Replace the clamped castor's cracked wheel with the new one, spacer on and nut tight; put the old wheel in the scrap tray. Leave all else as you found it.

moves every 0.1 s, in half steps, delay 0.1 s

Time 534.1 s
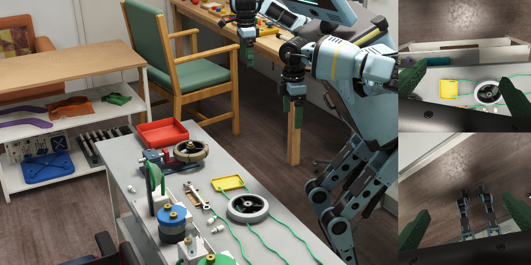C528 R533661692501600500487500599110e544620766 L559678602499600499512499401110e627633566

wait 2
L499502497
L496504495499500504500
L494506491498500506500
L490508489499502509500e509508497
L488510485500502512500e512512496
L487510484498502513500e514520493
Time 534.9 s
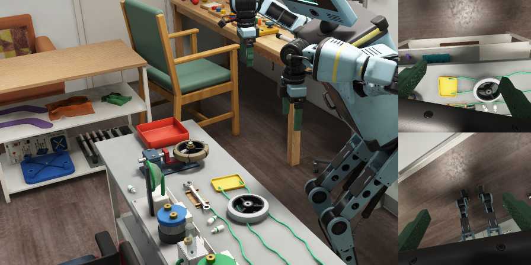C528 R533661691501600500487500599110e544620766 L558679600495600499512499401110e629635565

L483514482497502515500e514522493
L480516480496504517500e515526491
L477516480497506519500e515530491
L473516483497506522500e515534491
L469516485496508524500e514538490
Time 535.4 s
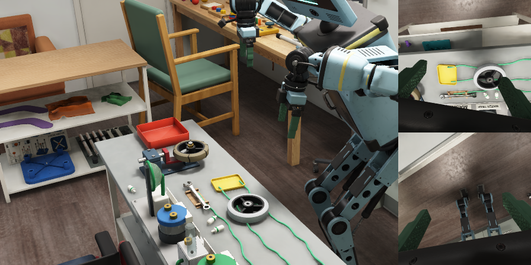C528 R533661692501600500487500599110e544620766 L553683595480598497509499400110e633641563

L465518487495510526500e511544490
L461516491493512529500e508548491
L456514498492516531500e503550492
L453510506492518531500e498554492
L450508515491520532500e494558491
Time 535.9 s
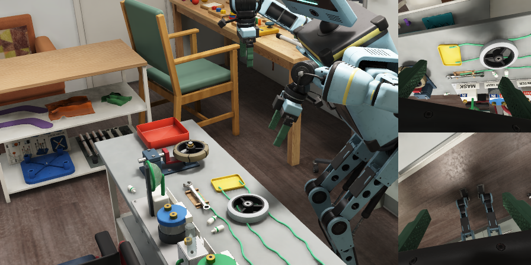C528 R533661692501600500487500599110e544620766 L543687592455589496499495400110e635653560

L445500526490524537500e484556495
L439494539489526538500e479558496
L436484551489528543500e468558501
L429468569492528549500e463554502
L427462579499526552500e456554505
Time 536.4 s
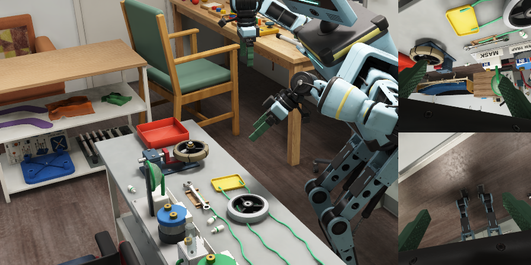C528 R533660691500600500487500599110e545619766 L528686600427568502480482404110e630669559

L427438583506526557500e455544507
L432426580507528559500e456536509
L444414568501528560500e461528508
L458406561491530561500e464516508
L470400557479530565500e464508508
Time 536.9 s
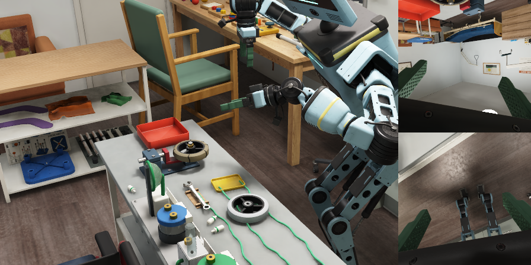C528 R533661692501600500487500599110e544620766 L510672620407528523469471410110e618681562

L483400556467528569500e464500508
L496406557459528571500e467496507
L510416561454526570500e467492507
L521428566451526571500
L530444572447526571500
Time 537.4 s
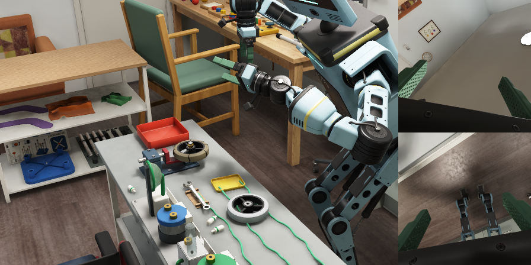C528 R533661692501600500487500599110e544620766 L505645636415480549478429433110e608681564

L539462573447526571500
L545480574446526568500
L547498571445526567500
L547516564444528564500
L546534558444528561500e470472509
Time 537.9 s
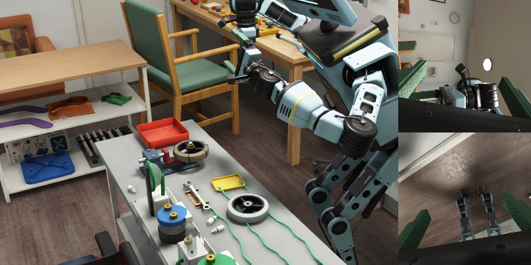C528 R533661692501600500487500599110e544620766 L515634656451468581525406478110e598676566

L544548550446530558500e469466511
L541558543443532554500e472466510
L539570535441532550500e469464515
L536582528440534545500e467462517
L531590518438536536500e470456516
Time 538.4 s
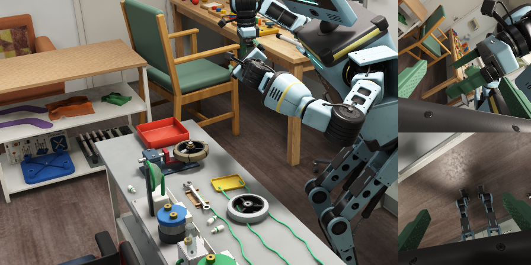C528 R533661691501600500487500599110e544620766 L528649671490506599575435511110e590668570

L526592507435534530500e467454521
L520588494435530527500e472454520
L513582480437526523500e474452521
L505570467440524518500e478450524
L498560458443520518500e484452521
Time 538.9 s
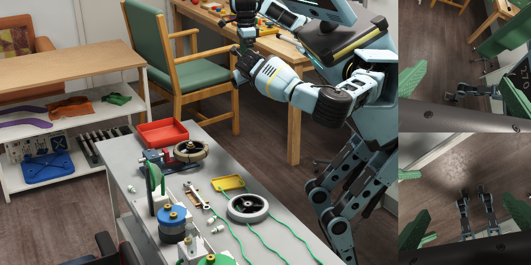C528 R533661692501600500487500599110e544620766 L535673671509561579594468514110e582656575

L493550452446518517500e488456518
L492538447448514514500e486462522
L488526445452510512500e492458519
L487520446456508509500e494464517
L487510451460508510500e494468517
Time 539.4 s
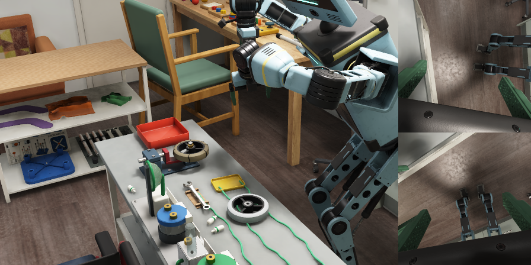C528 R533661692501600500487500599110e544620766 L533686658507592538599488510110e579644580

L487506454466506509500e498470513
L490502457470504506500
L491498466475502505500
L493498474481502504500
L494496480486502503500
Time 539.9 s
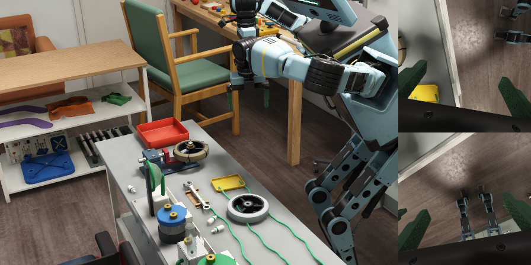C528 R533661692501600500487500599110e544620766 L530687646501600508600498507110e578637584

L497496486492500502500
L499498494496500499500
hold
hold
hold
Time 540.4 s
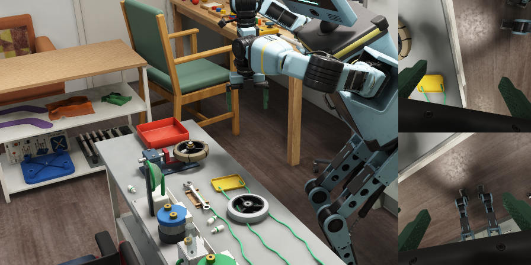C528 R533661691501600500487500599110e544620766 L529686643500600500600500506110e578636585

B501501501
B504505504
B507510507
B511516510
B515521514
B517525517
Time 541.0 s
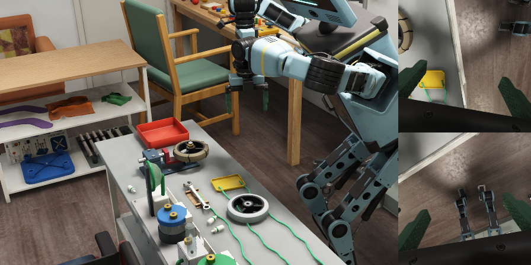C528 R531661686501600500485500599110e541620760 L528686637500600500600500508110e578636579

B519528519
B522531521
B524534523
B525535524
L500502497 B525536525
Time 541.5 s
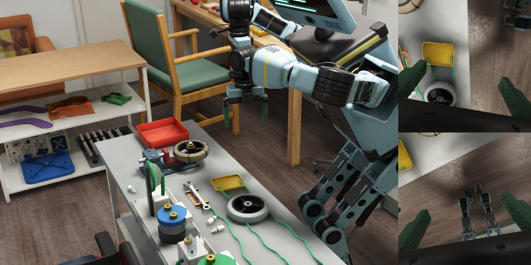C528 R525661663501600500479500598110e528620735 L525686614500600500599500515110e579636557

B525537525
B525537525
B524535524
B523533523
B521530521
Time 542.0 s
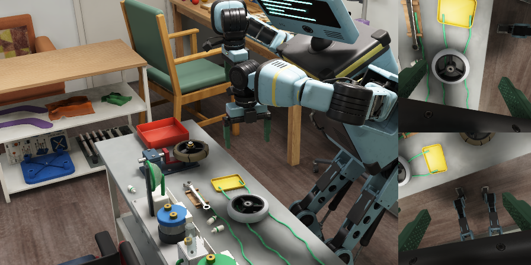C528 R518661626501600501468500595110e516620702 L524687578500600500597499525110e583636530

B519527519
B516523516
B513519513
B510514510
L500498503499500501500 B507509506
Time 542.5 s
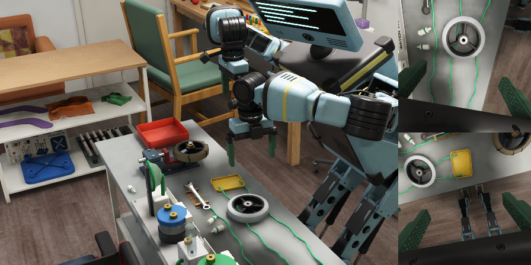C528 R516661603501600501462500593110e508620679 L525687555500600500595499532110e587636512

hold
hold
hold
hold
hold
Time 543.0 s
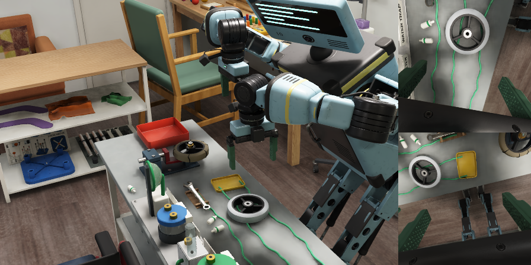C528 R516661600501600500461500592110e507620675 L525686552500600500595500533110e588636509

R488510516500502500500 L484508515500500500460
R474520539500504500500 L467516535500500500460
R458530564500508500500 L449524554500500500460
R448536578500510500500 L437528564500500500466
R446540580500508500500e478524586 L432532568e424504556
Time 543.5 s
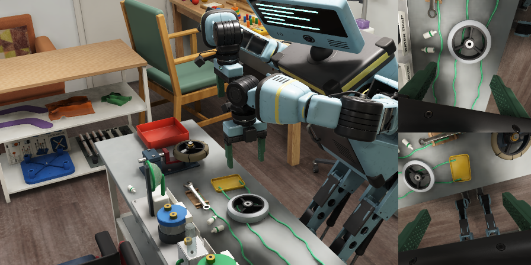C528 R513664605500600500463500593110e504622683 L520689556500600500594500533082e580636513

R446540580500508500500e485524586 L432532571e425506561
R447540582500510500500e486530584 L432532571e429512565
R447540582500510500500e491534580 L431532569
R447540582500510500500e497534578 L431532569
R447540582501510501500e501534574 L432532568
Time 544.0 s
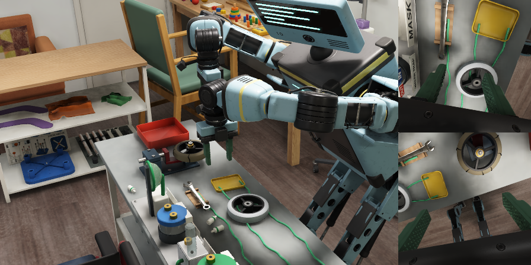C528 R497676630500600500473500596110e499631707 L500698577501600500594500533055e559639531

R447540582501508501500e505534573 L438528563
R447540582500508500500e510534571 L446526556
R447540582500510500500e513534566 L459518541
R446540580500510500500e516534563 L473512527
R446540580500510500500e518536559 L488506511
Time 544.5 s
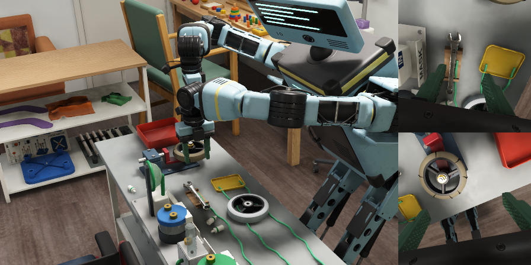C528 R482687653500600500481500598110e502640727 L484705593501600500594500533055e547646551

R446540580501510501500e518530551
R447540582501510501500
R448538580500508500500
R451538575501508499500
R455532567501508501500
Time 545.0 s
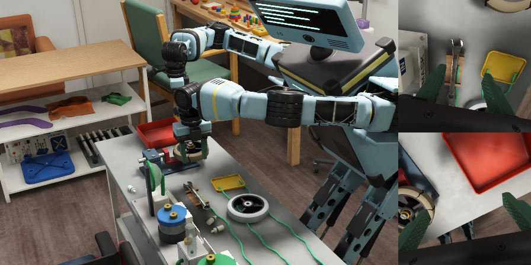C528 R467698675500600499490501599110e507649741 L482706595500600500594500533055e546646553

R467524550501506501500
R480516531
R491508514500502500500
L500500500
hold
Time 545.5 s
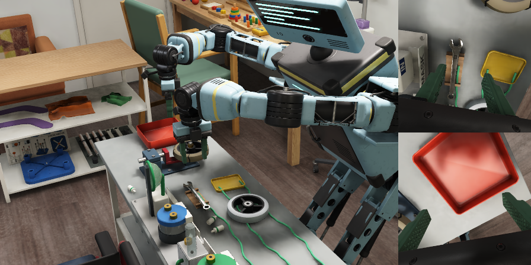C528 R460704687500600500494500600110e510653746 L482706595500600500594500533055e546646553

R500498500
hold
hold
L501514492500500500477
L501532480500498500500
L501548467500494500500
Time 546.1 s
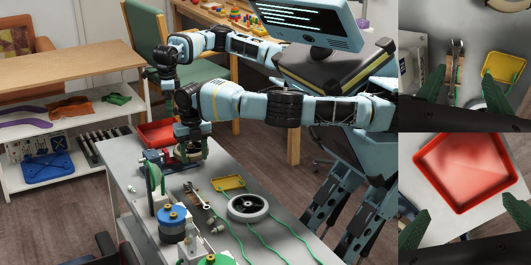C528 R460704687500600500495500600110e510653746 L482707594500600500594500533055e546647552

L501558462501494501500
L502562460501494501500
L502560460500494500500
L502556466500494500500
L502552475500496500500
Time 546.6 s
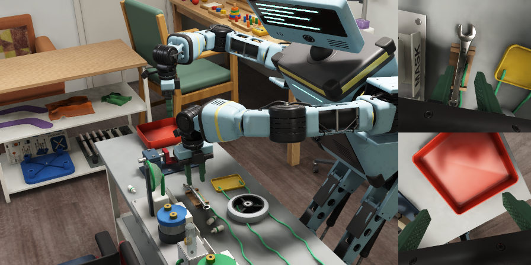C528 R460704687500600500495500600110e510653746 L483723584500600500592500538032e547655545

L501540486
L500528494500498500500
L500514500
hold
hold
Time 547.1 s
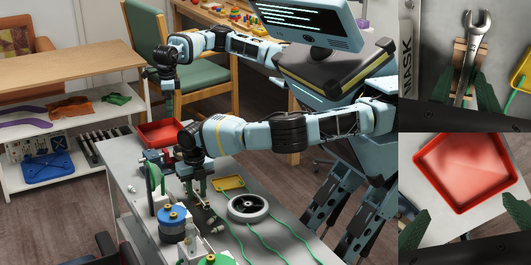C528 R460704687500600500495500600110e510653746 L483732580500600500591500541032e547660543

L500500500500500500468
hold
hold
hold
hold
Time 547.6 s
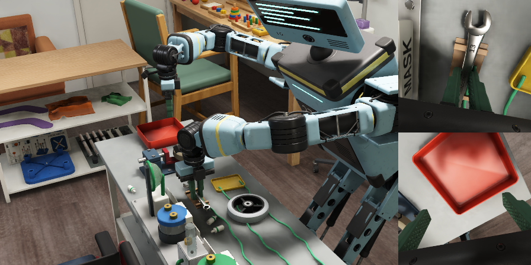C528 R460704687500600500495500600110e510653746 L483732580500600500591500541013e547660543

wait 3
L501476504
L503452513
L505434536500494500500
L509428559500488500500
L511426576500488500500e491452538
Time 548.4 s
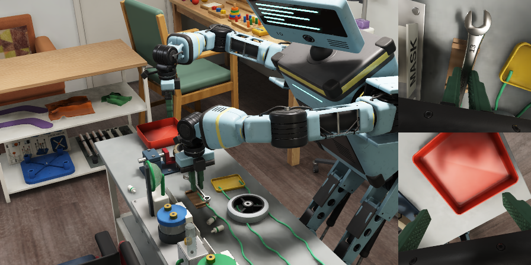C528 R460704687500600500495500600110e510653746 L483726582500600500591500541013e547655544

L513434582500488500500e489456547
L513448587500486500500e488466553
L516462593500486500500
L514476592500488500500
L513486582500490500500
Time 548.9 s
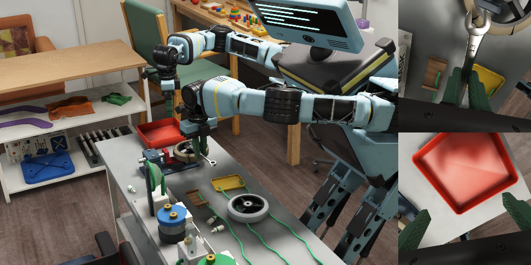C528 R460704687500600500495500600110e510654746 L487707607500600500585500553013e545645557

L512494562500494500500
L506496540500496500500
L502498520
hold
hold
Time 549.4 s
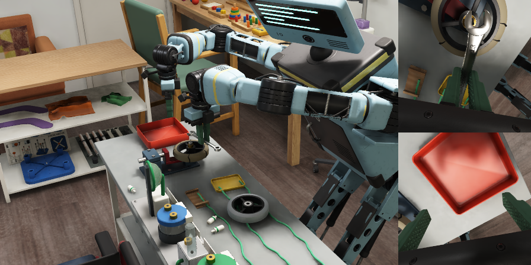C528 R460704687500600500495500600110e510654746 L490705622500600500581500558013e543644568

hold
L508508488
L514518477
L517526471
L516530475
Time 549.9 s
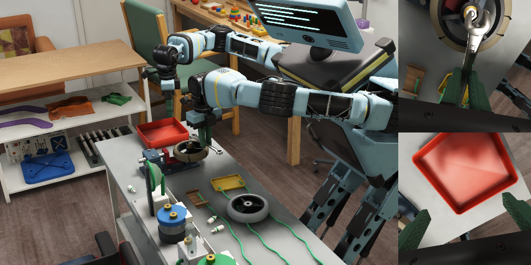C528 R460704687500600500495500600110e510654746 L492708619500600500581500558013e543644565

L509526486
L503520495
L501512499
hold
hold
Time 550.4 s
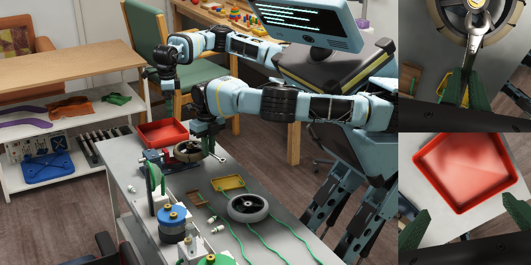C528 R460704687500600500495500600110e510654746 L494713616500600500581500558013e544647560

hold
L497498503
L493500507
L491500508
L493500507
L493498507
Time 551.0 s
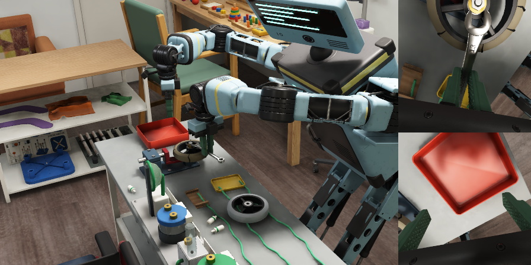C528 R460704687500600500495500600110e510654746 L492713617500600500581500558013e543647562

L493498507
L491500505501498501500
L491500505
L491500505
L490500506
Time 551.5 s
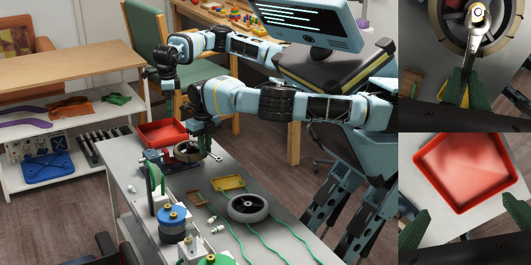C528 R460704687500600500495500600110e510654746 L491713619500600500581500558013e543648564

L488500508
hold
L497500503501500501500
hold
hold
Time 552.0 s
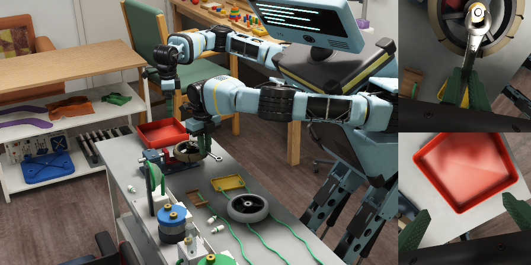C528 R460704687500600500495500600110e510654746 L491713619501600500581500558013e542648565

L497500503
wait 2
L496498504
L493498507
L490498506
L487500509503498503500
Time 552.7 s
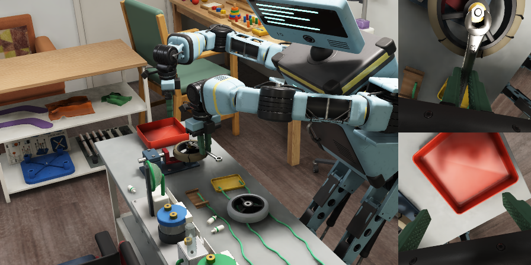C528 R460704687500600500495500600110e510654746 L490713619501600499581500558013e542648565

L485500510
hold
hold
hold
L493502504
L497504505501496504500
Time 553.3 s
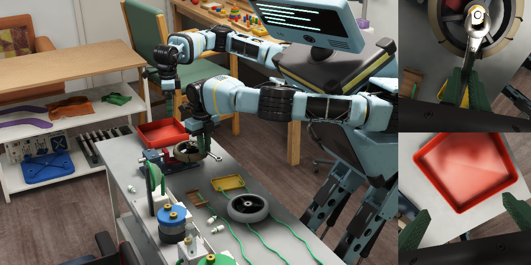C528 R460704687500600500495500600110e510654746 L490713619501600499581499558013e542649566

L502502509501486504500
L508500512501478501500
L512500511500474500500
L515500511500474500500
L516500515501472499500
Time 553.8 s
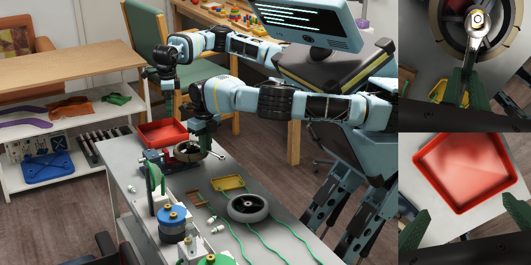C528 R460704687500600500495500600110e510654746 L491714621499600500572501569013e542647565

L521498521503468497500
L525498531503464497500
L530498540503460495500
L531498547504458496500
L528498550504458496500
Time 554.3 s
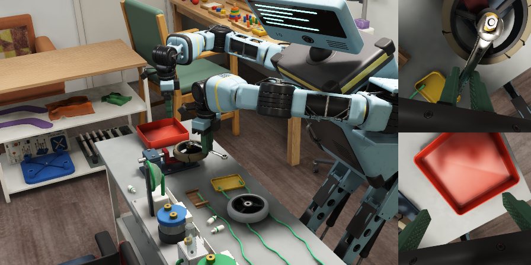C528 R459704686500600500495500600110e509654746 L493714623498600499549502587017e543645567

L524498548504462496500
L513498539504470499500e496512511
L503500516503482500500e494518502
L500500503
hold
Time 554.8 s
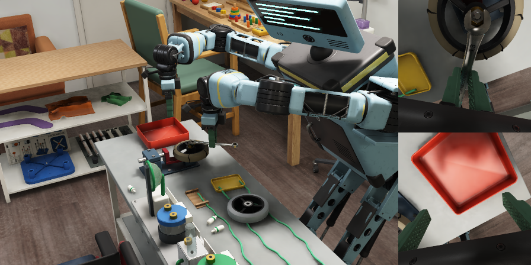C528 R460704688500600500495500600110e510654746 L497714632499600500522500598013e542646571

L500498500
L500500500500498500500
hold
R502500493500512500460 L507500499
R508500479500536500460 L521500500
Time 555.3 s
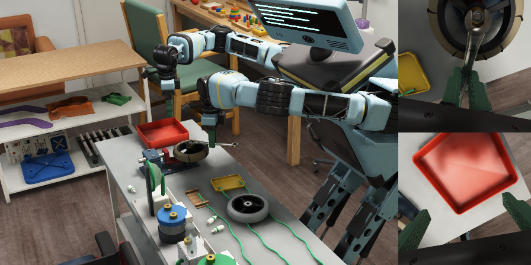C528 R460704687500600500495500600110e510654746 L497714632499600501521499598013e542647570

R514502464500560500460 L527484500
R517502453500578500460e486490478 L520454498
R517502447500590500460e485484474 L516448475499500499500
R519502446499594501461e483484469 L520472435
R519502446499594501500 L524492404
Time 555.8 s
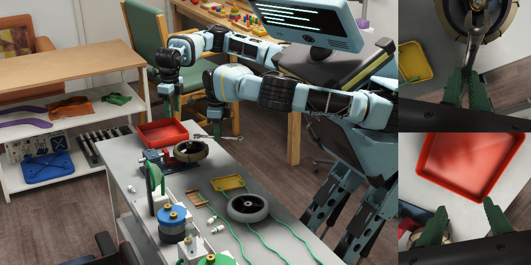C528 R463704679500600500544500590055e506652741 L502707631499600501521500598013e544641566

R518500444499594499500 L525496392
R518498444499594499500 L525494392
R520502447500594500500e485486465 L526498394e544494411
R520502447499592501500e487482464 L525498395e549492417
R519502446499594501500e487486464 L525498395
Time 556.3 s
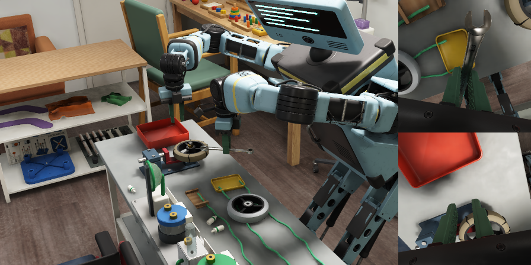C528 R468705662500600500599500514023e501649732 L509705601499600501521500598013e554639540

R517504447499594499500e485490459 L526498394
R517502447499594499500e488484460 L526496394
R517500447500594500500 L525496395
R519502446500594500500 L525498395
R519502449499590501500 L525496395
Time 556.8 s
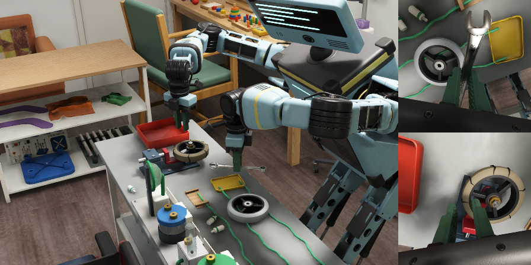C528 R473705648500600500573500432023e498644720 L516704572499600501521500598013e570640519

R519502452499586501500e494484457 L525496395
R514500458500574500500e497482463 L525496395e569508457
R509500471500554500500 L525496395e569506463
R507500483499532499500 L525496395
R503502495 L525498395
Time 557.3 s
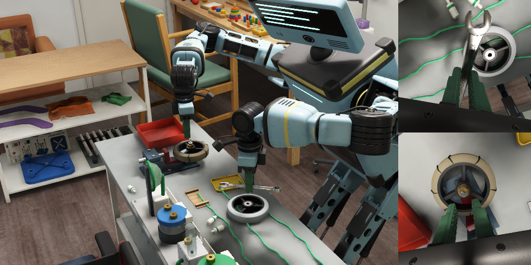C528 R477705635500600500510500401023e496641710 L523703543499600501521500598013e589643505

L525496395
L525496395
R500500500 L523496399e542510487
L521496406e537504491
L517496423
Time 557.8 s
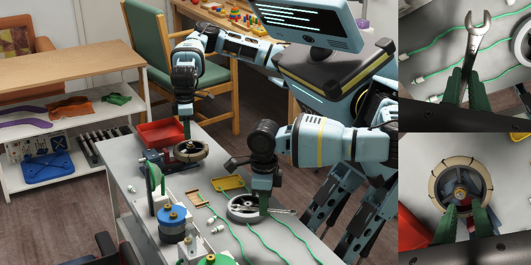C528 R477706635501600500505500400023e496641709 L529703517499600501521499598013e605648499

L513500446
L506500471
L502498490
hold
L500500500
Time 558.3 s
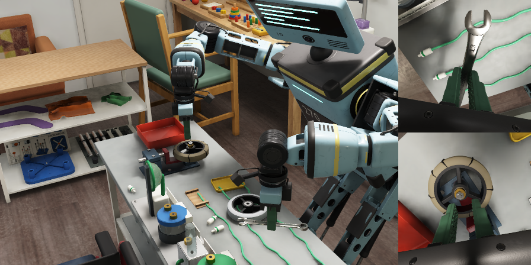C528 R477706635501600500505500400023e496641709 L533703501499600500521500598013e609649498

hold
L500500500
hold
R503510503500502500497
R509526508500506500500
R512534511500506500500
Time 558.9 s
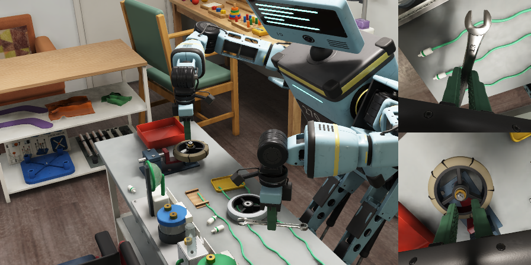C528 R478707635500600500504500400020e496641709 L533703501499600500521500598013e609649498

R507532507
R501524501
hold
hold
R500498500500500500489
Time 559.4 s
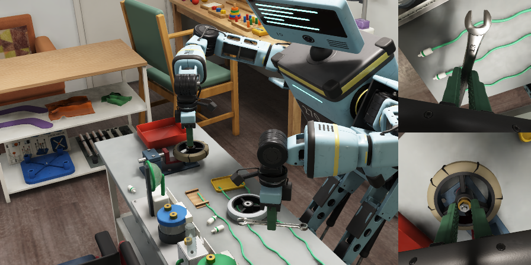C528 R479713636501600500502500400020e495644711 L533703501499600500521500598013e609649498

hold
hold
hold
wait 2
R500500500500458503500
R500500500500414503500e499504499
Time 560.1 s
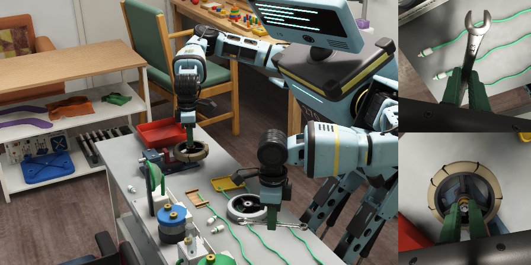C528 R479713636501600500502500400013e495644711 L533703501499600500521500598013e609649498

R500500500500398500500
R500500500501396499500
R500500500501396501500
R500500500501398501500e499508501
R500500500500398500500
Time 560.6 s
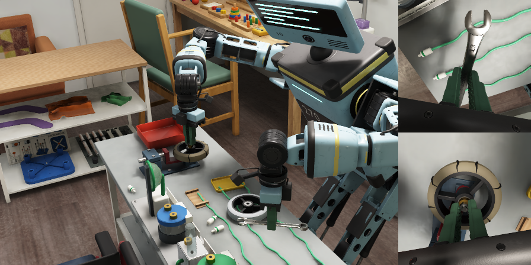C528 R479713636500600500580500440013e495647711 L533703501499600500521500598013e609649498

R500500500501396499500
R500500500501396499500e499506499
R500500500501396501500
R500500500501398501500
R500500500500398500500e499508501
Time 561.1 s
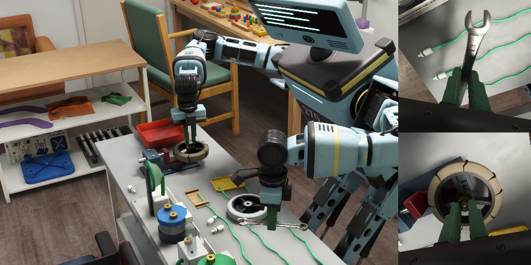C528 R479713636500600500594500533013e494649712 L533703501499600500521500598013e609649498

R500500500500396500500
R500500500500396500500
R500500500503396500500e499506499
R500500500503396500500
R500500500500398500500
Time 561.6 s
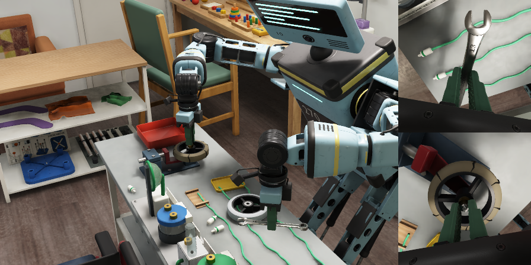C528 R479713636500600500535500594013e494652712 L533703501499600500521500598013e609649498

R500500500500404500500e499504501
R500500500500440500500
hold
R500500500500496500500
hold
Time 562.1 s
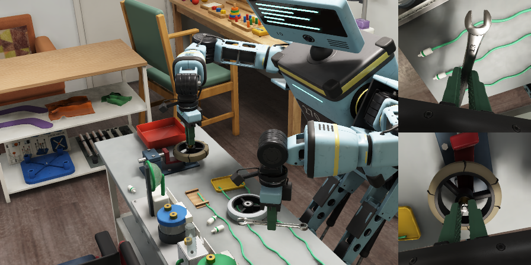C528 R479713636500600500461500592013e494653712 L533703501499600500521500598013e609649498

hold
R500500500500502500510
R500500500500502500508
hold
hold
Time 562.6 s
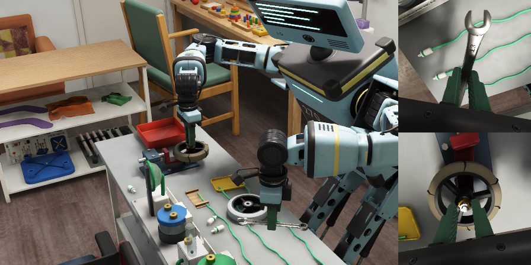C528 R479713636500600500461500592021e494653712 L533703501499600500521500598013e609649498

R500500500500506500500
R500500500500546500500
R500500500500588500500e499494499
R500500500500606500500
R500500500500610500500e503490497
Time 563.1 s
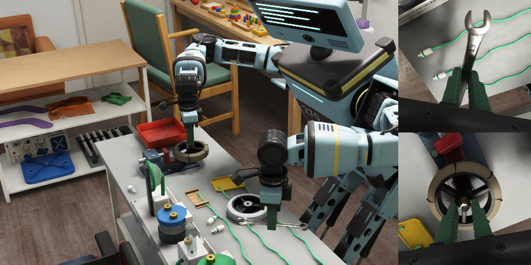C528 R479713636500600500494500600021e494652712 L533703501499600500521500598013e609649498

R500502500499610499500
R499498499497610500500e503488500
R500500500499612501500
R501500501500610500500
R500498500500610500500e501490499
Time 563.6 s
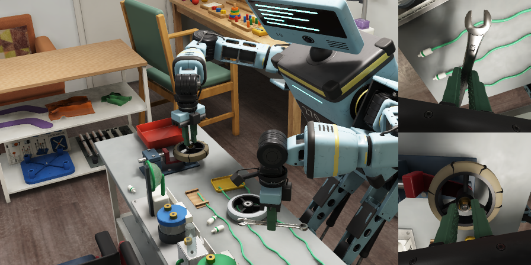C528 R479713636500600500584500555021e494650712 L533703501499600500521500598013e609650498

R500500500499610499500
R500500500497610500500e503488500
R500502500499612501500
R500498500500610500500
R500498500499610499500e503488500
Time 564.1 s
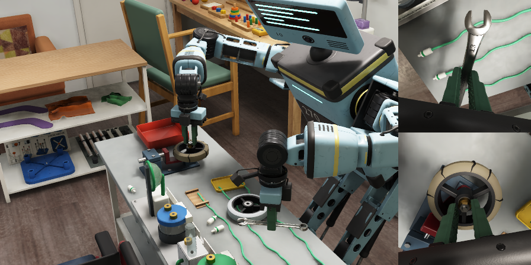C528 R479713636500600500589500455021e495647711 L533703501499600500521500598013e609649498

R500502500500610500500
R500500500500610500500
R500500500499610501500e503486497
R500500500499610501500
R500500500499610499500
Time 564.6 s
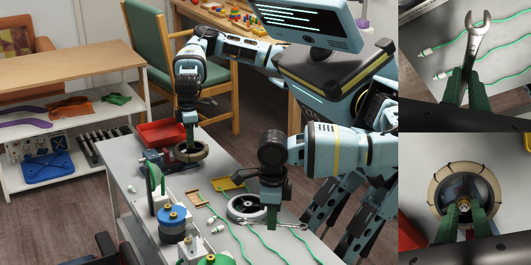C528 R479713636500600500506500400021e495644711 L533703501499600500521500598013e609649498

R500500500499604499488e503488497
R500500500500564500500
R500500500500522500500
hold
R500500500500492500500
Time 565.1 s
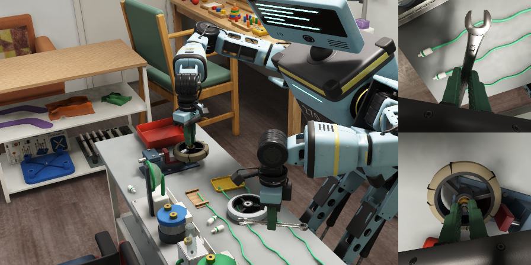C528 R479713636500600500440500420013e496642710 L533703501499600500521500598013e609649498

R500500500500454500500
R500500500500412500500
R500500500500392500500e497510500
R500500500501390501500
R500500500501390501500
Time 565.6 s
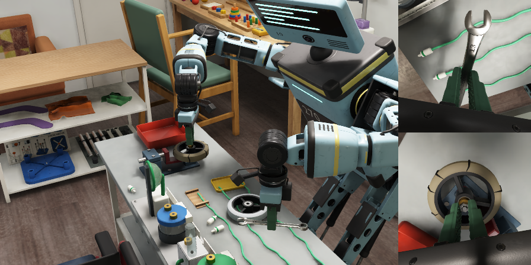C528 R479713636500600500491500400013e495644711 L533703501499600500521500598013e609649498

R500500500500390500500
R500500500501390499500e499508501
R500500500501390501500
R500500500501390501500
R500500500501390499500
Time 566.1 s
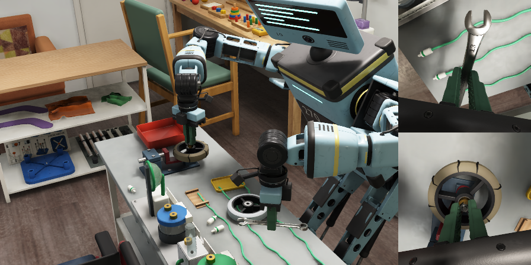C528 R479713636500600500581500442013e495647711 L533703501499600500521500598013e609649498

R500500500501390499500e499508501
R500500500500390500500
R500500500500390500500
R500500500500388500500e499508501
R500502500501388501500
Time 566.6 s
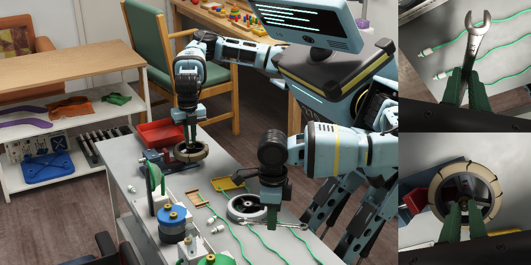C528 R479713636500600500595500532013e494650712 L533703501499600500521500598013e609649498

R500502500501390501500
R500500500501390499500e499504496
R500500500501390499500
R500500500501390501500
R500500500501398501500
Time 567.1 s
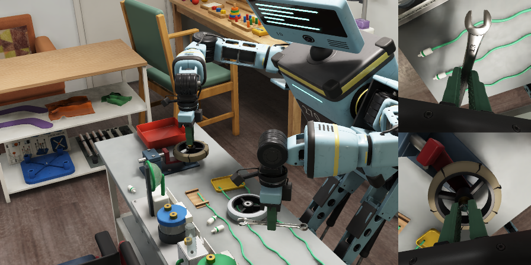C528 R479713636500600500509500600013e494652712 L533703501499600500521500598013e609649498

R500502500500436500500
R500502500500476500500
hold
hold
R500502500500502500510
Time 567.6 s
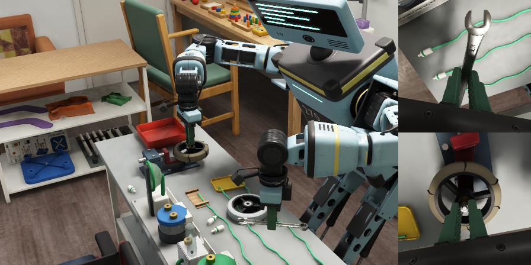C528 R479713636499600500460500592013e494653712 L533703501499600500521500598013e609649498

R500502500500502500508e499494499
Re500494497
hold
R500498500500506500500
R500498500500546500500
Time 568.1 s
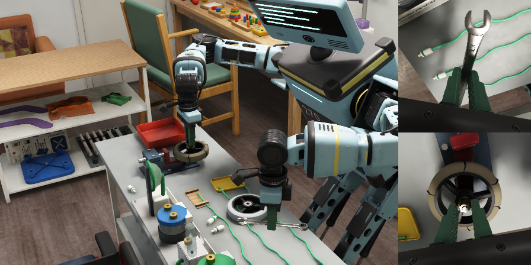C528 R479713636500600500461500592021e494653712 L533703501499600500521500598013e609649498

R500500500500588500500
R500500500499606499500e503490497
R500500500497610500500
R499498499499610501500
R500502500500610500500e502490496
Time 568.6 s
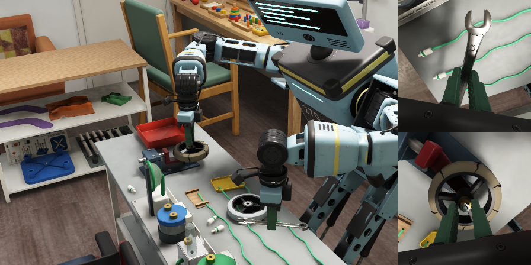C528 R479713636500600500525500597021e494651712 L533702501499600500521500598013e609648498

R500500500499612499500
R500500500497612500500
R500498500499610501500e501492499
R501500501500610500500
R500500500499610499500e503484497
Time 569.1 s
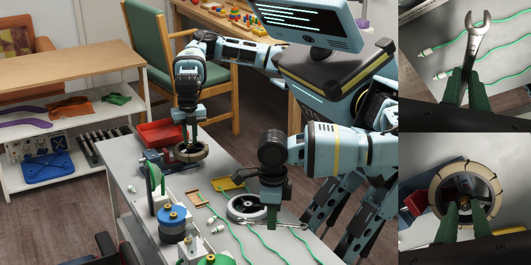C528 R479713636499600500599501516021e494649712 L533703501499600500521500598013e609649498

R500500500499610499500
R500500500500610500500
R500500500500610500500
R500500500499610501500
R500500500499610501500e503486497
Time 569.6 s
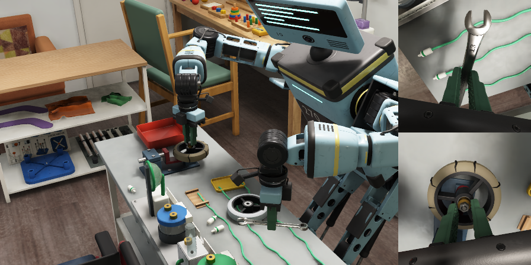C528 R479713636500600500563500423021e495646711 L533703501499600500521500598013e609649498

R500500500499610499500
R500500500499610499500
R500500500500610500500e504482496
R500498500500602500488
R500498500500564500500
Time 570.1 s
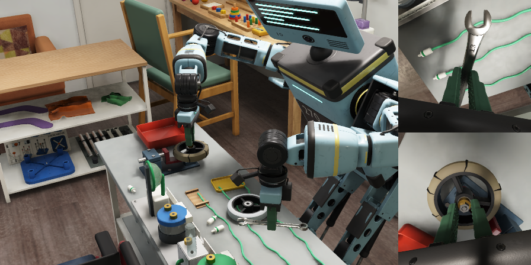C528 R479713636500600500475500403021e496643710 L533703501499600500521500598013e609649498

R500500500500524500500
hold
R500500500500492500500
R500500500500452500500
R500500500500412500500
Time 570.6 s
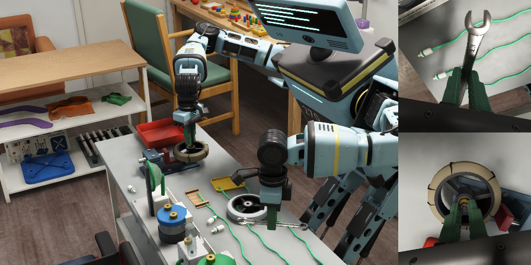C528 R479713636500600500440500420013e496642710 L533703501499600500521500598013e609649498

R500500500500394500500e498508504
R500500500500390500500
R499500499501390501500
R499500499501390501500
R499500499500388500500e498510504
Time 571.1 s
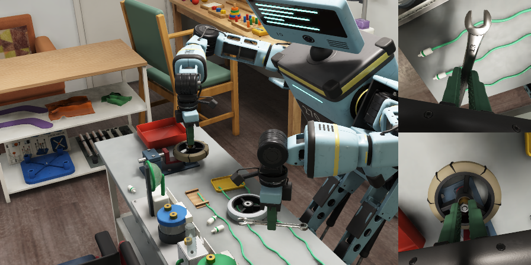C528 R479713636500600500532500405013e495645711 L533703501499600500521500598013e609649498

R499500499500388500500
R499500499500390500500
R499500499500390500500e499508501
R499500499500390500500
R499500499501390501500
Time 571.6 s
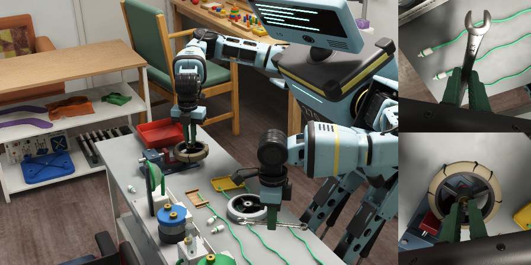C528 R479713636500600500598500480013e494648712 L533703501499600500521500598013e609649498

R500500500501390501500
R500500500500390500500e500504503
R500500500501390499500
R500500500501390499500
R500500500500390500500
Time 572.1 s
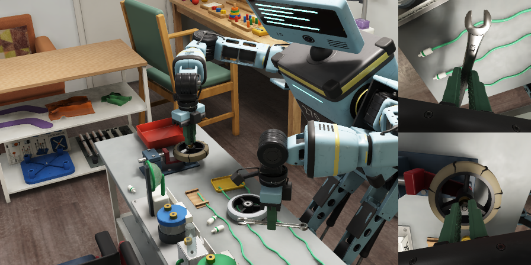C528 R479713636500600500566500575013e494650712 L533702501499600500521500598013e609649498

R500500500500390500500e500502500
R500502500501390501500
R500502500501396501500
R500502500501436499500
R500502500501478499500
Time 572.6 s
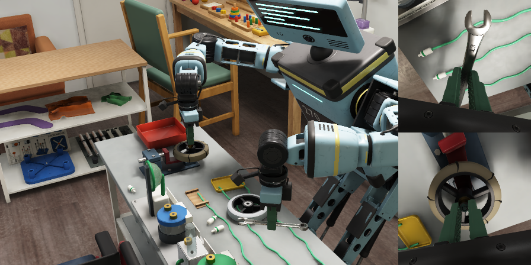C528 R479713636499600500470500595013e494652712 L533703501499600500521500598013e609649498

hold
hold
R500502500500500500510
R500502500500500500508
hold
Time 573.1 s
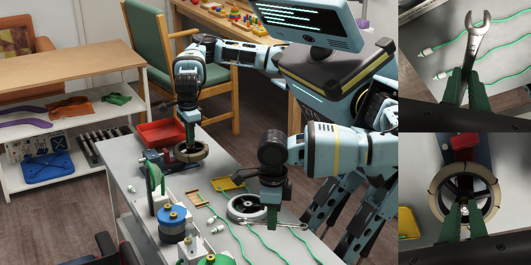C528 R479713636500600500461500592020e494653712 L533703501499600500521500598013e609649498

hold
R500498500500508500500
R500498500499546501500
R500500500499588501500e500492500
R500500500500608500500
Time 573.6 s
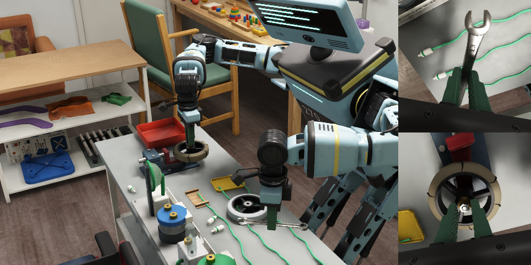C528 R479713636500600500475500597021e494653712 L533703501499600500521500598013e609649498

R501500499499610499500e501488499 Le499498501
R500502500499610499500
R500498500499610501500
R500496500499610501500
R500500500499610499500e503486500
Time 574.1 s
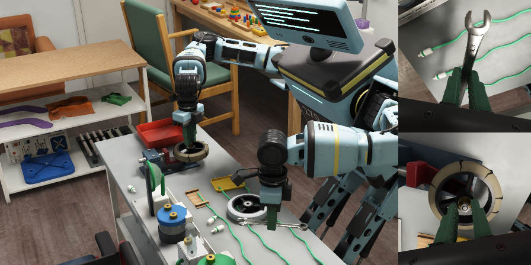C528 R479713636500600500570500571021e494650712 L533703501499600500521500598013e609648498

R500502500499610499500
R500500500500610500500
R500500500500610500500
R500500500499610501500e503488500
R500500500499612501500
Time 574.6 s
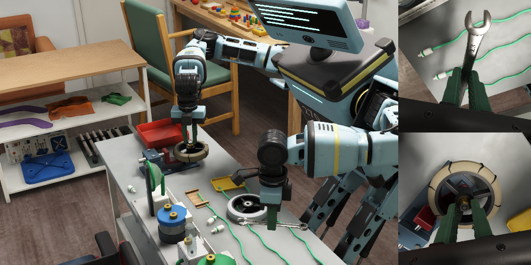C528 R479713636500600500597500475021e494648711 L533703501499600500521500598013e609648498

R500500500499610499500
R500500500499610499500e503486497
R499500501500610500500
R500498500499610501500
R500500500499610501500
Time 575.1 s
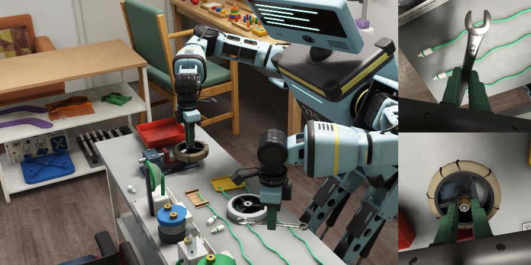C528 R479713636500600500527500404021e495645711 L533703501499600500521500598013e609648498

R500500500499610499500e503484495
R500500500499604499488
R500500500500564500500
R501502501500522500500
hold
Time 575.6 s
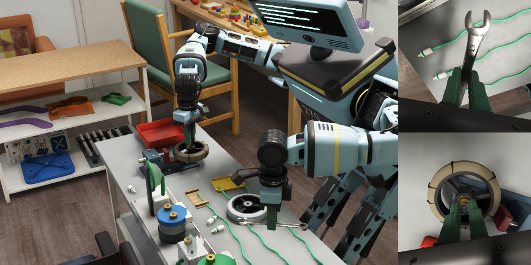C528 R479713636500600500441500419013e496642710 L533703501499600500521500598013e609648498

R500500500500492500500
R499500499500454500500
R499500499500412500500
R500500500501392501500
R500500500501390501500e499508501
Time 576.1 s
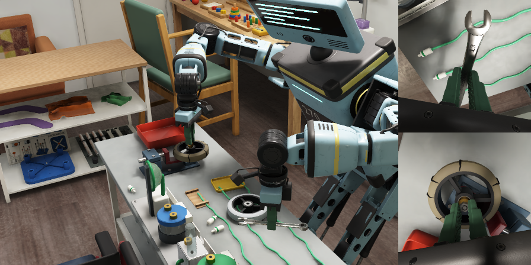C528 R479713636500600500460500408013e495643711 L533703501499600500521500598013e609648498

R500500500501390499500
R500502500501390499500
R500502500500390500500e497510500
R500502500500390500500
R500502500501390501500
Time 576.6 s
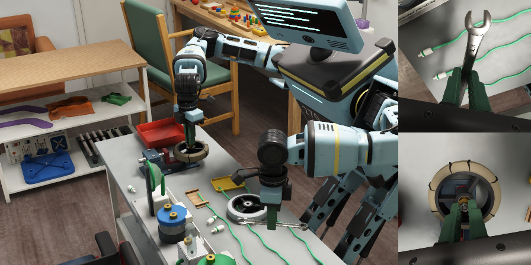C528 R479713636500600500568500426013e495646711 L533702501499600500521500598013e609648498

R500502500501390501500
R500500500500388500500e499506499
R500500500501388499500
R500500500500390500500
R500500500500390500500
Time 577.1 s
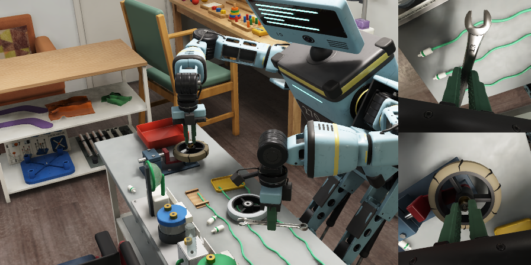C528 R479713636500600500598500522013e494649712 L533703501499600500521500598013e609648498

R500500500501390501500e499506499
R500500500501390501500
R500500500501390499500
R499500499501390499500e499506499
R499500499501390501500
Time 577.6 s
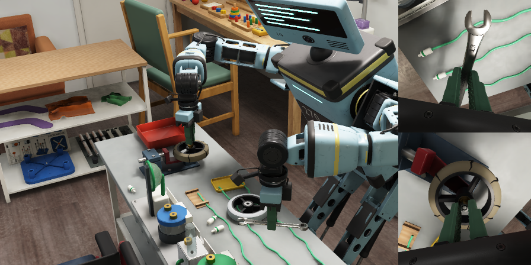C528 R479712636500600500530500595013e494652712 L533703501499600500521500598013e609648498

R499502499501396501500
R499502499500436500500
R499502499500478500500
hold
hold
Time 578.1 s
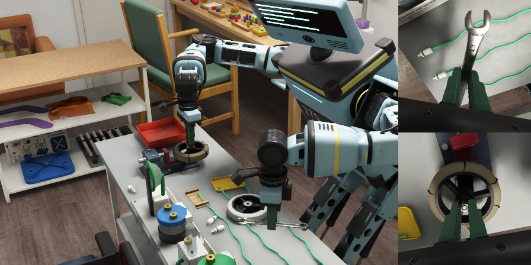C528 R479712636500600500461500592013e494653712 L533703501499600500521500598013e609648498

R499502499500500500510
R499502499500500500508
hold
R500500500
R501500501500508500500
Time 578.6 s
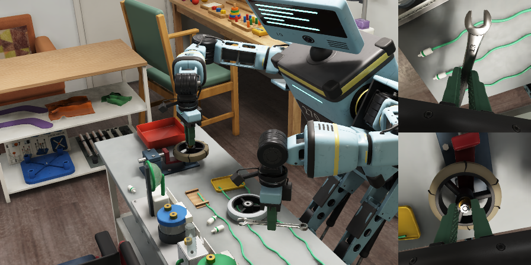C528 R479713636500600500460500592021e494653712 L533703501499600500521500598013e609648498

R501500501499548501500e500492503
R500500500499590501500
R499498499499606499500e501488499 Le500500500
R500500500499610499500
R500500500499610501500
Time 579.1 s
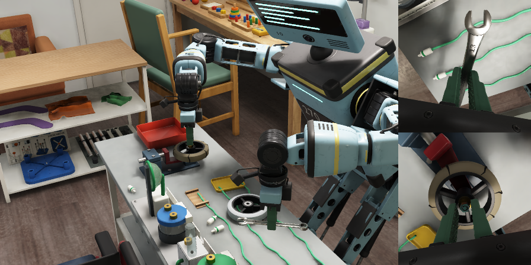C528 R479713636500600500515500599021e494652712 L533703501499600500521500598013e609648498

R500500500499610501500e501492499
R500500500499610499500
R500500500499610499500e503486500
R500500500499610501500
R500498500499610501500
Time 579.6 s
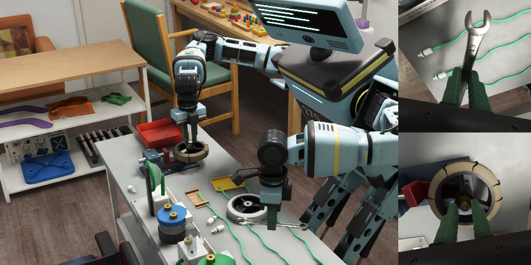C528 R479713636500600500593500537021e494649712 L533703501499600500521500598013e609648498

R500500500499612499500
R500500500499612499500e503488500
R500500500500610500500
R500500500500610500500
R500500500499610501500e503488500
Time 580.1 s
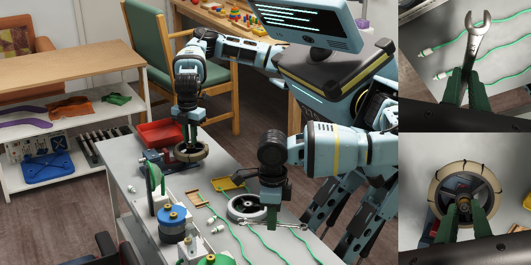C528 R479713636500600500578500437021e495647711 L533703501499600500521500598013e609649498

R501500501499610501500
R500500500499610499500
R500500500499610499500e503486497
R500500500500610500500
R500500500500602500488
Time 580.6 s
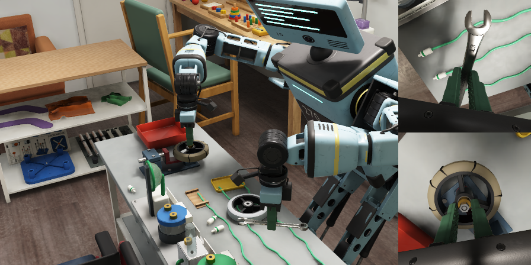C528 R479713636500600500495500400021e495644711 L533703501499600500521500598013e609648498

R500500500500564500500
R500498500
R500498500499504501500
R500498500500492500500
R500498500500452500500e500500500
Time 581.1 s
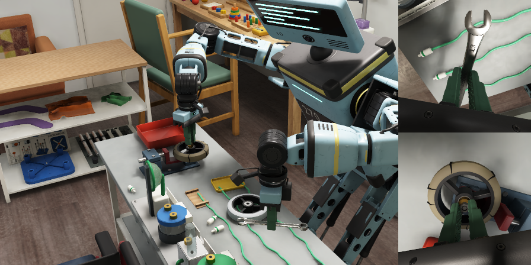C528 R479713636500600500440500420013e496642710 L533703501499600500521500598013e609648498

R500498500500412500500
R500498500500394500500
R500498500500390500500
R500498500501390501500e499508501
R500498500501390501500
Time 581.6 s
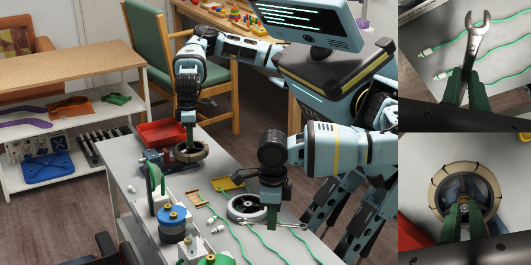C528 R479713636500600500501500400013e495645711 L533703501499600500521500598013e609648498

R500498500501390501500
R500498500501390499500e499506501
R500498500501390499500
R500498500501390501500
R500498500500390500500
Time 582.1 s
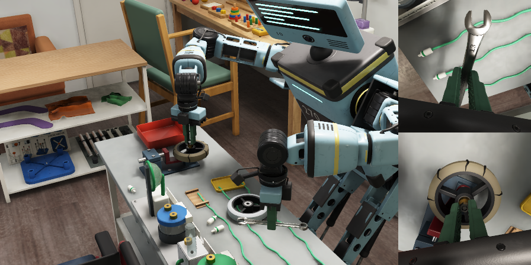C528 R479713636500600500587500451013e495647711 L533702501499600500521500598013e609648498

R500498500500390500500e500504503
R500500500500390500500
R500500500501390501500
R500500500501388501500
R500500500503388500500e499506499
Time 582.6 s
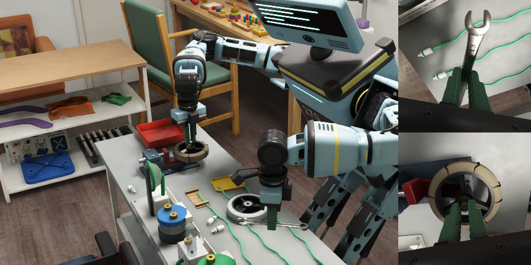C528 R479713636500600500581500559013e494650712 L533703501499600500521500598013e609648498

R500500500501390499500
R500500500500390500500
R500500500500390500500e500504500
R500500500501398501500
R500500500501436501500
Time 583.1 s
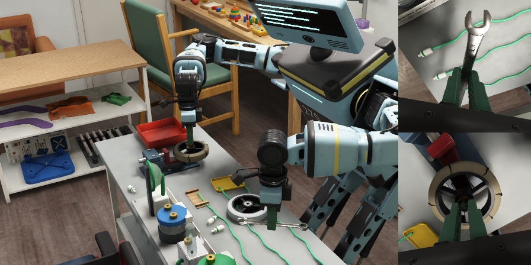C528 R479712636500600500489500599013e494652712 L533703501499600500521500598013e609648498

hold
R500500500500496500500
hold
hold
R500500500500500500510
R500500500500500500508
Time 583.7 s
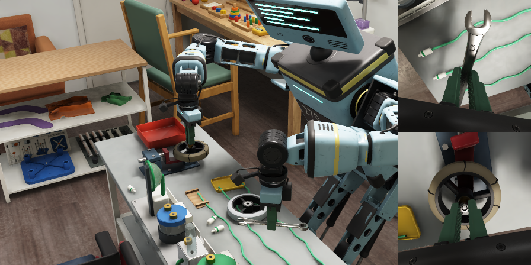C528 R479712636499600500461500592013e494653712 L533703501499600500521500598013e609648498

hold
hold
R500500500500508500500
R500500500500548500500
R500500500499588499500
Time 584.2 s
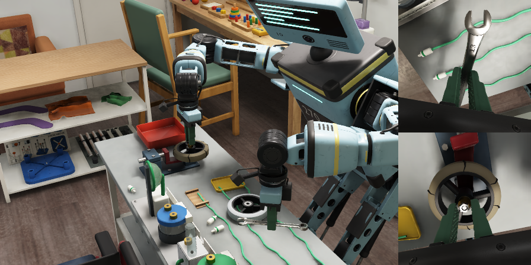C528 R479712636499600500461500592021e494653712 L533703501499600500521500598013e609648498

R500500500499606499500e503488497
R500500500500610500500
R499498499499610501500
R500500500497610500500
R500500500499610499500e502488496
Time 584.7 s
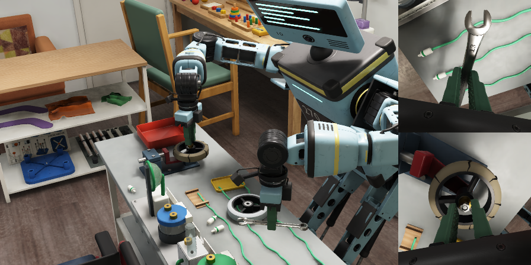C528 R479712636500600500554500584021e494651712 L533703501499600500521500598013e609648498

R500500500500610500500
R500500500500610500500
R501500501497610500500
R499500501499612501500e503488500
R500500500500612500500
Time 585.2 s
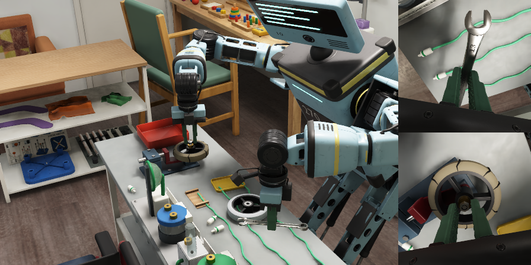C528 R479712636500600500600500506021e494649712 L533703501499600500521500598013e609648498

R501498499499610499500
R500500500497610500500e503488500
R499500501499610501500
R500500500500610500500
R501500499499610499500e503484495
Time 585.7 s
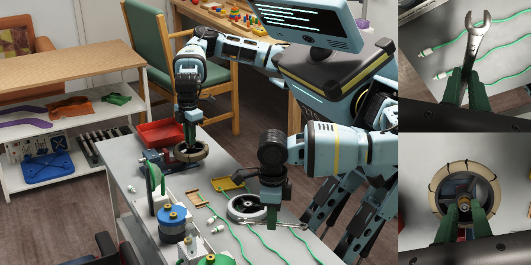C528 R479712636499600500555500416021e495646711 L533703501499600500521500598013e609648498

R500500500499610499500
R500500500500610500500
R500500500500602500488
R500498500500564500500
R500500500500522500500
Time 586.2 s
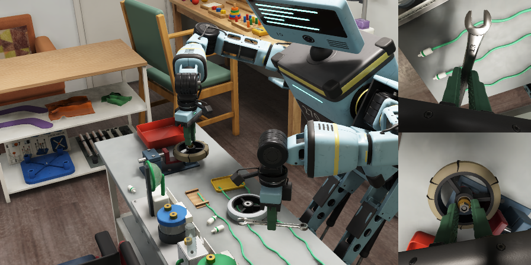C528 R479713636500600500456500410021e496643710 L533703501499600500521500598013e609648498

hold
R500500500500492500500
R500500500500454500500e500500500
R500500500500412500500
R500500500500394500500
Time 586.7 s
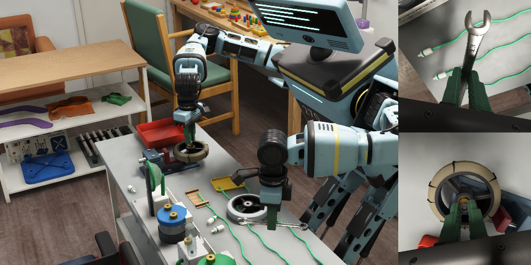C528 R479712636500600500452500412013e496642710 L533703501499600500521500598013e609648498

R500500500500390500500
R500500500501390501500e499506501
R500500500501390501500
R500500500500390500500
R500500500501390499500
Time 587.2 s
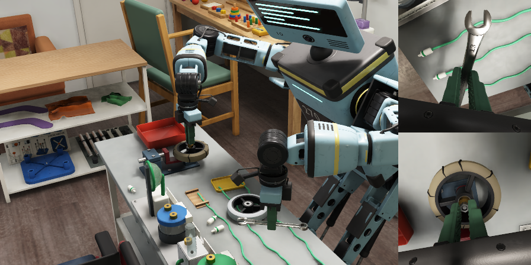C528 R479712636499600500541500409013e495645711 L533703501499600500521500598013e609648498

R500500500503390500500e499508501
R500500500500390500500
R500500500500390500500
R500500500500388500500e499508501
R500500500501388501500
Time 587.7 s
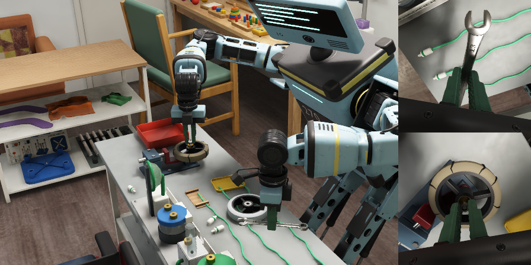C528 R479712636500600500600500501013e494649712 L533703501499600500521500598013e609648498

R500500500501390501500
R500500500503390500500e499506499
R500500500501390499500
R500500500501390499500
R500500500500390500500e500506503
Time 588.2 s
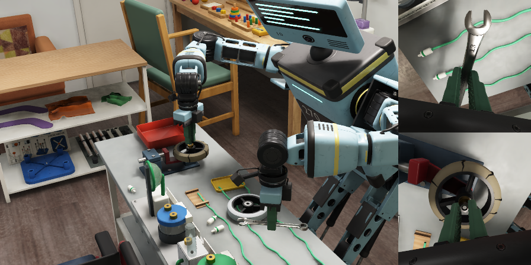C528 R479712636500600500549500587013e494651712 L533703501499600500521500598013e609648498

R500500500501390501500
R500500500501398501500
R500500500500436500500
R500500500500476500500
hold
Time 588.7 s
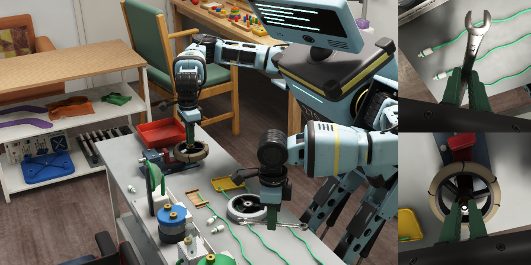C528 R479712636500600500463500593013e494653712 L533703501499600500521500598013e609648498

hold
R500500500500502500510
R500500500500502500508
hold
hold
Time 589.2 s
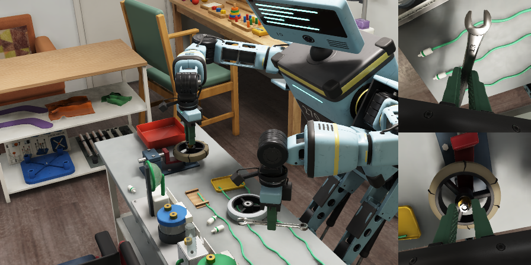C528 R479712636499600500461500592021e494653712 L533703501499600500521500598013e609648498

R500500500500506500500
R500500500500546500500e499494499
R500500500500588500500
R500500500499606499500e501488499 Le500500500
R500500500499610499500
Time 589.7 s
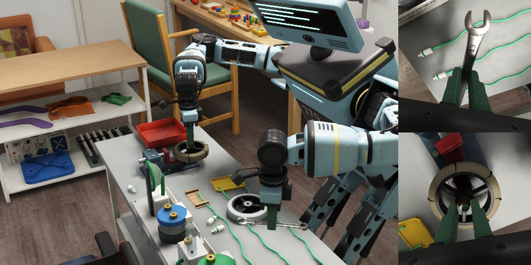C528 R479712636499600500494500600021e494652712 L533703501499600500521500598013e609648498

R500498500499610501500
R500500500499610501500e501492499
R500500500499612499500
R500500500499612499500
R500500500499610501500e503486500
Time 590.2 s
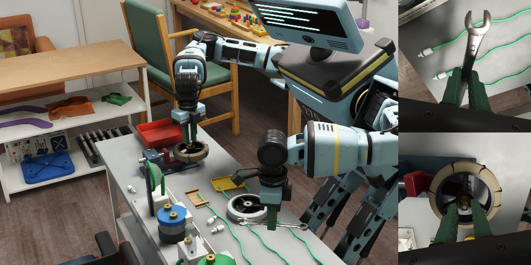C528 R479712636500600500584500555021e494650712 L533703501499600500521500598013e609649498

R500500500499610501500
R500500500499610499500
R500500500499610499500e501492499
R500500500500610500500
R500500500500610500500e503486497
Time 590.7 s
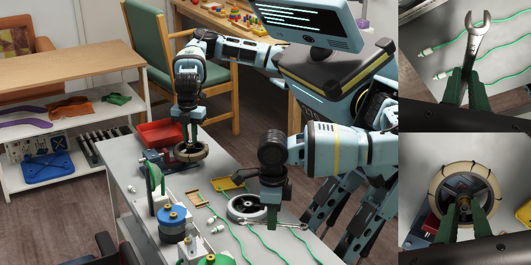C528 R479712636500600500589500455021e495648712 L533703501499600500521500598013e609648498

R500500500499610501500
R500498500499610501500
R500500500499610499500e503486497
R500500500499610499500
R500500500500610500500
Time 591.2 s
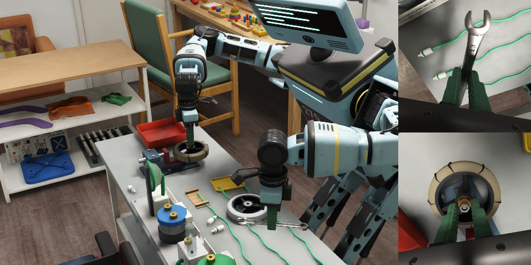C528 R479712636500600500506500400021e495644711 L533702501499600500521500598013e609648498

R500500500500604500488
R500500500500564500500
R500500500500522500500
hold
R500500500500492500500
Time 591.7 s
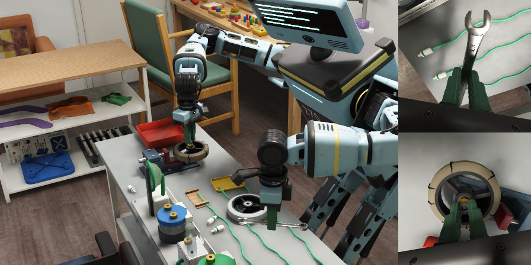C528 R479712636500600500440500420013e496642710 L533703501499600500521500598013e609648498

R500500500500454500500e500500500
R500500500500412500500
R500500500500392500500
R500500500500390500500e497510500
R500500500501390501500
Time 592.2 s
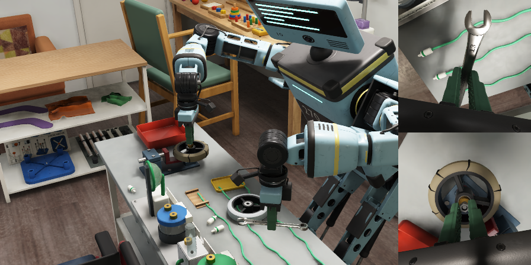C528 R479712636500600500491500400013e495644711 L533703501499600500521500598013e609648498

R500500500501390501500
R500500500500390500500
R500500500501390499500e499508501
R500500500503390500500
R500500500501390501500
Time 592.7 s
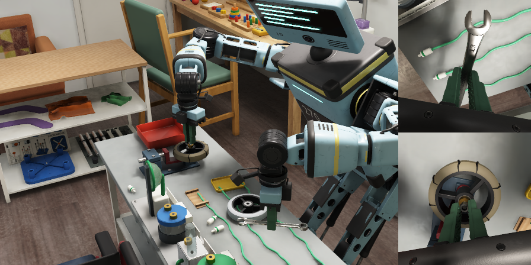C528 R479712636500600500575500434013e495647711 L533703501499600500521500598013e609648498

R500500500500390500500
R500500500500390500500e499508501
R500500500501390499500
R500500500501388499500
R500500500500388500500e499506499
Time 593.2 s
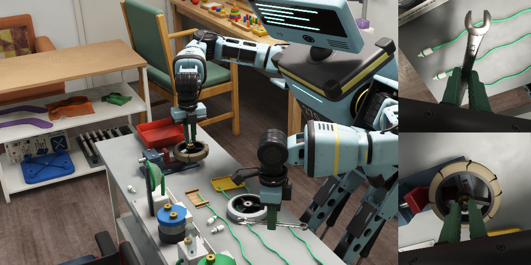C528 R479712636500600500595500532013e494650712 L533702501499600500521500598013e609648498

R500500500500390500500
R500500500501390501500
R500500500501390501500
R500500500500390500500e497504500
R500500500501398499500
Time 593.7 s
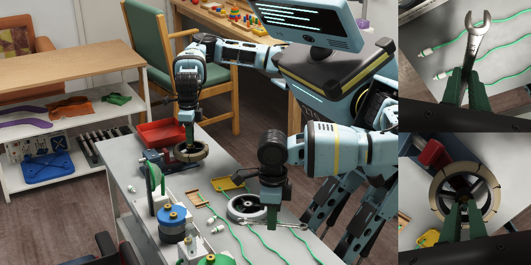C528 R479712636499600500509500600013e494652712 L533703501499600500521500598013e609648498

R500500500501436501500
hold
R500500500500496500500
hold
hold
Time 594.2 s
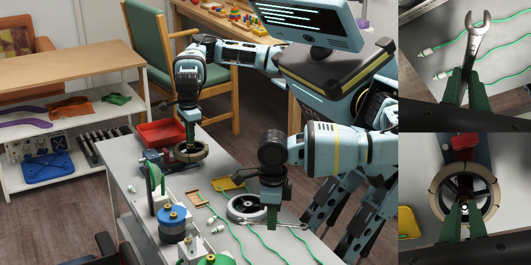C528 R479712636500600500461500592013e494653712 L533703501499600500521500598013e609648498

R500500500500500500510
R500500500500500500508
hold
hold
R500500500500508500500
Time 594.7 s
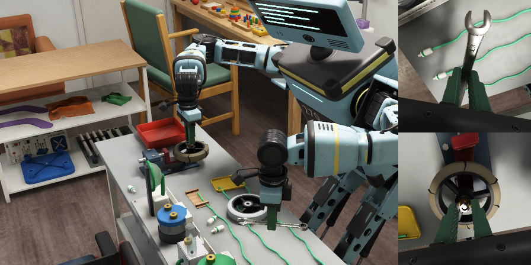C528 R479712636500600500461500592021e494653712 L533703501499600500521500598013e609648498

R500500500500544500500
R500500500500582500500e500492497
R500500500499600499500 Le499510499
R500500500497604500500e501492499
R500500500499604501500
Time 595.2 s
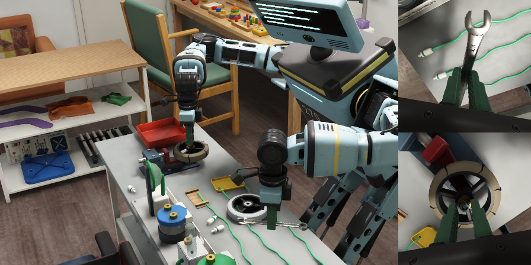C528 R479712636500600500521500598021e494652712 L533703501499600500521500598013e609649498

R499496499499602501500
R500500500499602499500e503486500
R500500500499604499500
R500500500500604500500
R500500500500604500500
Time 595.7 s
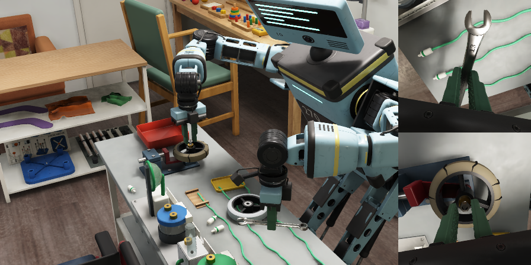C528 R479712636500600500593500537021e494649712 L533703501499600500521500598013e609649498

R500500500499604501500e503490503
R500500500497604500500
R500500500499602499500
R500500500500602500500e502490496
R500500500500604500500
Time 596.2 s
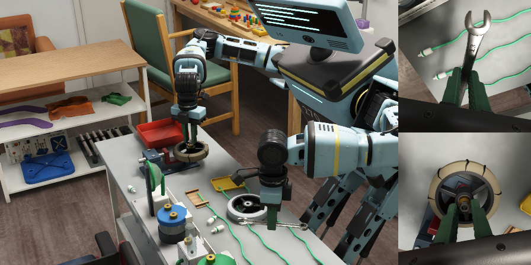C528 R479712636500600500582500443021e495648712 L533703501499600500521500598013e609649498

R500498500499596501488e503488500
R500500500500560500500
hold
hold
R501500499500494500500
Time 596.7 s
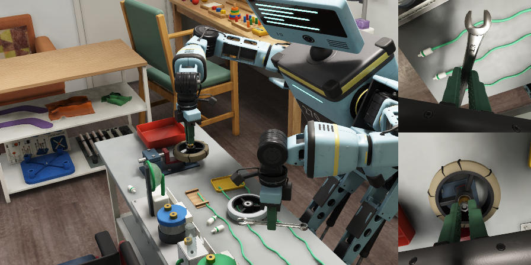C528 R479712636500600500539500408013e495645711 L533703501499600500521500598013e609649498

R501500499500456500500
R501500499500416500500
R500500500500400500500e500506506
R500500500500396500500
R500500500500396500500
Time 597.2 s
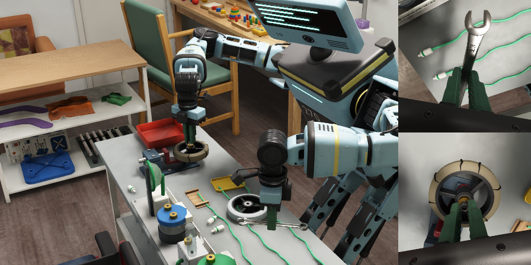C528 R479712636500600500585500447013e495647711 L533703501499600500521500598013e609649498

R500500500500396500500
R500500500503396500500e499504499
R500500500503396500500
R500500500500398500500
R500500500500398500500
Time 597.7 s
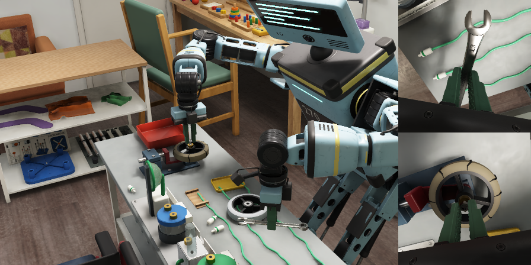C528 R479712636500600500591500542013e494649711 L533703501499600500521500598013e609649498

R500500500500396500500e500502500
R500500500501396501500
R500498500501396501500
R500498500501396499500
R500500500501398499500
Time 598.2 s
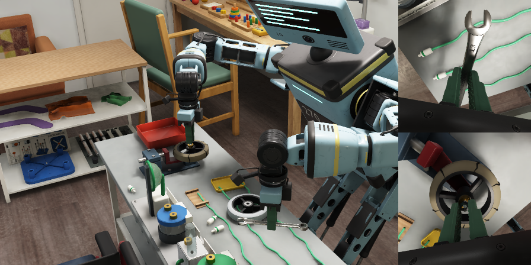C528 R479711636499600500525500597013e494651712 L533703501499600500521500598013e609649498

R500500500501404501500e500502500
R500498500501440501500
R500498500500480500500
hold
R500500500500500500500
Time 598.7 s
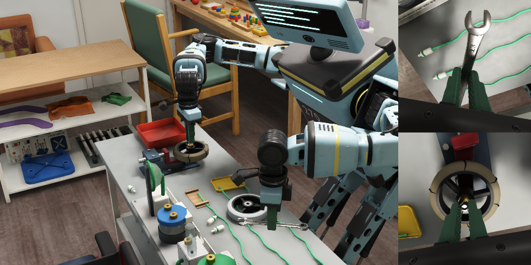C528 R479711636500600500461500592013e494652712 L533703501499600500521500598013e609649498

R500498500
R500488500
R503476497
R512478487
R527486470
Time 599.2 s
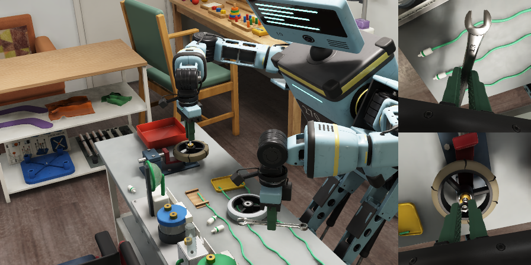C528 R480708636499600500461500592013e494651712 L533703501499600500521500598013e609649498

R545494452
R561500436
R567512430e495494435
R565524432e497500430
R561538436e498508432
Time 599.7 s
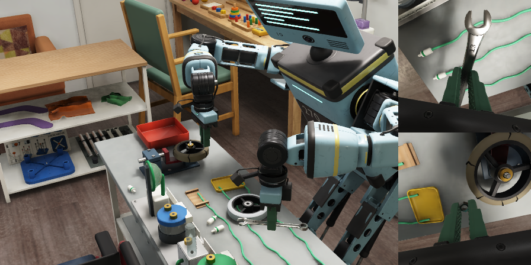C528 R494708620499600500461499592013e493649699 L533703501499600500521500598013e609649498

R559548440
R554554444
R551556446
R544550453
R535544464
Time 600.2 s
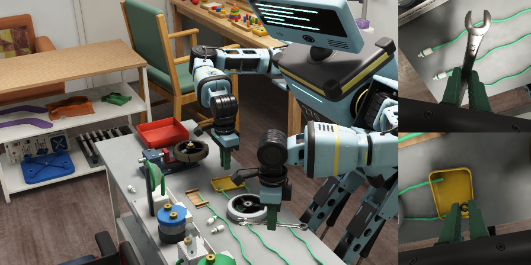C528 R509722604500600501461499592013e493655680 L533703501499600500521500598013e609649498

R518534481
R505526493
R500516500
hold
hold
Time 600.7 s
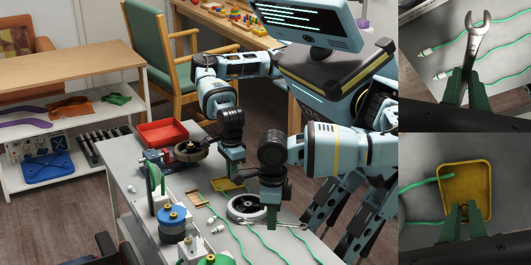C528 R513729601500600500461500592013e494660674 L533703501499600500521500598013e609649498

hold
R500500500
R503504503
R504506504
R504508504
R503508503
R501508501
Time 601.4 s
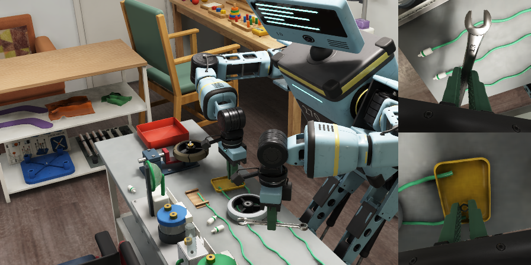C528 R513731601500600500461500592013e493660674 L533703501499600500521500598013e609649498

R501508501
R501508501
R500506500
R500506500
R500506500
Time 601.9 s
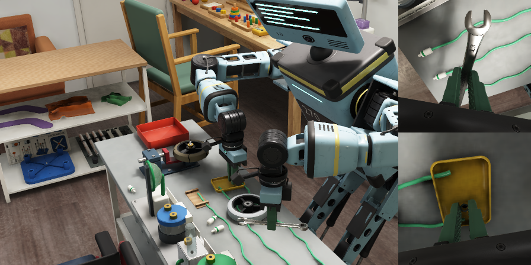C528 R514732602500600500461500592013e493661674 L533703501499600500521500598013e609649498

R500500500
hold
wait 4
R501500499
R501500499500500500510
hold
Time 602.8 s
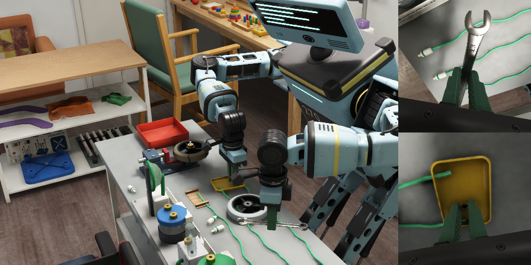C528 R514733602500600500461500592013e493661674 L533703501499600500521500598013e609649498

hold
hold
R500496500
R499478501
R495458507499500499507
R477444523
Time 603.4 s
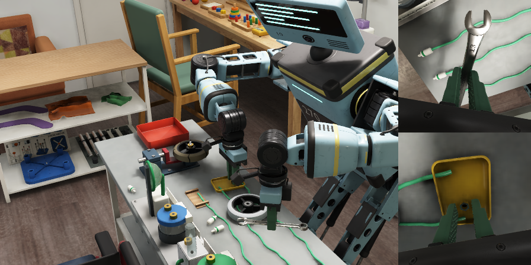C528 R514732602500600500461500592023e493660675 L533703501499600500521500598013e609649498

R458438543
R447438552
R443440556
R438446560
R437456564e501480571
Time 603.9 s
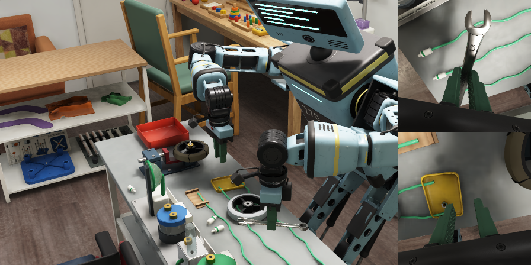C528 R504716611500600499461501592030e492653689 L533703501499600500521500598013e609649498

R432470568e506486570
R431484569e506496567
R434498567
R441506557
R462524536
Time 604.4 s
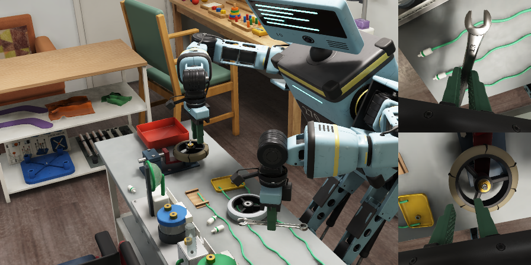C528 R485707631500600499461501592030e493651708 L533703501499600500521500598013e609649498

R484536515
R496536504
R500528500
R500516500
hold
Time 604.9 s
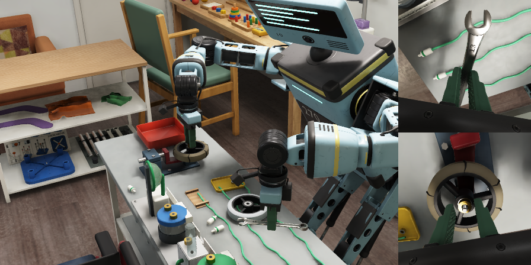C528 R479715636500600499461501592030e493655712 L533703501499600500521500598013e609649498

hold
R501500499500500500484
hold
hold
hold
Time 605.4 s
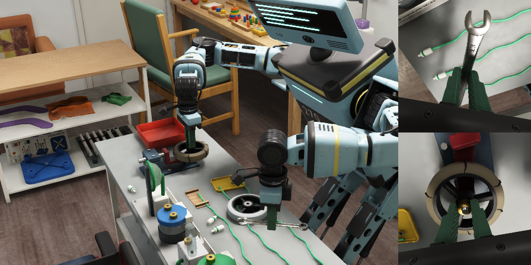C528 R479716636500600500461501592020e493656712 L533703501499600500521500598013e609649498

hold
hold
hold
R500482500
R501466499
R506458492
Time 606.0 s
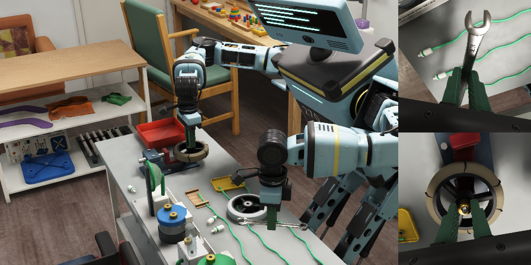C528 R479714636500600500461501592019e493655712 L533703501499600500521500598013e609649498

R515460478e501472480
R532474455
R546492435
R554512425
R554520423
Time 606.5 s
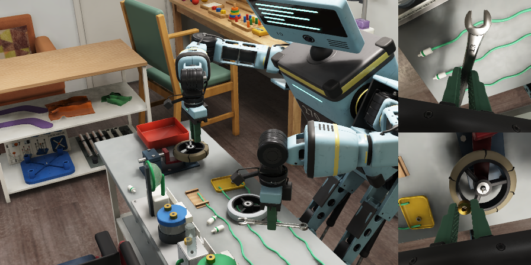C528 R485706629500600500461501592019e493650704 L533703501499600500521500598013e609649498

R551534428
R548548434e501514429
R545558439
R540558443
R535554453
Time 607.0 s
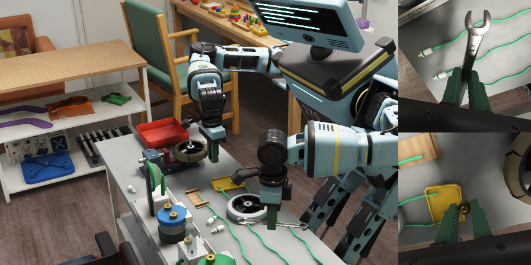C528 R500717608500600500461500592019e492654684 L533702501499600500521500598013e609649498

R526544463
R515534478
R505526493
R500514500
hold
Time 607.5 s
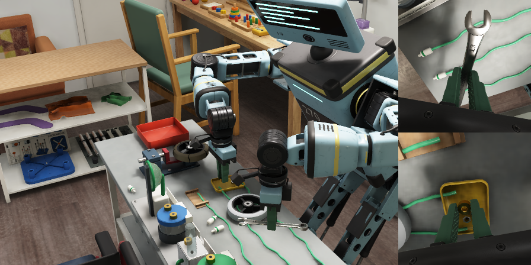C528 R506729599500600500461500592019e493660675 L533703501499600500521500598013e609649498

hold
hold
R500502500
R500506500
R500510500
R499510501
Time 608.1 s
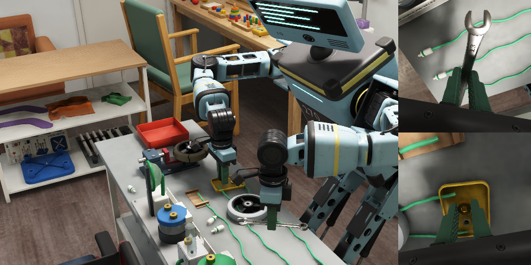C528 R506730599500600500461501592019e493661675 L533703501499600500521500598013e609649498

R499510501
R500508500
R500508500
R500508500
R500506500
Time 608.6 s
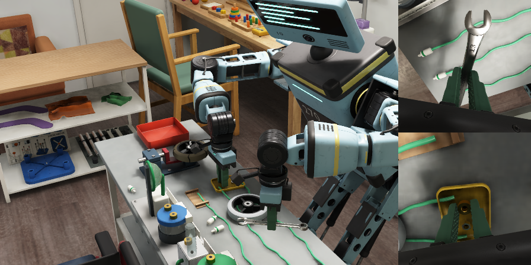C528 R505733599500600500461500592019e493663675 L533703501499600500521500598013e609649498

R500500500
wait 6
R500500500501500501510
hold
hold
hold
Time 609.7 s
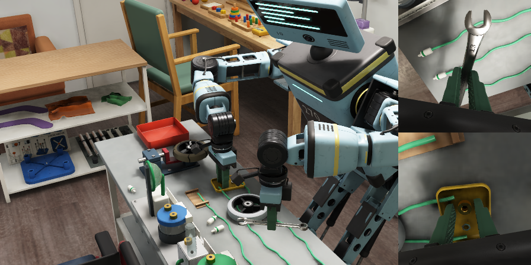C528 R505733599500600500461500592029e493663674 L533703501499600500521500598013e609649498

R500494500
R500476503
R495454507500502500515
R480438529500512500500
R464432550500524500500
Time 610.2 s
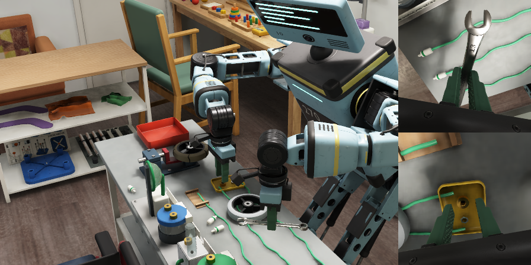C528 R504726601500600500463500593041e493660675 L533703501499600500521500598013e609649498

R455430564500530500500
R452434569500530500500
R446444575501530499500
R443460580501532499500e504478580 Le500500500
R438478584500532500500e506486583
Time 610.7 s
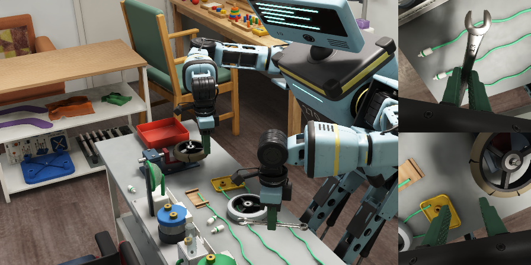C528 R493710617500600500487500599044e492651694 L533703501499600500521500598013e609649498

R441494581500528500500
R455512564500520500500
R472528538500512500500
R488534516501506501500
R496534504
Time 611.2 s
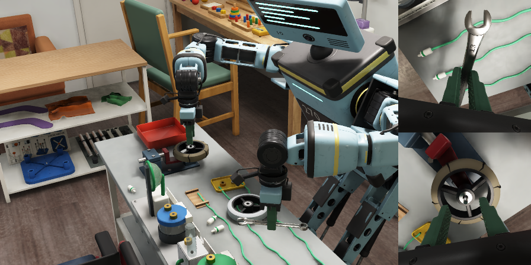C528 R479711636500600500510500600044e494652712 L533703501499600500521500598013e609649498

R500534500
R500528500
R500516500
R501506499
hold
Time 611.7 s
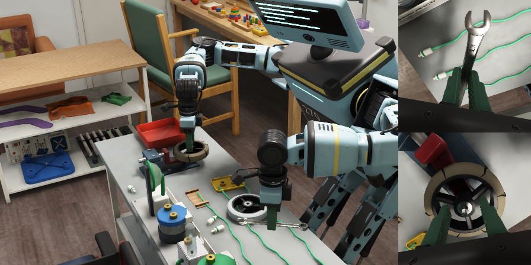C528 R479717636499600500510500599044e493655712 L533703501499600500521500598013e609649498

hold
R500498500500500500460
R500498500500500500460
R500500500500500500463
R500500500
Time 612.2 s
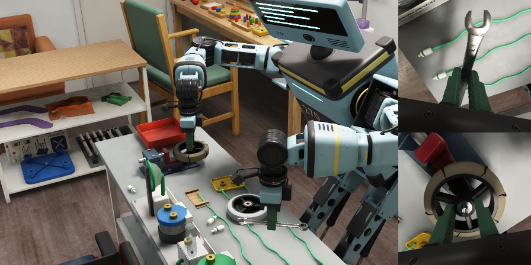C528 R479717636499600501510500599031e493655712 L533703501499600500521500598013e609649498

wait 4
R500480500
R500460500
R500446500e503472500
R499442501e506468500
R497440508
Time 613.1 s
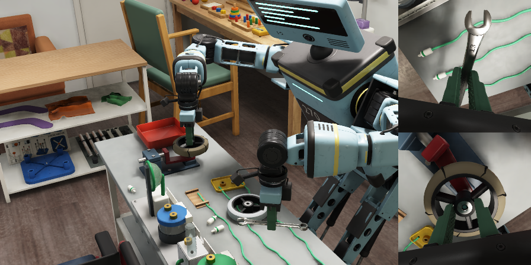C528 R479710636499600501510499599030e494652712 L533703501499600500521500598013e609648498

R490446522
R474466552
R462490581
R459502595
R457504597e527510572
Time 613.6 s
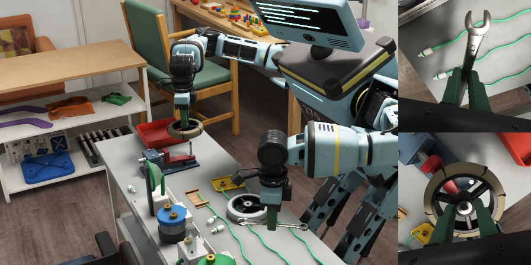C528 R474700647499600500510500599030e497649721 L533703501499600500521500598013e609649498

R457510594e527508564
R457518594
R459528592
R461538588501500499500
R464538580
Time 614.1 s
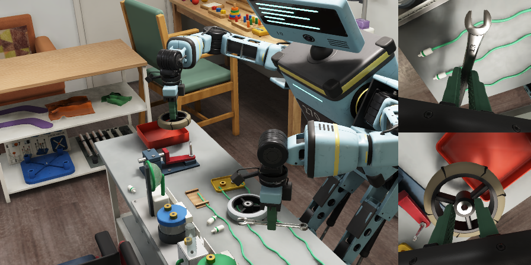C528 R463704673500600500510500600030e504653739 L533703501499600500521500598013e609649498

R470534569
R477526552
R484516533
R492506515
R498500504
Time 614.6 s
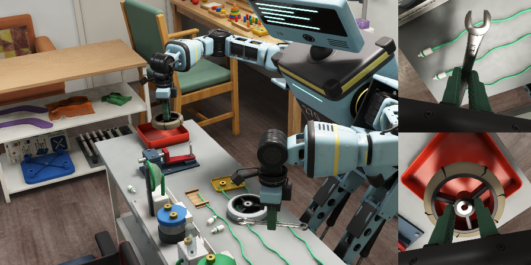C528 R456713690500600500510500599030e509658746 L533703501499600500521500598013e609649498

hold
hold
R486508499
R475520498
R482536497e489504488
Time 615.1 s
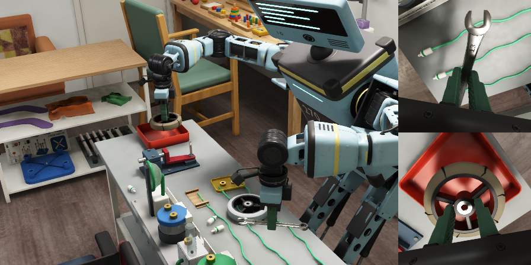C528 R453714691500600500510500599030e508659745 L533703501499600500521500598013e609649498

R493546498e496506496
R499540501
R500528500
R500522500
R501516499
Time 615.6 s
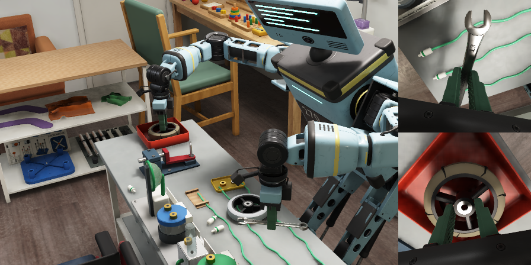C528 R452725690500600500510500599030e507661744 L533702501499600500521500598013e609650498

R501508499
hold
hold
hold
Re503512503
Re500526503
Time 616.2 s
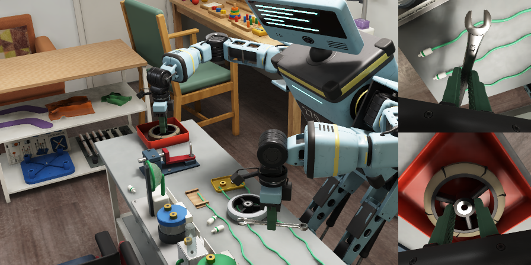C528 R452726690500600500510500599030e507662743 L533703501499600500521500598013e609650498

hold
Re501522501
R499500501500500500514
R500504503e500514500
R501500499
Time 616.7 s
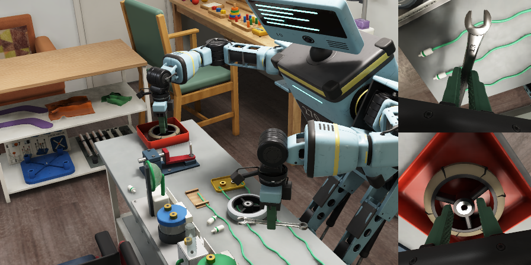C528 R452726690500600500510500599037e507667744 L533702501499600500521500598013e609649498

hold
R500496500
R500482500
R503460495
R518452468
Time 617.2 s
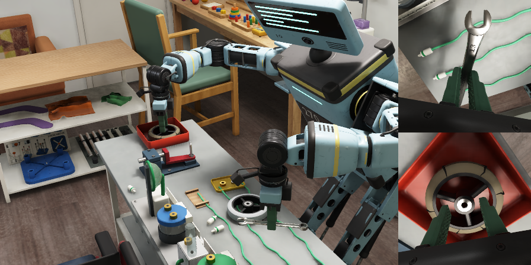C528 R452723690500600500510500599045e507668744 L533703501499600500521500598013e609650498

R532454440
R543460422
R548466415
R548468412497500500500
R548470412e477484456
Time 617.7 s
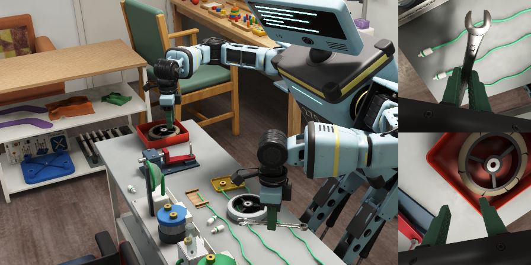C528 R462712672500600501510499599045e503665738 L533703501499600500521500598013e609650498

R548476412e475484447
R549482411e474488440
R551492410e476492436
R550494408e477494432
R550498408e479494425
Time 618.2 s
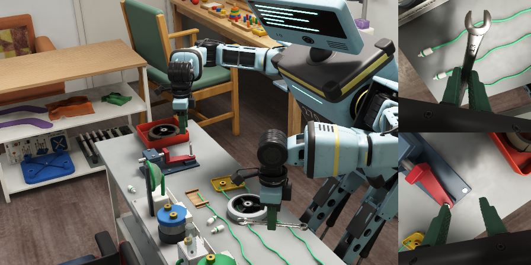C528 R475707647500600500510500599045e496661723 L533702501499600500521500598013e609650498

R551502410e482496422
R548500409e487492418
R549502411
R551504410
R551510410
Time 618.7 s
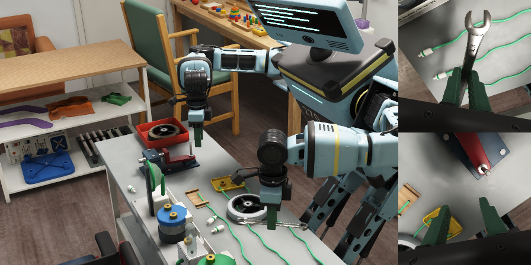C528 R489707622500600500510500599045e491659701 L533703501499600500521500598013e609649498

R549510411
R549512411
R549516411
R549516411
R549516411
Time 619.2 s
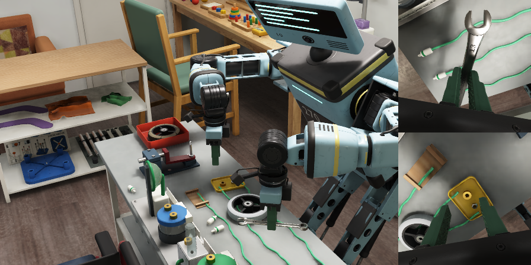C528 R501710599500600500510500599045e493661676 L533703501499600500521500598013e609649498

R549514411
R549514411
R549514411
R546514416
R541514426
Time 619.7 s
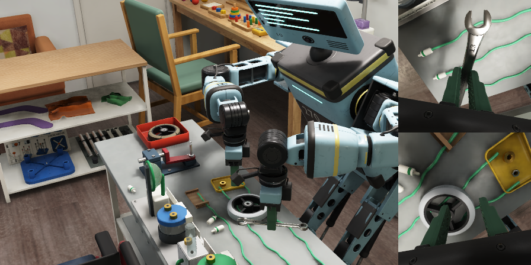C528 R516715572500600500510500599045e503663651 L533703501499600500521500598013e609649498

R529510445
R519506464
R510502484
hold
hold
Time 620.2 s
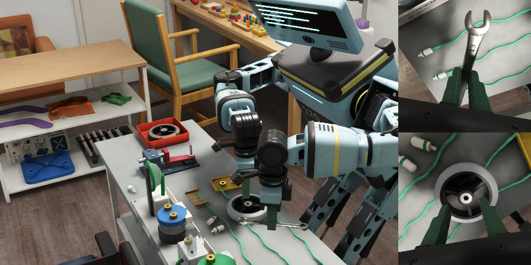C528 R522717561500600500510500599045e513664638 L533703501499600500521500598013e609649498

R501514501
R506530500500502500500
R506540500
R506540500
R503534503
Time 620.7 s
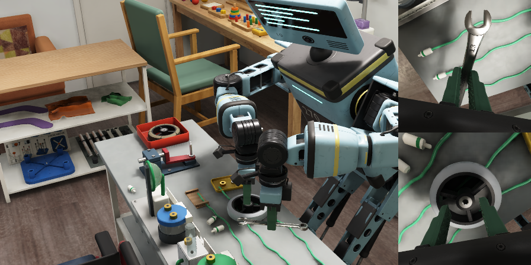C528 R522723561500600500511500599045e513667638 L533703501499600500521500598013e609649498

R501524501
hold
R500502500
R500500500500500500460
R500500500500500500460
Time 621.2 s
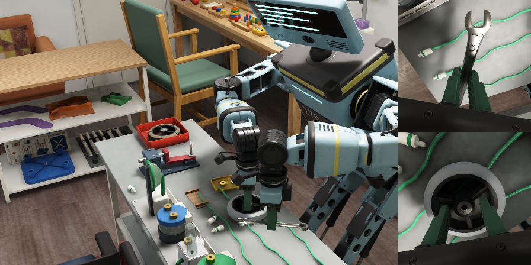C528 R523727562500600500511500599045e513670638 L533703501499600500521500598013e609649498

R500500500500500500460
R500500500500500500469
hold
hold
R497480505
R490460516
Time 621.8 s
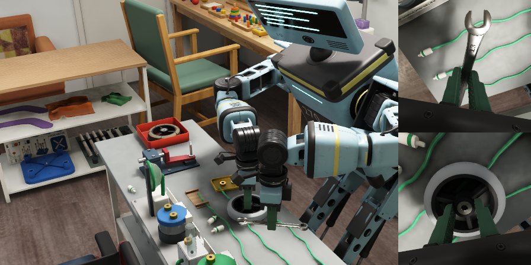C528 R523727562500600500511500599031e513670638 L533703501499600500521500598013e609649498

R475452541
R460456567
R453460579e446472580
R452464582
R452464582
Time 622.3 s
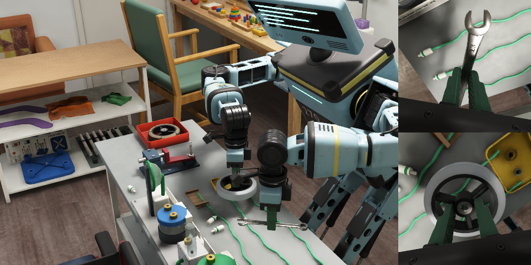C528 R514716577500600499511501599031e503663651 L533703501499600500521500598013e609650498

R452462582
R451462581
R451464581
R452466582
R451468583
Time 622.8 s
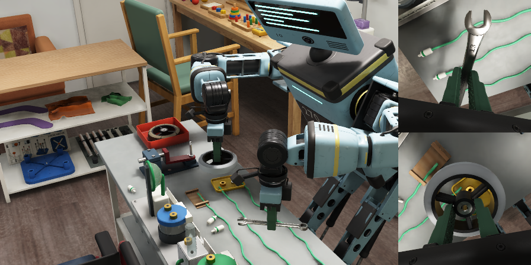C528 R501706600500600500511500599031e494659674 L533703501499600500521500598013e609650498

R449476585
R449484585
R449490585
R449494585e502500581
R454498578e505500573
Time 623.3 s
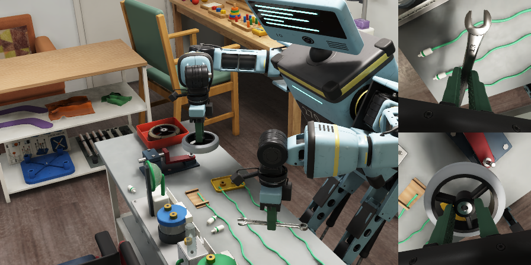C528 R487701623500600500511500599031e491658697 L533703501499600500521500598013e609650498

R460500567e508498560
R473506545e506504540
R486510523
R495508510
hold
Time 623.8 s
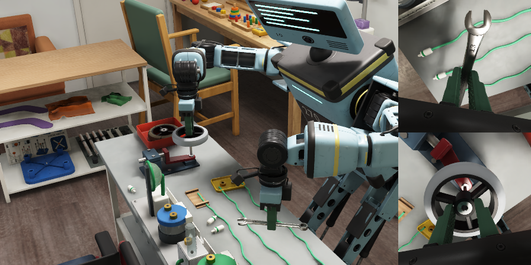C528 R479703636500600500511500599031e493659712 L533703501499600500521500598013e609650498

hold
R501500499
R500504500
R500508500
R500510500
R500510500
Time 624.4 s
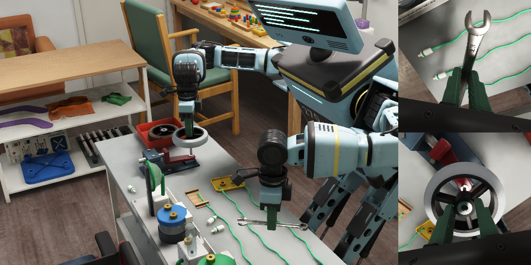C528 R479704636500600500511500599031e493659712 L533703501499600500521500598013e609650498

R500508500
R500508500
R500510500
R500510500
R500508500
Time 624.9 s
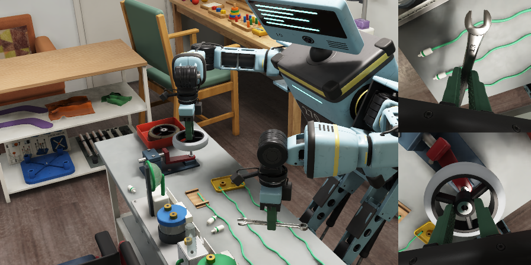C528 R479707636500600500511500599031e493661712 L533703501499600500521500598013e609650498

R500508500
R500510500
R500510500
R500508500
R500508500
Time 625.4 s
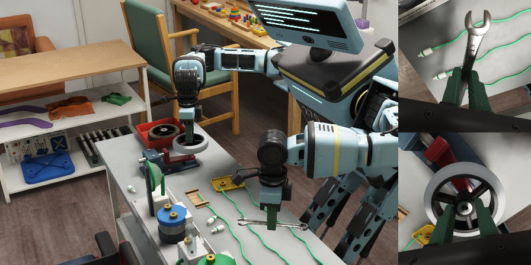C528 R479710636500600500511500599031e493662712 L533703501499600500521500598013e609650498

R500510500
R500510500
R500508500
R501508501
R503510500
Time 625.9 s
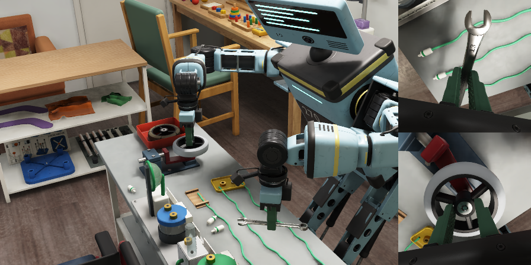C528 R479713636500600500511500599031e493664712 L533703501499600500521500598013e609650498

R501510499
R500510500
R500510500
R500510500
R500508500
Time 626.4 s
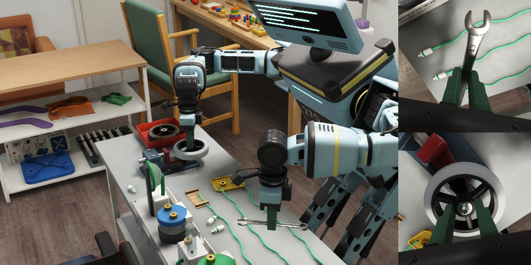C528 R479716636500600500511500599031e493665712 L533703501499600500521500598013e609650498

R500508500
R500506500
hold
R500502500
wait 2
R500502500500500500512
R500496500
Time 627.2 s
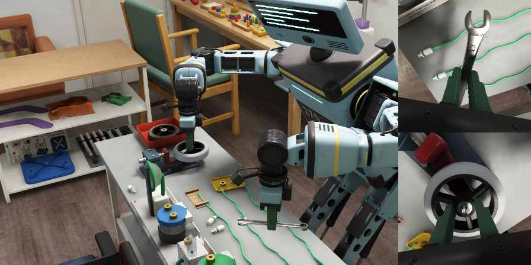C528 R479717636500600500511500599031e493666712 L533703501499600500521500598013e609650498

R500478500
R503458497500500500486
R511452488
R519458473
R537476448e494478454
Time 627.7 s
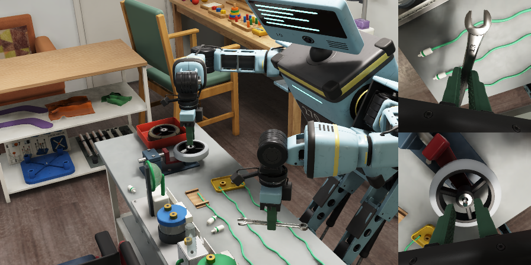C528 R480712636500600500511500599029e492663711 L533703501499600500521500598013e609650498

R553496427
R559514416
R557530420
R553546427
R549556432
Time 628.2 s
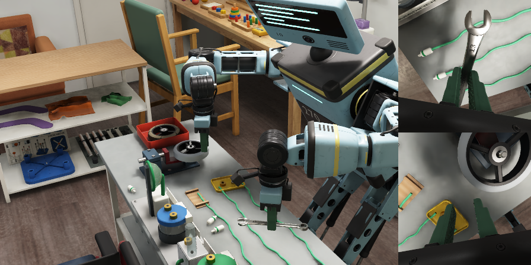C528 R492709618500600500511500599029e491661693 L533703501499600500521500598013e609649498

R545558439
R537552448
R528540462
R517526474
R508512488
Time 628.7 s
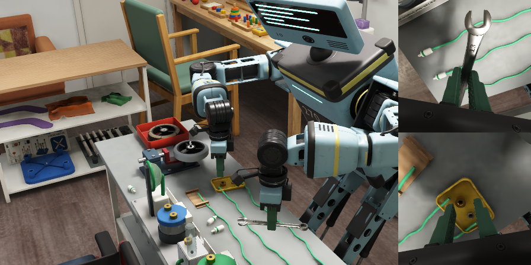C528 R504724601500600500511500599029e493669677 L533703501499600500521500598013e609649498

hold
R500500500
hold
hold
R499516501
R499530501
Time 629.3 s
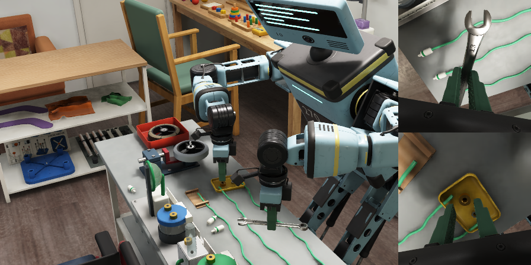C528 R505726599500600500511500599029e493670676 L533703501499600500521500598013e609649498

R501532501
R500524500
R500514500
hold
hold
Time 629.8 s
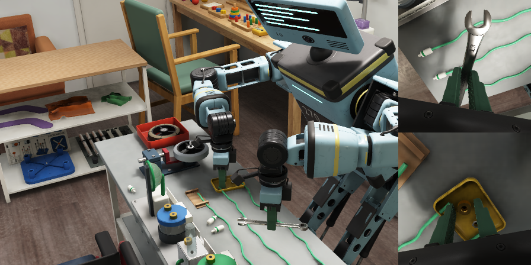C528 R505733599500600500511500599029e493673676 L533703501499600500521500598013e609649498

R500500500500498500485
hold
R500500500500500500500
hold
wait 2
R499480501
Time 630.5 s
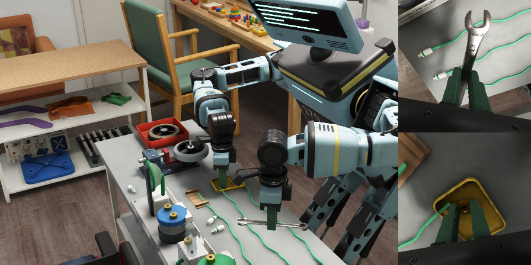C528 R505733599500600500510500599018e493673676 L533703501499600500521500598013e609649498

R495458507
R481442527e491462529
R466438546
R460436557
R458438561
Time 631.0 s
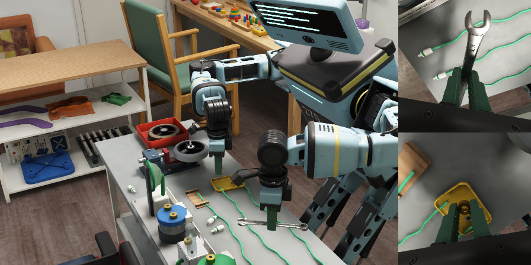C528 R501721605500600500510500599018e492667682 L533703501499600500521500598013e609649498

R454448565
R451458568
R447472573
R446486575
R451496568
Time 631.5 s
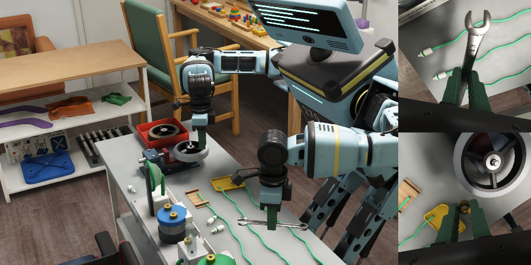C528 R488709623500600500510500599018e491661700 L533703501499600500521500598013e609649498

R461500556
R475506535
R488512516
R495510507
R499504501
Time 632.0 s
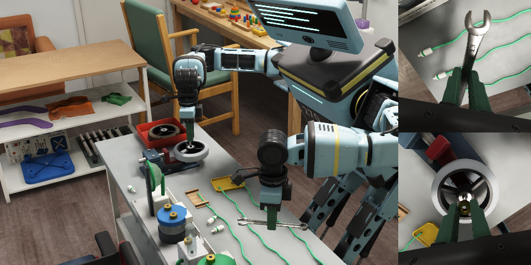C528 R480709636500600500510500599018e493662712 L533703501499600500521500598013e609649498

hold
hold
R500502500
R500506500
R500510500
R500510500
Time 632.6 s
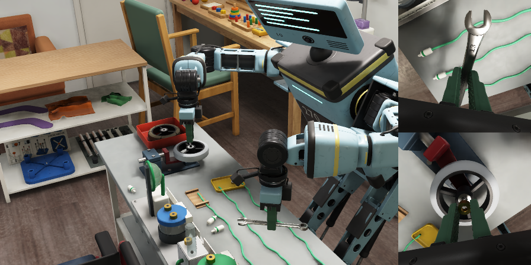C528 R479710636500600500510500599018e493663712 L533703501499600500521500598013e609649498

R500510500
R500510500
R500510500e500496500
R500510500
R501508499
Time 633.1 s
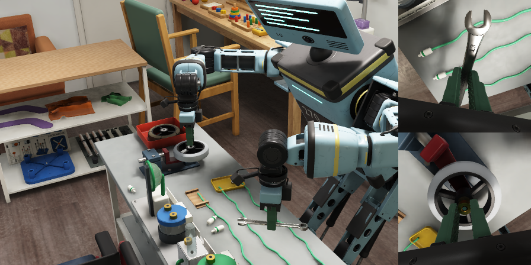C528 R479713636500600500510500599018e493664712 L533703501499600500521500598013e609650498

R500510500
R500510500
R500508500
R500506500
hold
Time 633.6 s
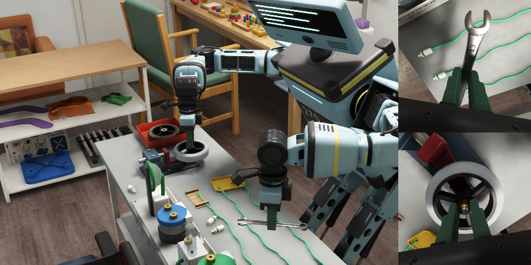C528 R479716636500600500510500599018e493664712 L533703501499600500521500598013e609650498

hold
R500502500500500500511
R500496500
R500478500
R503458497500500500494
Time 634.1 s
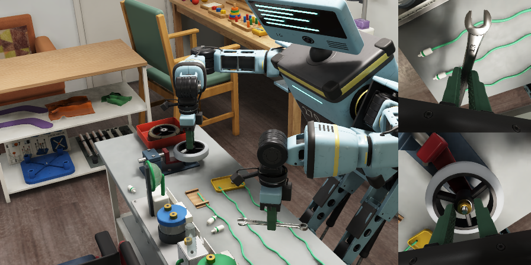C528 R479715636500600500510500599029e493664712 L533703501499600500521500598013e609650498

R515458487500496500500
R530468471500488500500
R551484449500480500500
R568500432500474500500
R574516427500472500500
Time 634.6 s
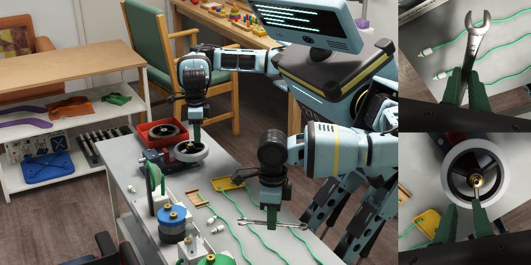C528 R488707628500600500499500600023e492661707 L533703501499600500521500598013e609650498

R572530428500472500500e498508425
R568546432500472500500e500514431
R563556436500470500500
R557558444500472500500
R550550451499478499500
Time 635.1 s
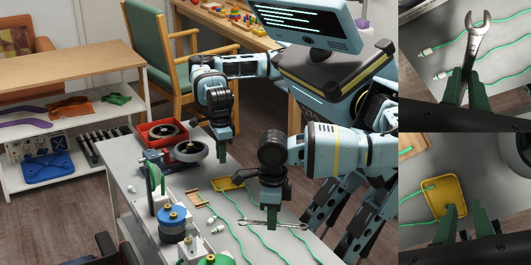C528 R507718609500600500472500596023e491664686 L533703501499600500521500598013e609650498

R538538464499484499500
R524526476500488500500
R509512489
R503504497
hold
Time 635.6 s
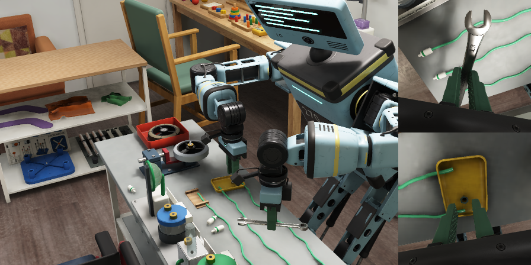C528 R514726602500600500461500592023e493669676 L533703501499600500521500598013e609650498

hold
hold
R500514500
R500530500500498500500
R500532500
R500524500
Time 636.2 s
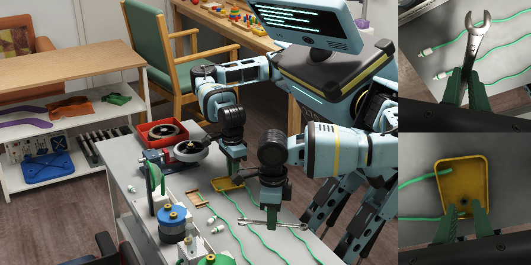C528 R514729602500600500461500592023e493671676 L533703501499600500521500598013e609650498

R500514500
hold
hold
R500500500500500500486
hold
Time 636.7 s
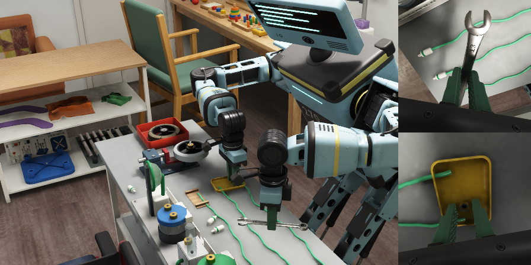C528 R514732602500600500461500592023e493673676 L533703501499600500521500598013e609650498

hold
hold
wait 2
R499478501
R493456507
R473444527
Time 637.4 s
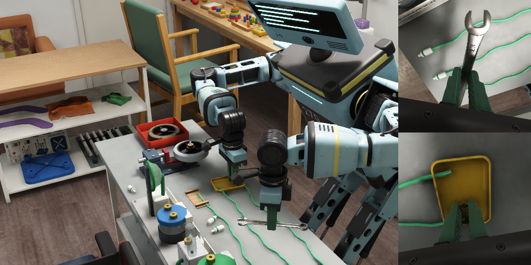C528 R514731602500600500460500592013e493672676 L533703501499600500521500598013e609650498

R453442547
R443440556
R443442559
R441448560
R437456561
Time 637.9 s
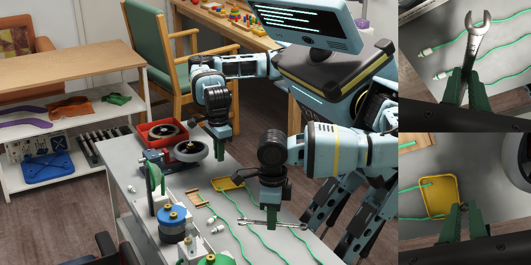C528 R502715614500600500460500592013e491664690 L533703501499600500521500598013e609650498

R432472565e503482567
R432484568
R438492563
R447500552
R465508533
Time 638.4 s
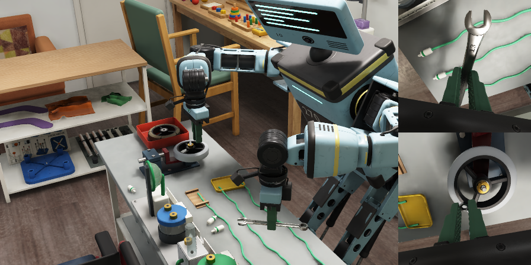C528 R484708631500600500460500592013e492661708 L533703501499600500521500598013e609650498

R483512517
R494510505
hold
R500500500
hold
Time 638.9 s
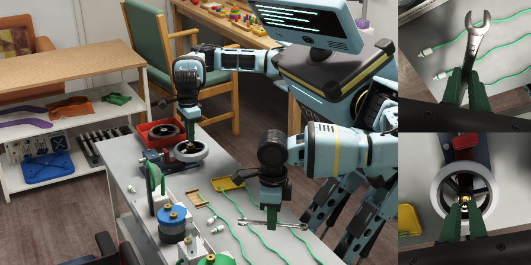C528 R479710636500600500460500592013e493662712 L533703501499600500521500598013e609650498

hold
R500502500
R500506500
R500508500
R500508500
R500508500
R500506500
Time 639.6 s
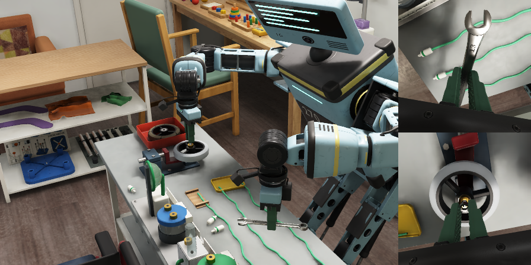C528 R479711636500600500460500592013e493663712 L533703501499600500521500598013e609650498

R500504500
hold
hold
R500502500500546500500
R500502500499592501500e500498500
R500502500499608501500
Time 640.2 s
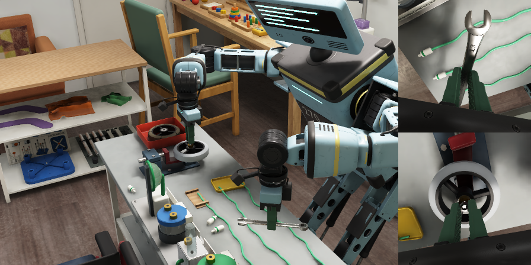C528 R479712636500600500465500594013e493663712 L533703501499600500521500598013e609650498

R500502500499610499500
R500502500499610499500e501494504
R500502500497610500500
R500502500499608501500
R500502500500608500500
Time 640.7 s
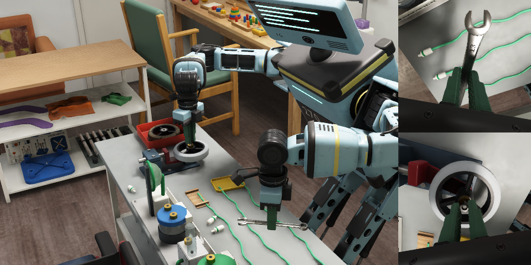C528 R479712636500600500569500572013e493662713 L533703501499600500521500598013e609650498

R500502500499610499500e500496500
R501502499499610499500
R501502499500608500500
R501502499500608500500
R501502499499610499500e501494504
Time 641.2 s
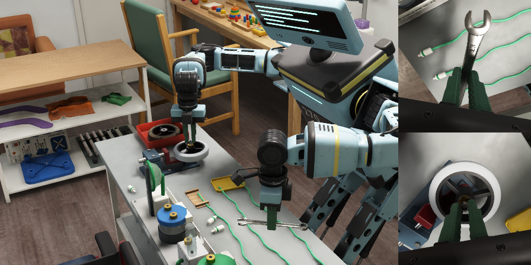C528 R479712636500600500599500487013e493662712 L533703501499600500521500598013e609650498

R501500499499610499500
R501500499499610499500
R501498499500608500500
R501498499499608501500
R501496499497610500500e501490501
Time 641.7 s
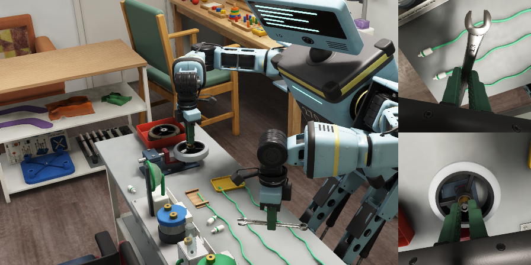C528 R479712636500600500530500405013e493661712 L533703501499600500521500598013e609650498

R501496499499610499500
R501494499499602499500
R501494499500564500500
hold
hold
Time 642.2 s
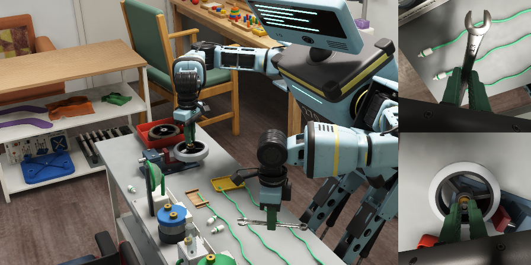C528 R479712636500600500446500416013e493660712 L533703501499600500521500598013e609650498

hold
R500500500500500500500
hold
hold
hold
R500500500
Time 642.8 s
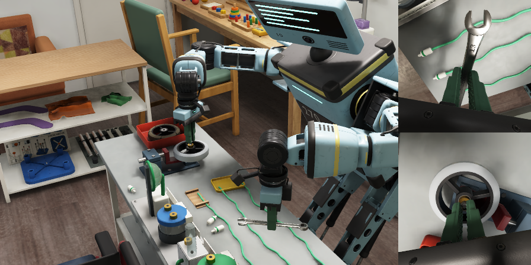C528 R479711636500600500443500418008e493660712 L533703501499600500521500598013e609650498

hold
hold
hold
R500500500500500500513
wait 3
R500500500500490500500
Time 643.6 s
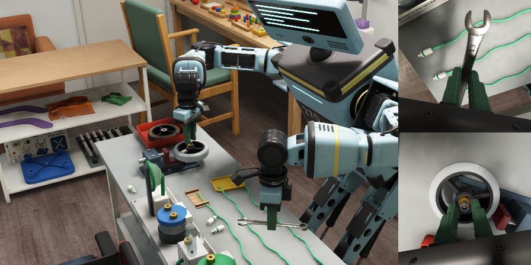C528 R479711636500600500443500418021e493660712 L533703501499600500521500598013e609650498

R500500500500450500500
R499502501500408500500
R499502501500392500500
R500500500500390500500
R501500501501390501500e500500500
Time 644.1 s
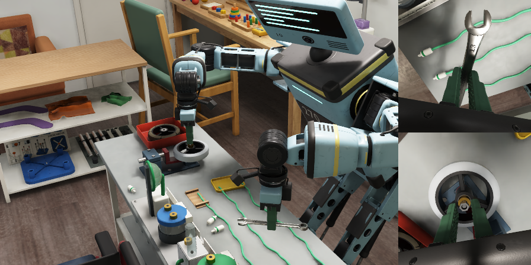C528 R479711636500600500497500400021e493661712 L533703501499600500521500598013e609650498

R501500501501390501500
R500500500500390500500
R500502500500390500500
R500502500501390501500e500498500
R500500500501390501500
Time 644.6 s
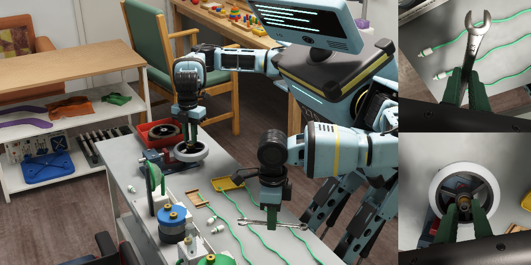C528 R479712636500600500590500456021e493662712 L533703501499600500521500598013e609650498

R500500500500388500500
R500502500501390499500
R500500500501390501500
R500500500501390501500e500498500
R500502500501390499500
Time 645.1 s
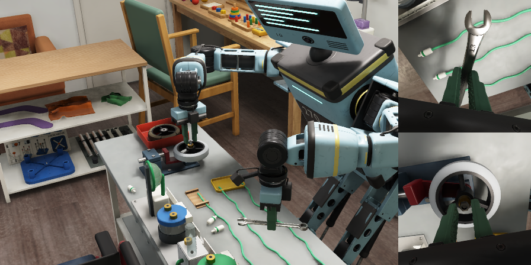C528 R479712636499600500583501556021e493663712 L533703501499600500521500598013e609650498

R500502500501390499500
R500502500500390500500
R500500500500390500500e500500500
R500500500501390501500
R500500500501400501488
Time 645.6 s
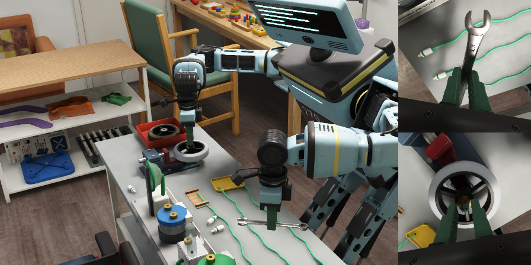C528 R479712636500600500493500600021e493664712 L533703501499600500521500598013e609650498

R500500500500440500500
R500500500500480500500
hold
R500500500500510500496
R500500500500552500500
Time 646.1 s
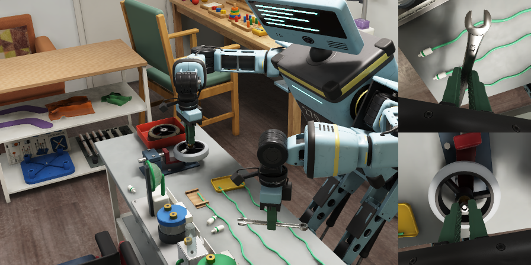C528 R479712636500600500458500591013e493664712 L533703501499600500521500598013e609650498

R500500500499592499500e500496500
R500500500499606499500
R500500500500610500500
R500500500500610500500e500494497
R500500500499610501500
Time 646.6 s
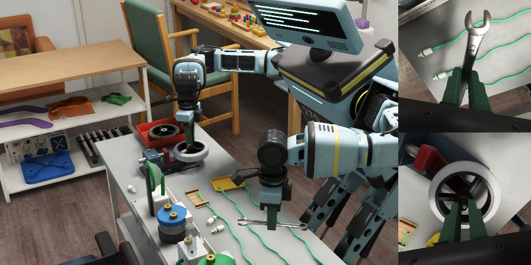C528 R479712636500600500533500594013e493664712 L533703501499600500521500598013e609650498

R500500500499610501500
R500500500497610500500
R500500500499610499500e500494500
R500500500499612499500
R500500500500610500500
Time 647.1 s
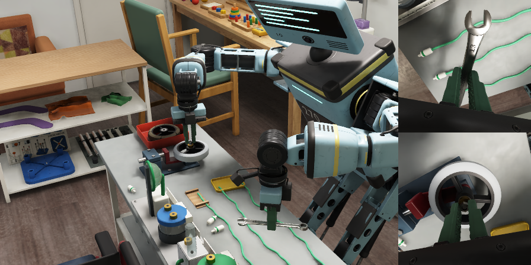C528 R479712636500600500600500508013e493663712 L533703501499600500521500598013e609650498

R500500500500610500500
R500500500500610500500e501494504
R500500500499610501500
R500500500499610501500
R500500500499610499500
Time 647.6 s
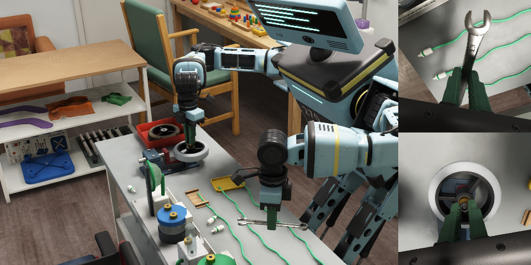C528 R479712636499600500557500418013e493662712 L533703501499600500521500598013e609649498

R500500500499612499500e500496500
R501500499500612500500
R501500499500610500500
R501500499499598499500e501494504
R501500499499560499500
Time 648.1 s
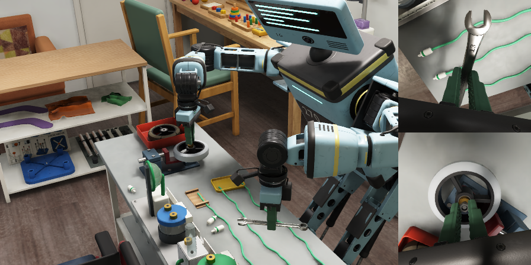C528 R479712636500600500458500409013e493661712 L533703501499600500521500598013e609650498

hold
hold
R501500499500500500510
R501500499500500500508
R500500500500498500500
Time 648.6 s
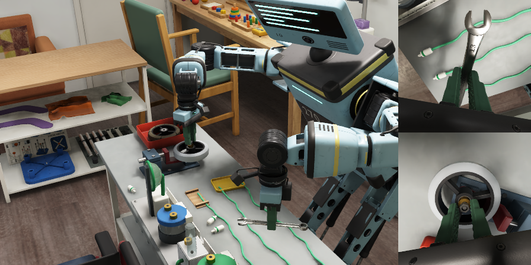C528 R479712636500600500443500418023e493660712 L533703501499600500521500598013e609650498

R499500501500470500500
R499500501500426500500
R500500500500398500500
R500500500500390500500
R500500500501390501500e500498500
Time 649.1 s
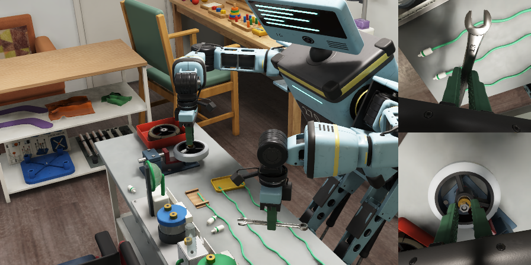C528 R479712636500600500497500400021e493661712 L533703501499600500521500598013e609650498

R500500500501390501500
R500500500500390500500
R500500500500390500500
R500500500501390501500
R500500500501388501500e500498500
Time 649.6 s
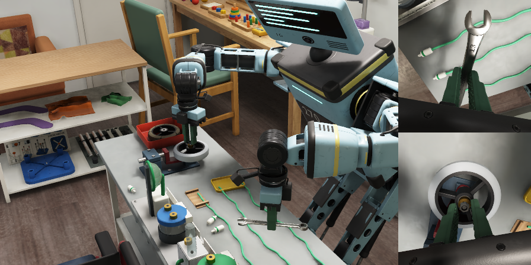C528 R479712636500600500585500447021e493662712 L533703501499600500521500598013e609650498

R500500500500388500500
R500500500500390500500
R501500501503390500500
R500500500503390500500
R500500500500390500500e500500500
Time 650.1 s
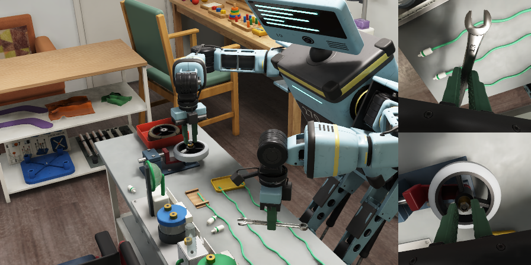C528 R479712636500600500588500548021e493663712 L533703501499600500521500598013e609650498

R500500500500390500500
R500500500500390500500
R500500500501390501500
R500500500501390501500e500496500
R500500500501390499488
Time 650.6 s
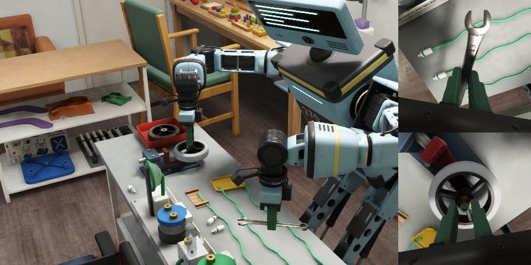C528 R479712636499600500503500600021e493664712 L533703501499600500521500598013e609650498

R500500500501418499500
R500500500500464500500
R500500500
hold
R500500500500528500500
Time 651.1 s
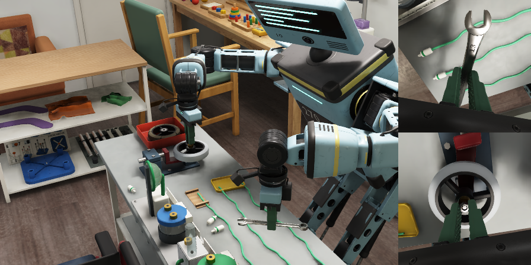C528 R479712636500600500457500590013e493664712 L533703501499600500521500598013e609650498

R500500500500574500500
R500500500500602500500
R500500500500608500500e501494504
R500500500497610500500
R500500500497612500500
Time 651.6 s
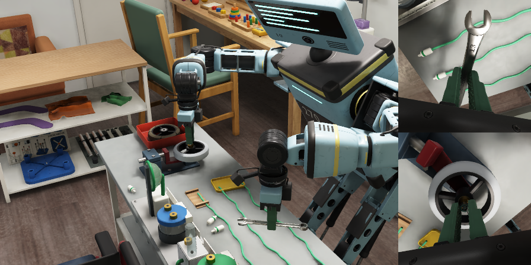C528 R479712636500600500533500594013e493663712 L533703501499600500521500598013e609650498

R500500500500610500500
R500500500500610500500e500494500
R500500500499610499500
R500500500497610500500
R500500500500610500500
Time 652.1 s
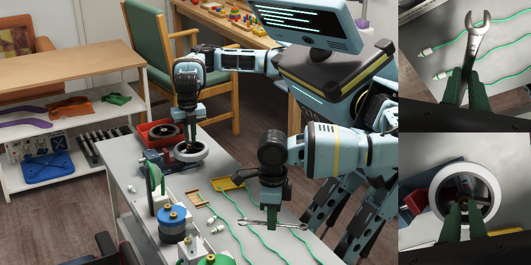C528 R479712636500600500598500519013e493663712 L533703501499600500521500598013e609650498

R500500500500610500500e500492497
R500500500500612500500
R500500500499612501500
R500500500500610500500
R500500500499610499500e500496500
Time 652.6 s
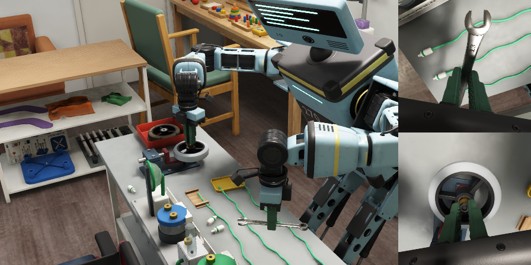C528 R479712636500600500565500424013e493662712 L533703501499600500521500598013e609649498

R500500500499610499500
R500500500499610501500
R500500500500610500500e500494497
R500500500499610499500
R500500500500582500500
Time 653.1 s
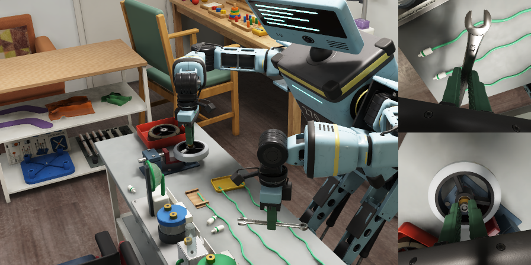C528 R479712636500600500467500406013e493661712 L533702501499600500521500598013e609649498

R500500500500536500500
R500500500500508500500
hold
R500500500500500500510
R500500500500500500508
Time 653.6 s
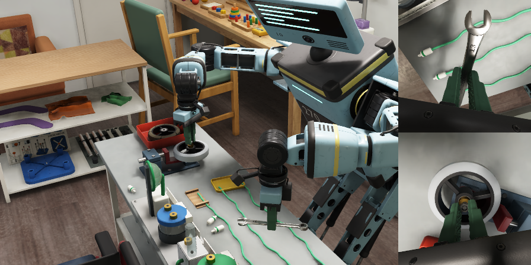C528 R479712636500600500443500418013e493661712 L533703501499600500521500598013e609649498

hold
hold
hold
R500500500500470500500
R500500500500426500500
R500500500500398500500e500498500
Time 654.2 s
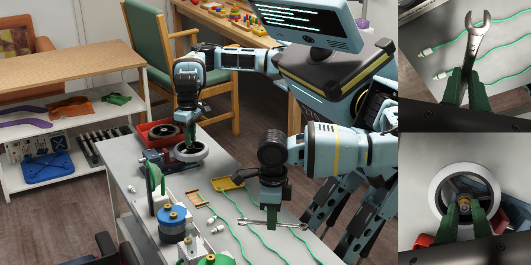C528 R479712636500600500458500409021e493661712 L533703501499600500521500598013e609649498

R500500500501390501500
R500500500501390501500
R500500500500390500500
R500500500500390500500
R499500501501390501500e500498500
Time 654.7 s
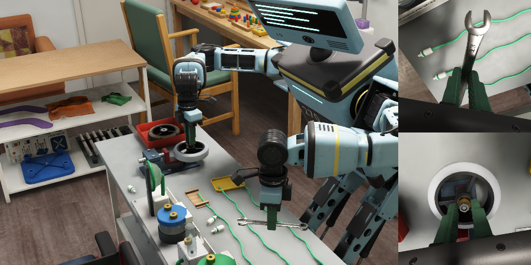C528 R479712636500600500556500417021e493662712 L533703501499600500521500598013e609649498

R500500500501390501500
R500500500500390500500
R500500500501390499500
R500500500501390501500
R500500500501388501500e500498500
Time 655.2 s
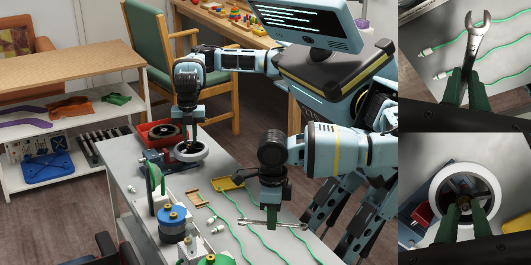C528 R479712636500600500600500497021e493663712 L533703501499600500521500598013e609650498

R501500501501390499500
R500500500501390499500
R500500500500390500500
R500500500500390500500
R500500500501390501500e500496500
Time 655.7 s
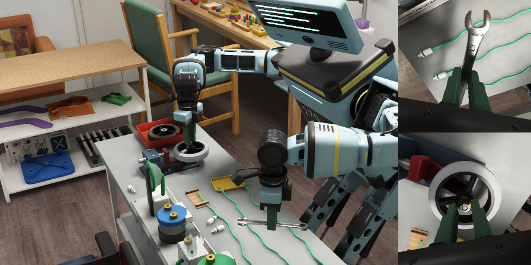C528 R479712636500600500553500585021e493664712 L533703501499600500521500598013e609650498

R500500500501388501500
R500500500500390500488
R500502500501420499500
R500500500500464500500
hold
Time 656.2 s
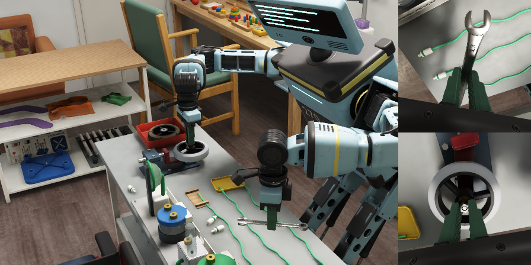C528 R479713636500600500461500592013e493664712 L533703501499600500521500598013e609650498

R500500500500500500500
R500500500500528500500
R500500500500574500500
R500500500500602500500e500494500
R500500500500610500500
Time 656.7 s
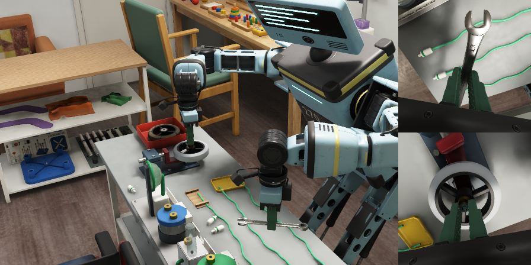C528 R479713636500600500492500600013e493664712 L533703501499600500521500598013e609650498

R500500500499610499500
R500500500497610500500
R500500500499610501500e501492504
R500500500500610500500
R500500500500610500500
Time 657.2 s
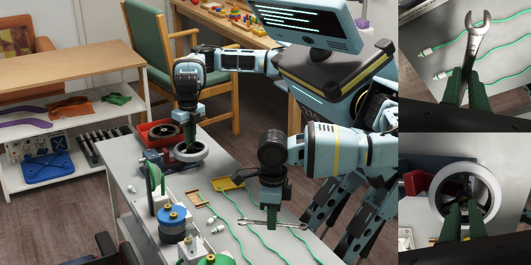C528 R479713636500600500582500557013e493663712 L533703501499600500521500598013e609650498

R500500500499610501500
R500500500497610500500
R500500500499612499500e501494504
R500500500500612500500
R500500500500610500500
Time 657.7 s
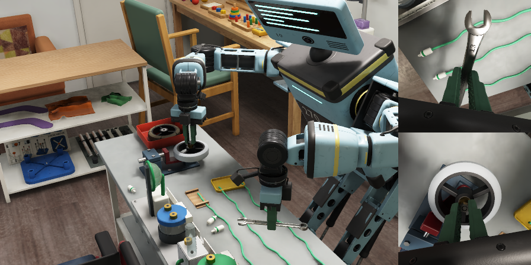C528 R479713636500600500590500457013e493663713 L533703501499600500521500598013e609650498

R500500500500610500500
R500500500500610500500e500496500
R500500500499610501500
R500500500499610501500
R500500500499610499500e500494497
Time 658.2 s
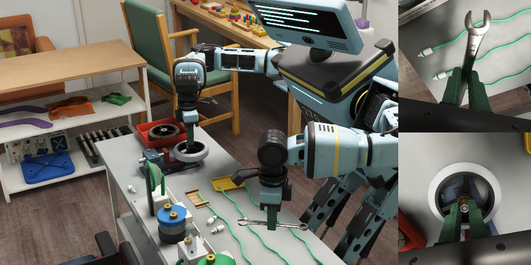C528 R479713636500600500519500402013e493662712 L533703501499600500521500598013e609650498

R500500500499610499500
R500500500500582500500
R500500500500538500500
hold
hold
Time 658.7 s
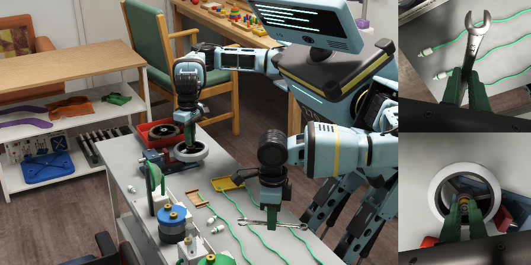C528 R479713636500600500443500418013e493661712 L533703501499600500521500598013e609649498

R500500500500498500510
R500500500500498500508
hold
hold
R500500500500490500500
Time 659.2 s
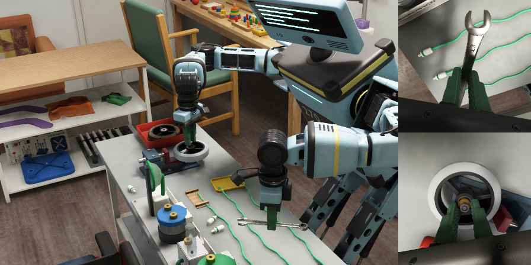C528 R479713636500600500444500417021e493661712 L533703501499600500521500598013e609649498

R500500500500450500500
R500500500500410500500
R500500500500392500500e500498500
R500500500501390501500
R500498500501390501500
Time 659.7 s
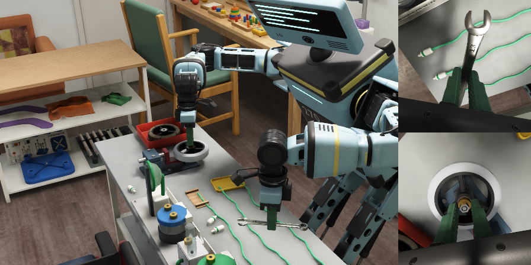C528 R479713636500600500508500400021e493662712 L533703501499600500521500598013e609650498

R500500500500390500500
R500500500500390500500
R499500501501390501500e500498500
R500500500501390501500
R500500500500388500500
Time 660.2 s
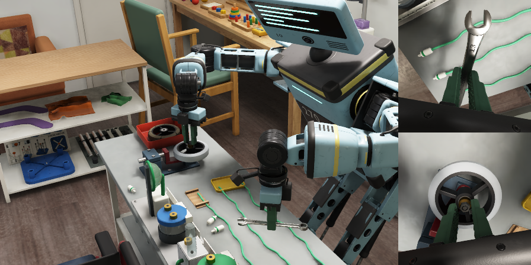C528 R479713636500600500590500456021e493662713 L533703501499600500521500598013e609650498

R500500500501388499500
R500500500501390501500
R500500500501390501500e500496500
R501500501500390500500
R500500500501390499500
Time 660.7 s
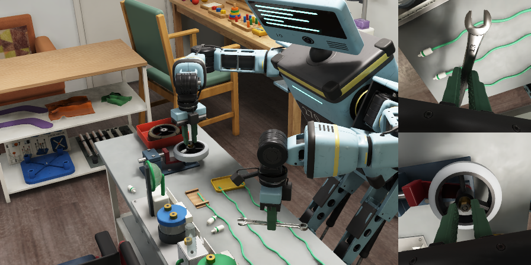C528 R479713636500600500582500557021e493663712 L533703501499600500521500598013e609650498

R500500500501390501500
R500500500501390501500
R500500500500390500500e500500500
R500500500501390499500
R500500500501400501488
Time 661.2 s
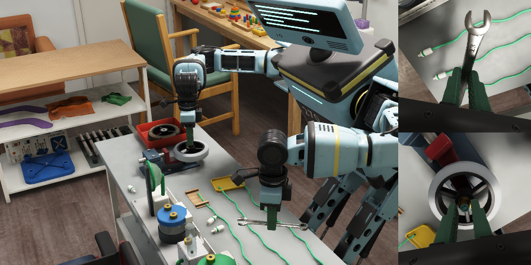C528 R479713636500600500503500600021e493664712 L533703501499600500521500598013e609650498

R500500500500440500500
R500500500500480500500
hold
R500500500500512500500
R500500500500552500500e500492497
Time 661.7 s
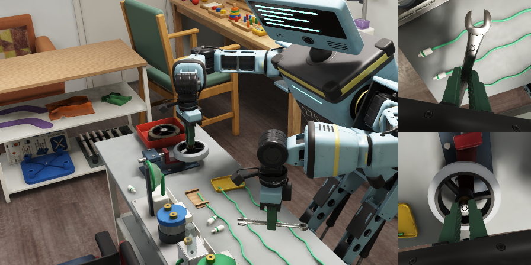C528 R479713636500600500458500591013e493664712 L533703501499600500521500598013e609650498

R500500500500590500500
R500500500499608499500
R500500500499610499500
R500500500500610500500e500494500
R500500500499610501500
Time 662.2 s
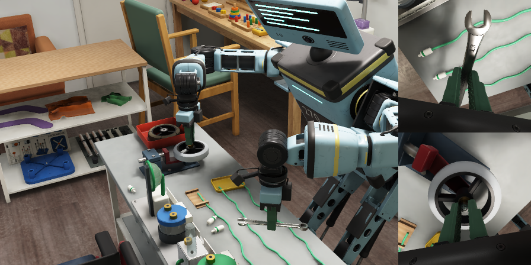C528 R479713636500600500543500590013e493664712 L533703501499600500521500598013e609649498

R500500500499610501500
R500500500499610499500
R500500500499610499500e500496500
R500500500500610500500
R500500500500612500500
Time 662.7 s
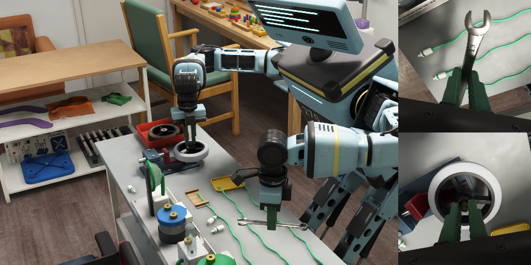C528 R479713636500600500600500508013e493663712 L533703501499600500521500598013e609650498

R500500500499612501500
R500500500499610501500e501494504
R500500500499610499500
R500500500499610499500
R500500500500610500500
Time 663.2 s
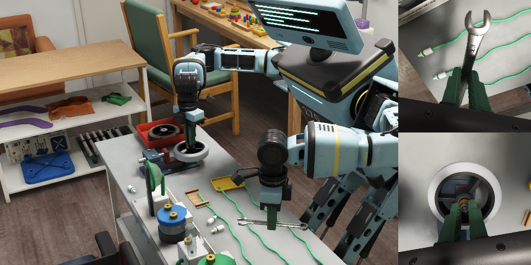C528 R479713636500600500557500418013e493662713 L533703501499600500521500598013e609650498

R500500500500610500500e500492497
R500500500500610500500
R500500500500610500500
R500500500499600499500
R500500500497560500500
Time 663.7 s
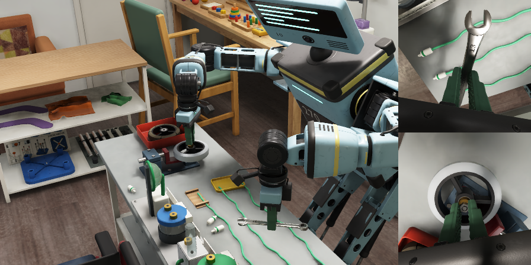C528 R479713636500600500458500409013e493662712 L533703501499600500521500598013e609649498

R500500500500520500500
hold
hold
R500500500500500500510
R500500500500500500508
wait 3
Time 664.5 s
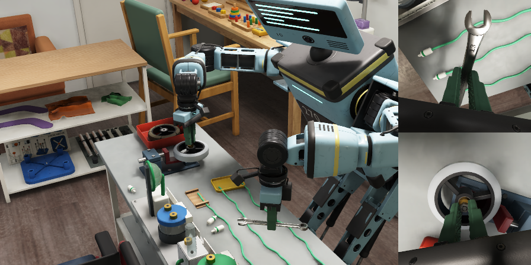C528 R479713636500600500443500418013e493662712 L533703501499600500521500598013e609649498

hold
R500500500500490500500
R500500500500448500500
R500500500500408500500e500496500
R500500500500394500500
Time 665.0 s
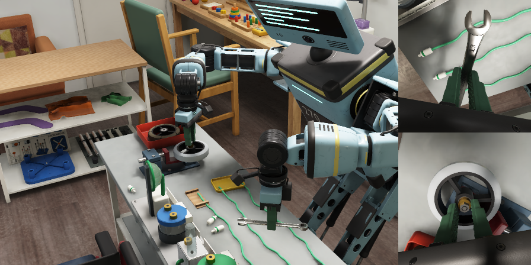C528 R479713636500600500467500406021e493662712 L533703501499600500521500598013e609649498

R500498500501390501500
R500500500501390501500
R500500500500390500500
R500500500500390500500e500502500
R500500500500390500500
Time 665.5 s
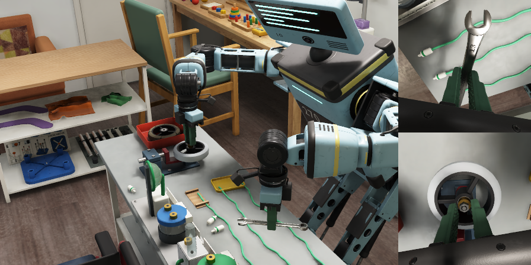C528 R479713636500600500564500424021e493663712 L533703501499600500521500598013e609650498

R500500500501388501500
R500500500501390501500e500498500
R501500501500390500500
R501500501501390499500
R500500500503390500500
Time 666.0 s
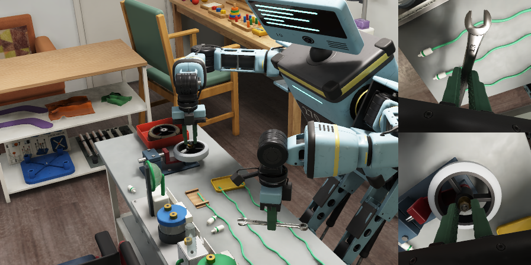C528 R479713636500600500598500518021e493663713 L533703501499600500521500598013e609650498

R499500499500390500500
R500500500500388500500e500500500
R500500500500390500500
R500500500501390501500
R500502500501390501500
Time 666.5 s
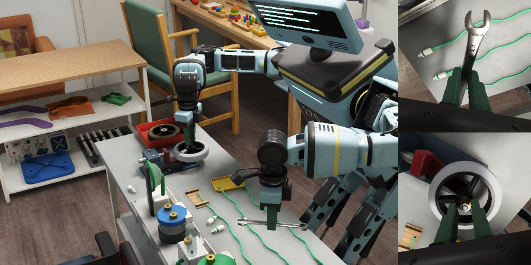C528 R479713636500600500544500590021e493664712 L533703501499600500521500598013e609650498

R500500500500390500500e500498500
R500498500500400500488
R500498500500440500500
hold
hold
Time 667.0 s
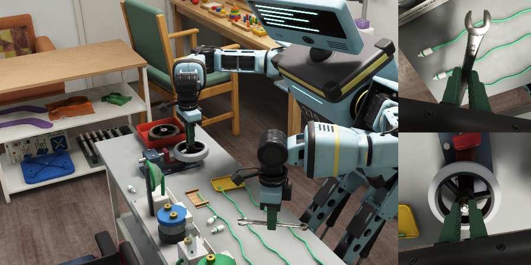C528 R479713636500600499457501590013e493664713 L533703501499600500521500598013e609650498

R500502500500510500500
R500502500500550500500
R500502500500592500500
R500502500500608500500e500496500
R500502500499610499500
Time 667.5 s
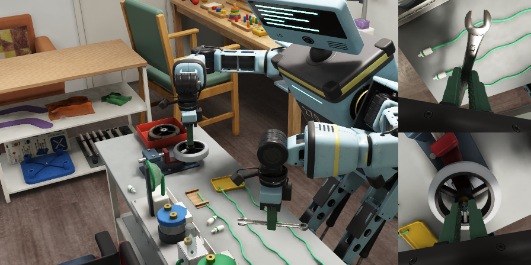C528 R479713636500600500502500600013e493664712 L533703501499600500521500598013e609650498

R500502500499610499500
R500502500500610500500e500494497
R500502500500610500500
R500502500497610500500
R500502500497612500500
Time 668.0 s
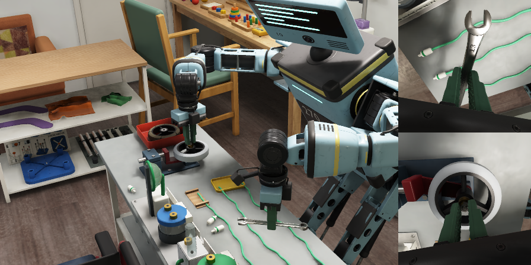C528 R479713636500600500588500548013e493663712 L533703501499600500521500598013e609649498

R500502500500612500500e500496500
R500502500500610500500
R500502500500610500500
R500502500499610499500
R500502500499610499500e500494500
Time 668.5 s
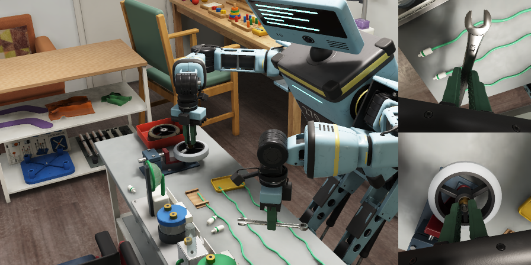C528 R479713636500600500585500448013e493663712 L533703501499600500521500598013e609649498

R500502500500610500500
R500502500500610500500
R500502500499610501500
R500502500499610501500
R500500500499610499500e500494497
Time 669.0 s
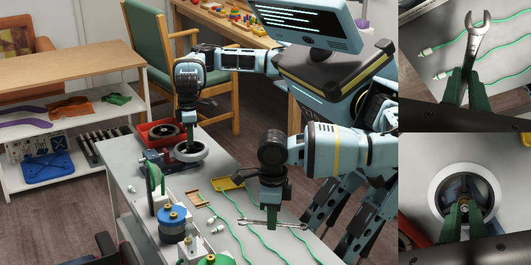C528 R479713636499600500498500400013e493662712 L533703501499600500521500598013e609650498

R500500500499600499500
R500500500500560500500
R500500500500520500500
hold
hold
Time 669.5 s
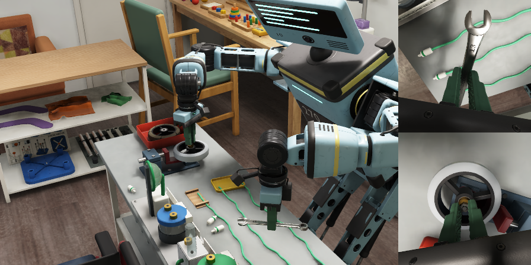C528 R479713636500600500443500418013e493662712 L533703501499600500521500598013e609649498

R500500500500500500510
R500500500500500500508
hold
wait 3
R500500500500490500500
R500500500500448500500
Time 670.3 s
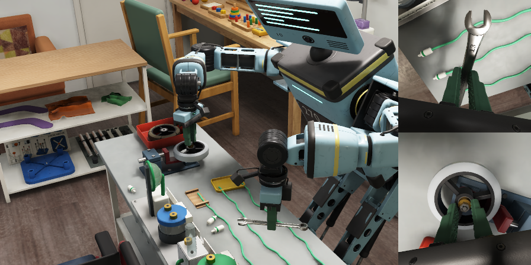C528 R479713636500600500443500418021e493662712 L533703501499600500521500598013e609649498

R500500500500408500500
R500500500501394501500e500498500
R500500500501390501500
R500500500500390500500
R500500500500390500500
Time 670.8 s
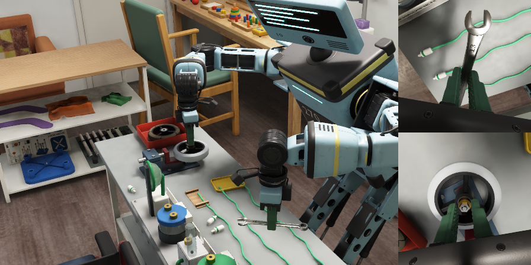C528 R479713636500600500528500404021e493662712 L533703501499600500521500598013e609649498

R499500501501390501500
R500500500501390501500e500498500
R501500499501388499500
R500500500501388499500
R500500500501390501500
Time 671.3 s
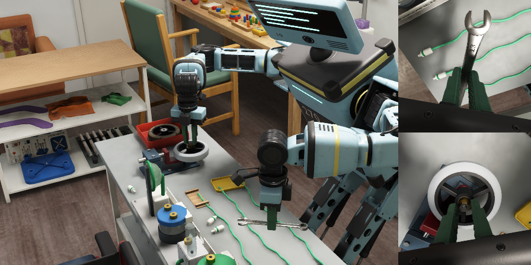C528 R479713636500600500597500477021e493663712 L533703501499600500521500598013e609649498

R500500500501390501500
R500500500500390500500e500498500
R500502500500390500500
R501500501500390500500
R501500501503390500500
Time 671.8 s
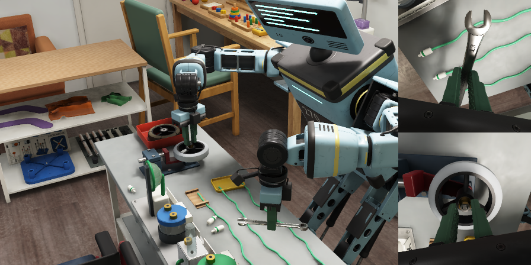C528 R479713636500600500569501572021e493663712 L533703501499600500521500598013e609650498

R500500500501390501500e500498500
R499500499500390500500
R500500500501390499500
R500500500503400500488
R500500500500440500500
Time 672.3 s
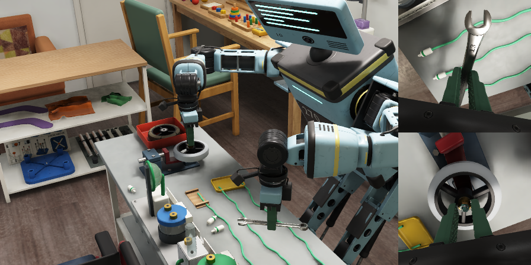C528 R479713636500600500473500596021e493664712 L533703501499600500521500598013e609650498

R500500500500480500500
hold
R500500500500510500500
R500500500500552500500e500492500
R500500500499592501500
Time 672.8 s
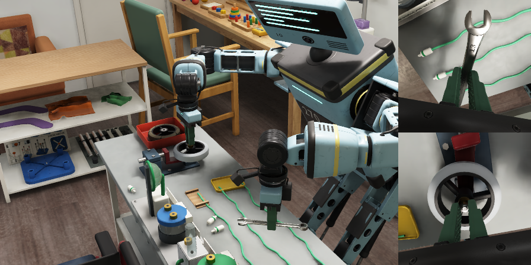C528 R479713636500600500464500593013e493664712 L533703501499600500521500598013e609650498

R500500500497608500500
R500500500499610499500
R500500500499610499500
R500500500500610500500e500494500
R500500500500610500500
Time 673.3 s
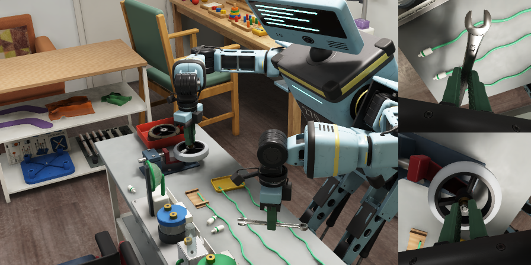C528 R479713636500600500561500579013e493664712 L533703501499600500521500598013e609650498

R500500500499610501500
R500500500499610501500
R500500500497610500500e501494504
R500500500499610499500
R500500500500610500500
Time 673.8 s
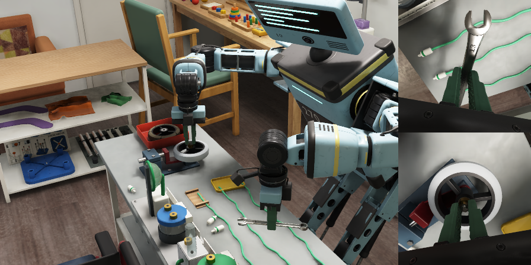C528 R479713636500600499599500487013e493663713 L533703501499600500521500598013e609650498

R500500500500610500500
R500500500500610500500
R500500500500612500500e500492497
R500500500499612501500
R500500500497610500500
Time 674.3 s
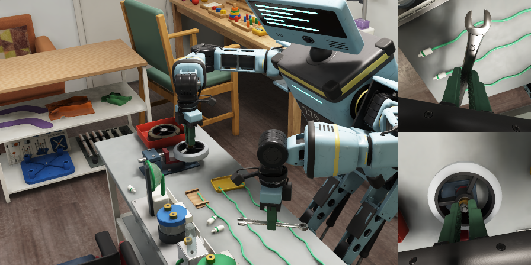C528 R479713636500600500548500412013e493662712 L533703501499600500521500598013e609649498

R500500500499610499500
R500500500499610499500e500496500
R500500500500600500500
R500500500500560500500
hold
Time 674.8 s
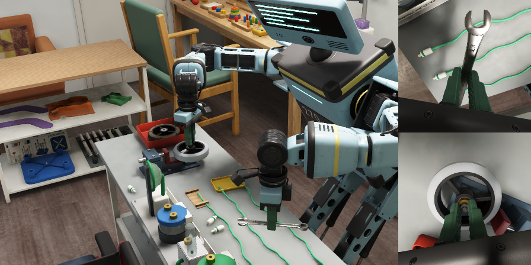C528 R479713636500600500446500416013e493662713 L533703501499600500521500598013e609650498

R500500500500502500500
hold
R500500500500500500510
R500500500500500500508
hold
hold
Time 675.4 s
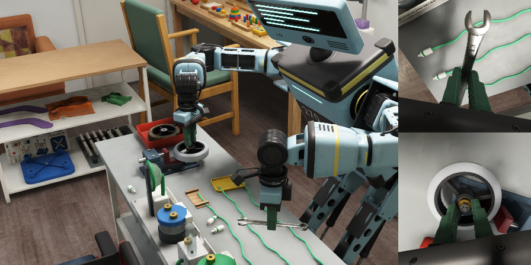C528 R479713636500600500443500418022e493662712 L533703501499600500521500598013e609650498

R500500500500490500500
R500500500500452500500
R500500500500414500500
R500500500501400501500e500498500
R500500500501398501500
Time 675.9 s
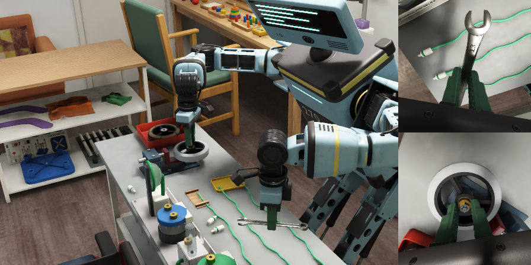C528 R479713636500600500474500403021e493663712 L533703501499600500521500598013e609650498

R500500500500396500500
R500500500500396500500
R499500501501396501500e500498500
R500500500501396501500
R501500499500398500500
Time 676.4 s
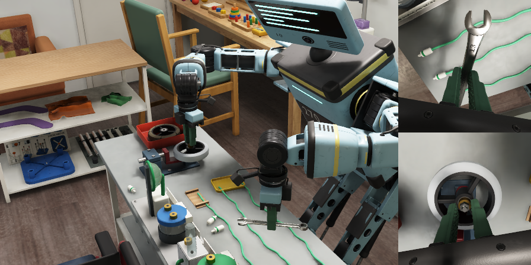C528 R479713636500600500566500425021e493663713 L533703501499600500521500598013e609650498

R500500500501398499500
R499500501501396501500
R500500500501396501500e500494500
R501500501501396499500
R500500500500396500500
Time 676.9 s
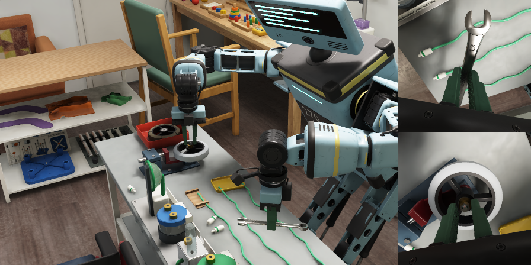C528 R479713636499600500599501513021e493663712 L533703501499600500521500598013e609650498

R500500500500398500500
R500500500501408501488
R500500500500444500500
hold
R500500500500498500500
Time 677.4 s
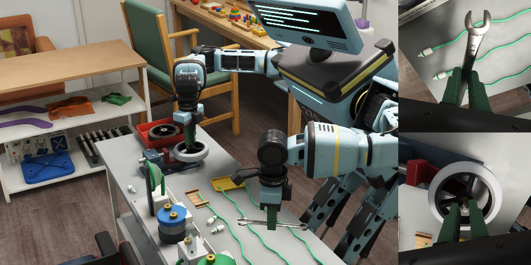C528 R479713636500600500557500582013e493664713 L533703501499600500521500598013e609650498

R500500500500510500500
R500500500500544500500
R500500500500578500500e500494497
R500500500500594500500
R500500500500596500500
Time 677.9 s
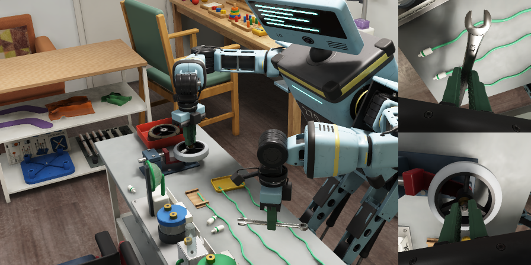C528 R479713636500600500579500561013e493664712 L533703501499600500521500598013e609650498

R500500500499594499500
R500500500499590499500e500494500
R500500500500576500500
R500500500500562500500
R500500500499556501500
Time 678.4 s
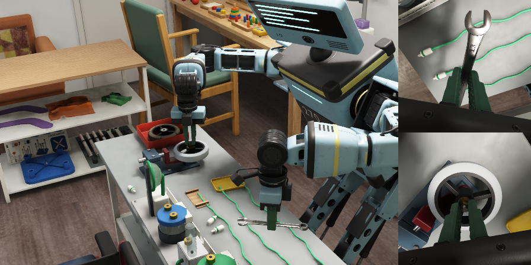C528 R479713636500600500598500481013e493663712 L533703501499600500521500598013e609650498

R500500500499554501500
R500500500500554500500
R500500500500554500500
R500500500500552500500
R500500500500552500500
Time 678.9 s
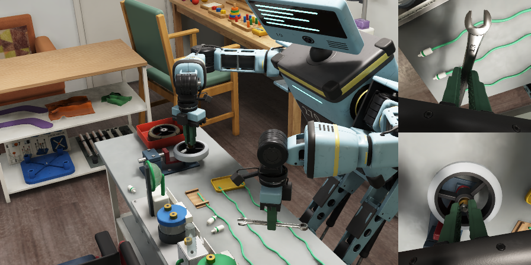C528 R479713636500600500576500434013e493663712 L533703501499600500521500598013e609650498

R500500500499554499500e500494500
R500500500499552499500
R500500500500538500504
R500500500500524500500
R500500500500518500500
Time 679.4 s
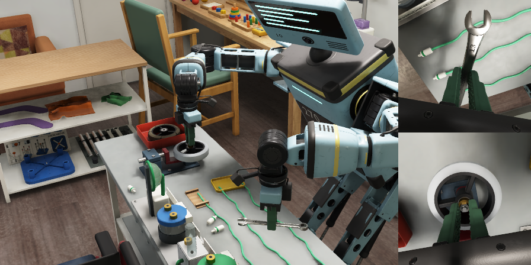C528 R479713636500600500539500408014e493662713 L533703501499600500521500598013e609650498

R500500500500518500500
R500500500500518500500
R500500500500522500500
R500500500500534500500
R500500500500548500500
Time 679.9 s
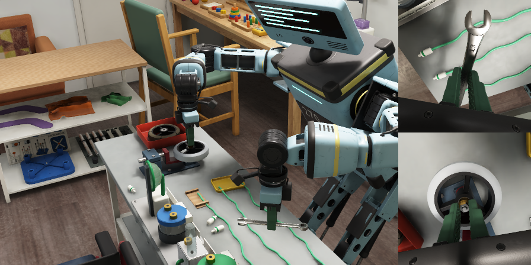C528 R479713636500600500521500402014e493662712 L533703501499600500521500598013e609650498

R500500500500554500500
R500500500500554500500
R500500500500552500500e501490501
R500500500500552500500
R500500500499554501500
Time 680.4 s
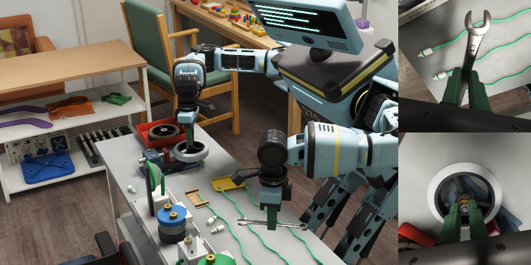C528 R479713636500600500474500404013e493662712 L533703501499600500521500598013e609649498

R500500500497550500500
R500500500499530499500
hold
hold
R500500500500500500510
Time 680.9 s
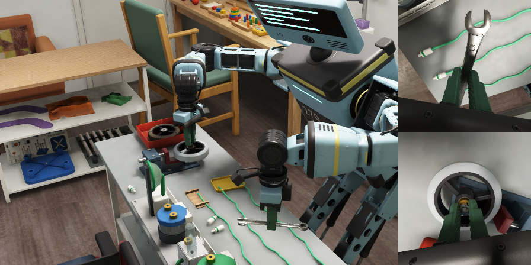C528 R479713636500600500443500418014e493662713 L533703501499600500521500598013e609649498

R500500500500500500507
hold
hold
R500500500500490500500
R500500500501448501500
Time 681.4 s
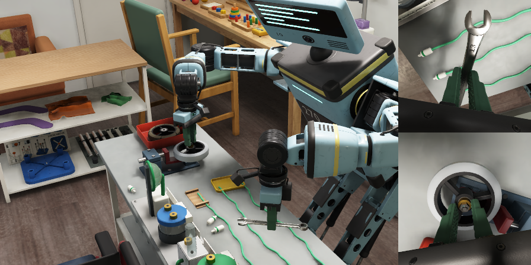C528 R479713636500600500443500418021e493662713 L533703501499600500521500598013e609649498

R500500500501408501500
R500500500500392500500
R500500500500390500500
R500500500501390501500e500496500
R500500500501390501500
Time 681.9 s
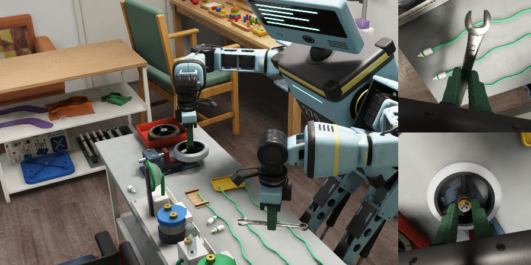C528 R479713636500600500508500400021e493663713 L533703501499600500521500598013e609649498

R500500500500390500500
R500500500501390499500
R500500500503390500500
R500500500501400501488
R500500500500440500500
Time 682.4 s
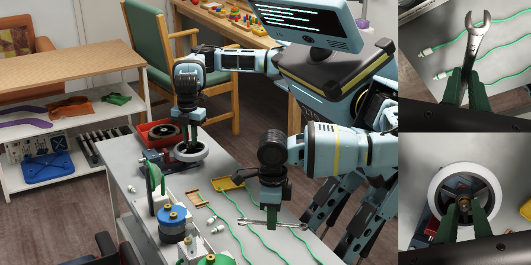C528 R479713636500600500594500466021e493663712 L533703501499600500521500598013e609649498

hold
R500500500500498500500
R500500500500506500500e500492500
R500500500500526500500
R500500500500546500500
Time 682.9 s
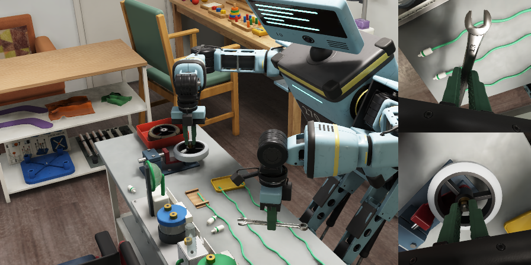C528 R479713636500600500600500491014e493663712 L533703501499600500521500598013e609649498

R500500500500554500500
R500500500499554501500
R500500500499554501500
R501500501500554500500
R501500501499554499500
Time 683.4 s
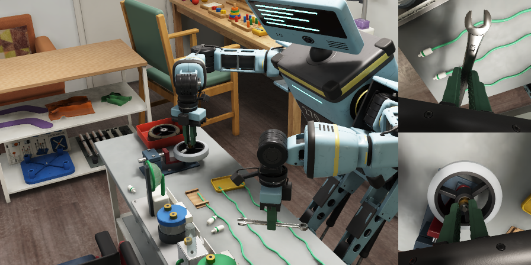C528 R479713636499600500587500450014e493663712 L533703501499600500521500598013e609650498

R500500500499556499500e500496500
R500500500500556500500
R500500500500556500500
R500500500500554500500
R500500500500554500500
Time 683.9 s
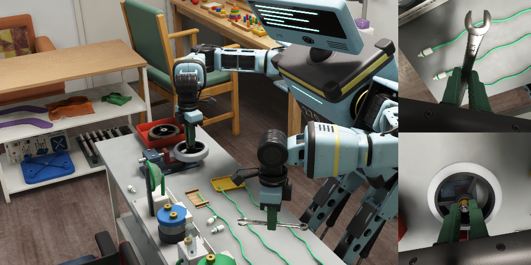C528 R479713636500600500550500413014e493663713 L533703501499600500521500598013e609650498

R500500500500556500500
R500500500500556500500e500492497
R500500500500554500500
R500500500500554500500
R500500500499554499500
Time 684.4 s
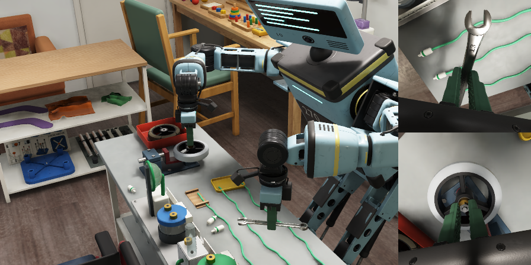C528 R479713636500600500495500400013e493662712 L533702501499600500521500598013e609649498

R500500500499554501500
R500500500499556501500
R500500500500550500500
R500500500500530500500
hold
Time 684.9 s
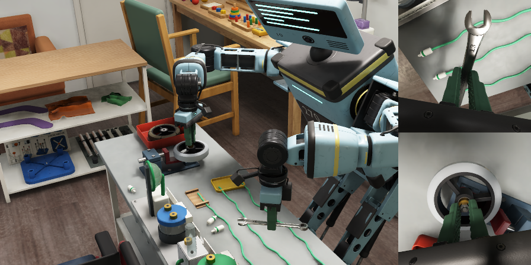C528 R479713636499600500447500415014e493662712 L533703501499600500521500598013e609649498

hold
R500500500499500499510
R500500500499500499507
R500500500500500500500
hold
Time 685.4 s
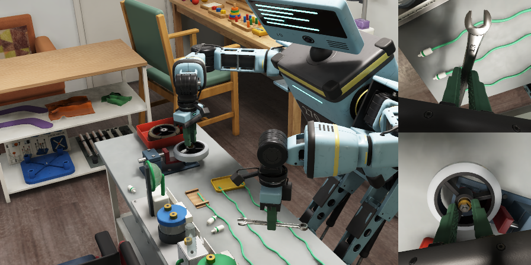C528 R479713636500600499443499418024e493662713 L533703501499600500521500598013e609649498

hold
R500500500500470500500
R500500500500426500500e500496500
R500500500501398501500
R499500501501392501500
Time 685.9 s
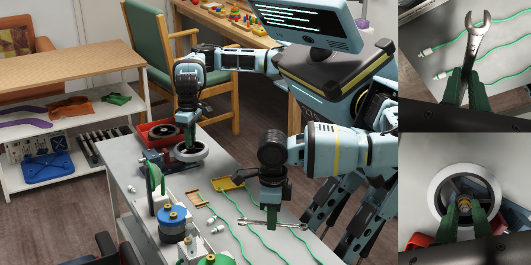C528 R479713636500600499467500406021e493662713 L533703501499600500521500598013e609650498

R500500500501390499500
R500500500501390499500
R500500500501390501500e500496500
R500500500501390501500
R500500500500390500500
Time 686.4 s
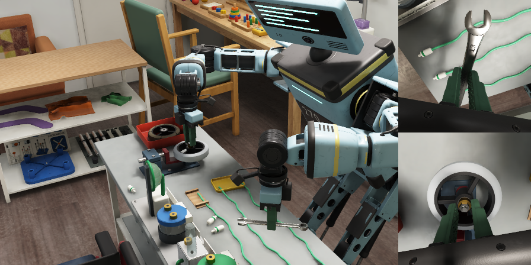C528 R479713636500600500564500424021e493663712 L533703501499600500521500598013e609650498

R500500500500390500488
R500500500500418500500
R500500500500462500500
hold
hold
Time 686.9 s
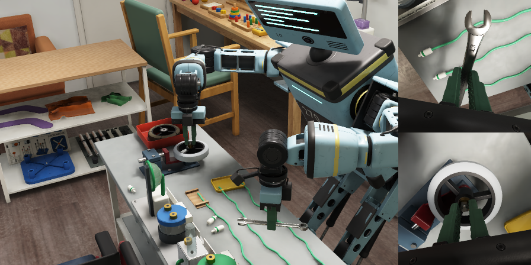C528 R479713636500600500600500492014e493664712 L533703501499600500521500598013e609650498

R501500501500516500500
R500500500500538500500
R500500500500552500500e500492497
R500500500500556500500
R500500500500554500500
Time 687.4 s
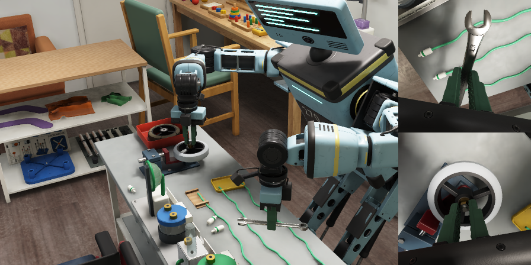C528 R479713636500600500595500469014e493663712 L533703501499600500521500598013e609649498

R500500500500554500500
R500500500500554500500
R500500500500554500500
R500500500499556501500
R500500500499556501500
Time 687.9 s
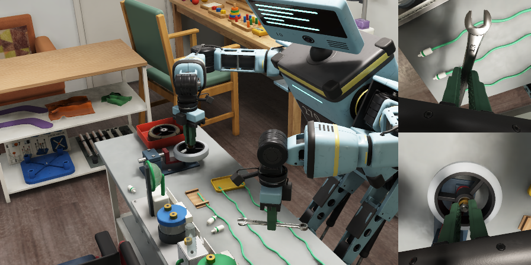C528 R479713636500600500567500426014e493663712 L533703501499600500521500598013e609649498

R500500500499546499500e500494500
R500500500499530499500
R500500500500520500500
R500500500500518500500
R500500500500518500500
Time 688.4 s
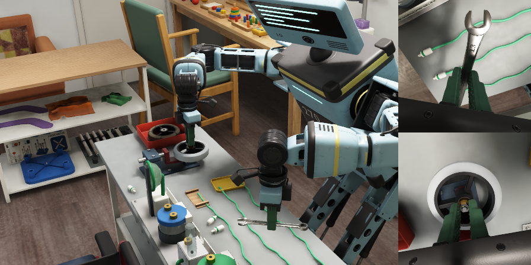C528 R479713636500600500536500407014e493662713 L533703501499600500521500598013e609650498

R500500500500518500500
R500500500500528500500
R500500500500544500500
R500500500500552500500
R500500500500554500500
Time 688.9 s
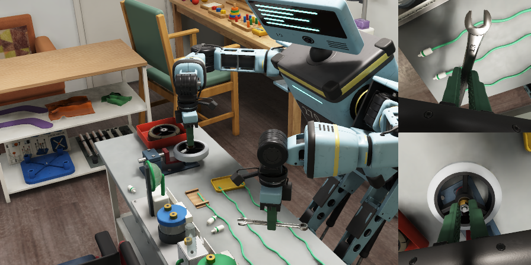C528 R479713636500600500510500401014e493662712 L533703501499600500521500598013e609650498

R500500500500554500500
R500500500500554500500e501494504
R501500499499556499500
R500500500499556499500
R500500500500540500500
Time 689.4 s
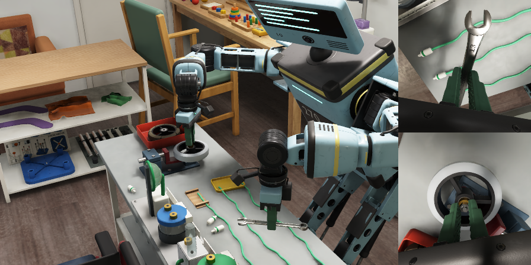C528 R479713636500600500464500407014e493662712 L533703501499600500521500598013e609649498

R500500500500518500500
hold
hold
R500500500500500500510
R500500500500500500507
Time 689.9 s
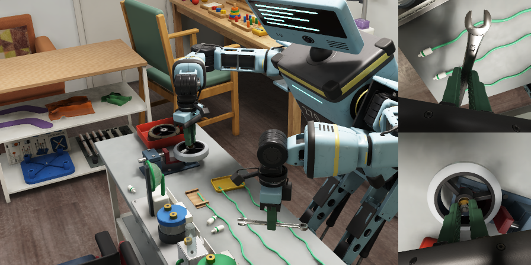C528 R479713636500600500443500418014e493662712 L533703501499600500521500598013e609649498

hold
hold
R500500500499490501500
R500500500500450500500
R500500500501408501500
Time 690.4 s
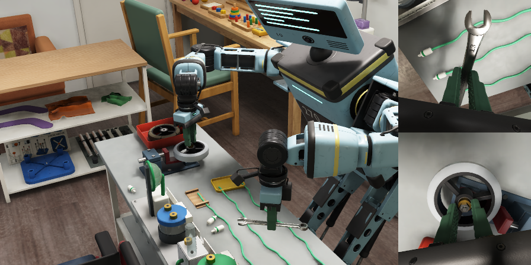C528 R479713636500600500446500416021e493662713 L533703501499600500521500598013e609649498

R500500500501392501500e500498500
R500500500500390500500
R500500500500390500500
R500500500501390501500
R500500500501390501500
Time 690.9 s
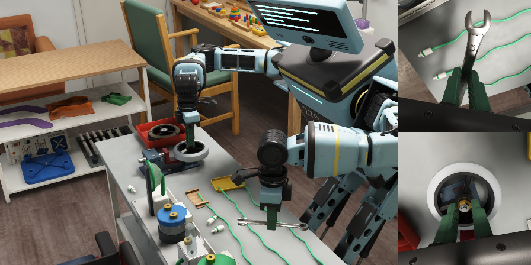C528 R479713636500600499538500407021e493663712 L533703501499600500521500598013e609650498

R500500500501390499500e500496500
R501500501501390499500
R500498500500400500488
R500500500500440500500
R500500500500480500500
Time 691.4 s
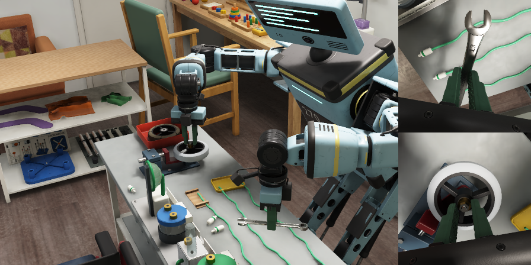C528 R479713636500600500599500483021e493663712 L533703501499600500521500598013e609650498

hold
R500500500500506500500
R500500500500526500500
R500500500500546500500
R500500500500554500500
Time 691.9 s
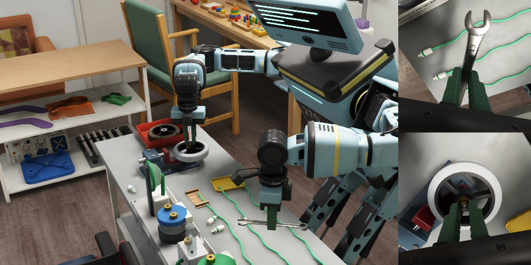C528 R479713636500600500599500484014e493663712 L533703501499600500521500598013e609650498

R500500500500556500500
R500500500500556500500e501494504
R500500500500554500500
R500500500500554500500
R500500500499554501500
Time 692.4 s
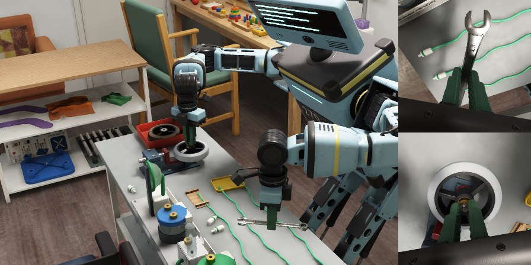C528 R479713636500600500577500437013e493663712 L533703501499600500521500598013e609649498

R500500500499554501500
R500500500500556500500
R500500500500556500500
R500500500500554500500e500494500
R503500500499554499500
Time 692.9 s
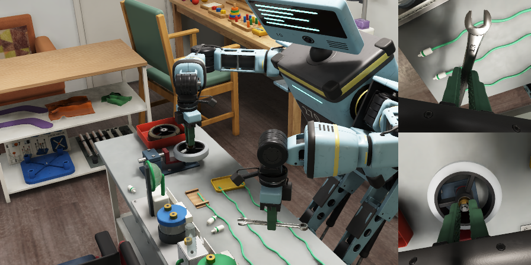C528 R479713636500600500540500409014e493663712 L533703501499600500521500598013e609650498

R501500499499556499500
R500500500500556500500
R500500500500554500500
R500500500500554500500
R500502500500554500500
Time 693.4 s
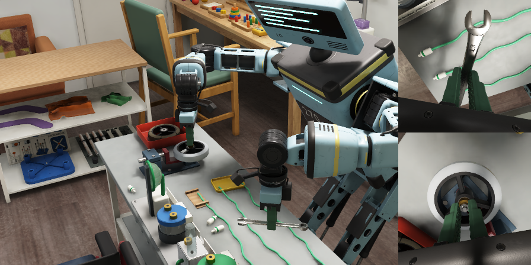C528 R479713636500600500489500401013e493662712 L533703501499600500521500598013e609650498

R500502500500556500500e500494497
R500500500500550500500
R500500500500530500500
hold
hold
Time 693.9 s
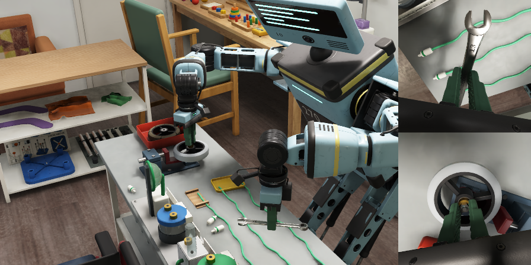C528 R479713636500600500444500417014e493662712 L533703501499600500521500598013e609649498

R500500500500500500510
R500500500500500500507
hold
hold
hold
R500500500500470500500
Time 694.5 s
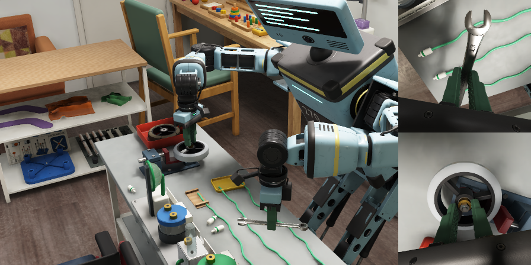C528 R479713636500600500443500418021e493662712 L533703501499600500521500598013e609649498

R500500500500426500500
R500500500500398500500
R500500500500390500500
R500500500500390500500e500498500
R500500500500390500500
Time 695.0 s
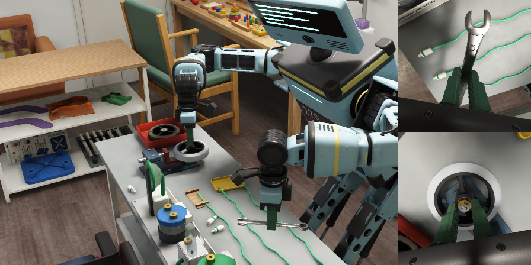C528 R479713636500600500508500400021e493663712 L533703501499600500521500598013e609649498

R500500500501390501500
R500500500501390501500
R500500500500390500500
R500500500500390500488e500496500
R501500501501418501500
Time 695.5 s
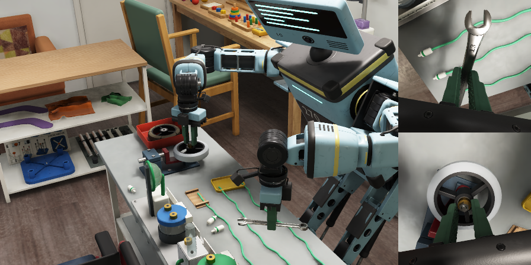C528 R479713636500600500590500456021e493664712 L533703501499600500521500598013e609649498

R500498500500464500500
R500500500500492500500
hold
hold
hold
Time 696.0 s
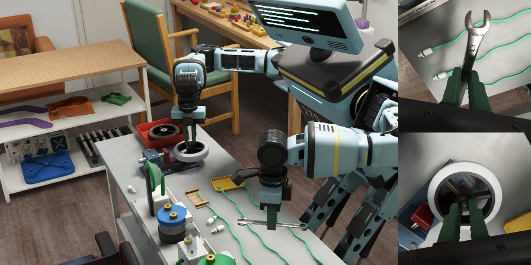C528 R479713636500600500600500492014e493663712 L533703501499600500521500598013e609650498

R500500500500514500500
R500500500500538500500
R500500500500552500500
R500500500499554499500
R500500500499554499500
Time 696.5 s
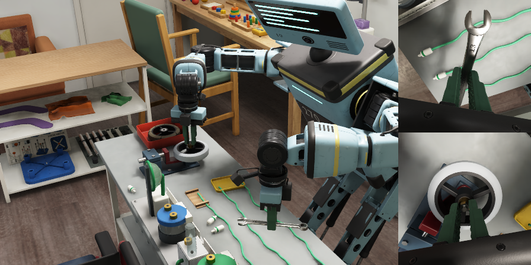C528 R479713636500600500593500464014e493663712 L533703501499600500521500598013e609650498

R501500501500556500500
R501500501500556500500
R500500500500554500500
R500500500500554500500e500496500
R500500500500556500500
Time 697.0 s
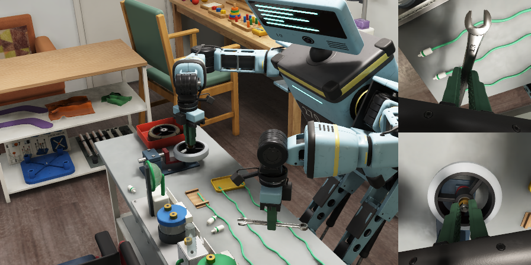C528 R479713636500600500563500422014e493663712 L533703501499600500521500598013e609650498

R500500500500556500500
R500500500500554500500
R500500500500544500500
R500500500500530500500
R500500500500522500500e501494504
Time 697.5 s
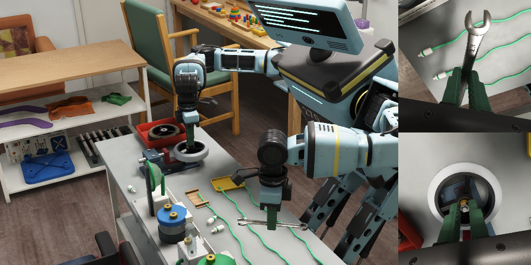C528 R479713636500600500521500402014e493663712 L533703501499600500521500598013e609650498

R500500500500518500500
R500500500500518500500
R500500500500518500500
R500500500500528500500
R500500500500542500500
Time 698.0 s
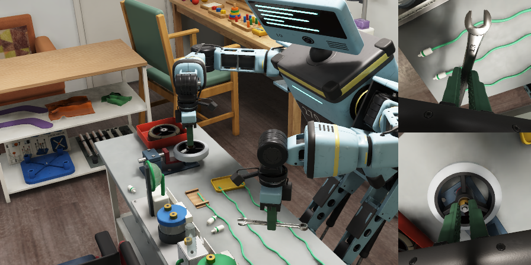C528 R479713636500600500505500400014e493662712 L533703501499600500521500598013e609650498

R500500500499552501500
R500500500499554501500
R500500500499554499500
R500502500499554499500e500494497
R500502500500542500500
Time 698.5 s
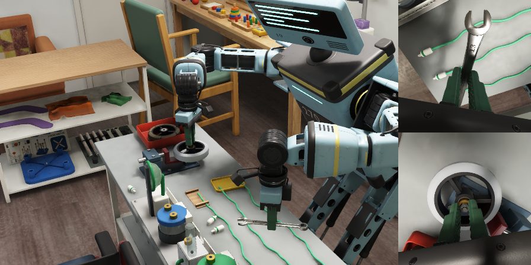C528 R479713636500600500460500409014e493663713 L533703501499600500521500598013e609650498

hold
R500500500
hold
R500500500500500500512
L496498514
L489500536500502500500
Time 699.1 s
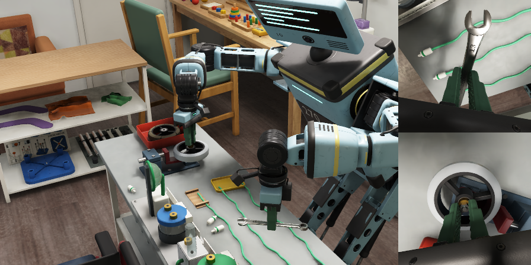C528 R479713636500600500443500418014e493662712 L533703501499600500521500598013e609649498

R500488500 L481500560500504500500
R499468501 L474500582500506500500
R492460521 L472500595500506500500
R480468553 L470500599500506500500e449482518
R470480577 L470500599500506500500e445480522
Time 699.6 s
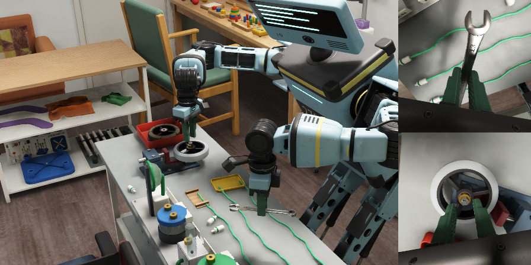C528 R479708638500600500443500418026e493659714 L527703519500600500524500597013e601648500

R466490591 L470500599500506500500e440484526
R463494594 L469500597501506501500e439484530
R463496594 L470502596503506500500
R463494594 L470498596500506500500
R463496594 L471500597500506500500
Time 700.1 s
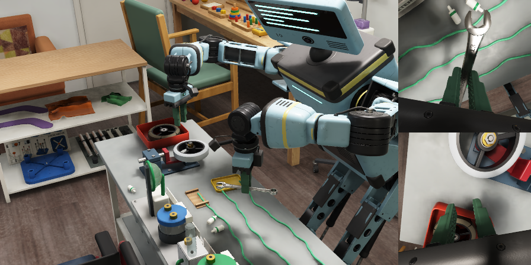C528 R471705659500600500443499418026e500660732 L520703543499600500529500596013e585643508

R466496589 L470500599500506500500
R468498579e527498540 L469502597501506501500e436488554
R475498562 L470502596501506501500e437486561
R483498541 L470500596500506500500
R491498524 L470500596500506500500
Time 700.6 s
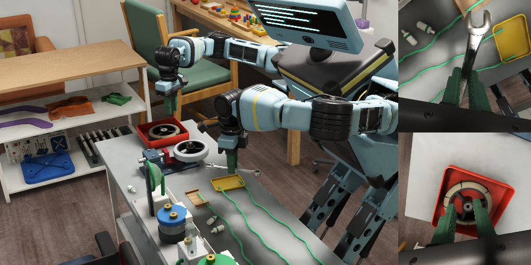C528 R461704684500600499443499418026e508660745 L511703573500600500535500594013e567640522

L470500596501506501500
L469500597501508501500
L469500597500506500500
L470500599500506500500e457502584
L470500596501506501500e461502588
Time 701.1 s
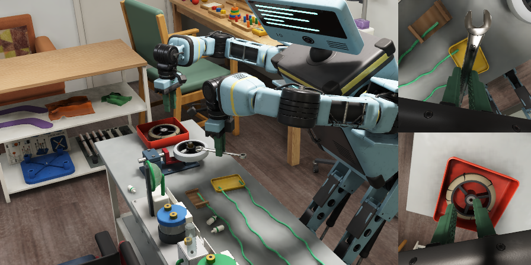C528 R460703687500600500443499418026e509661746 L502703600500600500541500591013e552641543

L472500589501506501500e466506586
L475502581500506500500
L480500565
L486500547501502501500
L491498526501502501500
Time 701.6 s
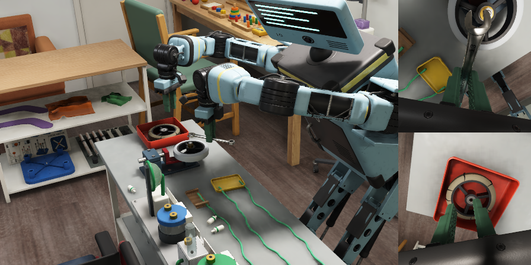C528 R460703687500600500443499418026e509661746 L495703623500600500546500589013e544643565

hold
hold
hold
hold
L513512497
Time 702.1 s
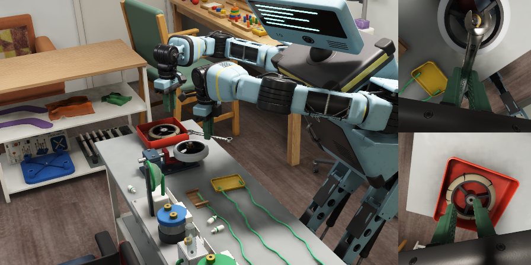C528 R460703687500600500443499418026e509661746 L494703627500600500546500589013e543643568

L527526492
L532534491
L530536492
L520532496
L509524498
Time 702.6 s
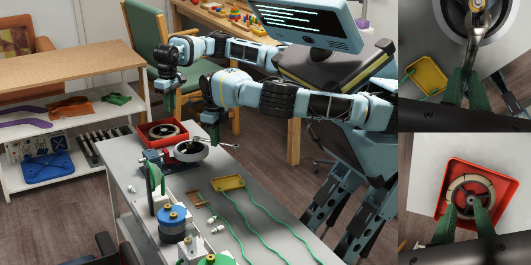C528 R460703687500600500443499418026e509661746 L500710625499600500546500589013e544645563

L501512499
hold
hold
hold
L496500501
L491500502
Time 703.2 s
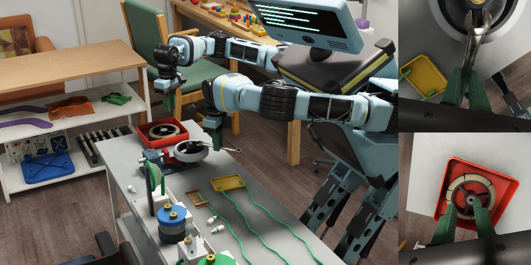C528 R460703687500600500443499418026e509661746 L501713625500600500546500589013e543646562

L490500501
L490500501
L490500501
L490500504
L490500504
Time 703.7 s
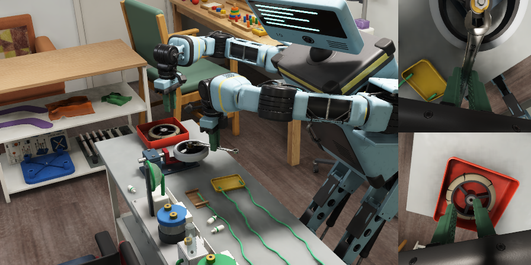C528 R460703687500600500443499418026e509661746 L498713625500600500546500589013e543647564

L490498501
L487498501
L484500500
hold
hold
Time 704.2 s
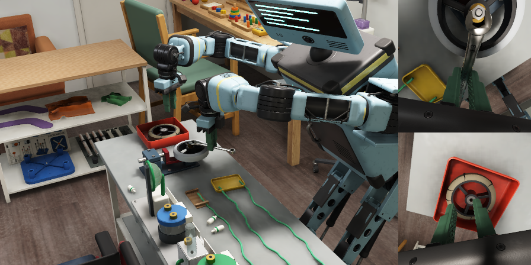C528 R460703687500600500443499418026e509661746 L496714626500600501547500588013e542648566

R500500500
hold
hold
L496498498
L493498498
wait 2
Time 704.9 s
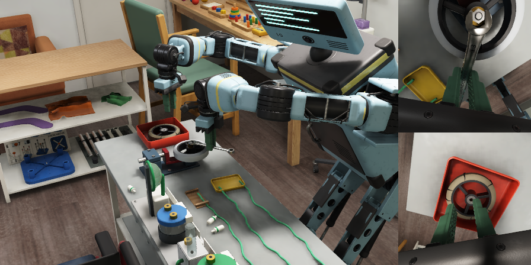C528 R460703687500600500443499418026e509661746 L495713626500600501547500588013e542648566

hold
L506500495
L517498493
L522498491
L522500491
L519502494
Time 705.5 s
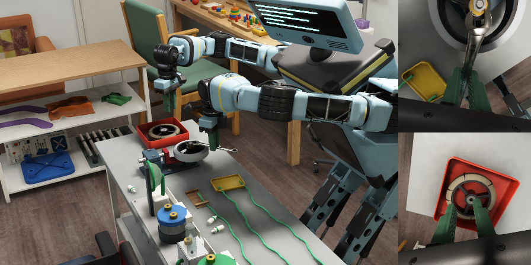C528 R460703687500600500443499418026e509661746 L498713625499600500547500588013e543647564

L516504497
L509504498499500499500
hold
hold
hold
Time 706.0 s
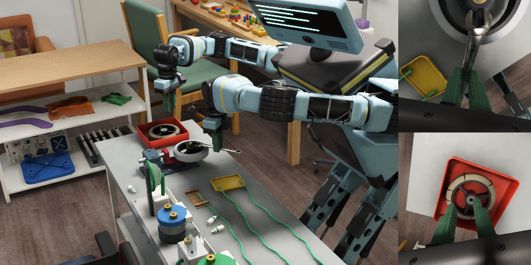C528 R460703687500600500443499418026e509661746 L501714624500600500546500589013e543647562

L499500501
L494500502
L491498502
L490498501
L490500501
L490500504
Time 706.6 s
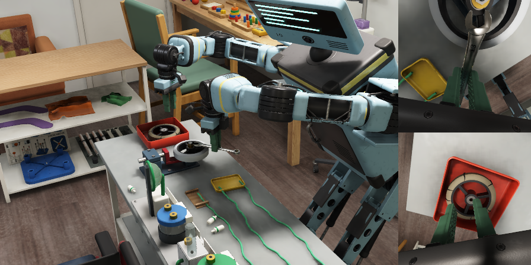C528 R460703687500600500443499418026e509661746 L499714625500600500546500589013e543647563

L490500504
L491500502
L490500501
L487498501
L486498499
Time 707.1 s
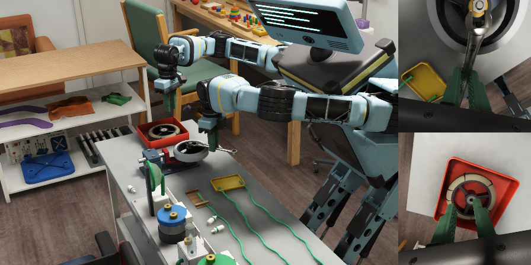C528 R460703687500600500443499418026e509661746 L498714625501600500547500588013e542648565

hold
L497500497
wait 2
L497500497
L493500498
L492500497
hold
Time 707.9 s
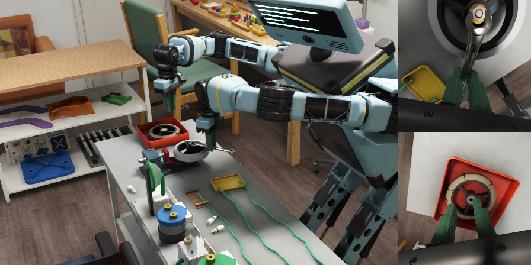C528 R460703687500600500443499418026e509661746 L496714626500600500547500588013e542649566

hold
hold
L506500495
L516500491
L522498491
L522498491
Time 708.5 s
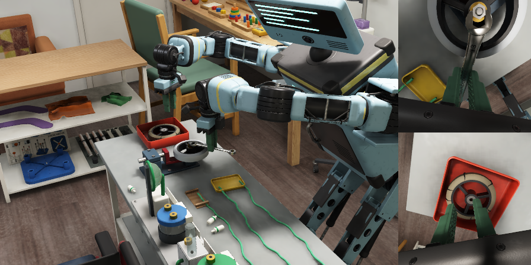C528 R460703687500600500443499418026e509661746 L497714626500600500547500588013e542648565

L519502494
L514506498
L507504499
hold
hold
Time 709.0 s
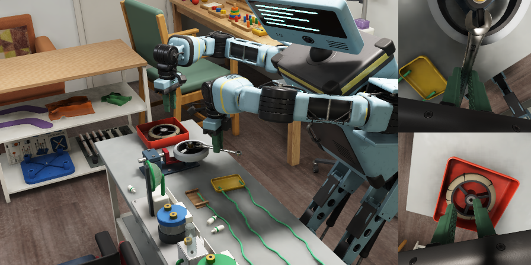C528 R460703687500600500443499418026e509661746 L501715624500600500546500589013e543647562

L497500500
L493500501
L491500502
L491498502
L491498502
L491500502
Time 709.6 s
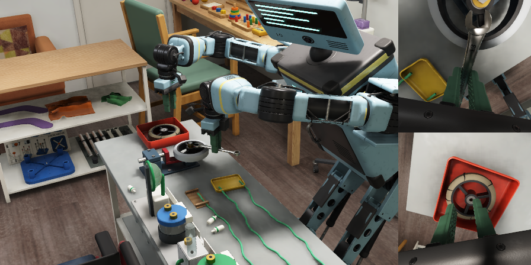C528 R460703687500600500443499418026e509661746 L500715625500600500546500589013e543648563

L491500502
L487500501
L484500500500498503500
L483500502
L482500500
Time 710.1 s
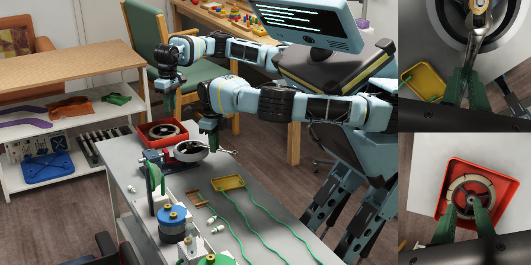C528 R460703687499600500443499418026e509661746 L498715625501600500547500588013e542649565

L499500499500500500500
L500500497501498501500
hold
hold
hold
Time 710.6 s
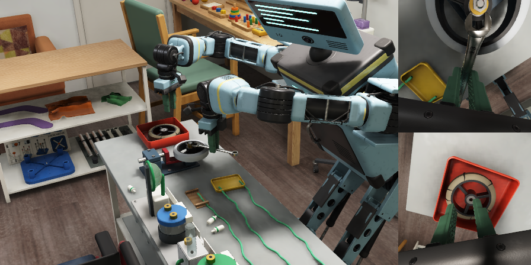C528 R460703687500600500443499418026e509661746 L498715625501600500548500588013e542649565

hold
L497498500500498503500
L494498500500496503500
L490498501
L486498499
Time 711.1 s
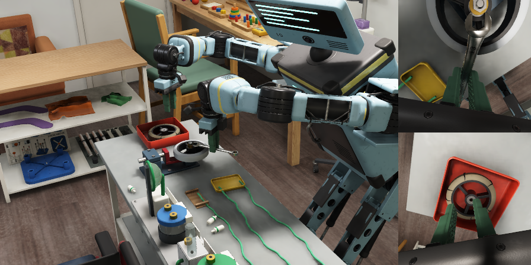C528 R460703687500600500443499418026e509661746 L498715626500600500547500588013e542649565

L486500499500496503500
L484500500
hold
hold
L497500500501498501500
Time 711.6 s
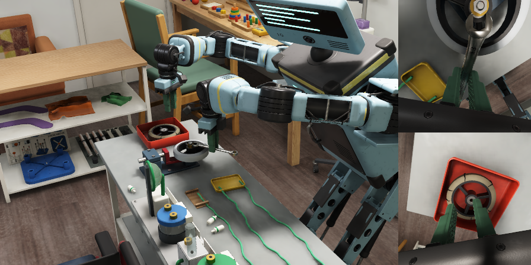C528 R460703687499600500443499418026e509661746 L498715625501600499547500588013e542649566

hold
hold
hold
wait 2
L497500497500498503500
L499500496
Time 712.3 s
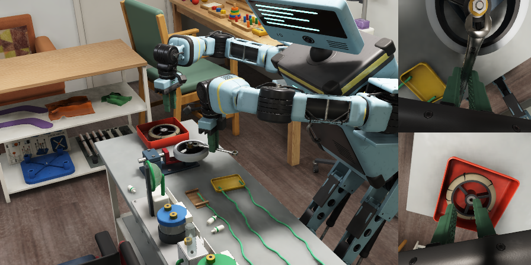C528 R460703687500600500443499418026e509661746 L498715626501600500547500588013e542649565

hold
L499498496
hold
hold
hold
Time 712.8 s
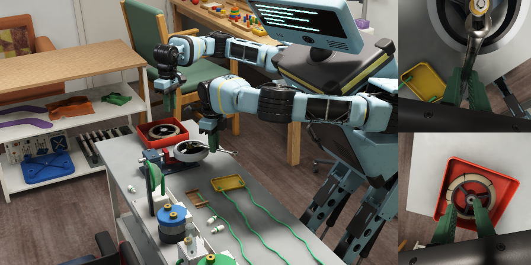C528 R460703687500600500443499418026e509661746 L498715625500600500547500588013e542649564

L494500500
L490500501
L487500501
L484500500
L484500500500496503500
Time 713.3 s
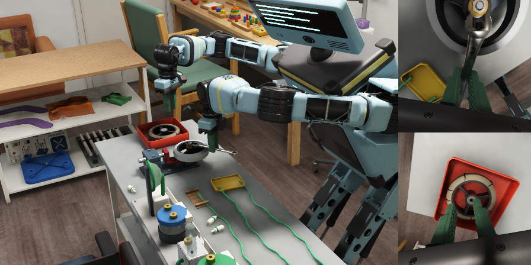C528 R460703687499600500443499418026e509661746 L498715625501600500547500588013e542649565

hold
L496500498501498501500
hold
hold
hold
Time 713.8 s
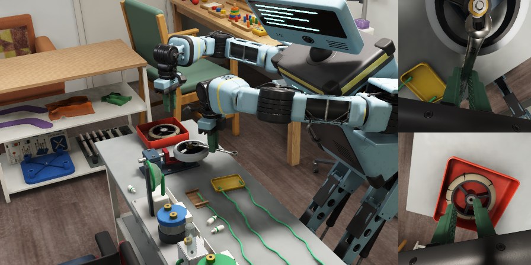C528 R460703687500600500443499418026e509661746 L498715625501600500548499588013e542649565

hold
hold
L497498497500496503500
L500498494
hold
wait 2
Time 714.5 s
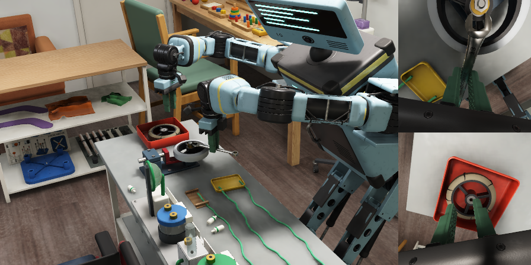C528 R460703687500600500443499418026e509661746 L498715625500600500547500588013e542649564

hold
hold
L493500498
L489500499499496501500
L484500500
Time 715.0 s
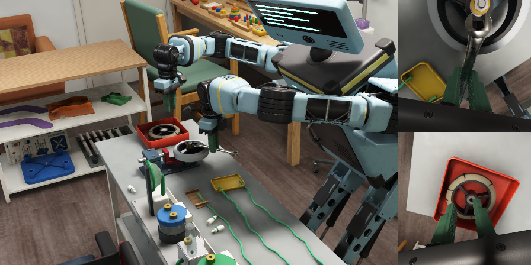C528 R460703687500600500443499418026e509661746 L498715625500600500547500588013e542649564

L483500499
L485500498
hold
L485500498501494504500
hold
L486500499
L494500500
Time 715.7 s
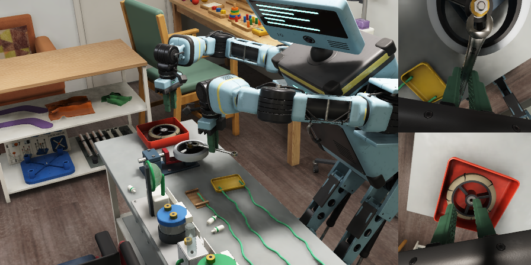C528 R460703687499600500443499418026e509661746 L497715625501600500547500588013e542649565

L501498501
hold
hold
hold
L496500498
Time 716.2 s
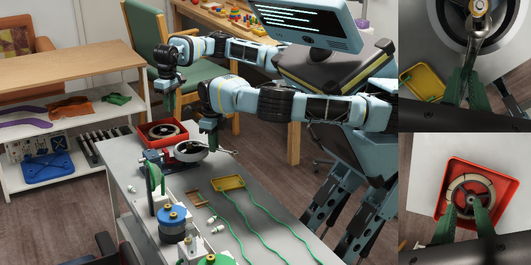C528 R460703687500600500443499418026e509661746 L498715626500600500545500589013e542649565

L492500499
L489500499
L486500499
L484500500500498503500
L484500500500498503500
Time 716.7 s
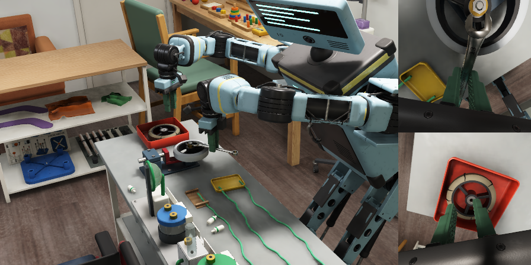C528 R460703687499600500443499418026e509661746 L498715626500600500546500589013e542649565

L497502500500500500500
L497500500501498501500
hold
hold
hold
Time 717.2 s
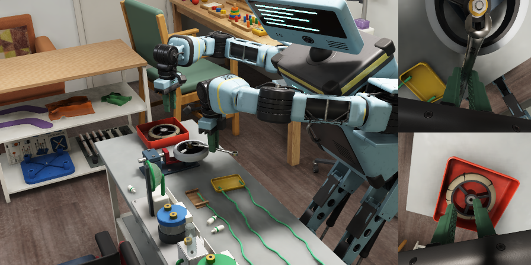C528 R460703687500600500443499418026e509661746 L498715626501600500547500588013e542649565

L494500500
hold
L496496498500496503500
L499492499
L500490500
hold
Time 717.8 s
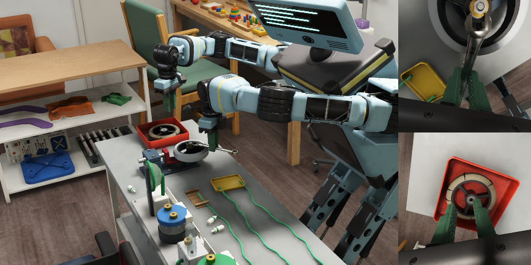C528 R460703687500600500443499418026e509661746 L498714626500600500545500589013e542648565

hold
L500500500
L497500500
L493500501
L489500502
L486500502
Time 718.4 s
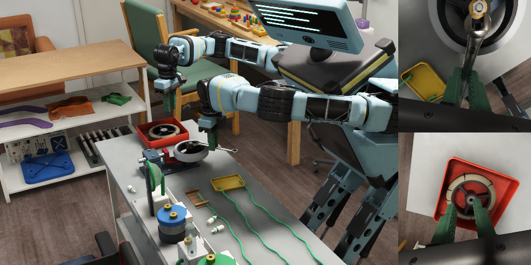C528 R460703687500600500443499418026e509661746 L497714626500600500546500589013e542648565

L484500500
L487500501500500500500
L487500501
L489500499
L492500499
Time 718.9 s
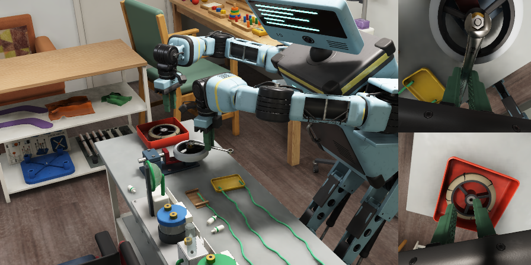C528 R460703687500600500443499418026e509661746 L494714627500600500546500589013e542649568

L492500499500498503500
L497500500500500500500
L497500500500500500500
hold
hold
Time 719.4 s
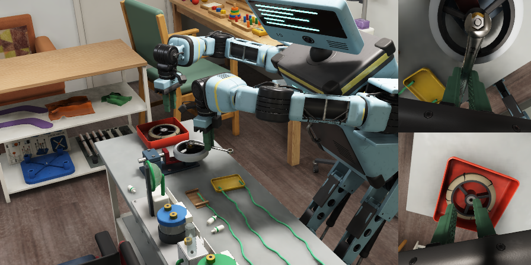C528 R460703687500600500443499418026e509661746 L494714627501600500547500588013e542650568

L497500500
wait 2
L496502498500500503500
L495502497500504503500
L493502495500510503500
L492502491500514500500
L491502490500516500500
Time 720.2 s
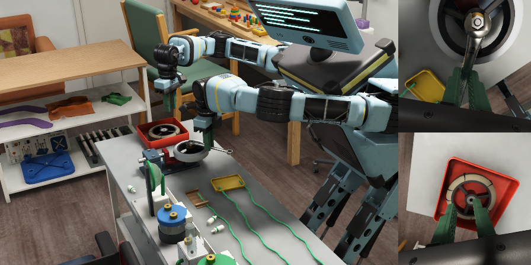C528 R460703687500600500443499418026e509661746 L494714626499600500550500587013e542650567

L491502490499518501500
L489502488499518501500
L489502488499518501500
L487502488499520501500
L487502488499520501500
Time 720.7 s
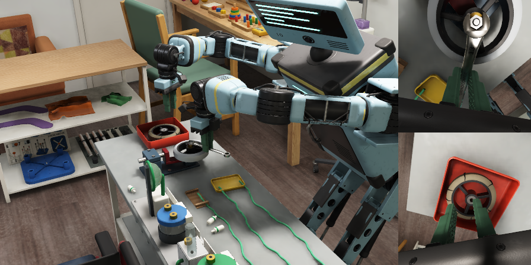C528 R460703687500600500443499418026e509661746 L492714624500600500562500578013e542651566

L485502486500520503500
L484502485500522503500
L482502486500522503500
L481502485497520503500
L478502485497520503500
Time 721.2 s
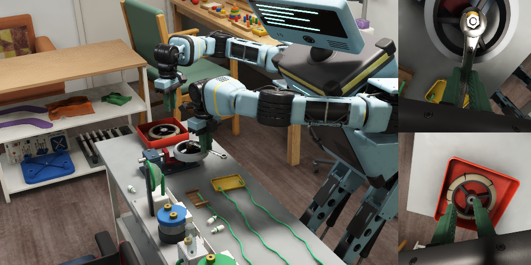C528 R460703687499600500443499418026e509661746 L491714623500600501574499567014e542652565

L477502483498520504500
L475502484498520504500
L474502483498522504500
L471502483497522505500
L470502481498520507500
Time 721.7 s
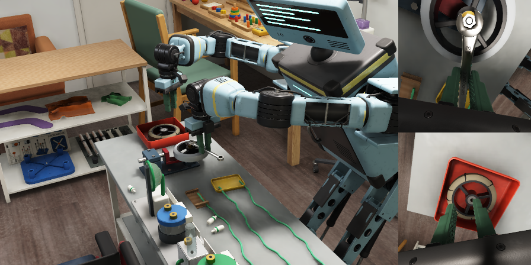C528 R460703688499600500443499418026e509661746 L490714621502600501584498554016e541653566

L469502480498518507500
L466502479498518507500
L466502479498514507500
hold
hold
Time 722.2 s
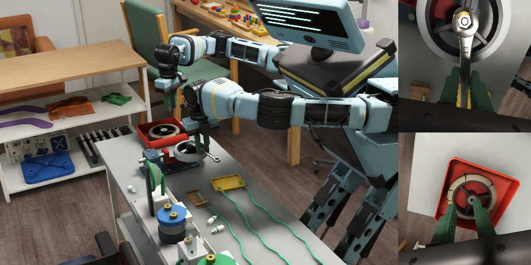C528 R461703688499600500443499418026e509661746 L489714620502600501591498541017e541654566

L474502486497500508500
hold
hold
L473500484498504507500
L470500484498508507500
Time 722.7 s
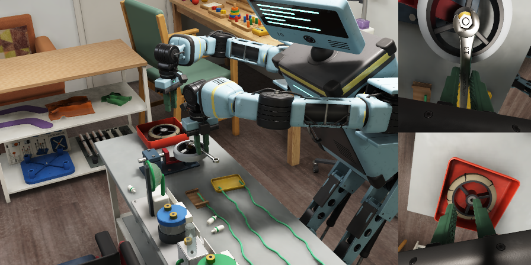C528 R461703687499600500443499418026e509661746 L488714620502600501592498540017e541654566

L470502484497508508500
hold
hold
L471500485498500507500
L479500489498486507500
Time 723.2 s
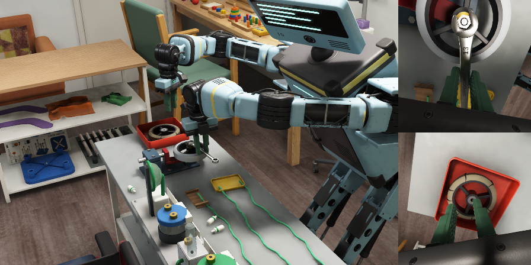C528 R461703688499600500443499418026e509661746 L488714620502600501593498536017e541654567

L488500492497474508500
L496500493498472507500
L505498490500478506500
L515490484498488504500
L521476473
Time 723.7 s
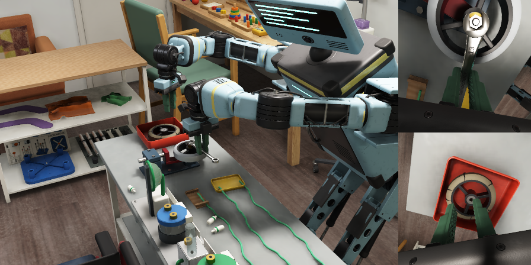C528 R460703687500600500443499418026e509661746 L488714620500600501585500552014e541653564

L508464455499502501500
L491466439500506500500
L481488421500508500500
L477514408499510499500
L479540407499510499500
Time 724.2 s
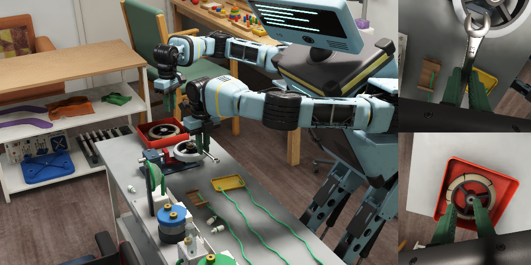C528 R460703687500600500443499418026e509661746 L489707606498600500585501552013e545649553

L480556417500510500500
L482564428500510500500
L484560440500508500500e509526476
L490548458e505522485
L496532480500502500500e502518493
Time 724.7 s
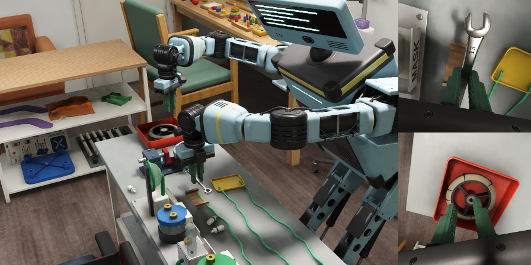C528 R460703687500600500443499418026e509661746 L484720585499600500590501544013e548657543

L498516494
L499504499
hold
hold
L499512501501502501500
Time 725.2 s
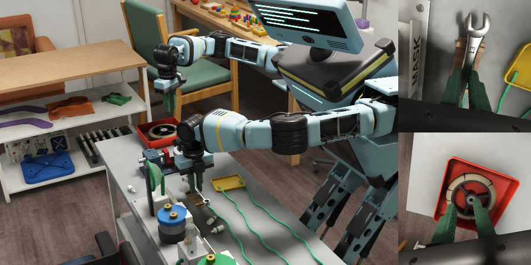C528 R460703687500600500443499418026e509661746 L483727581499600500590501543013e548660542

L499526501
L501526501
L500518500
L500510500
hold
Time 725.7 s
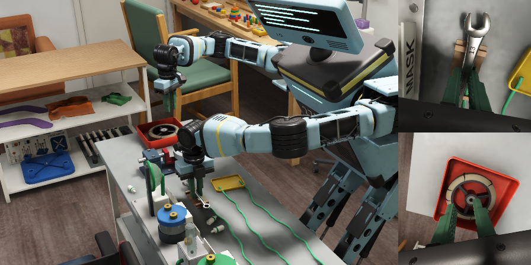C528 R460703687500600500443499418026e509661746 L483732581499600500591501542013e548663542

hold
L500500500500500500516
hold
hold
hold
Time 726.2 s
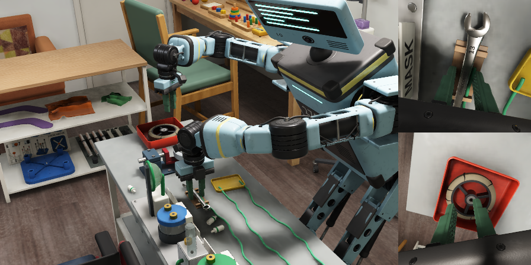C528 R460703687500600500443499418026e509661746 L483732581499600500591501542029e548663542

L500488500
L501470501
L507450502499500499531
L515434505
L529424512
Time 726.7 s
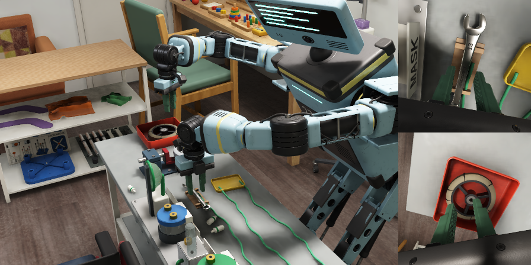C528 R460703687500600500443499418026e509661746 L483726581499600500591501542037e548660542

L546422518
L554424522
L551432522e519452486
L541446517
L529462512
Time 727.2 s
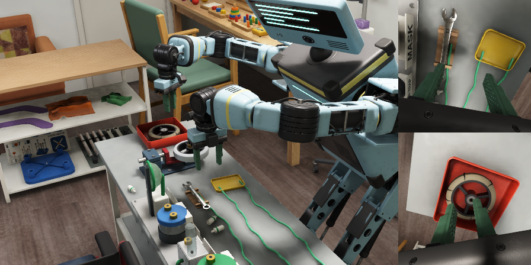C528 R460703687500600500443499418026e509660746 L493707586499600500591501542060e553647537

L517478507
hold
hold
hold
hold
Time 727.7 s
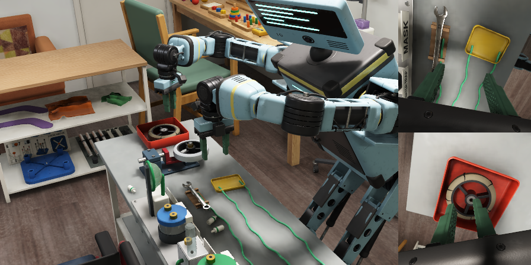C528 R460703687500600500443499418026e509660746 L499700588499600500591501542060e555643536

hold
hold
hold
hold
hold
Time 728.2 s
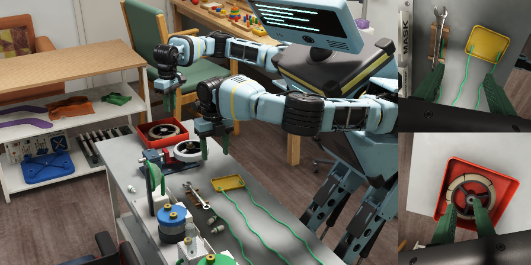C528 R460703687500600500443499418026e509660746 L499700588499600500591501542060e555643536

hold
hold
hold
hold
hold
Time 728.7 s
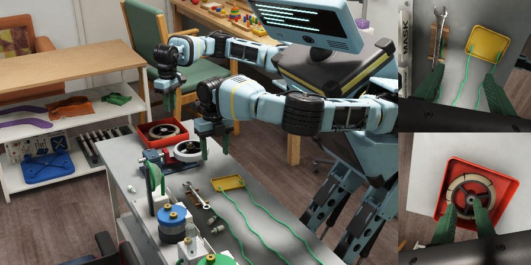C528 R460703687500600500443499418026e509660746 L499700588499600500591501542060e555643536

done
